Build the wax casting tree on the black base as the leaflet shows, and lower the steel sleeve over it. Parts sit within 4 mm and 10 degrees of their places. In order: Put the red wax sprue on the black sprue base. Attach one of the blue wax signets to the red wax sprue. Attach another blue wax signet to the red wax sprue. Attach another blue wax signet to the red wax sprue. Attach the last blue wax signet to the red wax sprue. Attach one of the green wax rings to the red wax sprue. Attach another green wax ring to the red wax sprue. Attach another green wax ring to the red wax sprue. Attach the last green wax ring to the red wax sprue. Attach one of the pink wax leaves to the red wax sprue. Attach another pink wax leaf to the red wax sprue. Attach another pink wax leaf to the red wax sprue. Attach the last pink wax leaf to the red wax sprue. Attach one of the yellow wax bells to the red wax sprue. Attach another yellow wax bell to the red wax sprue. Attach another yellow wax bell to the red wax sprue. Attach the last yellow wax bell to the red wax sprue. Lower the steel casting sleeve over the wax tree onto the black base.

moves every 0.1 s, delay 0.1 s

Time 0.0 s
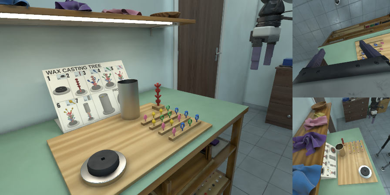C519 R600526394500600500421500438110e679486354

hold
R500497500
R500490500e500491500
R500482500e500482500
R500477500e500478500
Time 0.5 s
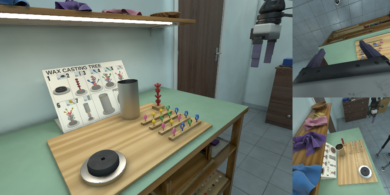C519 R600523394500600500421500438110e679484353

R500477500e500479500
R500478500e500479500
R500482500e500480500
R500489500e501484500
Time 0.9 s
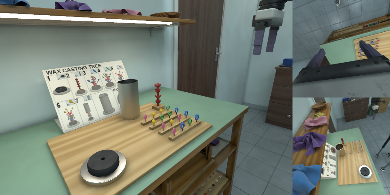C519 R600513394500600500421500438110e679474353

hold
hold
hold
hold
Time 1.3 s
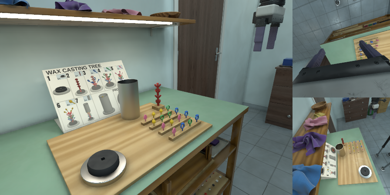C519 R600511394500600500421500438110e679471354

hold
R495501503500503500500
R488503507500507500500
R481506511500512500500e487493517
R476507514500515500460e483500527
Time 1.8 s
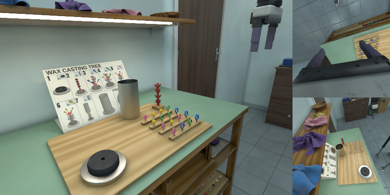C519 R598512395500600500418500442110e677469356

R473508516500517500460e480500529
R471509517500518500460e479502530
R471509517501518500500e478505530
R471509516501517500500e477503527
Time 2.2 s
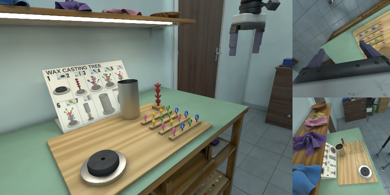C519 R587515403501600499406500465110e669469368

R472509517500517501460e477507527
R472508517500518501470e476508526
R472509516500518500500
R471509516501517500500
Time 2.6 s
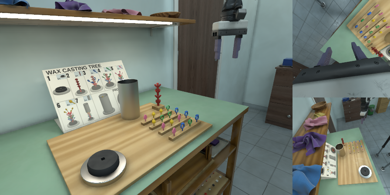C519 R575519411500600499400500491056e659471381

R471508517501517500500e474507521
R472508517501518500500e474513522
R472510517500518500500
R471509517500517501500
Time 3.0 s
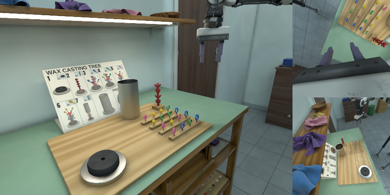C519 R562523418501600500402501518055e647473390

R471508516501517501500
R472508516501518500500
R472509517501518500500
R471509517500517500500
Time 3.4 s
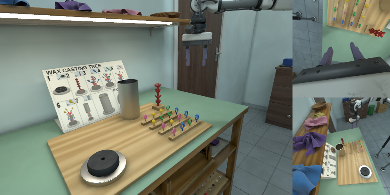C519 R550527426500600500410501544055e635473396

R471509517500517500500
R472509517501518501500
R472509516501518501500
R472509516501517500500
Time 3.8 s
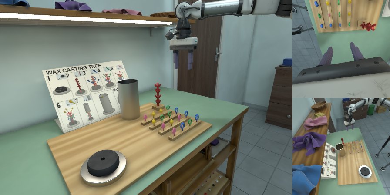C519 R538531434500600500425501566055e621475401

R471509517501517500500
R471509517500518500500
R472509517500518500500
R472510517501517500500
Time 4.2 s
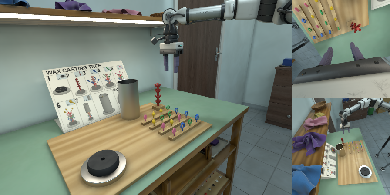C519 R525535442501600499446501584055e607478404

R472515516501515501500
R474520515501512501500
R481521512501507500500
R489517507
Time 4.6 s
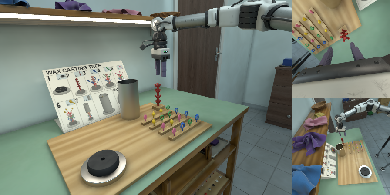C519 R514541449500600500466500594055e592483405

R496510503
R499503501500500501500
R500500500
R500500499500500500500
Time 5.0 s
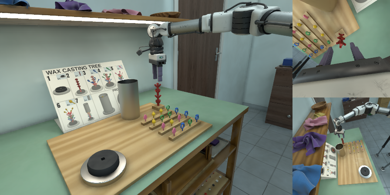C519 R511546451500600500468500595055e588486405

hold
R500506500
R500514500
R500520500
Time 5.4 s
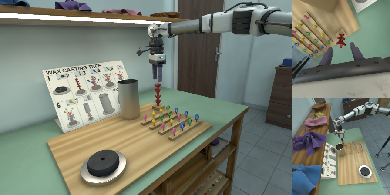C519 R511547451500600500468500595055e588486405

R500522500
R500522500
R500521499
R500517499
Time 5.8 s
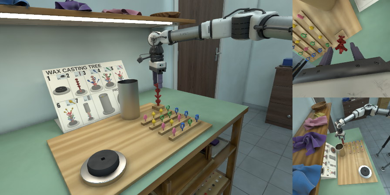C519 R511556451500600500469500595055e588491406

R500513500
R500507500
R500502500
hold
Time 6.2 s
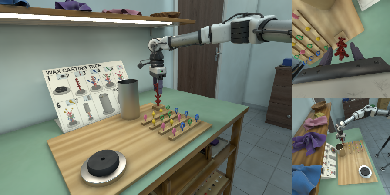C519 R511562451500600500469500595055e588494406

R500500500500500500475
hold
hold
hold
hold
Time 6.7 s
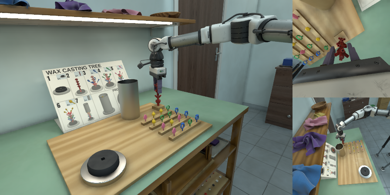C519 R511562451500600500469500595035e588494406

hold
R500500500500500500494
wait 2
R500490500
R500479499
R496470491
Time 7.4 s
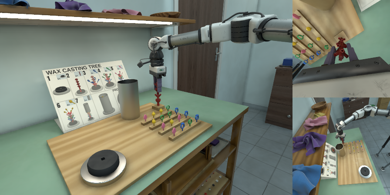C519 R511559451500600500469500595035e588493406

R492467480500501500500
R487474467500502500500
R483485458500502500500
R481491453
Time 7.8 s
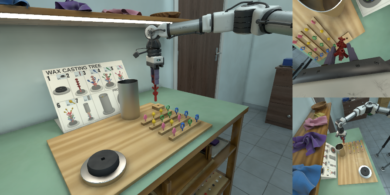C519 R506547440500600501470499595035e589485405

R480492453499502500500
R481492453499502500500
R481491453500502500500e487487493
R481492452500502500500e485487492
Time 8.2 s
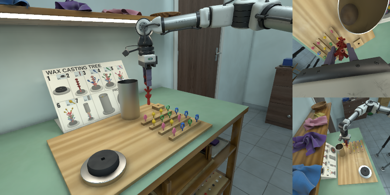C519 R497544420500600500473500596035e586481403

R481493452499502500500
R481495452499502500500
R481496453
R480498453500501500500
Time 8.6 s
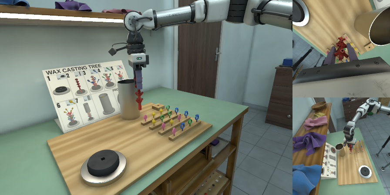C519 R488541399500600500476500597035e578476400

R480500452500502500500
R481503452500502500500
R481504452500502500500
R481504452500502500500
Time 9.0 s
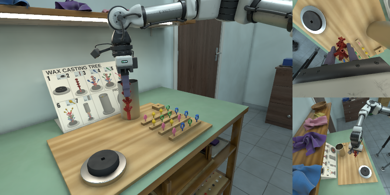C519 R478541379501600500478500598035e568475395

R481504453
R481504453500502500500
R481505453
R482508456500502500500
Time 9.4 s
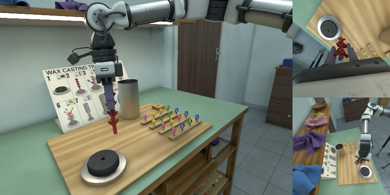C519 R469543358501600501481500598035e555475388

R485511462
R491515476
R496516490499500501500
R499510498
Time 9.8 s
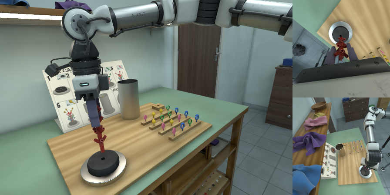C519 R463549345501600501482500598035e544478381

hold
hold
hold
R500501500
R500503500
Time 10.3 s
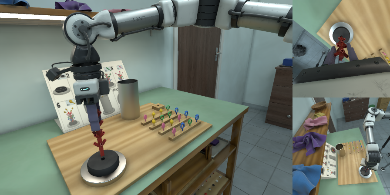C519 R463550344500600500483500598035e544479381

R500505499
R500506499
R500506500
R500506500
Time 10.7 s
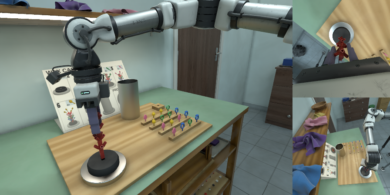C519 R463553344500600500483500598035e544480381

R501506500
R501505500
R500506500
R500506500
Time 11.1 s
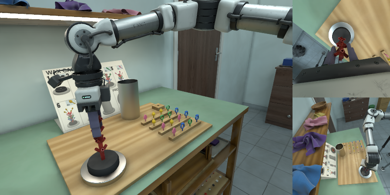C519 R463555344500600500483500598035e544481382

R500506500
R500505500
R500505500
R500504500
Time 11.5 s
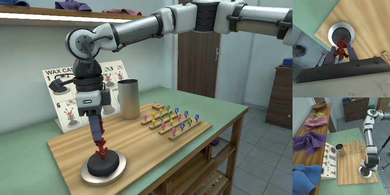C519 R463558344500600500483500598035e543483382

hold
hold
R500500500500500500512
hold
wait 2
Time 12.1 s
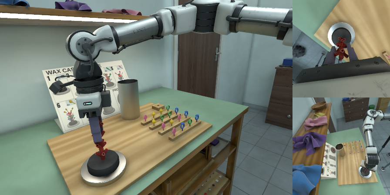C519 R463558344500600500483500598035e543483382

hold
R500493500
R500483500
R502470502501501500500
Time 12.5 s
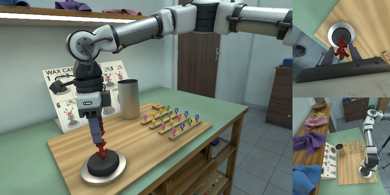C519 R463557344500600500483500598047e543483382

R505460504501502500500
R517468512501506501500e520485512
R533487524501511501500e533495526
R542501531501514502500e542499532
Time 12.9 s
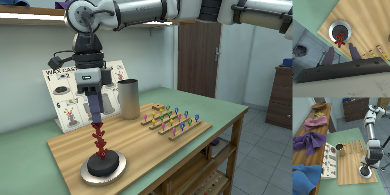C519 R467543347500600501487499599047e548476383

R544505532502515502488e545506532
R544505531502515502500e547505528
R543505532501515503500e550498523
R544505532501515503500e552494518
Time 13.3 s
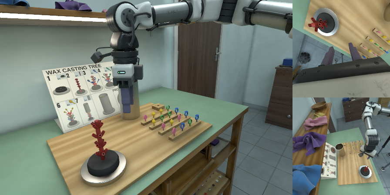C519 R486544360497600504509496600047e569477396

R544507532501515502500e551495514
R543510531501515502500e552497511
R542512531501515503500e552499508
R542514531501515503500e552501505
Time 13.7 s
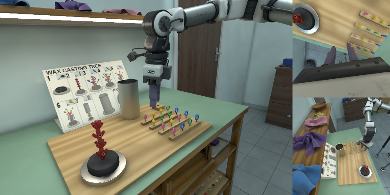C519 R506548373493600507532495595035e592475402

R542516531501515503500e551503502
R542517530501515503500
R541518530501515503500
R541519530501515504500
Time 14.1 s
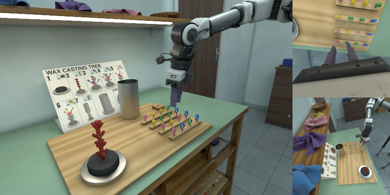C519 R525555386490599511553496585035e615476403

R541519530500514504500
R538521528500513503500
R533524525501512503500
R523525517501509502500
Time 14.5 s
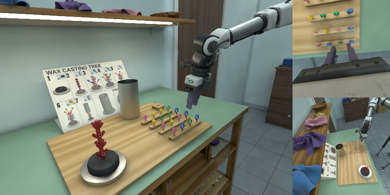C519 R543563398488598514570499571035e636480398

R511523509500504501500
R502515503
R500506500
R500501500
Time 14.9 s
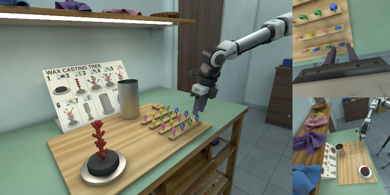C519 R549572403487598516576500565035e642485397

hold
hold
R500503501
R500509502
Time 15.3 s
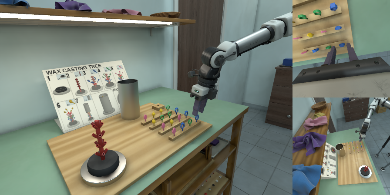C519 R549573403487598516576500566035e642485397

R499514502
R499515502
R500512501
R500507501
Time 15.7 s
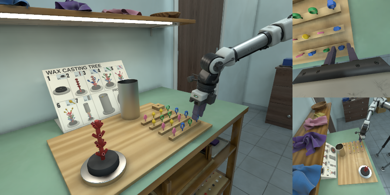C519 R549579404487598516576500566035e641488398

R500504501
hold
hold
R499500500500500500483
hold
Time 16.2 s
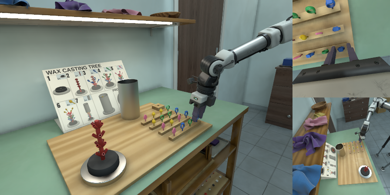C519 R549580404487598516576500566035e640490399

R500500500
hold
hold
hold
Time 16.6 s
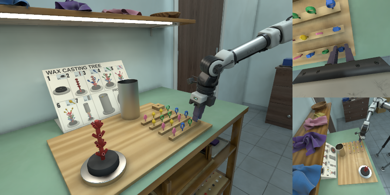C519 R549580404487598516576500566021e640490399

R500500500500500500495
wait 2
R500489500
R499478499
R494467496499501499500
R485460492497501497500
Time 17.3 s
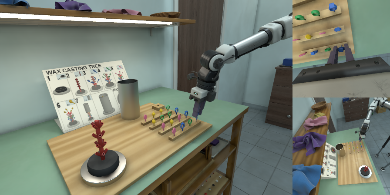C519 R548574404487598516576500565021e641487398

R473463487494501495500
R464470482492501494500
R458477479491502494500
R456482477491502494500
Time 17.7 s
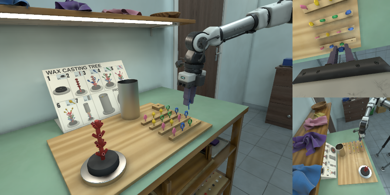C519 R535559398494600506577501564021e629479400

R455487476491502494500
R454492476491501493500
R453498476491501493500
R453503476491502494500
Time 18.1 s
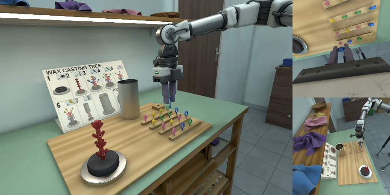C519 R515553388503600492579502562021e604479404

R453506475492502494500
R453507476492502494500
R453508476492502494500
R453507476492501494500
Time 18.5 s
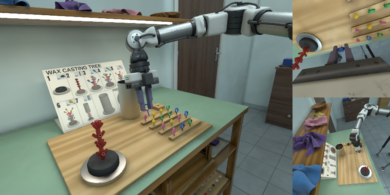C519 R496555379511597480580503559021e578486403

R453507476492501494500
R453507476492502494500
R453507476493502494500
R454508476493502494500
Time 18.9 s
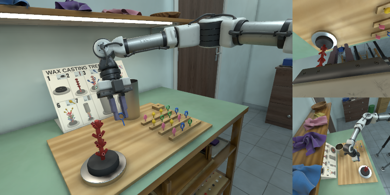C519 R473559368521591465582503557021e553495392

R461510473493501494500
R470511471494501495500
R486511475497501497500
R501509482
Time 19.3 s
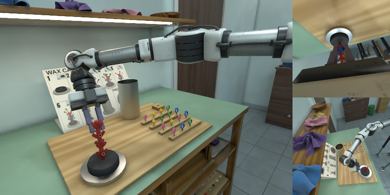C519 R457563356528585456583502555021e531504373

R505504492
R502501498
hold
hold
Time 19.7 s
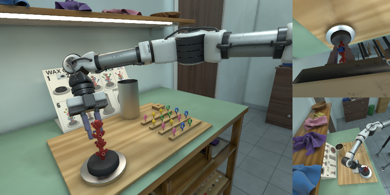C519 R458565353527585456584502555021e532505373

hold
R500501499
R501503497
R502504496
R502504496
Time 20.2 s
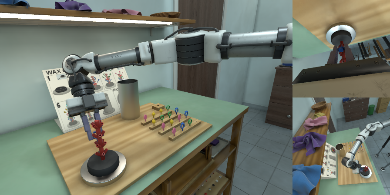C519 R458565352527585456583502555021e532506373

R502504497
R502504497
R502504497
R502505497
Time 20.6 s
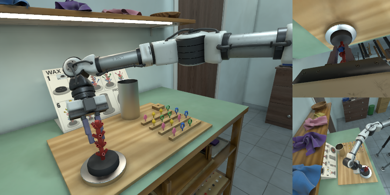C519 R459567351527585456584502555021e532506374

hold
R501501499
hold
hold
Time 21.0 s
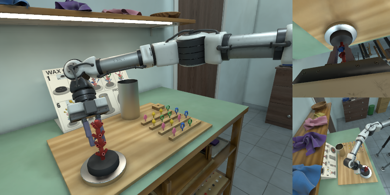C519 R460568350528585456584502555021e533507374

R499500500500500500510
R499500500500500500509
hold
hold
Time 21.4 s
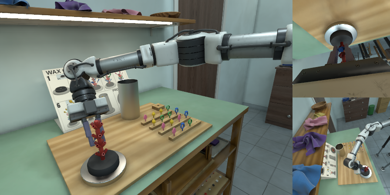C519 R459568350527585456584502555021e533507374

hold
hold
hold
R498496504
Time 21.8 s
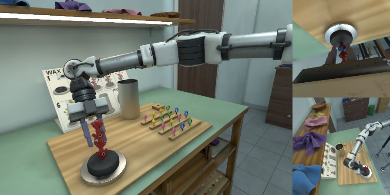C519 R459568350527585456584502555030e533507374

R493490511500500500504
R492487520501500501500
R494488529503499503500
R505492528505499504500
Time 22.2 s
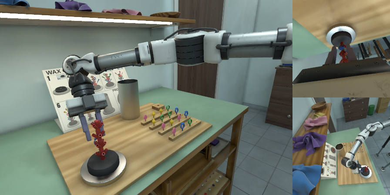C519 R457565355527586456584502555030e531506372

R520497520507499506500
R530501514508499507500
R536502514509499508500
R543503516510498509500
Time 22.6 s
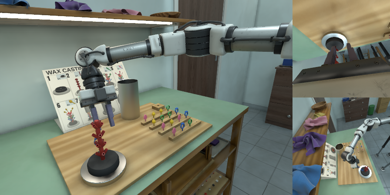C519 R465563364520592465583503556034e542500384

R548502518511498510500
R549502518512498510500
R549502518513498510500
R549502517513498510500
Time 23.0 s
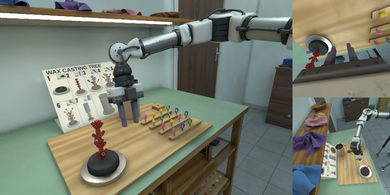C519 R485565371508598483581504559034e567490399

R549502518512498510500
R549502518512498509500
R548501518513498509500e557485505
R548501518513498509500e560500505
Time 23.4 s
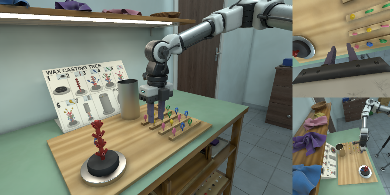C519 R507566378493600503578503562034e592479404

R546504517512498509500e557504501
R541509516511498508500e550501497
R530514512508498506500
R514518507504499502500
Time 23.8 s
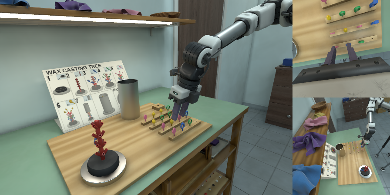C519 R527568385480595522576501565034e616479403

R503515503502500500500
R500507501
hold
hold
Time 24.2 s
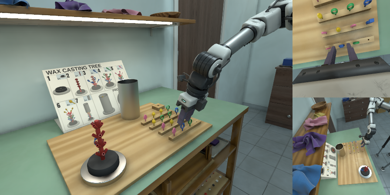C519 R530573387478594526576500566034e620482403

hold
R499506501
R498512502
R498514502
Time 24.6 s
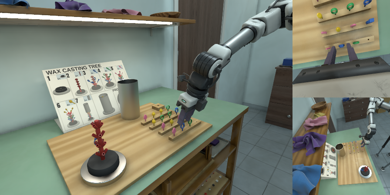C519 R531574387478594526576500565034e619482404

R498513502
R499510502
R499506501
R500502500500501500500
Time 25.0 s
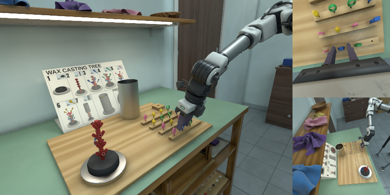C519 R530580388478594526576500565034e618486405

hold
R500500500
R500500500500500500483
hold
R500500500
hold
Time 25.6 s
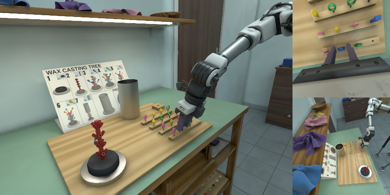C519 R530580388478594526576500565034e617487405

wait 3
R500500500500500500495
hold
hold
R500490500
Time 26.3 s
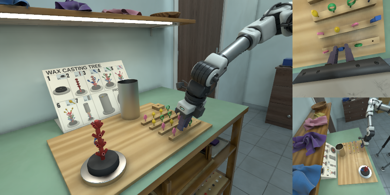C519 R530580388478594526576500565021e617487405

R499478499500499500500
R494469492501496498500
R487467484501493495500e481483497
R480476474502490492500e466496502
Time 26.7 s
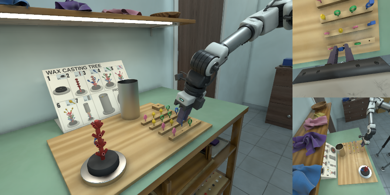C519 R528570386479594526573498568021e617481404

R475488468502487490500e451501502
R473494465502485489500e442496497
R473494464502485489500
R473494464502485489500
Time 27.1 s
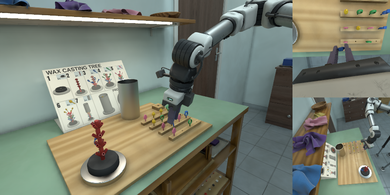C519 R518565374487596525560487579021e598479404

R473494465501485490500
R473494465500485490500
R473493465500485489500
R472493464500485489500
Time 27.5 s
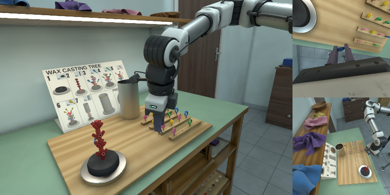C519 R504561357499597524534478591021e574478399

R472494464499485490500
R473494465498485490500
R473494466498485490500
R472494467498485490500
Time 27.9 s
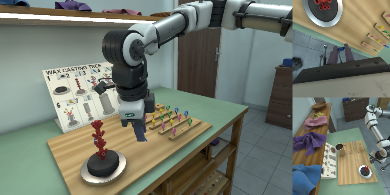C519 R491558342509597523509477597021e553480389

R471496470498485490500
R469498477498485490500e468507467
R467500484497485491500e472508468
R464502491496485491500
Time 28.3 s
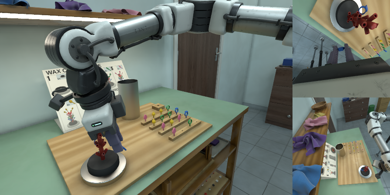C519 R478557330520596522483481597021e536483375

R462504498496485490500
R460506506496485490500
R460509511496485491500
R465511516496486492500
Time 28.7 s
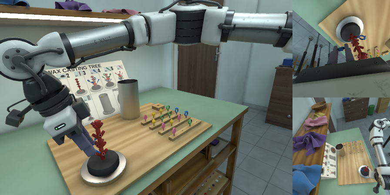C519 R461559331529593520459493591021e525491361

R474513518496488493500
R491513517498492495500
R505510514
R507505509500499500500
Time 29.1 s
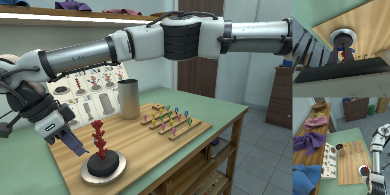C519 R453564338535591520446502584021e519499349

hold
hold
hold
R501501500
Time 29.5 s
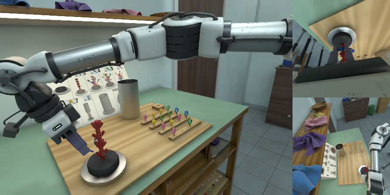C519 R455565339535592520446503584021e520499352

R502502501
R503504502
R503504502
R503504502
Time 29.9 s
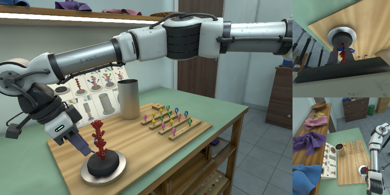C519 R456566339535591520446503584021e520499353

R503504502
R503505502
R503504502
R503504502
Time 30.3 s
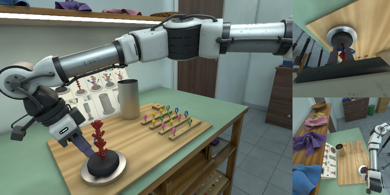C519 R457568340535591520446503584021e521499355

R502503502
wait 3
R500500500500500500510
R500500500500500500509
hold
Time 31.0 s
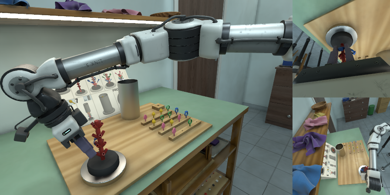C519 R458569341535591520446503584021e522500356

hold
hold
hold
R496497497
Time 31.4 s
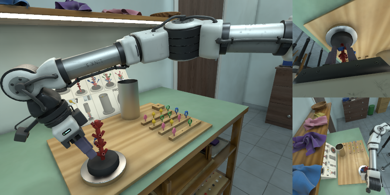C519 R458569341535591520446503584030e522500356

R490491493
R482486492500501501504
R476483497501504502500
R480484512502508504500
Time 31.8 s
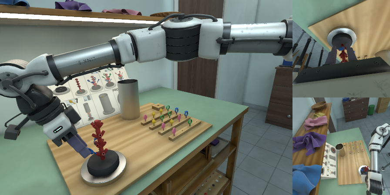C519 R453565339535592519446502584030e519499351

R492488534503512506500
R503491550503515507500
R511492552502516508500
R518494548502517508500
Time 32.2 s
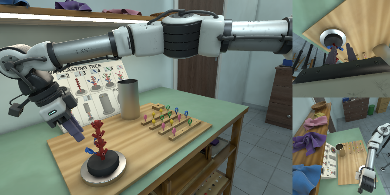C519 R449559351531593518462495592035e520497353

R526497544502517507500
R533500539502517507500
R540502534501516507500
R544503530500516506500
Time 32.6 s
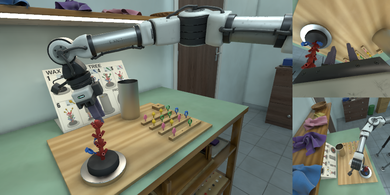C519 R461558371524596514487489599034e535491376

R545504527500516506500
R545505526500516506500
R546505527500516505500
R546504527500516505500
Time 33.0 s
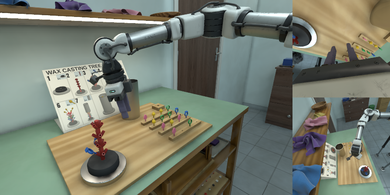C519 R481560382517598510513487598034e558486394

R545504526500516505500
R546505526499516505500
R546505527498516504500
R546505527498517504500
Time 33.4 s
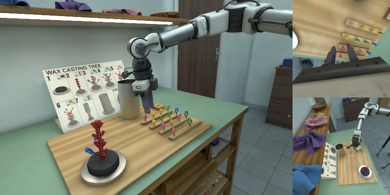C519 R501562393511599507537489592034e582484403

R545505527499517504500
R545504527499516504500
R545504527498516504500
R543508525498515504500
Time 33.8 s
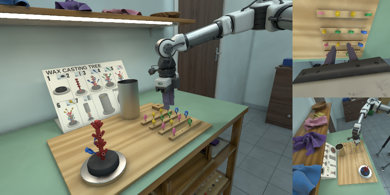C519 R522564404506600503560494580034e606482405

R540513523498514504500
R529517517499511503500
R515519508
R504515502500501500500
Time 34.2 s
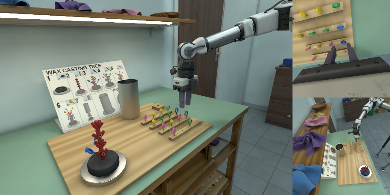C519 R539569414500600500575500566034e625485403

R501507501
hold
R500500500
hold
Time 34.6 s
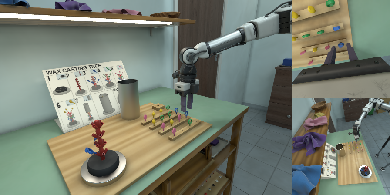C519 R540573414500600500576500565034e625487403

R499505499
R499514499
R499517500499500500500
R500514500
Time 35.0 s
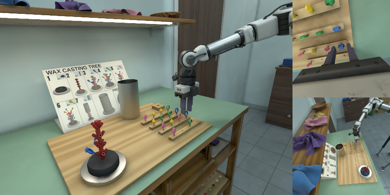C519 R540577414500600500576500565034e625488404

R500508500
hold
R500501500
R500500500500500500483
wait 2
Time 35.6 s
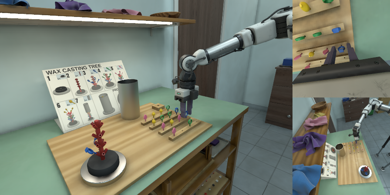C519 R540580414500600499576501565034e624491404

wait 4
R500500500500500500495
hold
hold
R500491500
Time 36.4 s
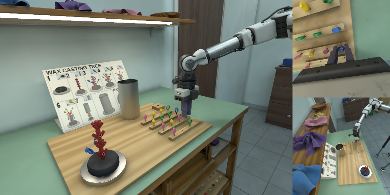C519 R540580414500600499576501565021e624490404

R500480499
R496470495499497501500
R490466490498493502500
R484474484497489505500
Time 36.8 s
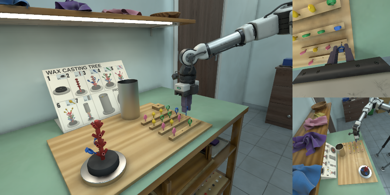C519 R539572413499600499575501567021e625486403

R480486479496486507500
R478492477496484507500
R477493476497484507500
R477493476497485508500
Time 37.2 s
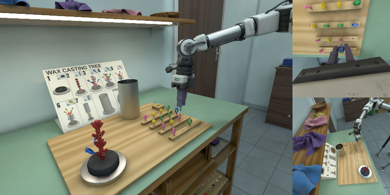C519 R531564405491599493559511580021e624486404

R478492477497485509500
R478492477497485509500
R477493476498485509500
R477493477499485509500
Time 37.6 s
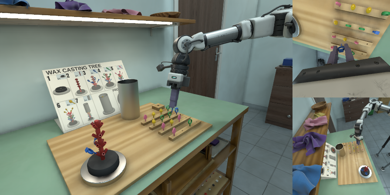C519 R521561395481597487537520591021e621490405

R478494477499485509500
R478495477499485510500
R478497477499485510500
R477499476500486511500
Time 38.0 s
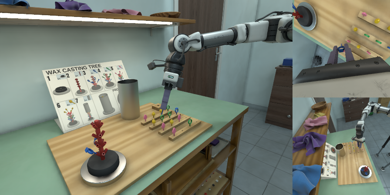C519 R510558385471594480512524596021e616495407

R477500476500486511500
R478501477500486511500
R478502477501486511500
R478503476502486511500
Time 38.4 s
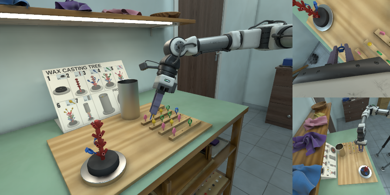C519 R500558375462589473487524596021e611502408

R478503476502487512500
R478503476502487512500
R478502477502488512500
R477502477502488512500
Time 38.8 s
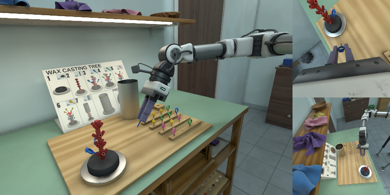C519 R490560365453582468464516592021e604509408

R477503477503488512500
R475506476503490511500
R474508476502492509500
R478509481501495506500
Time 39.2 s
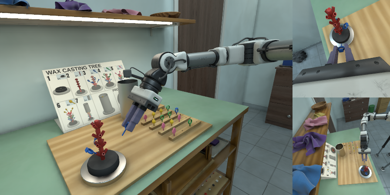C519 R479561355446575463447504585021e596516407

R484508487
R492504494
hold
hold
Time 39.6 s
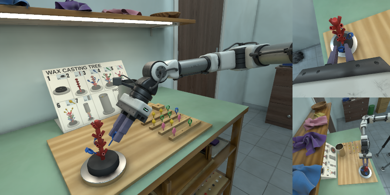C519 R471564350444573461443500582021e588519406

R500500501
R498502501500499500500
R497504500500498500500
R497505500500498499500
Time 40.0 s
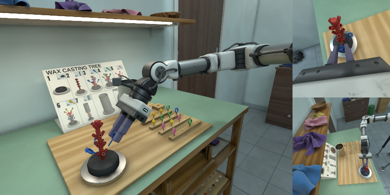C519 R471565350444573460442500582021e588519406

R497505499500498499500
R497504499
R497504499
R497504498
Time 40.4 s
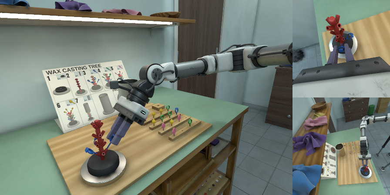C519 R470567350446573459440501580021e586520405

R497504497
R497505497
hold
hold
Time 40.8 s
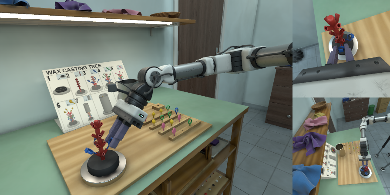C519 R468569348446573459440501580021e584521404

R500500500500500500510
R500500500500500500509
hold
hold
hold
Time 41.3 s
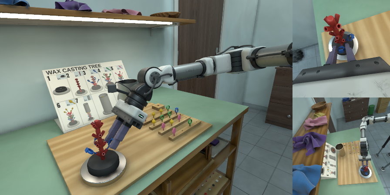C519 R468569348446573459440501580032e584521404

R504496503
R510491508500500500504
R520487515499501500500
R528486522499502498500
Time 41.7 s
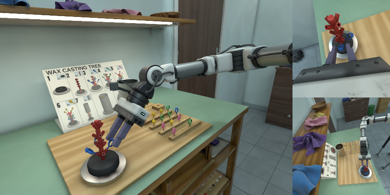C519 R470567350446573459441500580030e587520405

R529490526499505494500
R523497527498509490500
R519501527497512487500
R518502527497513487500
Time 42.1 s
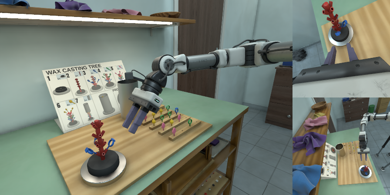C519 R482563360448577462448507585034e599516407

R518502527498513487500
R519502527498513488500
R519502526498513488500
R518502527499514488500
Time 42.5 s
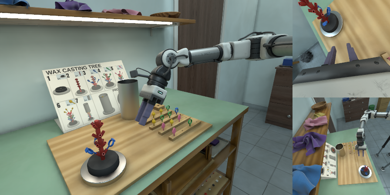C519 R491564372456584468468519593034e605510408

R518502527499514489500
R519502527500514489500
R519501526500514489500
R519501527500515489500e506488499
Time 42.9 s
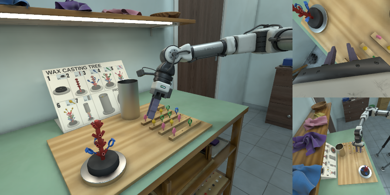C519 R499565383465590474492525597034e609503408

R518502527500515490500e506489499
R518502527501515490500e506488499
R519501527502515490500
R519501527502515491500
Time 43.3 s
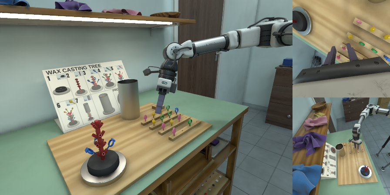C519 R508565394474595481518524595034e613498407

R519501526502515491500
R519501526502516491500
R519501527503516491500
R519501527503515492500
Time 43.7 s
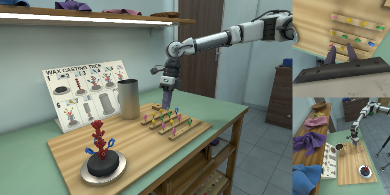C519 R517565406484598488543518588034e615492406

R519501527504516492500
R518501527504516493500
R517504526504515493500
R517510524504514494500
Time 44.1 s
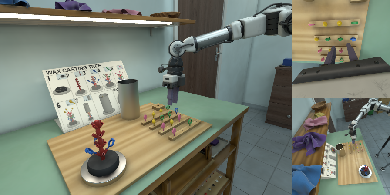C519 R526566417493600495565508576034e616487405

R512515516503510496500
R505517508502505498500
R501514502501501499500
hold
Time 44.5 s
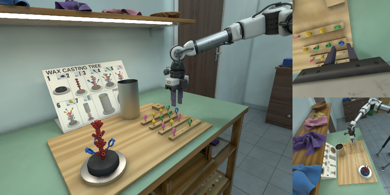C519 R531571424499600500576501565034e615488406

hold
R500501500
R500506500
R500511500
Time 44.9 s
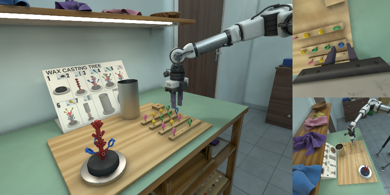C519 R531573424500600500576500565034e615488406

R500513500
R500513500
R500510500
R500506500
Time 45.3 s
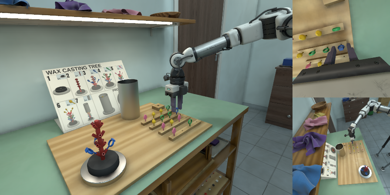C519 R531579425500600500576500565034e614491406

hold
hold
R500500499500500500483
hold
R500500500
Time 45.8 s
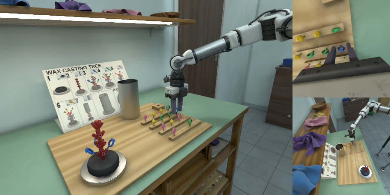C519 R531580424500600500576500565034e614492406

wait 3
R500500500500500500495
hold
hold
R500491500
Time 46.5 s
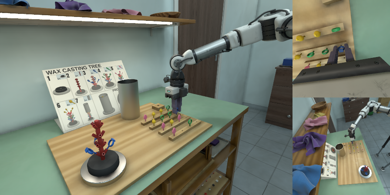C519 R531580424500600500576500565021e614492406

R499480499
R496470493501500501500
R491466485503501502500
R485474473505501503500
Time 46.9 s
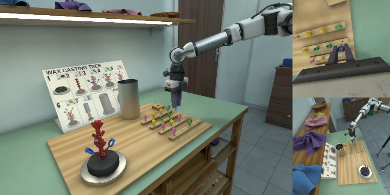C519 R530570422499600502576500565021e615488406

R479484463506501505500
R475490458507501506500
R475491457508501506500
R476491457508501506500e478492498
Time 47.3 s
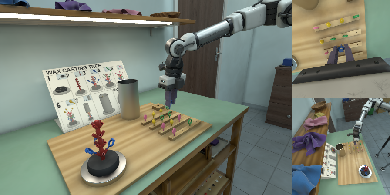C519 R520563407492599512577498564021e611479404

R476491458507501506500e477504501
R475492458507502506500e472506501
R475493458507502506500
R475495457508501506500
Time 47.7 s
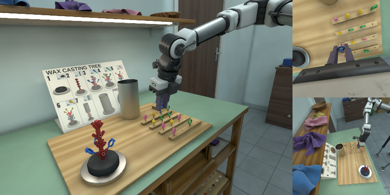C519 R508560389484596524579497561021e601478404

R476496457508501506500
R476498457507501506500
R476500457507501506500
R476502457508501506500
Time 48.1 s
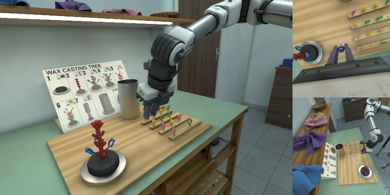C519 R497558370477590536580497560021e582476401

R476503457508501506500
R475503457507501506500
R475503458507501506500
R476503457507501506500
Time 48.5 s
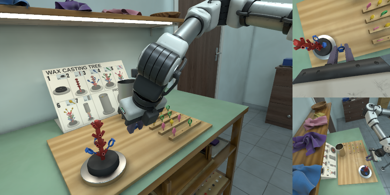C519 R485559352470583547581497558021e558478391

R476504458507501506500
R474507466507501506500e460508461
R473509477506501505500
R479509493504500503500
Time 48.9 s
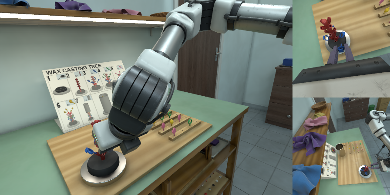C519 R473562336464575556583497556021e538482376

R487509505
R494505507500500501500
hold
R500500500
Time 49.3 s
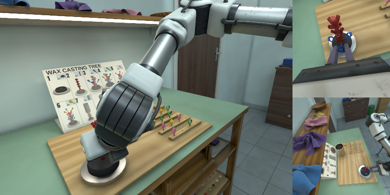C519 R468565337463572558583498556021e533485372

hold
hold
R499501501
R498503503
R498504504
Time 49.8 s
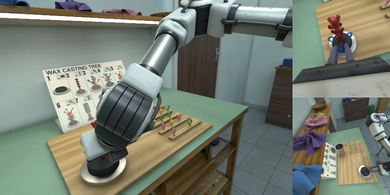C519 R468565337463572558583498556021e534485372

R498504503
R498504503
R498505503
R498505503
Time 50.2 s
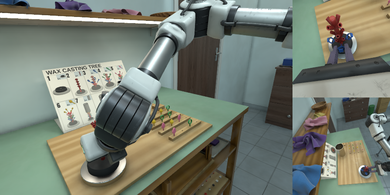C519 R467567339463572558583498556021e534486372

R498504503
R498503503
hold
hold
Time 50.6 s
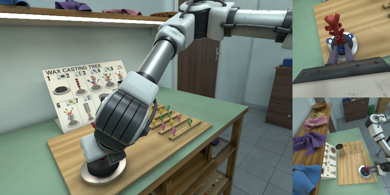C519 R466569340463572558583498556021e534487373

hold
R500500500500500500510
R500500500500500500509
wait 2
R502497497
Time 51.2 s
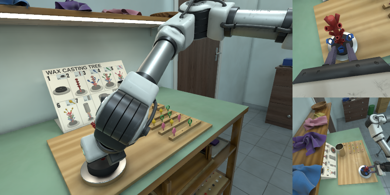C519 R466569340463572558583498556031e534487373

R506492491
R514487486499500499504
R524486484498500498500
R531490494496499497500
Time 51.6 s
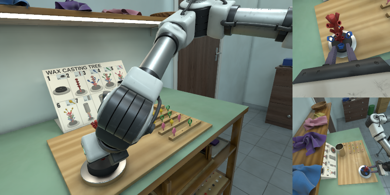C519 R469565336463573558583498556030e534485372

R534496516494499495500
R535501534491499492500
R536503539490499491500
R536503538490499492500e553492538
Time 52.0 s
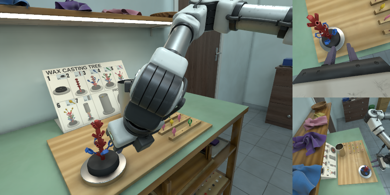C519 R484563341468580550582497557034e545482383

R535503538491499492500
R535502539491498492500
R536502538490498492500
R536502538490499493500
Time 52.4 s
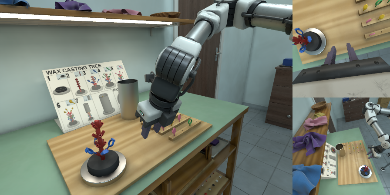C519 R500564357477590537580496560034e570479398

R535502538490499493500
R535502538490498492500
R535502538491498492500
R536502538491499493500
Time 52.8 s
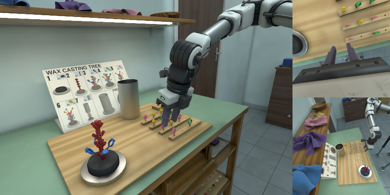C519 R517565373486597521578498562034e598479404

R536502538490499493500
R534504537491498493500
R531509533492498493500
R524515525493499495500
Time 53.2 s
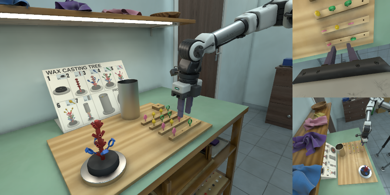C519 R533566389495600507577499564034e620481403

R512518513496499497500
R503515504
R500508500
hold
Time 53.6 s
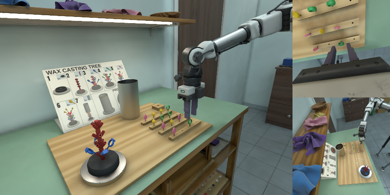C519 R540573396500600499576500566034e625485403

hold
hold
R500505500
R500511500
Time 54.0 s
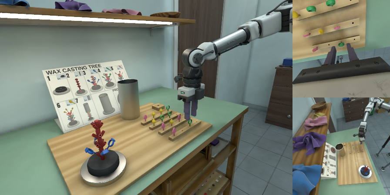C519 R540573395500600500576500566034e624485403

R500514500
R500513500
R500510499
R500506499
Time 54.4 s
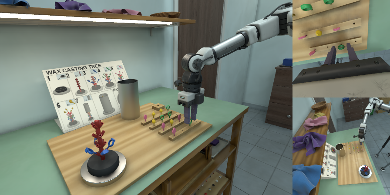C519 R540579396500600500576500566034e623488404

R500503500
hold
hold
R500500500500501500483
hold
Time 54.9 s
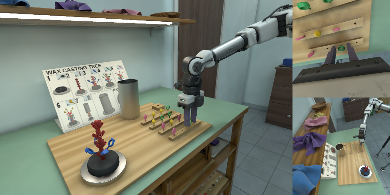C519 R540580395500600500576500565034e623489404

hold
hold
hold
hold
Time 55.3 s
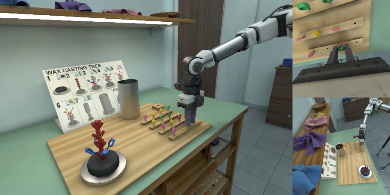C519 R540580395500600500576500565021e623489404

hold
R501500500500500500495
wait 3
R500490500
R499480500
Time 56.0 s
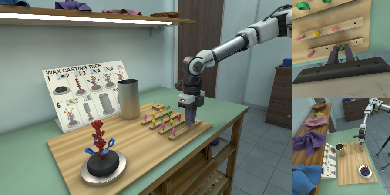C519 R540580395500600500576500565021e623489404

R493470497498502500500
R485467492496505501500
R475475487493509501500
R468487483490512500500
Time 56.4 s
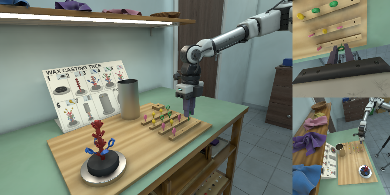C519 R537569394499600497578502562021e623484403

R465494482489513500500
R464494482489514500500
R464493481489514500500
R464494481488513499500
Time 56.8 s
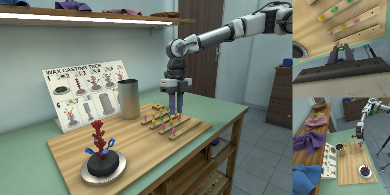C519 R522564387497598482589511545021e611487406

R464494482488513498500
R464493481489513498500
R465493481489512498500
R465493482489512497500
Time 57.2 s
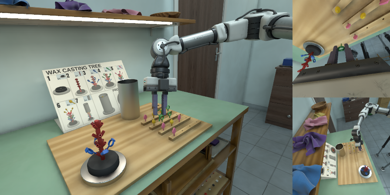C519 R505561379493594466596515524021e598492407

R464493482488512496500
R464493482488512496500
R465494481488512496500
R465493481489512495500
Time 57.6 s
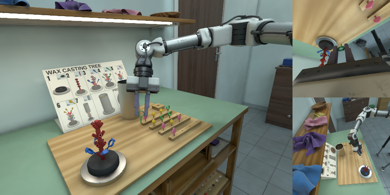C519 R489558372491587451599513503021e584496406

R465493482488511494500
R465493481488511494500
R468497477490509495500
R473501474492507496500
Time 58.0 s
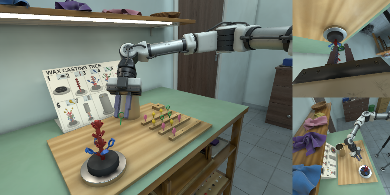C519 R474555364488577438599503485021e571501402

R483505476495505498500
R492506482
R498504491
R500501498500500500500
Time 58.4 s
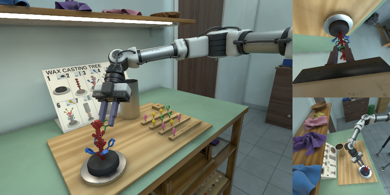C519 R465556354486573433597498477021e563505399

hold
R500500500
hold
R499502499
R499504497
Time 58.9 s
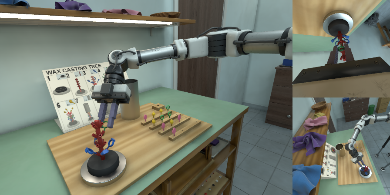C519 R465557354486573433597498477021e563505399

R499505497
R499504497
R499504496
R500505496
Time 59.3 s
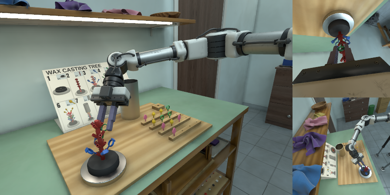C519 R464558352486572433597498477021e562506398

R500505496
R500504496
R499503497
hold
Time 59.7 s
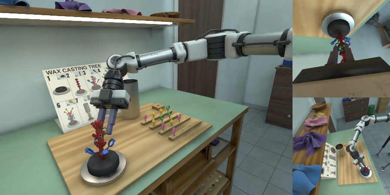C519 R464560350486573433597498477021e562506398

R500500500
hold
hold
R500500500500500500510
R500500500500500500509
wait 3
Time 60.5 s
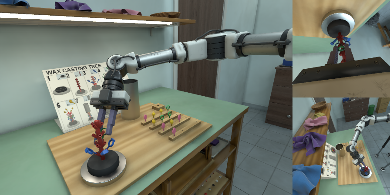C519 R464561350486573433597498477021e562507398

hold
hold
R501497504
R502491512
R505487524501499500500
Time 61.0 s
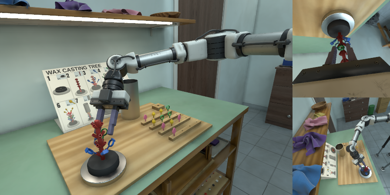C519 R464560351486573433597498477030e562506398

R509487535502498501504
R515492537505496503500
R522499532509492505500
R525505529511490506500e524495510
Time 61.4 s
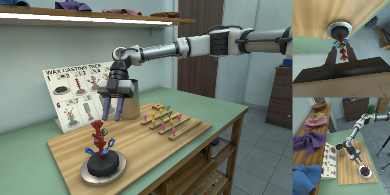C519 R469555364486575435598501481030e567503400

R526507528512489506500
R527507528512488506500
R527507528512488505500
R527506528512488504500
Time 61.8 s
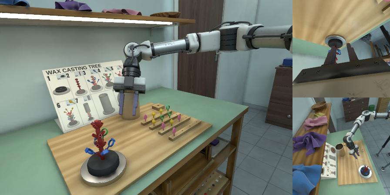C519 R481558376489584447599512498034e577500404

R527505528512488504500
R526505528512488504500
R526506529512487503500
R527506529512487502500
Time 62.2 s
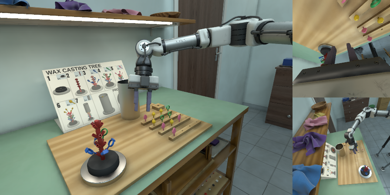C519 R493560388492592462597516519034e587496406

R527505528512487502500
R526505528511487502500
R526506528511487501500
R527505529512486500500
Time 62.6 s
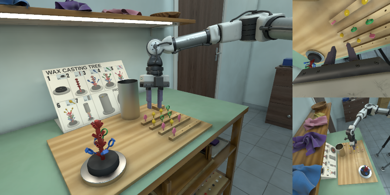C519 R505563400495597478591514540034e597492407

R527505528511486500500
R525508526510487499500
R522514524510489499500
R515518517507492499500
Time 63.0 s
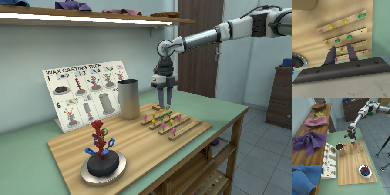C519 R517566412499600494580505559034e606489407

R507519508
R502514502501499500500
R500506500
hold
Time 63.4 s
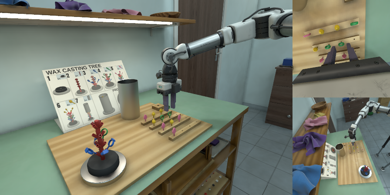C519 R522573416500600500576500565034e608490407

hold
R500501500
R500505500
R500510500
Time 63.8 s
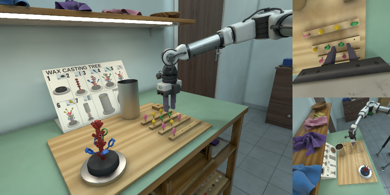C519 R522574416500600500576500565034e608491407

R500513500
R500514500
R500511500
R500506500
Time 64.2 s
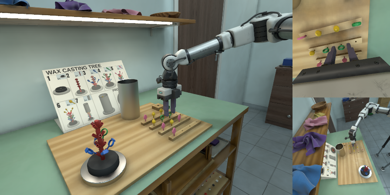C519 R522579416500600500576500565034e607493407

hold
hold
R500500500500500500483
hold
hold
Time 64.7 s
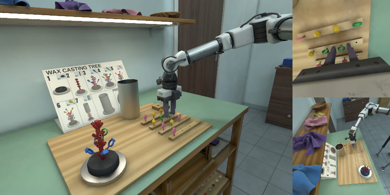C519 R522580416500600500576500565034e607494407

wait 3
R500500500500500500495
hold
hold
R500490500
R500479499500501500500
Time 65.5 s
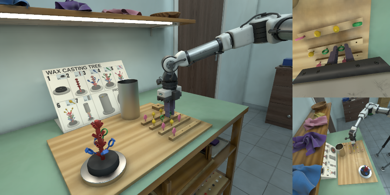C519 R522580416500600500576500565021e607494407

R497470492501503500500
R492467482503505500500
R487475469506507499500
R484487459508510499500
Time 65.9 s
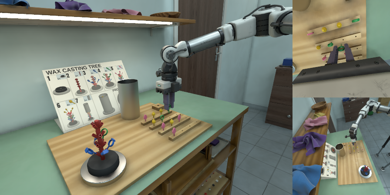C519 R520568413500600503578498562021e607487406

R482492455509511499500
R481493454509511500500
R481493454510511501500
R482493455510512501500
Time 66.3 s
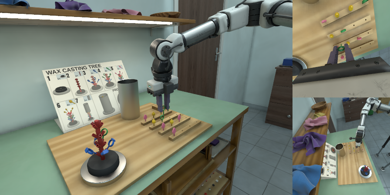C519 R511564394503599516587490548021e593478404

R482493455509512501500e456500488
R482492455509511501500e456509488
R482493454510511502500e452505482
R481493454510511502500
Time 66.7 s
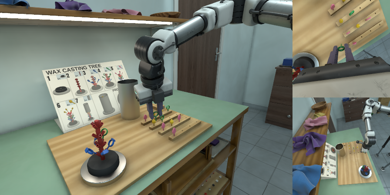C519 R503560374506595529594485531021e574477399

R481492454510511503500
R481492455510511503500
R480492456510511504500
R478493457510510504500
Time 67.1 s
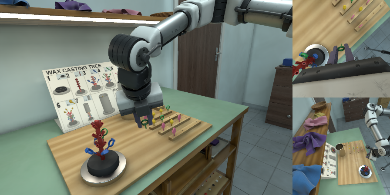C519 R494557354508590543598485512021e552476387

R472494461511510505500e457498451
R465495465511510505500e460500447
R459497471511510506500
R457499478511509506500
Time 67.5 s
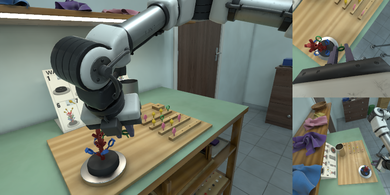C519 R481554338511582556599491494021e532476367

R458502487510508506500
R462505496509507506500
R477507507506504504500
R493508514
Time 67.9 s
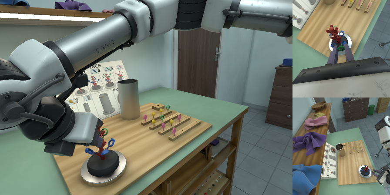C519 R465554331513575565598499481021e520483347

R499505512
R500502505
hold
hold
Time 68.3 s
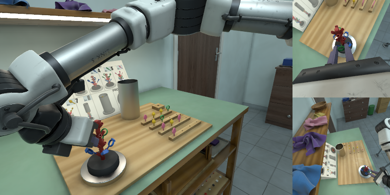C519 R461557335513573567598502479021e520484348

hold
R501502501
R502504502
R502505503
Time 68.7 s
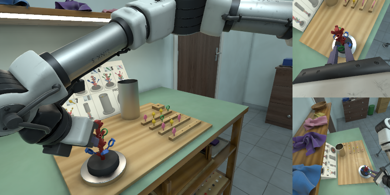C519 R461557336513573567598502479021e520484348

R501505503
R501505504
R501505504
R501504504
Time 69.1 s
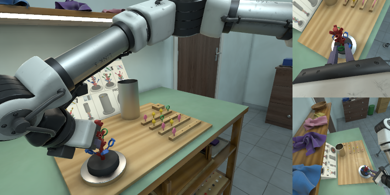C519 R462559337513573567598502479021e520485349

R500504503
R500503502
R500502501
hold
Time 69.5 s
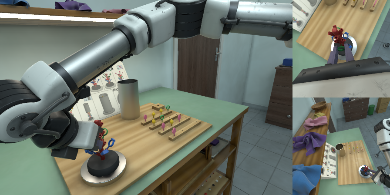C519 R462561338513573567598502479021e521486350

hold
hold
R500500500500500500510
R500500500500500500509
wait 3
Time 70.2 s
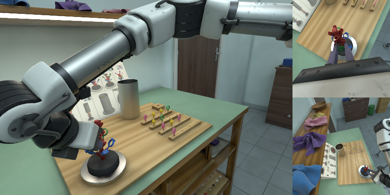C519 R462561338513573567598502479026e521486350

hold
R500497496
R498491489
R499487482499499500504
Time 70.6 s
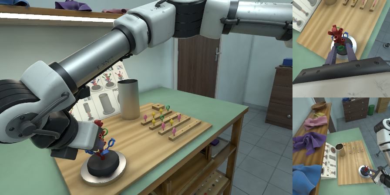C519 R462560337513573567598502479030e521486350

R505486477498498499500
R517490484495496497500
R532496502491493495500
R542500521488491493500
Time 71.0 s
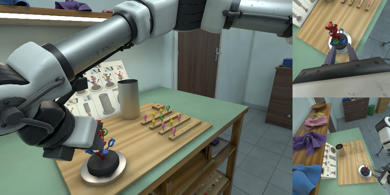C519 R466555330512576564599498484034e521482349

R543503530487489493500
R539504533487488494500
R535505537487488494500
R530506542488488494500
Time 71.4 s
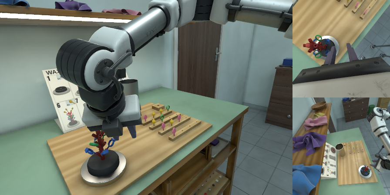C519 R484556342508586550599489503034e535476371

R524507545488488495500
R519507546488488496500
R517507547489488496500
R516507548489488497500
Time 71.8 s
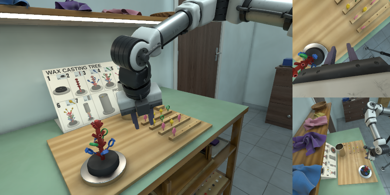C519 R495559361506593535596485523034e557475390

R515507548489488498500
R515507548489488498500
R515506547489487498500
R515506547489487499500
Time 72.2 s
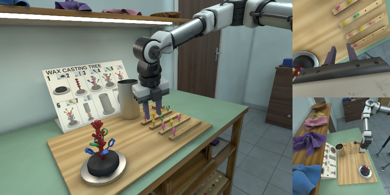C519 R503562382504598520589488543034e578478401

R515507548490487500500
R515510545490488501500
R513514540491489501500
R510517530494491501500
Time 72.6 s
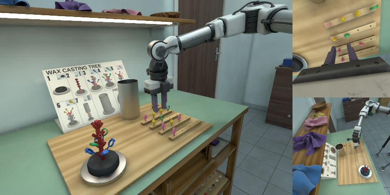C519 R510566402501600504580497560034e595485406

R505519516497495500500
R502516505
R500508500
hold
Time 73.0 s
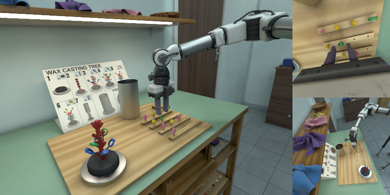C519 R512573408500600500576500565034e599492407

hold
R499505500
R499511500
R500514500
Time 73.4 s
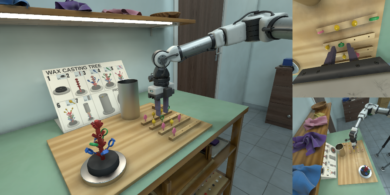C519 R512575408500600500576500565034e599492407

R500513500
R500510500
R500506500
hold
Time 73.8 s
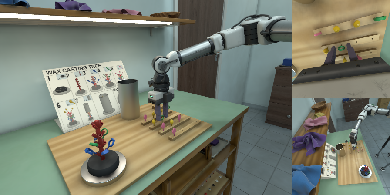C519 R512580408500600500576500565034e598495408

R500501500
R500500500500500501483
hold
hold
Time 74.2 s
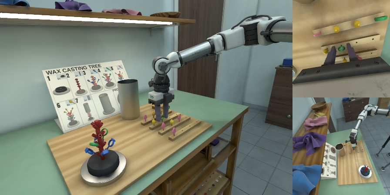C519 R512580408500600500576500565034e598496408

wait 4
R500500500500500500495
hold
hold
R500490500
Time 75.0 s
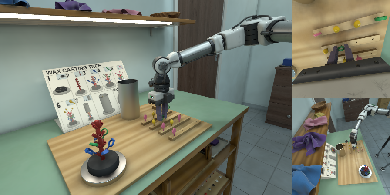C519 R512580408499600500576500565021e599496408

R500479499
R496470491500498502500
R492467482501495505500
R487474471502492509500e506491499
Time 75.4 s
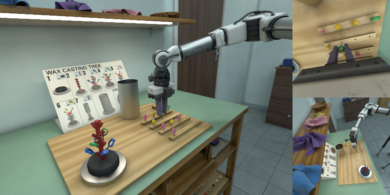C519 R511572407498600500575501566021e600491407

R483485462502490512500e504499500
R481492457503489514500e501501500
R481492457504488514500e498501500
R481491458504488513500
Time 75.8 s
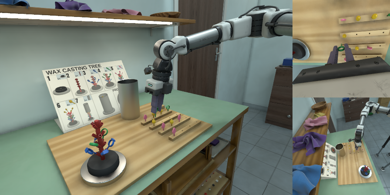C519 R504564391482598504564509576021e601489407

R481491458505489513500
R481492457506489514500
R481492457506489514500
R482491458506490513500
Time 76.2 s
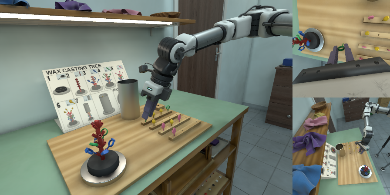C519 R495560373462592508547512587021e597489407

R482491458507490512500
R481491457508490513500
R481492458508491513500
R477495463508492511500e464506491
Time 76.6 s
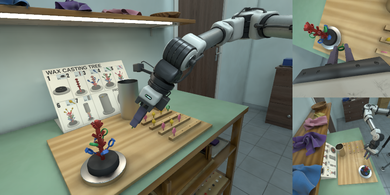C519 R486556355444582511531509595021e587490406

R473499471507493509500e464506489
R476504484504496506500e474507491
R482506496e486507495
R491504500
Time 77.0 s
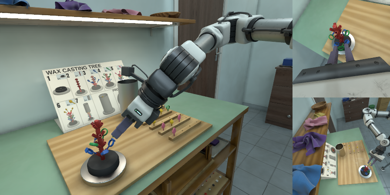C519 R475556343433573513521503598021e572493402

hold
hold
R500500501
R498502501
R497504501
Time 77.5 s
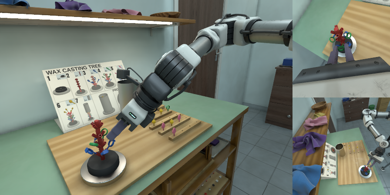C519 R473557343432573512521503598021e571495401

R497505501
R497504501
R496504500
R496504500
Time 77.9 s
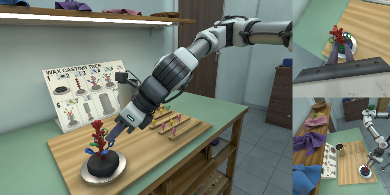C519 R471559344432573512521503598021e570496401

R496504500
R497505500
R497504500
hold
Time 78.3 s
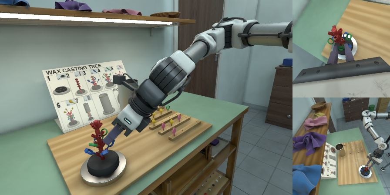C519 R470561344432573512521503598021e569497401

hold
hold
R504496500
R507492499
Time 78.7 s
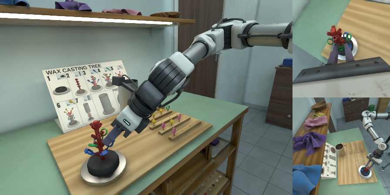C519 R469561344432573512521503598021e568498401

R508490499
R507491499
R504495499
R501498500
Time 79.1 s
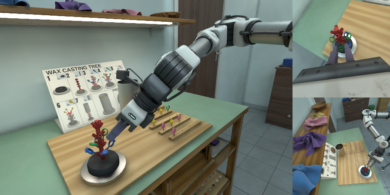C519 R473557343432573512521503598021e571496402

hold
hold
R500500500498498501500
R500500500496496501500
R500500500495496501500
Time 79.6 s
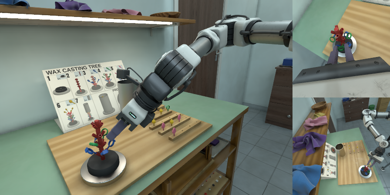C519 R473557343432572511520504598021e572496402

R500500499495496501500
R500500499494495501500
R500500500494495501500e512501504
R500499500495496502500
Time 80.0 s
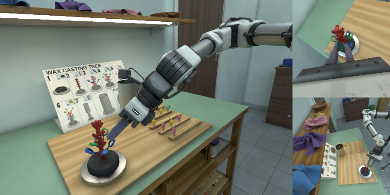C519 R473557343430572501513512598021e577498404

R500499500496497502500
R500500500497498501500
hold
hold
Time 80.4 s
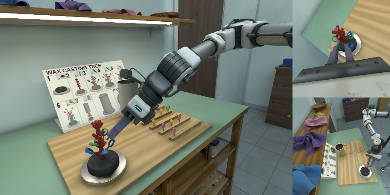C519 R472557343429570493508518598021e581498405

R500501500
R499503500
R498505500
R498505500
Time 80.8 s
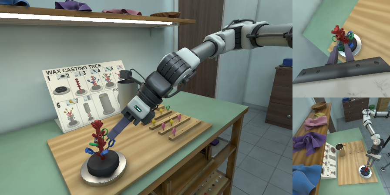C519 R472558343429570493508519598021e581499405

R497505500
R496504500
R496504501
R496505501
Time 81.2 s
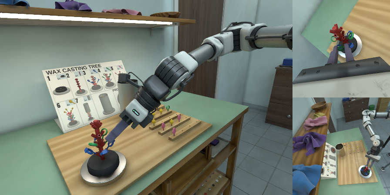C519 R471559343429570493508519598021e580501405

R496505500
R497503500
hold
hold
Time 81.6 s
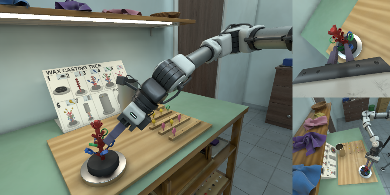C519 R469561343429570493508519598021e579502405

R500501500500500500510
R500501500500500500509
hold
hold
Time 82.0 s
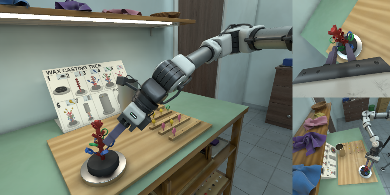C519 R469561343429570493508519598028e579502405

R501499500
R507494499
R515489498500500500504
R526487502501501499500e518485504
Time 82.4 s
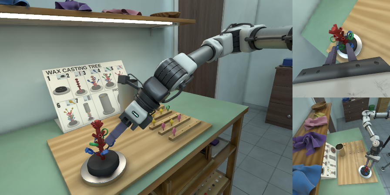C519 R472560343429570493508519598030e580502405

R535488509501503499500e528483505
R533494525501507498500
R526502542502510497500
R522507551503512496500e536492503
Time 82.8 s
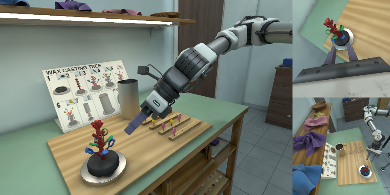C519 R485556350430571499516517597034e592496407

R521508553504513497500e534491501
R521507553504513498500e534493500
R522506552503513498500
R522506553504513498500
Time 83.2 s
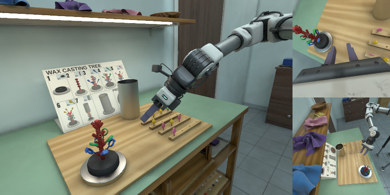C519 R496559373434574516535511593034e608493407

R521507553504513499500e530499497
R521506552504512500500e530500496
R522505552504512501500e529501495
R522506552505513501500e524505495
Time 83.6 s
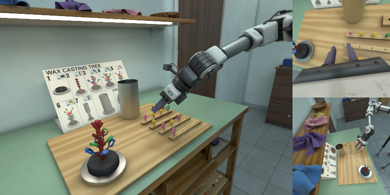C519 R506562395440573532552506585034e622493406

R521506552505513501500e522508495
R521506552505513502500e523509495
R522505552505512503500e521511494
R520509549505511503500e519515495
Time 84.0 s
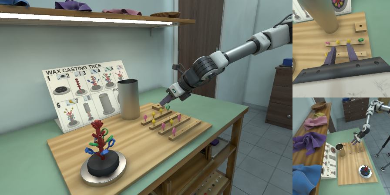C519 R517564418446569548567501574034e632496403

R516514544504510503500e512518497
R508517530503507502500
R502517515
R499513505
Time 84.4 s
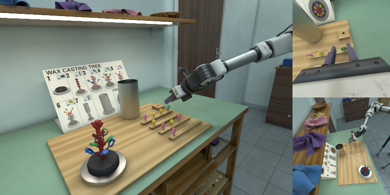C519 R523569433450564558575500566034e638503401

hold
hold
R500500499
hold
R499504501
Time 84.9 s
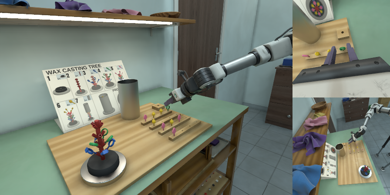C519 R523573435450564558576500565034e637506401

R498509504
R497512505
R496513505
R497510503500500499500
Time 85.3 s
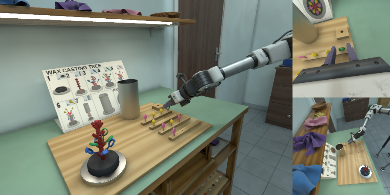C519 R522577436450564558576500565034e636509401

R498506502
R499503501
hold
hold
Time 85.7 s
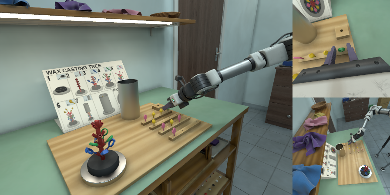C519 R521579437451565558576499565034e635511402

R500500500500500500483
hold
hold
hold
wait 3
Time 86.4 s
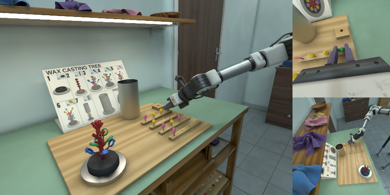C519 R521579437451565558576499565022e635511402

hold
R500500500500500500495
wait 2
R500490500e500491501
R499479499e499480502
R495470493499499498500
R488467485499498496500
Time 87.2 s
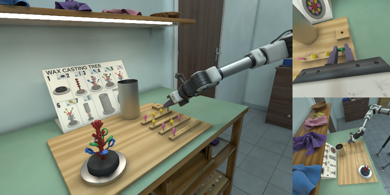C519 R521575437451565558576499565021e635507402

R478475474498497493500
R470487465497495491500e457473508
R467493461496494490500
R467494461496494489500
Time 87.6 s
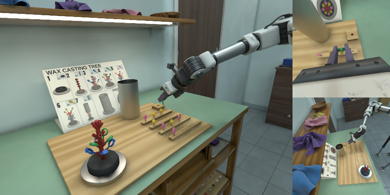C519 R513565429453570554573496568021e623494405

R468493461496493489500
R468493461495493490500
R467493461495493491500e454489496
R467493461495493491500e453489493
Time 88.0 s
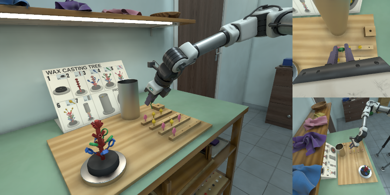C519 R497561410461581544563489577021e603488407

R468493461495493491500
R468493460495493491500
R467492460495492491500
R467493461495492492500
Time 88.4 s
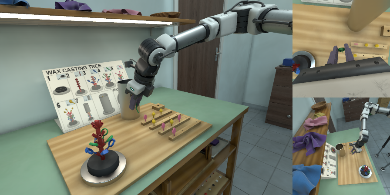C519 R481558393468589533553488584021e582485404

R468493461495492492500
R468494460495492492500
R468495460495492493500
R468497459494492493500
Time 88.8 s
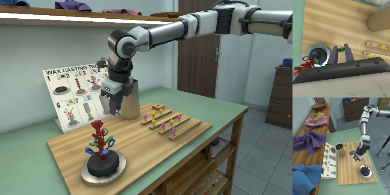C519 R466555376477595522541489591021e563485396

R469498459494492493500
R470500459494492493500
R477503460494493494500
R487506463495494495500
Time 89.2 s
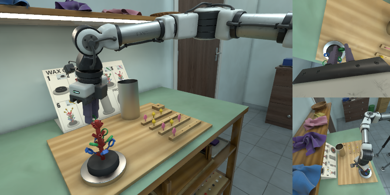C519 R452554358485598510528494596021e544489385

R501508476497496497500
R510508489
R509504498
R504501499499500500500
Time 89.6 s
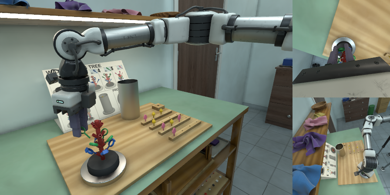C519 R451557347490599505522498597021e539492380

hold
hold
R500500501
R501502501
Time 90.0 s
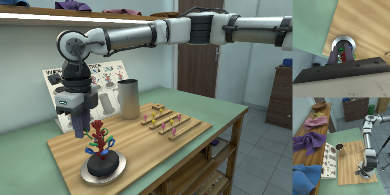C519 R452557347490599504522499597021e540492381

R503504500
R504505500
R503504500
R503504499
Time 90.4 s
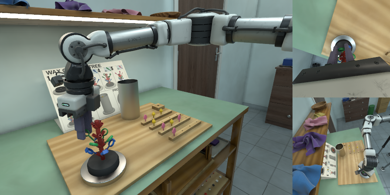C519 R453559347490599504522499597021e540493382

R504505499
R504505499
R504504499
R503504500
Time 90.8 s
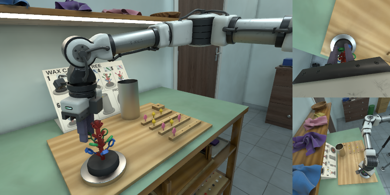C519 R454561347490599504522499597021e541493383

R502502500
hold
hold
R500500500500500500510
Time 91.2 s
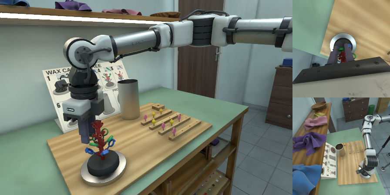C519 R455562346490599504522499597021e542494383

R500500500500500500509
hold
hold
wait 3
R494496501
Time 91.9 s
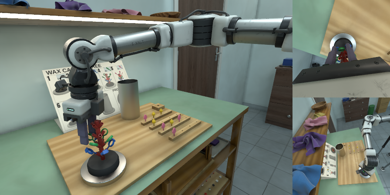C519 R455562346490599504522499597030e542494383

R487491503
R481486506
R478484511501502500500
R494485519501505501500
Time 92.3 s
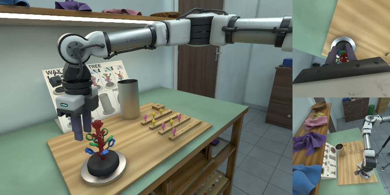C519 R450558348490599504522499597030e539493381

R520488526501508501500
R536490530501510501500
R540493529500511501500
R542496527500511501500
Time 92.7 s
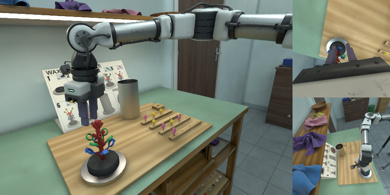C519 R456552358489599506533498594030e546489386

R544500525501511501500
R545503522501511501500
R546507518500511501500
R546511515500510501500
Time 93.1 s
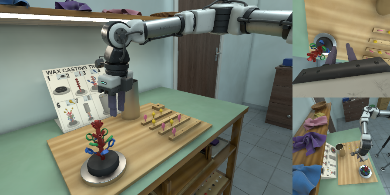C519 R475552368488599510548497588030e565485397

R546513513500510501500
R546514511500510501500e540502513
R546515511501510502500e541503511
R546516510501510502500
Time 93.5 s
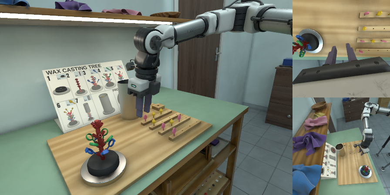C519 R496557374487598512561498579030e584484404

R546516510500510501500
R541519509500509501500
R534523508500508501500
R521523506500505501500
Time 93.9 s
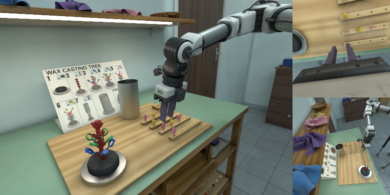C519 R515565377486598515572499569030e602485406

R508519503500502500500
R502512501
hold
hold
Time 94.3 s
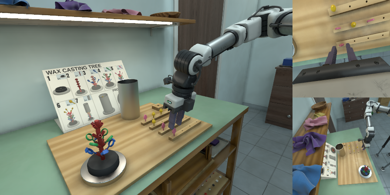C519 R521573379487598516576500566030e606489407

hold
hold
R499506501
R499512501
R499514501500501500500
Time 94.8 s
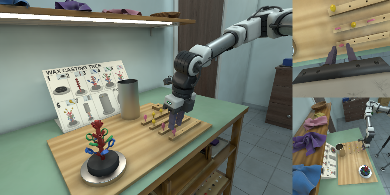C519 R521573379487598516576500566030e606490407

R499513501
R500510500
R500506500
hold
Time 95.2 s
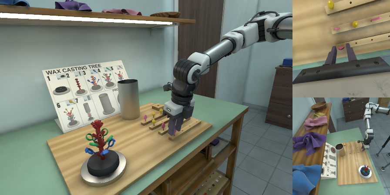C519 R521580379487598516576500565030e605493407

hold
R500500501500500500484
hold
R500500500
hold
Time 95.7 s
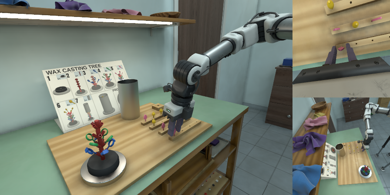C519 R520580380487598516576500565025e605493407

hold
hold
R500500500500500500495
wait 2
R500491500
R499480500
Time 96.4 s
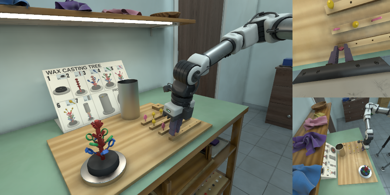C519 R520580380487598516576500565018e605493407

R496468497498500499500
R490461493496501497500
R481462487494502495500
R473466480491502493500
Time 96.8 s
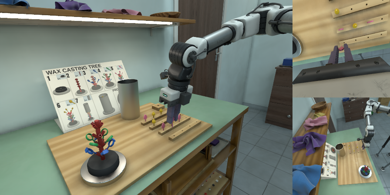C519 R517565378489599512577500564018e604487407

R468469477490502492500
R466470477489502492500
R464473478489503492500
R462477480489503491500
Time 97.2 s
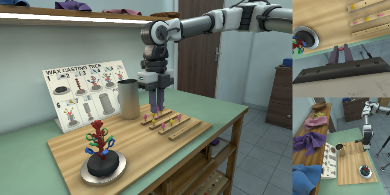C519 R503551368501600496579502561018e588484405

R458483483489503490500
R455488485489503491500
R453494488489503491500
R452499492490503491500
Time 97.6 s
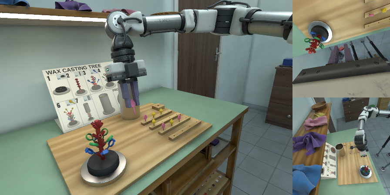C519 R484544361514597478582501558018e566486398

R453503494491503492500
R455504495492503492500
R461507492492502492500
R467511487493502493500
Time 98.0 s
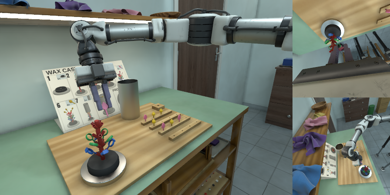C519 R464545359525589463584499554018e542493383

R481511486496502496500
R497510486498501498500
R504506492
R503502497
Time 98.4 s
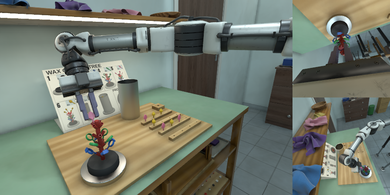C519 R458549353529585456585498553018e530499370

hold
hold
hold
R500501500
R501504498
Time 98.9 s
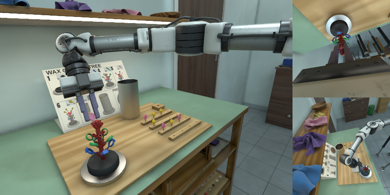C519 R458549353529585456585498553018e531499372

R503505497
R503504497
R502504497
R502504497
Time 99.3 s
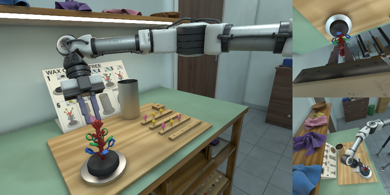C519 R459551351529585456585498553018e532500373

R502504497
R502504497
R502504497
hold
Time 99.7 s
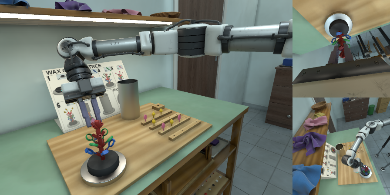C519 R460553350529585457585498553018e532501374

hold
hold
R500500500500500500510
R500500500500500500509
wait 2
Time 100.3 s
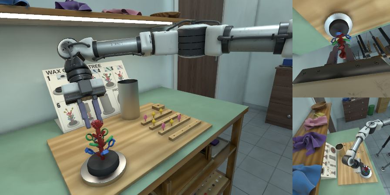C519 R460553350529585456585498553028e533501374

R499499502
R495493508
R491488516501500500504
R490488526501500501500
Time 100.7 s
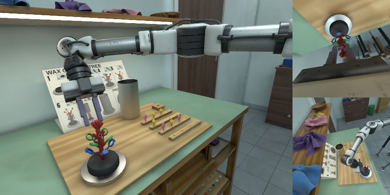C519 R458551352529585456585498553027e532500373

R496491532502499502500
R512499529504498504500
R526505524505498505500
R535508523505498505500
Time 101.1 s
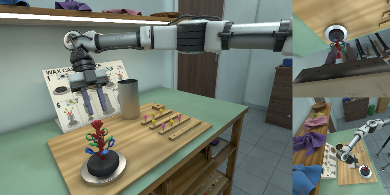C519 R461549364527588461584499554031e532498374

R539509525505498505500
R542511526506498506500
R543511527506498506500
R543510527506498506500
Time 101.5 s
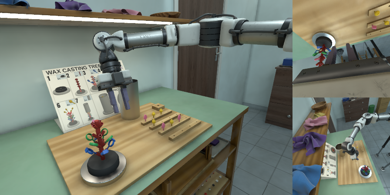C519 R478554375520593470582501557031e554495393

R543510528507497506500
R543510528507497505500
R543510527506497505500e552499517
R542510527506497505500
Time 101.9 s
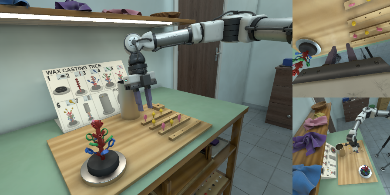C519 R495558385514597480580501560031e577492403

R542510528507498506500
R542510528507498506500
R542510527507497505500
R540513526506497504500
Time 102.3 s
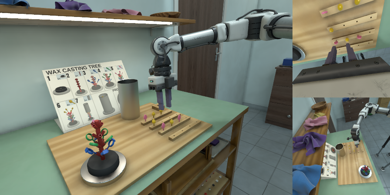C519 R517563398505600492578501563031e600492407

R535518523506498504500
R525520516504499503500
R512519507502499501500
R503514502
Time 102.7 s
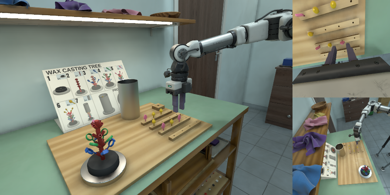C519 R530571406500600500576500565031e618493406

R500507501
hold
hold
hold
R500506499
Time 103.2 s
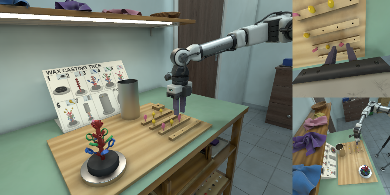C519 R531573406500600500576500566031e618494406

R500511499
R500514500
R500513501
R500510500
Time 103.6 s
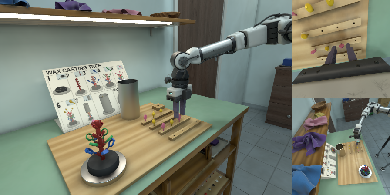C519 R531577406500600500576500566031e618496407

R500506499
R500503500
hold
hold
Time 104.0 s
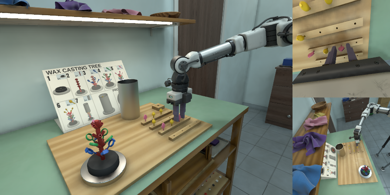C519 R531580406500600500576500565031e617498407

R500500500500500500483
hold
hold
hold
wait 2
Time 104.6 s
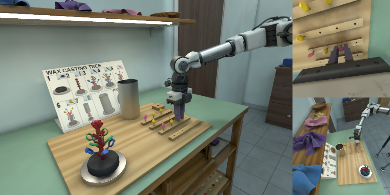C519 R531580406500600500576500565018e617498407

hold
R500500500500500500495
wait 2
R500489500
R499478499
R496469495498496502500
R491466490497492504500e503493499
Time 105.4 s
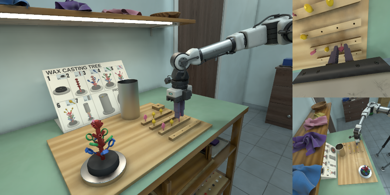C519 R530576406500600500576500566018e618495406

R485475484497488505500
R481487480496485507500
R478492478496484508500
R479492478496484509500
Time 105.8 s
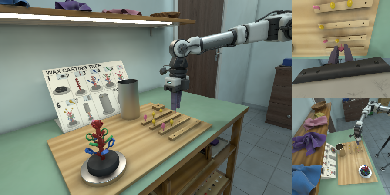C519 R524565399493600495563509577018e618494406

R479492478497484509500
R479492479498484509500
R479492478498485509500
R480492478498485510500
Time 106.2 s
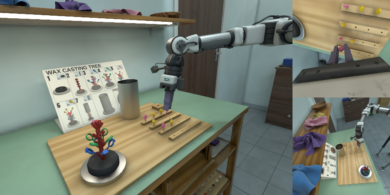C519 R514561390482598488540519590018e615498407

R480492478498484511500
R479492479499484511500
R479491479500485511500
R480492478500486511500
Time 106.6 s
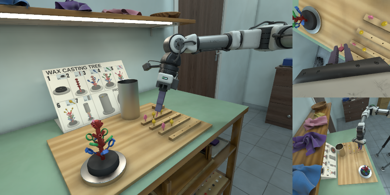C519 R505558381471594481515525596018e611503408

R479492478500486511500
R479491479501486511500
R480491479501486512500
R480491479501486512500
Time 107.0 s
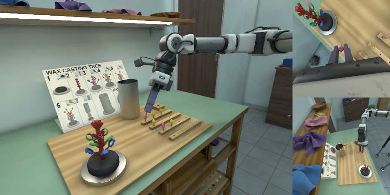C519 R497555373462589475493524597018e606507408

R480491478502486512500
R479491478503487513500
R480491478503487513500
R480492479502487513500e486517497
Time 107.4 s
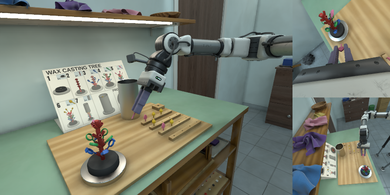C519 R486550363451581468466515593018e601511408

R476495478502489512500
R474499476502491511500
R478504480502495507500
R484507487
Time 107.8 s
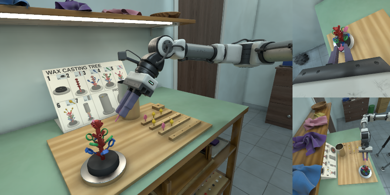C519 R476548353443573462448504586018e593517406

R491504494
R497501499500500500500
hold
hold
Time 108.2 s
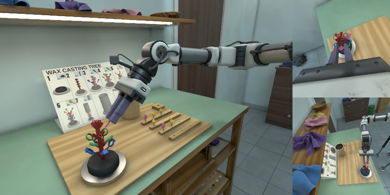C519 R471550350442572462447502585018e588518405

R500501500
R499502499
R498504498
R498505498
R497505498
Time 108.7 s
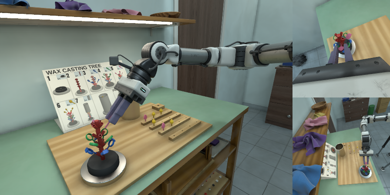C519 R471551350442572462447502585018e588518405

R497504498
R497504498
R497504498
R497504498
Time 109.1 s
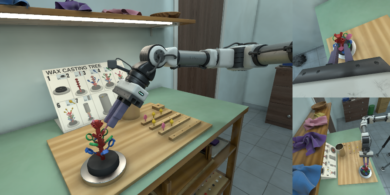C519 R469553349442572462447502585018e586519405

R498503498
hold
hold
R500500500500500500510
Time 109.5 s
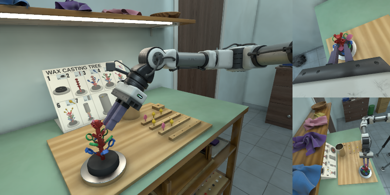C519 R468554348442572462447502585018e585520405

R500500500500500500509
hold
hold
hold
R504496503
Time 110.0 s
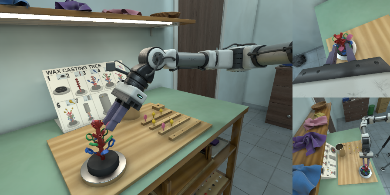C519 R468554348442572462447502585027e585520405

R511490508500500500504
R520487515500501499500
R528488521499503497500
R526494521498506493500
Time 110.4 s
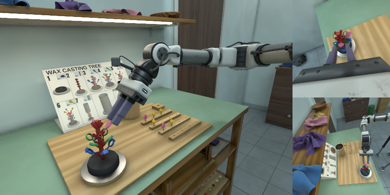C519 R473550352442573463448502585027e591518406

R519502518497509489500
R513507515497512487500
R512509515497513486500
R513508514497513487500
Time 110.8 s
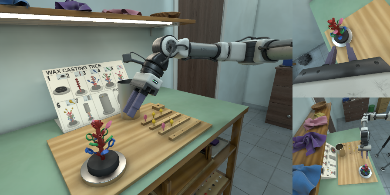C519 R483550359448579467460513591031e598514407

R513508514498514487500
R513508514498514487500
R512508514498514488500
R512508515499514489500
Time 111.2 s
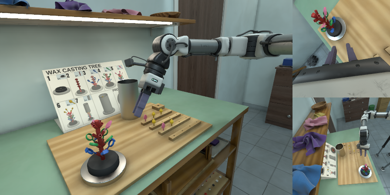C519 R489554365458587472484523596031e599509408

R513508515500514488500
R513507515500515488500
R513507514500515489500
R513508514501515490500
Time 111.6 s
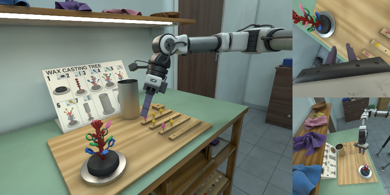C519 R494557372468592479509525596031e600503408

R513508515501516490500
R513507515502516490500
R513507515502516490500
R513507515502516490500
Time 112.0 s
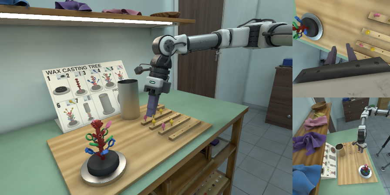C519 R500560378478597486536521591031e600499408

R513507514503516491500
R513507514503515491500
R513507514503516492500
R513510514504516492500
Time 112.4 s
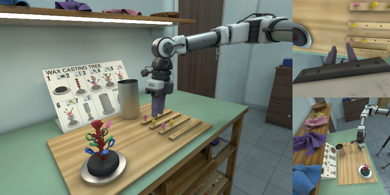C519 R506563384490599493559511580031e600494408

R512515513505514493500
R508518509503510495500
R504519505501505498500
R501515501
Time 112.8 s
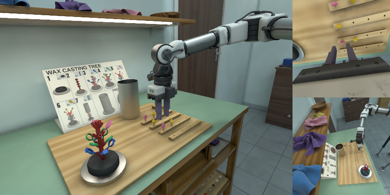C519 R511569389499600499575501566031e598493407

R500507500
hold
hold
R500505500
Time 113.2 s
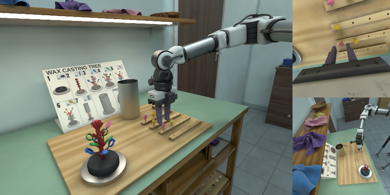C519 R512573389500600500576501565031e598495407

R500511501500500499500
R500514500
R500513500
R500510500
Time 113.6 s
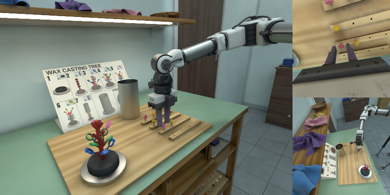C519 R512577390501600500576500565031e597497408

R500506500
hold
hold
R500500500500500500483
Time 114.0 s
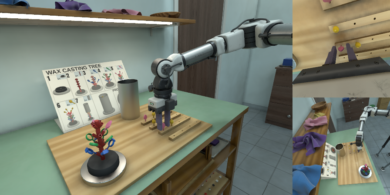C519 R512580390501600500576500565031e597498408

hold
hold
hold
hold
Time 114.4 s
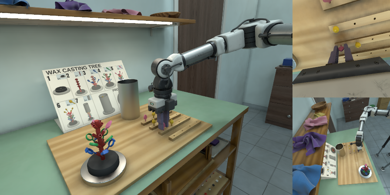C519 R512580390501600500576500565018e597498408

hold
R500500500500500500495
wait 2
R500490500
R499478498
R495468492502501502500e501486499
R489465483505502504500
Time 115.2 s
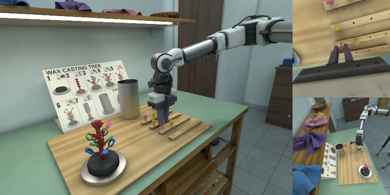C519 R511574389500600500576500565018e597496408

R482471471509502506500
R476480462512503507500
R473485458512503509500
R473486457512503510500
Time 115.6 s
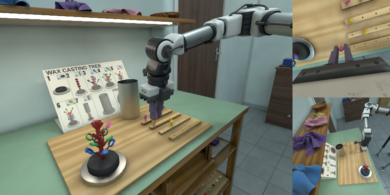C519 R502562376491598515579497562018e589487405

R474485457512503510500
R474485457512504509500
R473485458512504509500
R473485458512503510500
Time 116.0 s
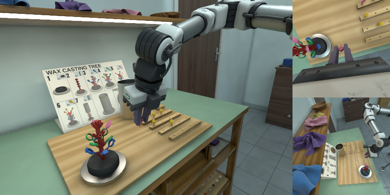C519 R490556357480592534582497557018e569481398

R474485458512503510500
R474485459512503510500
R472487463512502510500
R471492472510502509500
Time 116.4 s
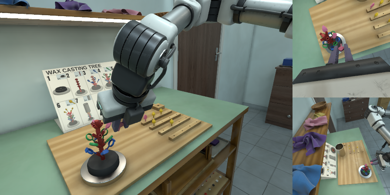C519 R477549339469580552585499553018e547476383

R476499490506501506500
R485505505503500503500
R493504508
R498502503
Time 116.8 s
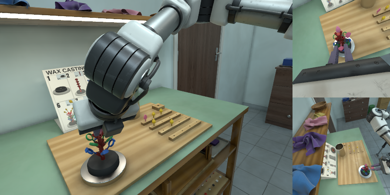C519 R469549336465573559586500552018e536477373

hold
hold
hold
R500502502
R499504503
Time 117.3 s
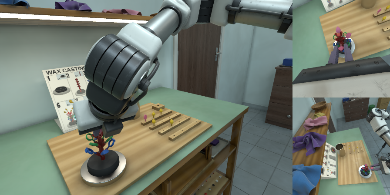C519 R468549337464573559586500552018e537477373

R498505503
R498504503
R498504503
R498505503
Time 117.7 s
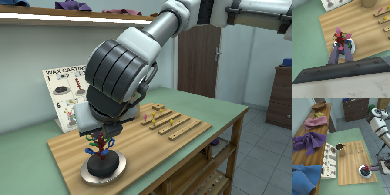C519 R468551338464573559586500552018e537478373

R498505503
R498504503
R499503502
R499501501
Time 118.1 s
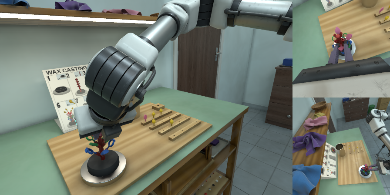C519 R467553339464573559586500552018e537479374

hold
R500500500
hold
hold
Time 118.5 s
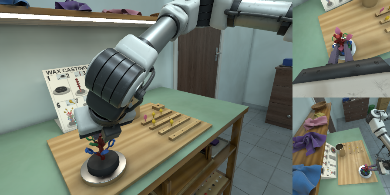C519 R467554340464573559586500552018e537479374

R500500500500500500510
R500500500500500500509
hold
hold
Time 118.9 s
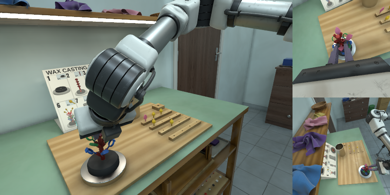C519 R467554340464573559586500552025e537479374

R503496496
R507490490
R514486487500500500504
R521486490
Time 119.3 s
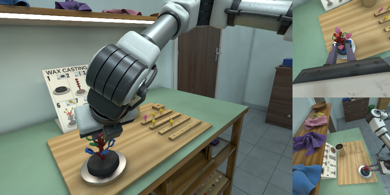C519 R468552338464573559586501552027e536478373

R522490506501499500500
R519496531501497501500
R516501547501497501500e537499538
R514503552501497501500e541508540
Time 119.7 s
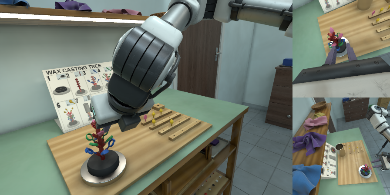C519 R477547341462572559584501554031e543474379

R513506552502497501500e542506535
R513509551502497501500
R512512551502497502500
R512514550502497502500
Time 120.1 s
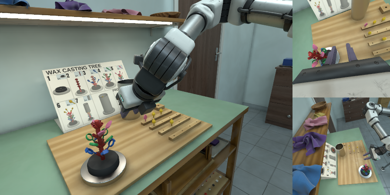C519 R484550363459570558582500557031e562476393

R512517549502497501500
R511518549502497501500e537503515
R510518550502497501500e537503513
R510518550502497501500e536507512
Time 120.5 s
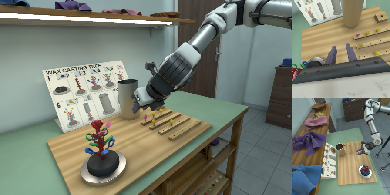C519 R490557385455567559579500561031e579478401

R510520546501497502500e532511510
R507523541501497502500e525512508
R504524531501498501500e514515506
R500522518e503516504
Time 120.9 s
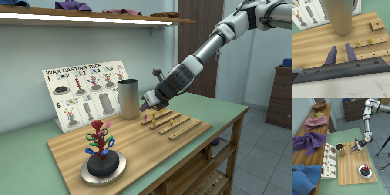C519 R494566405451565558576500565031e593482405

R499515507
R499507501
hold
hold
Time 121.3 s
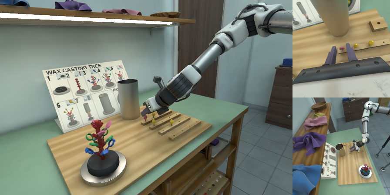C519 R494573410450564558576500565031e594487406

R497508502
R494515505
R494515505
R497510504
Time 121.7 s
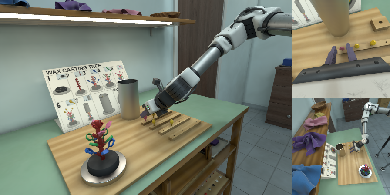C519 R493576411450564558576500565031e592490406

R499505501
hold
hold
R500500500500500500483
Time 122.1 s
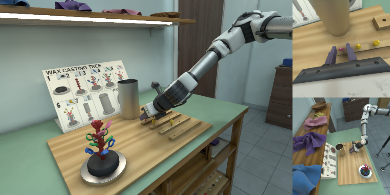C519 R492579412450564558576500565031e592492407

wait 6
R500500500500500500495
hold
hold
R500490500e499489498
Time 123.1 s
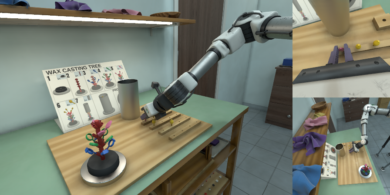C519 R492579412450564558576500565018e592492407

R499478499500500499500
R495467494500498496500
R491463488500495493500
R484469480500492490500e487475491
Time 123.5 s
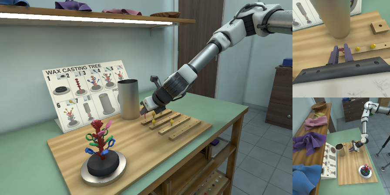C519 R491570411451566557575498566018e591484405

R480479474500489488500e484492494
R478484472500488487500e481499495
R478484472500487487500e480501495
R478484471500487487500e478501494
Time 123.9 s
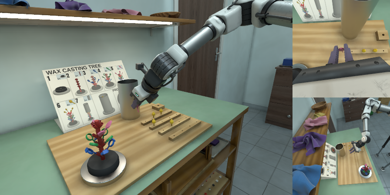C519 R483559401455574550563487577018e585478402

R479485471499487487500e476496491
R479485471499486488500e475491488
R478483472499486488500e475490487
R478483472499486489500
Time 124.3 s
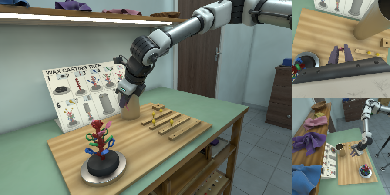C519 R473553389461583540543478588018e575476399

R478484471498485489500
R479484471498485489500
R479484471497485490500
R480485471497485491500
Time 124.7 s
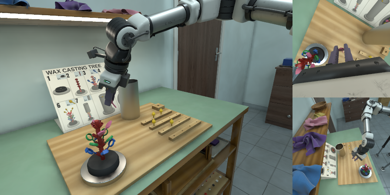C519 R463545376468590529518476595018e563474393

R481488470497484492500
R483492468497484492500
R485496467496484492500
R488501466496484492500
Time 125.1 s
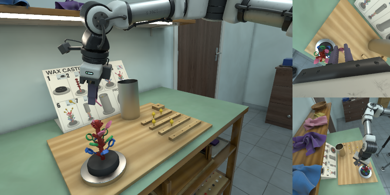C519 R454540363475595517492480598018e552475387

R490505465496484493500
R492509463495484494500
R495512463495484494500
R501516467495484495500
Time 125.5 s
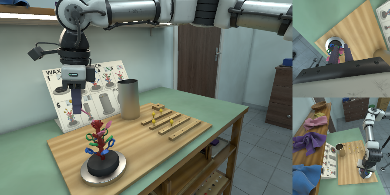C519 R449542348483598505466490594018e542480380

R506517474495486496500
R511515489496492497500
R513511502498497499500
R509505505500499500500
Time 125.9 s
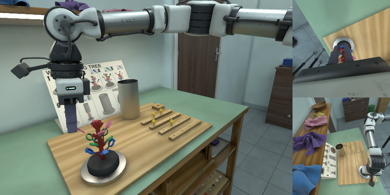C519 R451548337489599495448499586018e538486378

R503501502
hold
hold
R500500501501499501500
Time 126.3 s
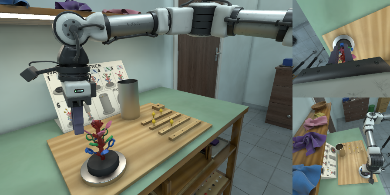C519 R453550338489599495448499585018e540486380

R500500501502497501500
R499500500503496502500
R499499499504496502500
R500499500504496502500
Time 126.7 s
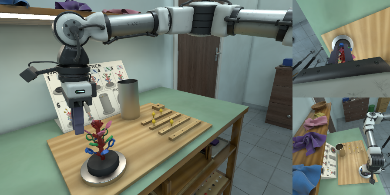C519 R453550338488599498445495583018e540486380

R500500500504496502500
R500500500503496502500
R500500500502497502500
hold
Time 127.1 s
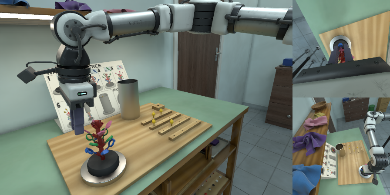C519 R453550338485599502440489579018e540484380

hold
hold
R500501501
R502503501
R503504502
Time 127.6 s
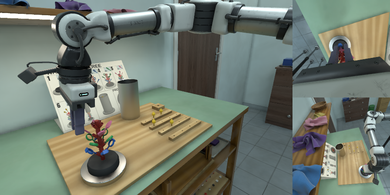C519 R453550338484599503439488578018e541484380

R503504503
R503504502
R503504501
R503504502
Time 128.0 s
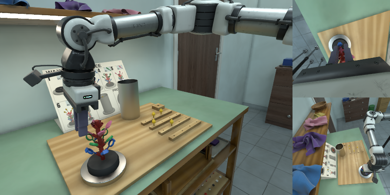C519 R455552339484599503439488578018e542484381

R503505502
R503504502
R502502501
R501501501
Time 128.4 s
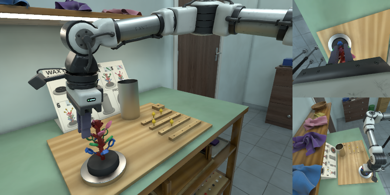C519 R456553340484599503439488578018e543485382

hold
hold
R500500499501499500510
R500500499501499500509
R500500500500500500500
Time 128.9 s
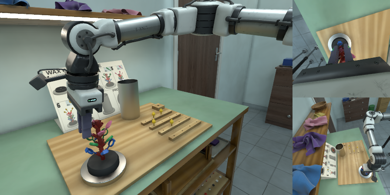C519 R456554340484599504439487578018e543485382

hold
R499499500
R494494495
R487488491
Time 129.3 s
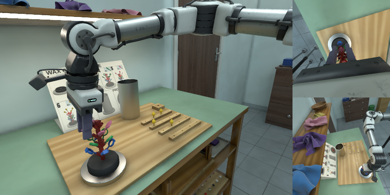C519 R456554340484599504439487578027e543485382

R483483489500503500500
R485481492499506500500
R502482505498511499500
R520484520497515499500
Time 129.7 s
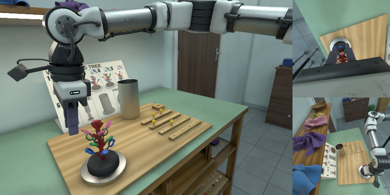C519 R450547336484599503442488581027e538483377

R529486528497518499500
R530489528497518498500
R529495527498518498500
R529500527498518498500
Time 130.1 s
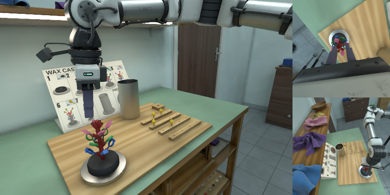C519 R461541346487599503464493593027e549478385

R530504527497517498500
R530508527497517498500
R530512527498518498500
R530515527498518498500
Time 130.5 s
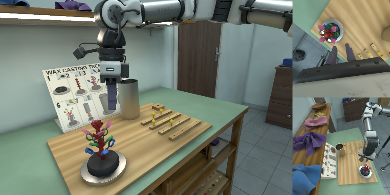C519 R474542358490599502490497599027e562476393

R529516527498518498500
R530516527498518498500
R530516527498518498500
R530516527499517498500
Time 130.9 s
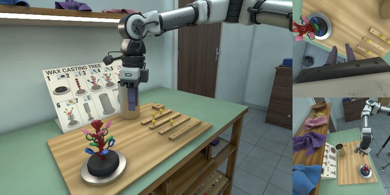C519 R488549369493600502518500598027e575477399

R529516527499517498500
R529516527499518498500
R530516528499518498500
R530516528499518498500
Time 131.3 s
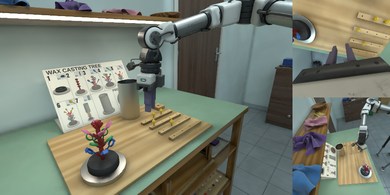C519 R501556380495600501544501590027e588478403

R529516527499518498500
R529517526499517498500
R527520524499516498500
R523524521500514498500
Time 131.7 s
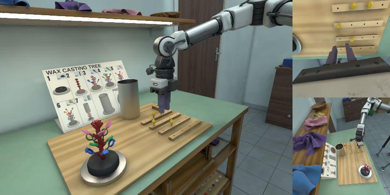C519 R514563392498600500566501575027e601479405

R513523512500508499500
R505519505
R501511501
hold
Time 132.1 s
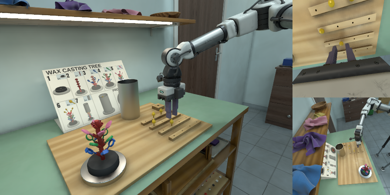C519 R521573398500600500576500566027e605483406

hold
hold
R500505500500501500500
R500511500
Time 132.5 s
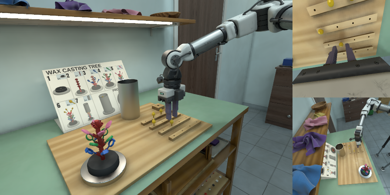C519 R521574398500600500575500566027e605483406

R500514499
R500513500
R500510500
R500506500
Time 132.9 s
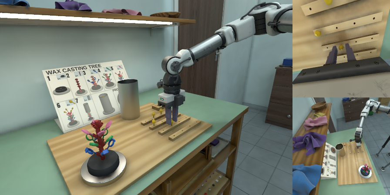C519 R521580398500600500576500565027e604486406

hold
R500501500
R500500500500500500484
hold
hold
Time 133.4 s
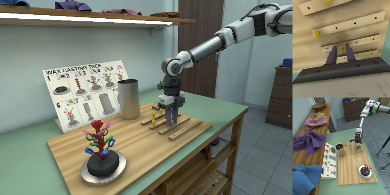C519 R521581398500600500576500565027e604487407

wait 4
R500500500500500500496
hold
hold
R500490500
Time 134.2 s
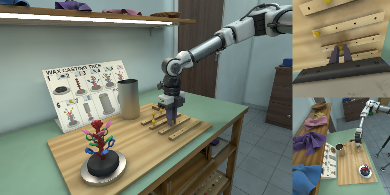C519 R521581398500600500576500565015e604487407

R499478499
R494467495497503500500
R486463490494507501500
R479470485491511501500
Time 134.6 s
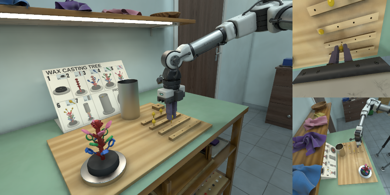C519 R520572397500600498577501564015e604483406

R473480481489513500500
R471485479488514500500
R471485478488514500500
R471485478488514499500
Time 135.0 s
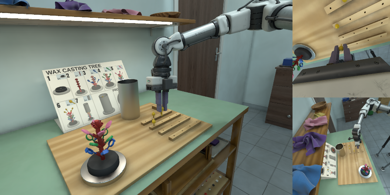C519 R509562389497599483587511547015e598483406

R471485479488514498500
R471484479487514498500
R471484479487514498500
R472485479487514497500
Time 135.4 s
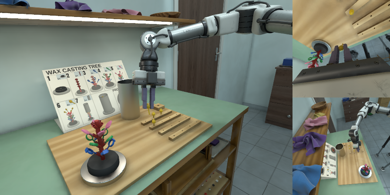C519 R496555380493594466595516525015e589486405

R471484479487513496500
R471484479487512496500
R471485479487512495500
R471484479487512494500
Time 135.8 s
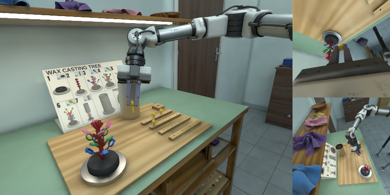C519 R483548372489586450599514503015e579489404

R472484478487512494500
R473488474488511495500
R476494471490509495500
R483500474494505497500
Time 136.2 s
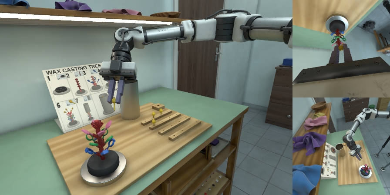C519 R470541362486576436598504483015e568492400

R492505481497502499500
R498504490
hold
R500500499
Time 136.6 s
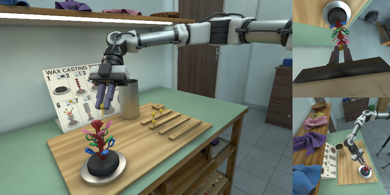C519 R465542354485572432598500478015e564494399

hold
hold
R500500501501502502500
R500500500502504504500
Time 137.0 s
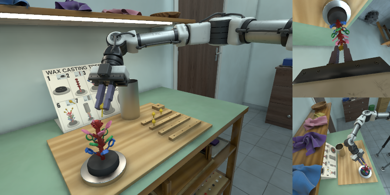C519 R465542353485572432598500478015e564494398

R499500500502505505500
R499500500501505505500
R500499500501504505500
R500499500501504505500
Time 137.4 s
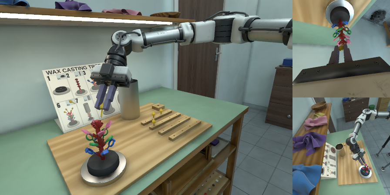C519 R465542353476573436596507472015e568493400

R500499499501505504500
R500499500501504503500
R500500500500502502500
R500500500
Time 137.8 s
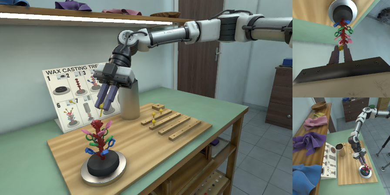C519 R465542353467572439593514466015e573492402

hold
hold
hold
R499502499
R499504498
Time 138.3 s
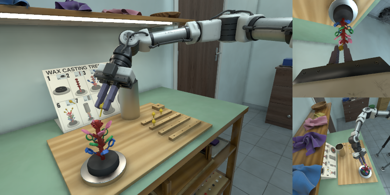C519 R465542353466572439593514466015e573492402

R499505497
R499505497
R499505496
R499504496
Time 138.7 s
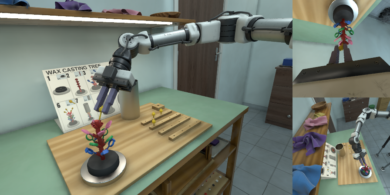C519 R464544352466572439593514466015e573493402

R499504496
R500504496
R500504497
hold
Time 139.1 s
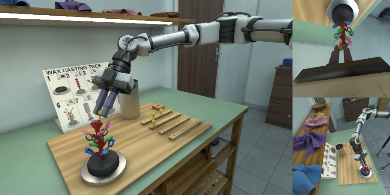C519 R464546350466572439593514466015e572493402

hold
hold
R500500500501500500510
R500500500501500500509
hold
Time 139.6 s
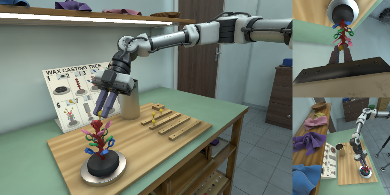C519 R464546350466572439593515466015e572493402

hold
hold
hold
R501497504
R502491511
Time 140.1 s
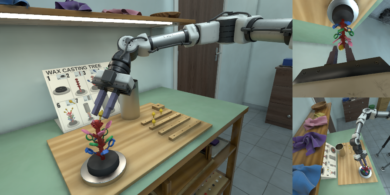C519 R464546350466572439593515466024e572493402

R504487523
R508487534501498501500e512502505
R513494539505495501504e514501505
R518506537510492502500
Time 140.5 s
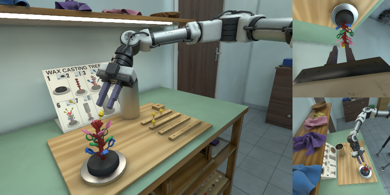C519 R466541359466572440593515467024e575493403

R521512534512489502500
R522514533513488502500
R521514534513487502500
R522514534512487501500
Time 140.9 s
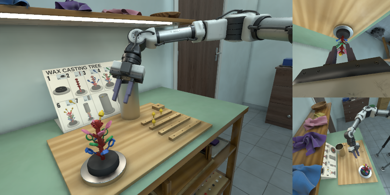C519 R475545375473581448596522484028e581491404

R522515533512487500500
R522514533512487500500
R522514534512486500500
R522514534511486499500
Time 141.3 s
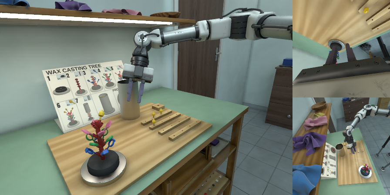C519 R484551387481589458597523505028e586490405

R522514534511486499500
R522513534510486499500
R522513533510486498500
R522513533510485497500
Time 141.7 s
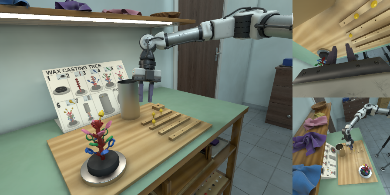C519 R496557404491595471593519532028e589490406

R521513534510485497500
R522513534509485497500
R521515532508486496500
R519520528507488496500
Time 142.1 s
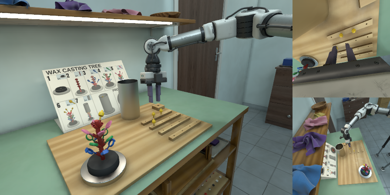C519 R506563418501599484584508554028e592489406

R513523520505491497500
R507521509503495499500
R502515502
hold
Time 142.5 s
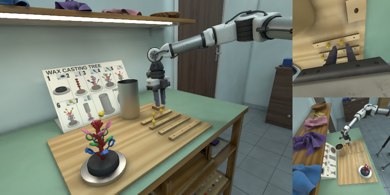C519 R512572427507599492575500566028e592492407

hold
hold
hold
R500506500
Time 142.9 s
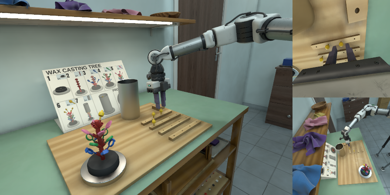C519 R512574427507599492575500566028e592493407

R500511500
R500514499
R500513499500501500500
R500510499
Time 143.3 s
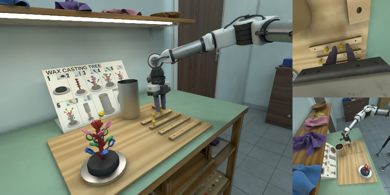C519 R512578426507599492576500565028e592495407

R500506500
hold
hold
R500500500500500500483
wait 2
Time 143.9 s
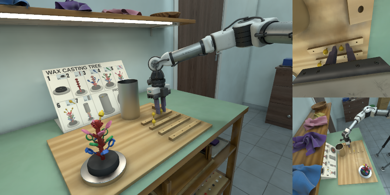C519 R513581426507599492576500565028e592497407

hold
hold
hold
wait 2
R500490500
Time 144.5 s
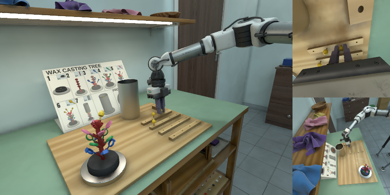C519 R513581426507599492576500565015e592497407

R500479499
R497468492502502500500
R494464482504504499500
R489469470506507499500
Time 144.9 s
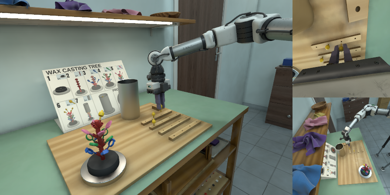C519 R512572425506600493577500564015e592492407

R485479459508510499500
R483484455509511500500
R483484454510511500500
R484484454510511501500e477481489
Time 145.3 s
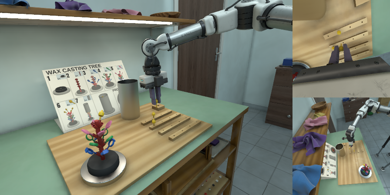C519 R505562409507600504585491553015e588480404

R484485455509511501500e477494492
R483485455509511501500e474498491
R483485455510511501500e471502490
R482483454510511502500e467499486
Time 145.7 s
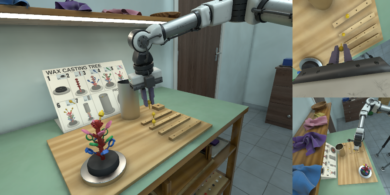C519 R498555389509598518592486536015e577475400

R483484454510511503500e465494481
R483484455510511503500e463499480
R483484455510510503500e462500477
R483484455510510503500e461495471
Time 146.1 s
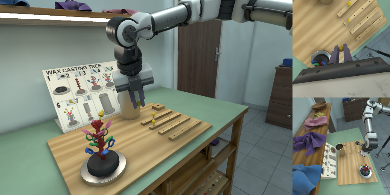C519 R489548370509595531597485518015e562475393

R482484455510510504500
R479487456510510505500
R475490457510510505500
R470494459510510505500e462497451
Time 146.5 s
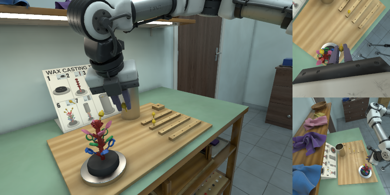C519 R480541350510589544599488501015e544472379

R467497463510510506500e464500448
R466501470510509506500
R469505479509507506500
R481508496506504504500
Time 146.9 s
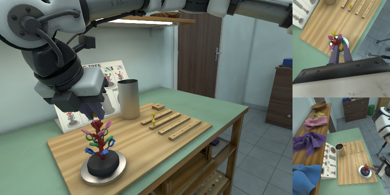C519 R466539335512582556599497484015e528473357

R494509510502502502500
R500506511
hold
hold
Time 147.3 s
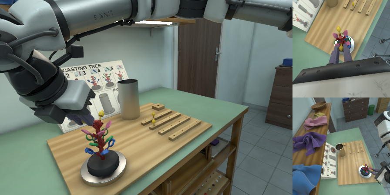C519 R461542336511580559598501479015e525476353

hold
hold
R501501501
R501503503
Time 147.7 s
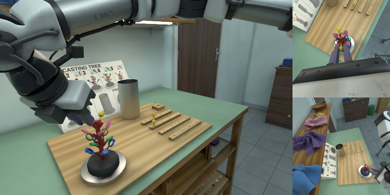C519 R461542335511580559598501480015e525476353

R501504504
R501505504
R501504503
R501504504
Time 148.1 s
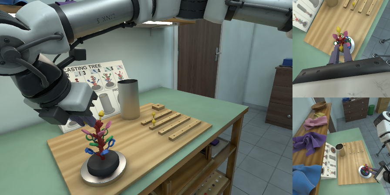C519 R462544337511580559598501480015e525476354

R501504504
R500504504
R500504504
R500503503
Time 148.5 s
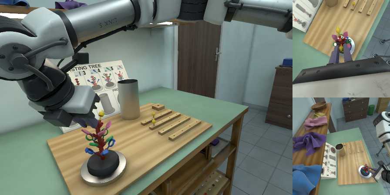C519 R462546338511580559598501480015e525477356

hold
hold
R500500499500500500510
R500500499500500500509
hold
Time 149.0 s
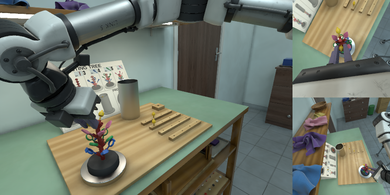C519 R462547339511580559598501480015e525477356

hold
hold
hold
hold
R499496495
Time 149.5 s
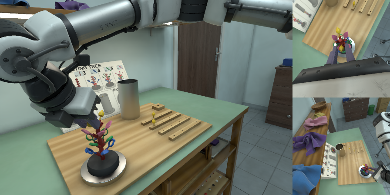C519 R462547339511580559598501480024e525477356

R498490486500500500504
R499484482499498499500
R501480483497496498500
R509482501494493496500
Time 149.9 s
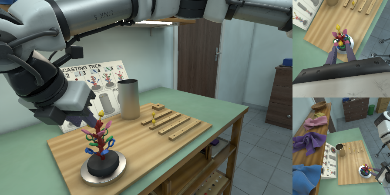C519 R461543334511580559598501481028e524476353

R518486526490490495500
R523493542488488494500
R524499545488487494500
R523507543488487494500
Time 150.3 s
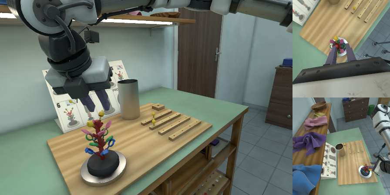C519 R470537344508588548600492498028e534470366

R523513542488487495500
R523519542489487496500
R523522541489486496500
R522524540489486496500
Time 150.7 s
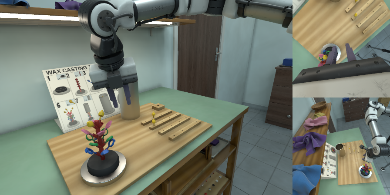C519 R480543362506594533597487521028e552471385

R522525540489486497500
R522526540489486498500
R522525540490486499500
R522524540490486500500
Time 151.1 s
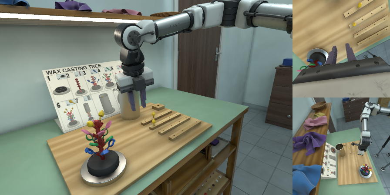C519 R491554380503598518590489543028e570479398

R522524540490486500500
R520527537491487500500
R517530531492488500500
R511528520494492500500
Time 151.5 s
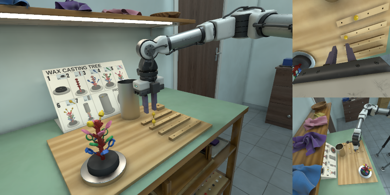C519 R500566396501600504579497561028e586489405

R505523509
R501514503
R500505500
hold
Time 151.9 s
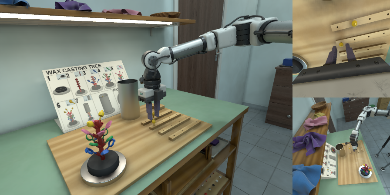C519 R502574400500600500576500565028e590496407

hold
R500505500
R500511500
R500514500
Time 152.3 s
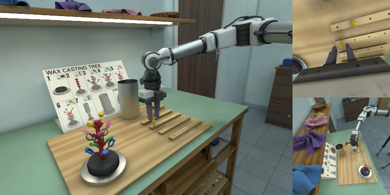C519 R503575400500600500576500565028e590496407

R500513500500500501500
R500510500
R500506500
R500503500
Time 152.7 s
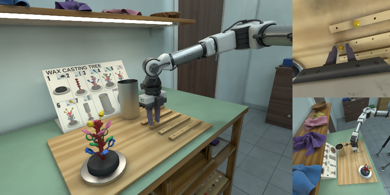C519 R503580400500600500576500565028e590499407

hold
R500500500500500500483
hold
hold
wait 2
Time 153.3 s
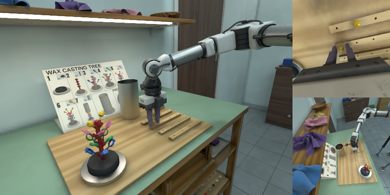C519 R503581400500600500576500565028e590499407

hold
hold
hold
R500490500
R500479499e502493500
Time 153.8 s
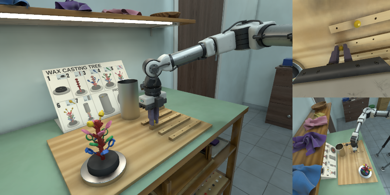C519 R503580400500600500576500565015e590499407

R498468493500498502500
R494463485501495505500
R490468475502492509500
R488477467503489512500
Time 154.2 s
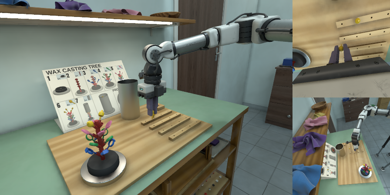C519 R501566395494600502572503569015e592494407

R487482463503488513500
R486482463504489513500
R486482463505489514500
R487483462505488513500
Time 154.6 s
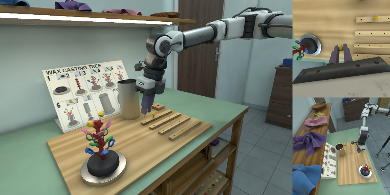C519 R495559382477597505560510579015e593490407

R487482463505489513500
R486482463506489513500
R486482463507489513500
R487482463507490513500
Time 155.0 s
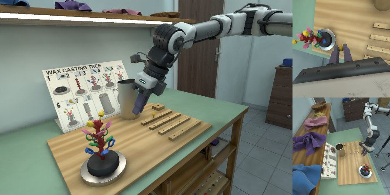C519 R488550364455589509541511591015e591487406

R488482464508490512500
R486482464509490512500
R481486467508492512500
R477492473507493510500
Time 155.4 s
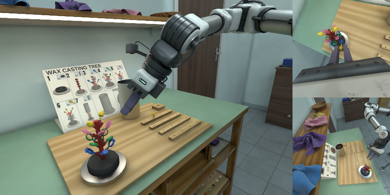C519 R481543348439578513526505597015e582485404

R478499485504496506500
R483504497502498502500
R490504501
hold
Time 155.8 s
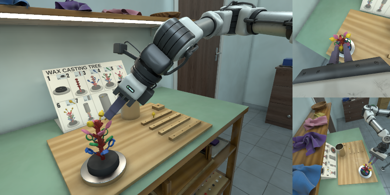C519 R472543343433573514520500598015e572486401

hold
hold
R500502500
R498503500
R497504501
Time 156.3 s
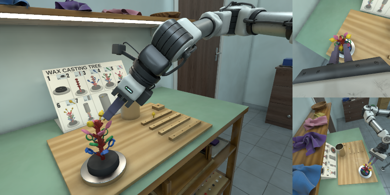C519 R472543343433573513520501598015e572486401

R497505501
R496505501
R496504501
R497504500
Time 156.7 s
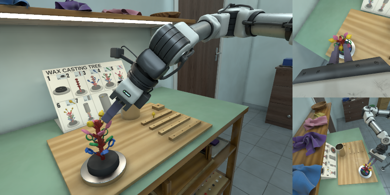C519 R470545343433573513520501598015e571488401

R497504500
R496504501
hold
R499501500
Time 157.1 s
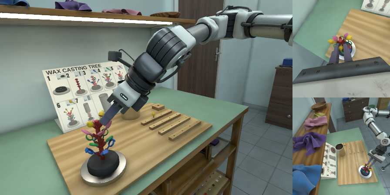C519 R469547344433573513520501598015e570489400

hold
hold
R500500500500500500510
R500500500500500500509
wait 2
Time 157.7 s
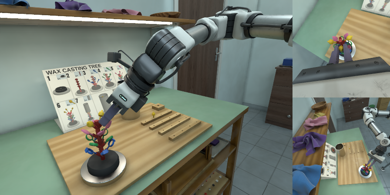C519 R469547344433573513520501598017e569489400

R501499500
R507495499e505492501
R514490498
R525487499
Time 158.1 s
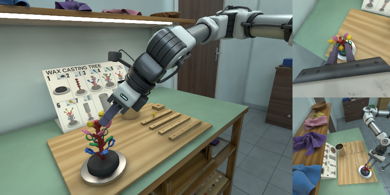C519 R470546344433573513520501598024e570488400

R533488503500500501504
R528498519500499501500
R518509536500498501500
R514515544500498502500e551507512
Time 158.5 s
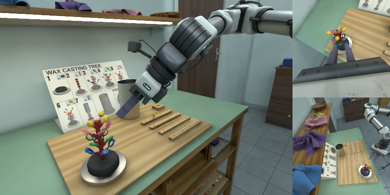C519 R482542346432572513519501598024e582485404

R513515545500498502500e549508508
R513514545500498502500e548507505
R513515545500498502500
R513515545500498502500
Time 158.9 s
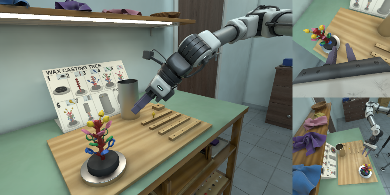C519 R488549365429570511516501599028e604489407

R513515545500498502500
R512515545501498502500e531497496
R513515545501498501500
R513515545500498501500
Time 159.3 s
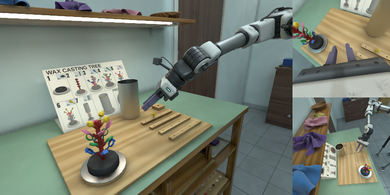C519 R495555385427568509513501599028e620490405

R513515545500498502500
R513515545500498502500e506482495
R513516544500498502500e495473495
R510519539501498502500
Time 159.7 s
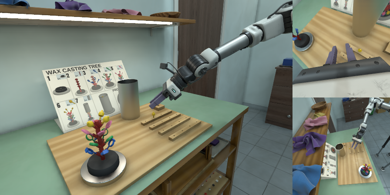C519 R501562405425566507510501600028e626485403

R506522533
R502522520500499500500
R498518508
R498510502
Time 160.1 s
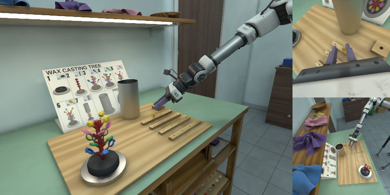C519 R505571418424564505507500600028e620478403

hold
hold
hold
R497505500
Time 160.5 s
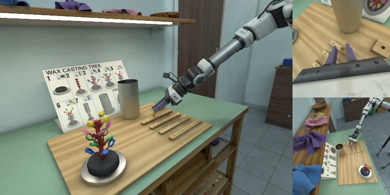C519 R504573419424564505507500600028e619481404

R494510500
R493513500
R494512500
R496509500
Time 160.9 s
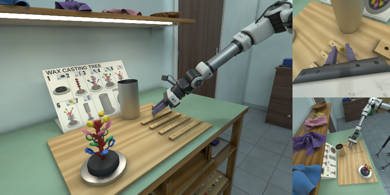C519 R502577419424564505507500600028e619486405

R498505500
R499503500
hold
hold
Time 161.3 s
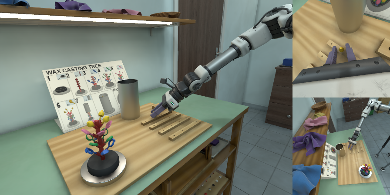C519 R501580419424564505507500600028e618489406

R500500500501500500483
hold
hold
hold
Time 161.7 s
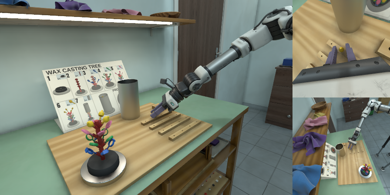C519 R501580419424564506507499600028e619491406

hold
hold
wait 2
R500490500
R499478499
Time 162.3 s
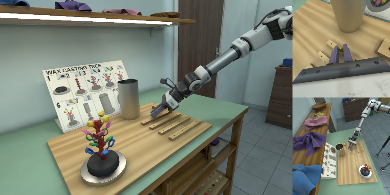C519 R501580419424564506507499600015e619491406

R495468493499501498500
R489465485499501495500
R480471474499501492500
R473481465499501489500e473486497
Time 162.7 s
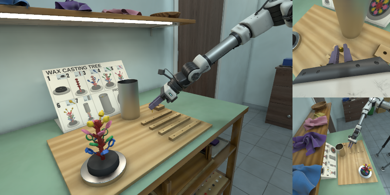C519 R498567416426567506508500600015e615476403

R470485461499501488500e476507503
R471486461498502488500e474516505
R471486461498502488500e469517504
R471486461499502488500e459506498
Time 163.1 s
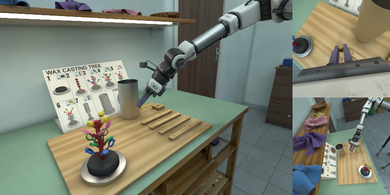C519 R485560400438579505511502599015e603475404

R471486461499502488500e452492490
R471485461499502489500e451496488
R471485461499502489500e452504488
R472486462499502488500e450501483
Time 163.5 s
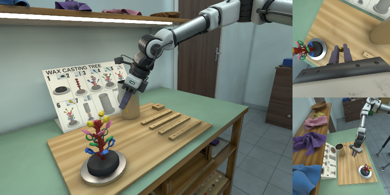C519 R472553383453588505514502599015e583476401

R471485462499502488500
R471485461499502488500
R471485461500502489500
R473485461500502489500
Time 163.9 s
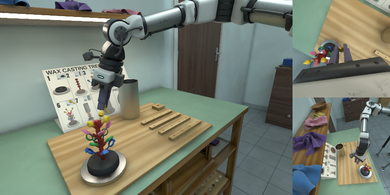C519 R459547367470595503517502598015e561476393

R479488461500502489500
R487493464500502490500
R500500476500501494500
R510505489
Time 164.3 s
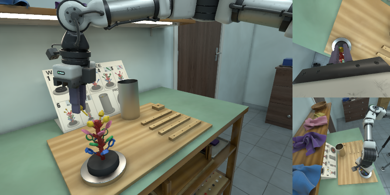C519 R449542350486599503520500598015e542476378

R510504498
R504501499499500500500
hold
hold
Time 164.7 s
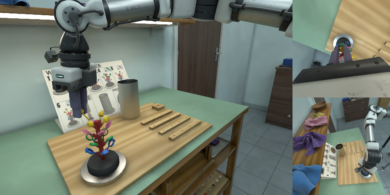C519 R452543347488599502521500598015e542475378

hold
R501502500
R503504500
R504504500
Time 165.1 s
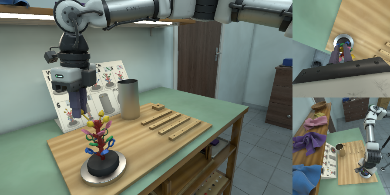C519 R452543347488599502521500598015e542475379

R504504500
R504504499
R504504499
R504504499
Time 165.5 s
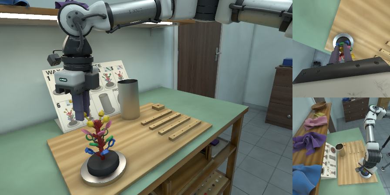C519 R454545347488599502521500598015e543476380

R504504499
R503504499
hold
hold
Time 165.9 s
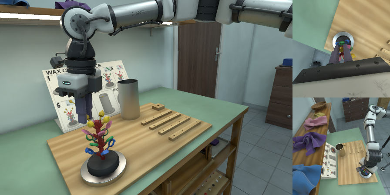C519 R455547346488599502521500598015e544476380

hold
R500500500500500500510
R500500500500500500509
hold
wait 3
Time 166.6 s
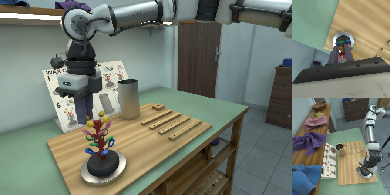C519 R456547346488599502521500598024e544476380

hold
hold
R491494502
R481487503
R471482499501501501500
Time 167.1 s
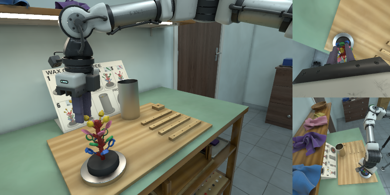C519 R453545347488599502521500598024e543476380

R466480493501501504500
R477485476502500510500
R495494460503501515488
R514504457503501516500e511494510
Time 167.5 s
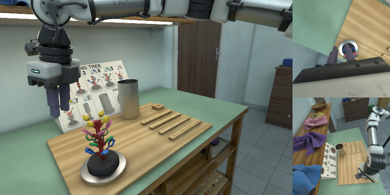C519 R442538340479598505521500598024e537475372

R528513463502501515500e515505520
R538516474502500515500e519506524
R544516484502500515500e522509527
R546516496501501515500e526513530
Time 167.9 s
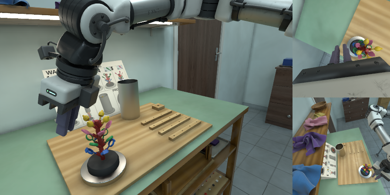C519 R454544326457589510523500597012e543474379

R545516509501501514500e531511530
R541517522502500514500
R535519530502500514500
R525524531502501514500
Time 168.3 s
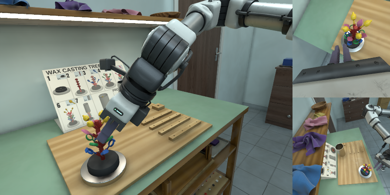C519 R473551331438577514523501597012e557479392

R514529527501501513500
R501523519501500509500
R492513511e503512503
R492505505501500501500e498502500
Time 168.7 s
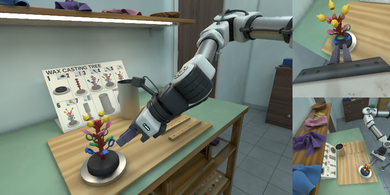C519 R478561341427566516524503597012e570491401

Re498500499
hold
R500500500
R499500500
R495503501
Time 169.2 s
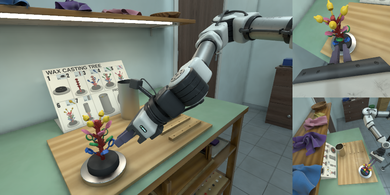C519 R476562342426566517524502597012e569492401

R491506502
R490507502
R491505502
R493502502
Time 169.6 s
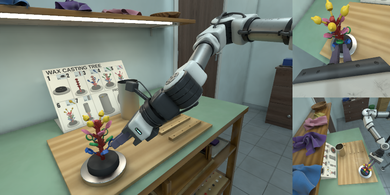C519 R474564343426566516524503597012e568493400

R496498501
hold
hold
R501502500
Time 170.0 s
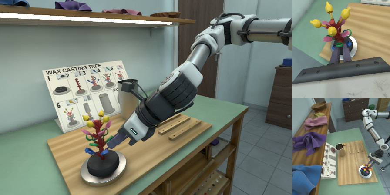C519 R471564343426566517524502597012e567494400

R502503500
hold
hold
hold
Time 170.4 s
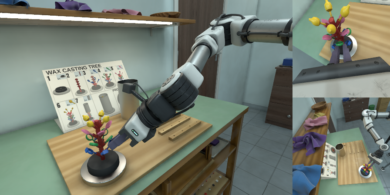C519 R472565343426566517524502597012e567494400

R509495498e504494501
R518490497499500500500e510490503
R519491499495502499500e516493507
R515494502490504498500e520499508
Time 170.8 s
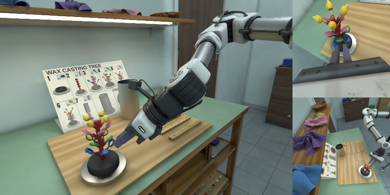C519 R477562342427566516524504597012e569492401

R508497505486505496500e522502509
R503498507484506495500e521502508
R500497508483506495500e519501506
R500498508483507495500e517500505
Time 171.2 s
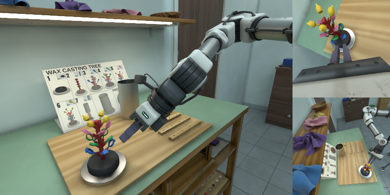C519 R480561345431572507533523592012e578492404

R500498509484507494500e515499504
R500497509484507493500
R500497508484507493500
R500497509484507493500
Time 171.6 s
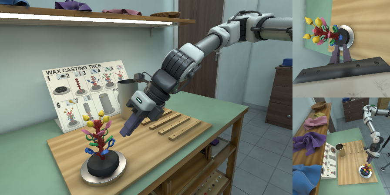C519 R480559348437578495545542579012e585492405

R500497509485507493500
R500497509485508493500
R500497508485508492500
R499498508485507491500
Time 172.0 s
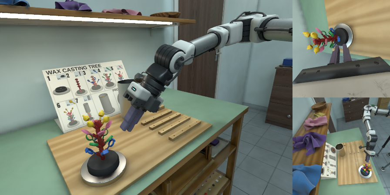C519 R480558352444581483558554562012e590493406

R498498507486507491500
R498499507486508491500
R497500506486508491500
R496500505487508490500
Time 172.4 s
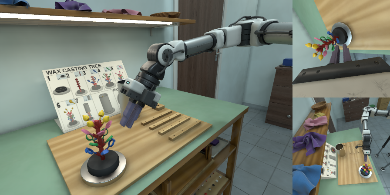C519 R480557355452582470571557541012e591497407

R494501504487508490500
R494502504487508490500
R493503504487507489500
R492503503487507489500
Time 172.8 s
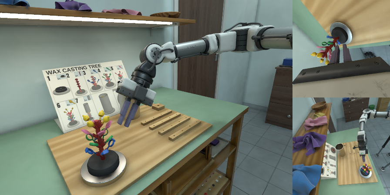C519 R478558357459581458583552521012e588502407

R492503503488508488500
R492503503488508488500
R492503503488507488500
R492503503488507488500
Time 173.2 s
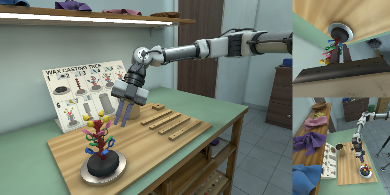C519 R474559359467578447592539501012e582507406

R492503503489507487500
R492503502489507487500
R492503503489507487500
R492502503490507486500
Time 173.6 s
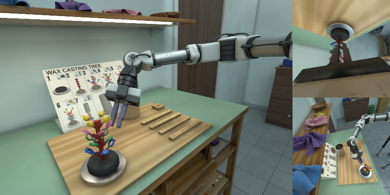C519 R471560360475573436597520486012e575510403

R493502503491506486500
R493502501491505488500
R494502495494504492500
R495502489497502495500
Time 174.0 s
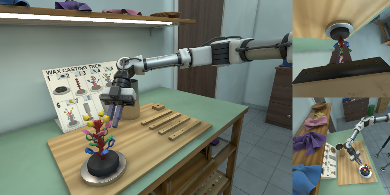C519 R467561361483566427597499476012e568513400

R497501491
hold
hold
hold
R499504496
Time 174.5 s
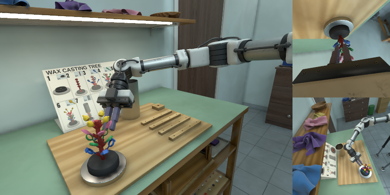C519 R466561358484566426597496475012e565513399

R498507491
R498507489
R499505490
R499502493
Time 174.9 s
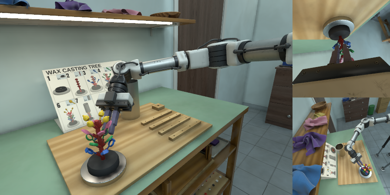C519 R465563355484566426597496475012e564514399

R499499496
hold
hold
R500501501
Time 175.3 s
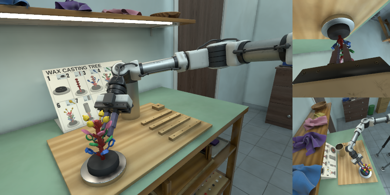C519 R465564353484566426597496475012e564514398

R500502502
R500502502
hold
hold
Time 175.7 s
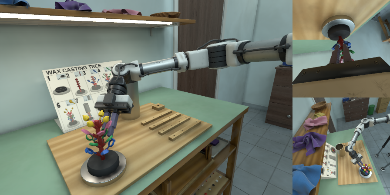C519 R465564353484566426597496475012e564515398

R502495508
R503491517
R501490520503497502500
R498492516507493503500
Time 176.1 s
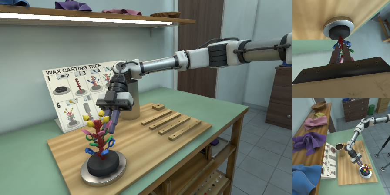C519 R466562357484566426597496475012e565514399

R494493509510490503500
R491494503512488504500
R490495500513487504500
R490494500512486503500
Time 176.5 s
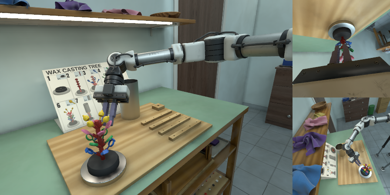C519 R464559361490575434599503489012e559508397

R490494500511486503500
R490494500511486503500
R491494500511486502500
R491494500511485501500
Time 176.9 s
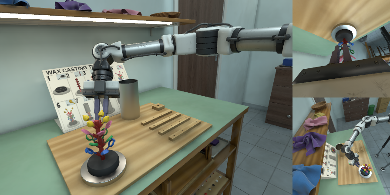C519 R459556362499585447599508511012e550501391

R490494501510485500500
R490494500509485500500
R490494500509484500500
R491494500509485499500
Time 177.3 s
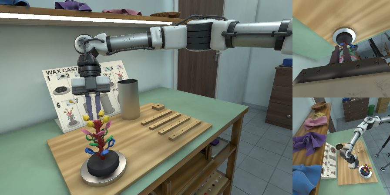C519 R455554362510592461594505534012e540496382

R495495497503488497500
R500498494498492495500
R503500493495497494500
R504501493493499494500
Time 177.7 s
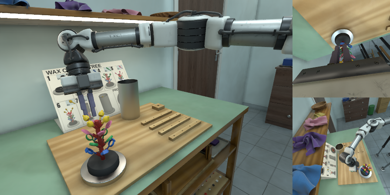C519 R453552360520593469586499551012e531496372

R505501493492500495500
R505501492493500495500
R504500494494500495500
R503500495495500496500
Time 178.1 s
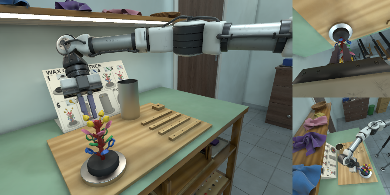C519 R455552357527587459585498552012e528499368

R502500497497500498500
hold
hold
hold
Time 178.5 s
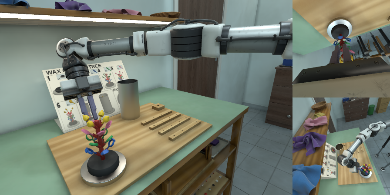C519 R456552356530584454585498552012e527501366

R503505497
R505509494
R505510494
R505508494
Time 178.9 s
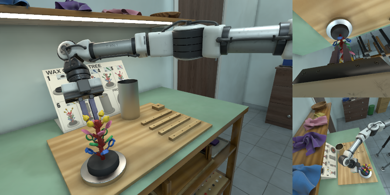C519 R457554354530584455585498552012e529501369

R504504495
R503499496
hold
hold
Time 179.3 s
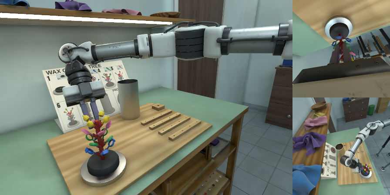C519 R459555352530584455585497552012e531502372

R499502501
R498503503
hold
hold
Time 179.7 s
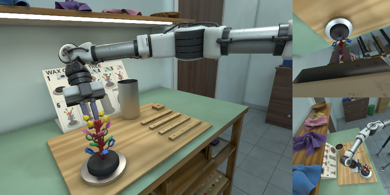C519 R458556353530584455585498552012e530502371

hold
R495492506
R491486512502500501500
R490489514507500505500
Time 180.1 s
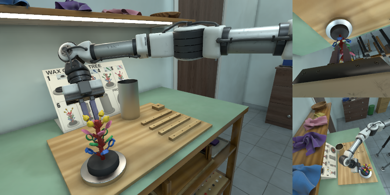C519 R457554355530584455585498552012e529502370

R490494515512500509500
R492495517513499511500
R496495520512497513540
R503492525508494514540
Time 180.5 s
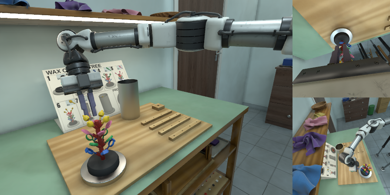C519 R453551362519594470585500553012e531496372

R510488530504490514540
R514486533503488514540
R514485533503488514540
R514485532504488514540
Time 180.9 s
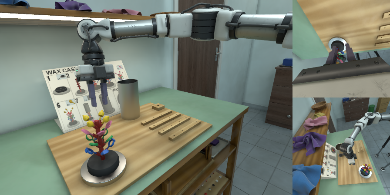C519 R458546375502598480575512565034e545489386

R514486532504488513540
R515486533505488513540
R514485532505488513540
R514486532506488513500
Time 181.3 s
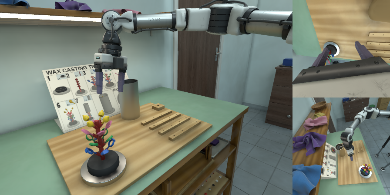C519 R465540389485598487558519579092e562485396

R513486533507488512500
R512488533507488512500
R510490534507488512500
R507494535508489512500
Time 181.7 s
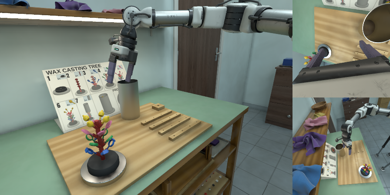C519 R471534403469595493539519590110e577484402

R503497536509489512500
R500500537509489512500
R498502538509489511500
R496503538510490511500
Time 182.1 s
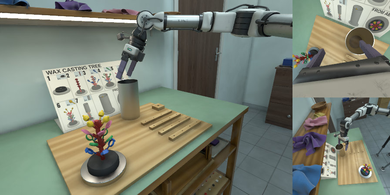C519 R473533419454589500520511597110e588488405

R495505534509491510500
R494509523506494507500
R492512512504497503500
R495509504
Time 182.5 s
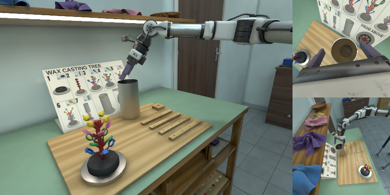C519 R471536432443582503508501600110e591495407

R498503500
R500501500500501501500
R500500500
hold
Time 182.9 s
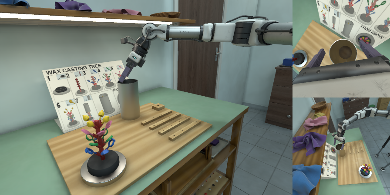C519 R470537432443582504508500600110e591497407

R500501500
R500509500
R500519499
R500525499
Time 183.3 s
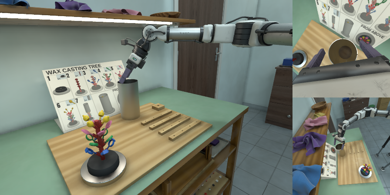C519 R470540432443582505508500600110e591498407

R500526500
R500523500
R500518499
R500510499
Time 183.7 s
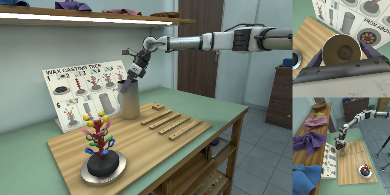C519 R470551432443582504508500600110e591503407

hold
hold
R500499500499500499470
hold
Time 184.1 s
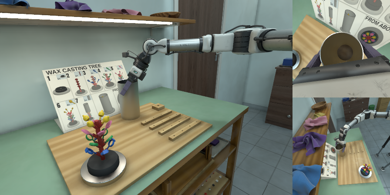C519 R470552432443582504508500600110e591504407

R500500500500500500500
hold
hold
hold
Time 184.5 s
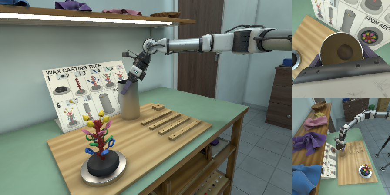C519 R470552432443582504508501600098e591504407

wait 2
R500490499
R500479496
R499465489
R499456479
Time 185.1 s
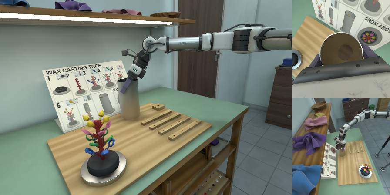C519 R470549432443582504508501600098e591502407

R498456470
R497462463
R496466459
R496467458
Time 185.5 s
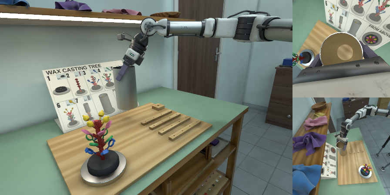C519 R469532419443582504508501600098e591492406

R497466459
R497466459
R497466459
R496466459
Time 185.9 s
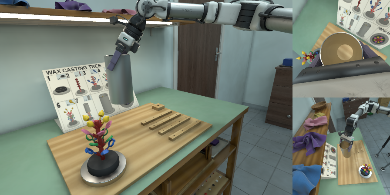C519 R466519401443582504508501600098e589481404

R497468458
R497470457
R496477454e483491492
R496485451e479501494
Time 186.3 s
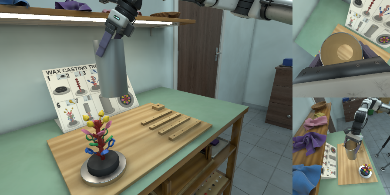C519 R464505383443582504508501600098e584471400

R496494449
R496500449e477501492
R496502451e474508493
R496502456e477502491
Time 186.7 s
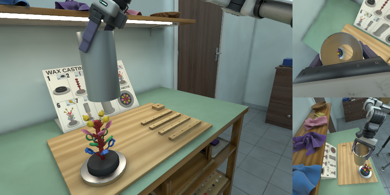C519 R461503361443582504508500600098e574471397

R498501466500499500500
R500499477
R500498489
hold
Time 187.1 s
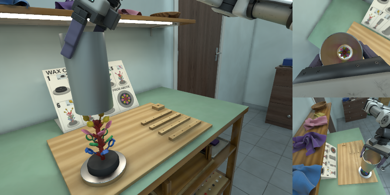C519 R459504346443582504507500600098e566471394

hold
hold
hold
hold
R502502500
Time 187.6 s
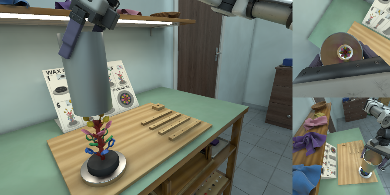C519 R459504345443582504507500600098e565471393

R502507499
R501512499
R501515499
R501518499
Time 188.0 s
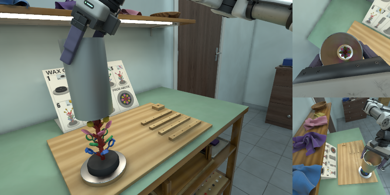C519 R459508345443582504507500600098e565472394

R502518500
R502518500
R501518500
R501518499
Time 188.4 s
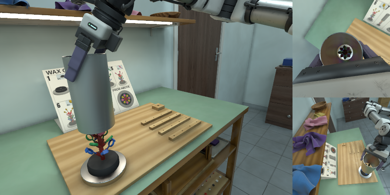C519 R459517345443582504507500600098e565476395

R501518499
R501518499
R501518500
R502518500
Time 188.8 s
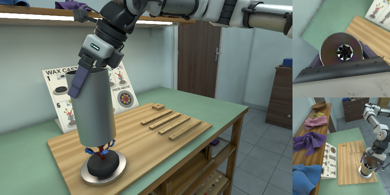C519 R459526345443582504507500600098e565480396

R502518500
R501518499
R501518499
R501516500
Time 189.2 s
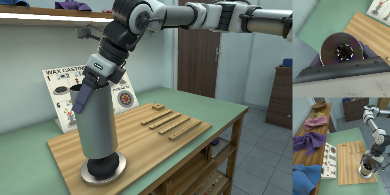C519 R459535345443582504507500600098e564484397

R502513500
R502506500
R501500500
hold
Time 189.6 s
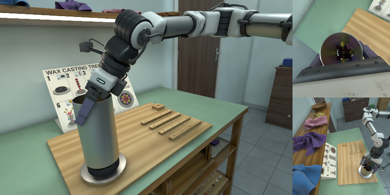C519 R459541345443582504507500600098e564488397

hold
hold
hold
R501497500
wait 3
R501499500
R501501500
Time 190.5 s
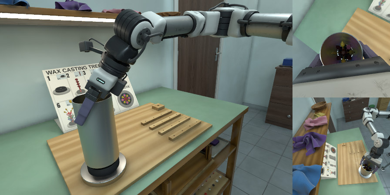C519 R459541345443582504507500600098e564487397

R501503500
R500503500
R501503500
R501503500
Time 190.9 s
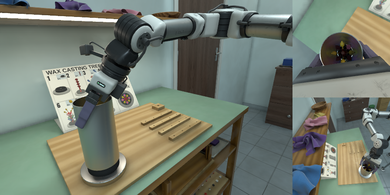C519 R459543345443582504507500600098e564488398

R501504500
R501504500
R501503500
R501503499
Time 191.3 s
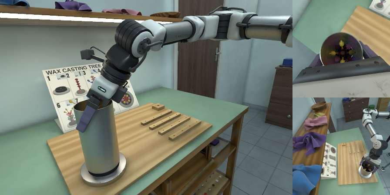C519 R459546345443582504507500600098e563490398

R501503499
R501502500
R501500500
R501499500
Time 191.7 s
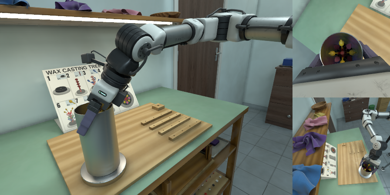C519 R459548345443582504507500600098e563491398

R501499500
R501499500
R501499500
R501500500
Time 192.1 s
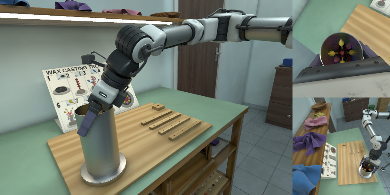C519 R459549345443582504507500600098e563491398

R501500500
R501501500
R501498500
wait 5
R501498500500500500512
R500500500
hold
hold
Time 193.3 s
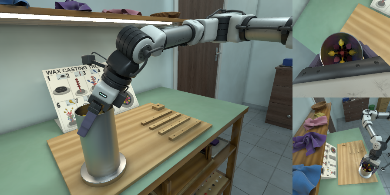C519 R459549345443582504507500600098e563492398

hold
hold
hold
R505497500
R512493499
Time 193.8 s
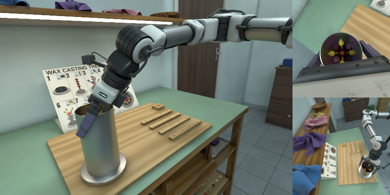C519 R459549345443582504507500600110e563492398

R520486499
R528480499
R532474499
R531468499
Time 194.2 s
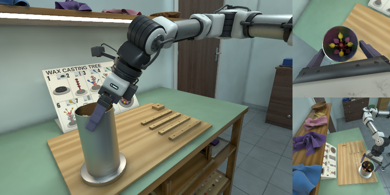C519 R467543345443582504507500600110e570488400

R528466499
R525467499
R520474499
R514482500
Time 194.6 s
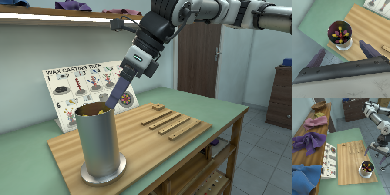C519 R480529344443582504507500600110e580480402

R507490500
R502496500
hold
hold
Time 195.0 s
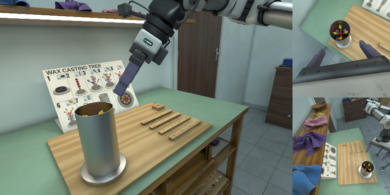C519 R484524343443582504507500600110e584478402

hold
hold
hold
hold
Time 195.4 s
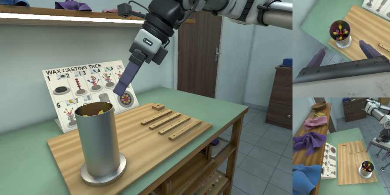C519 R484524343443582504507500600110e584478402

hold
hold
hold
hold
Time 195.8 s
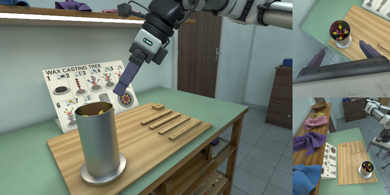C519 R484524343443582504507500600110e584478402

done
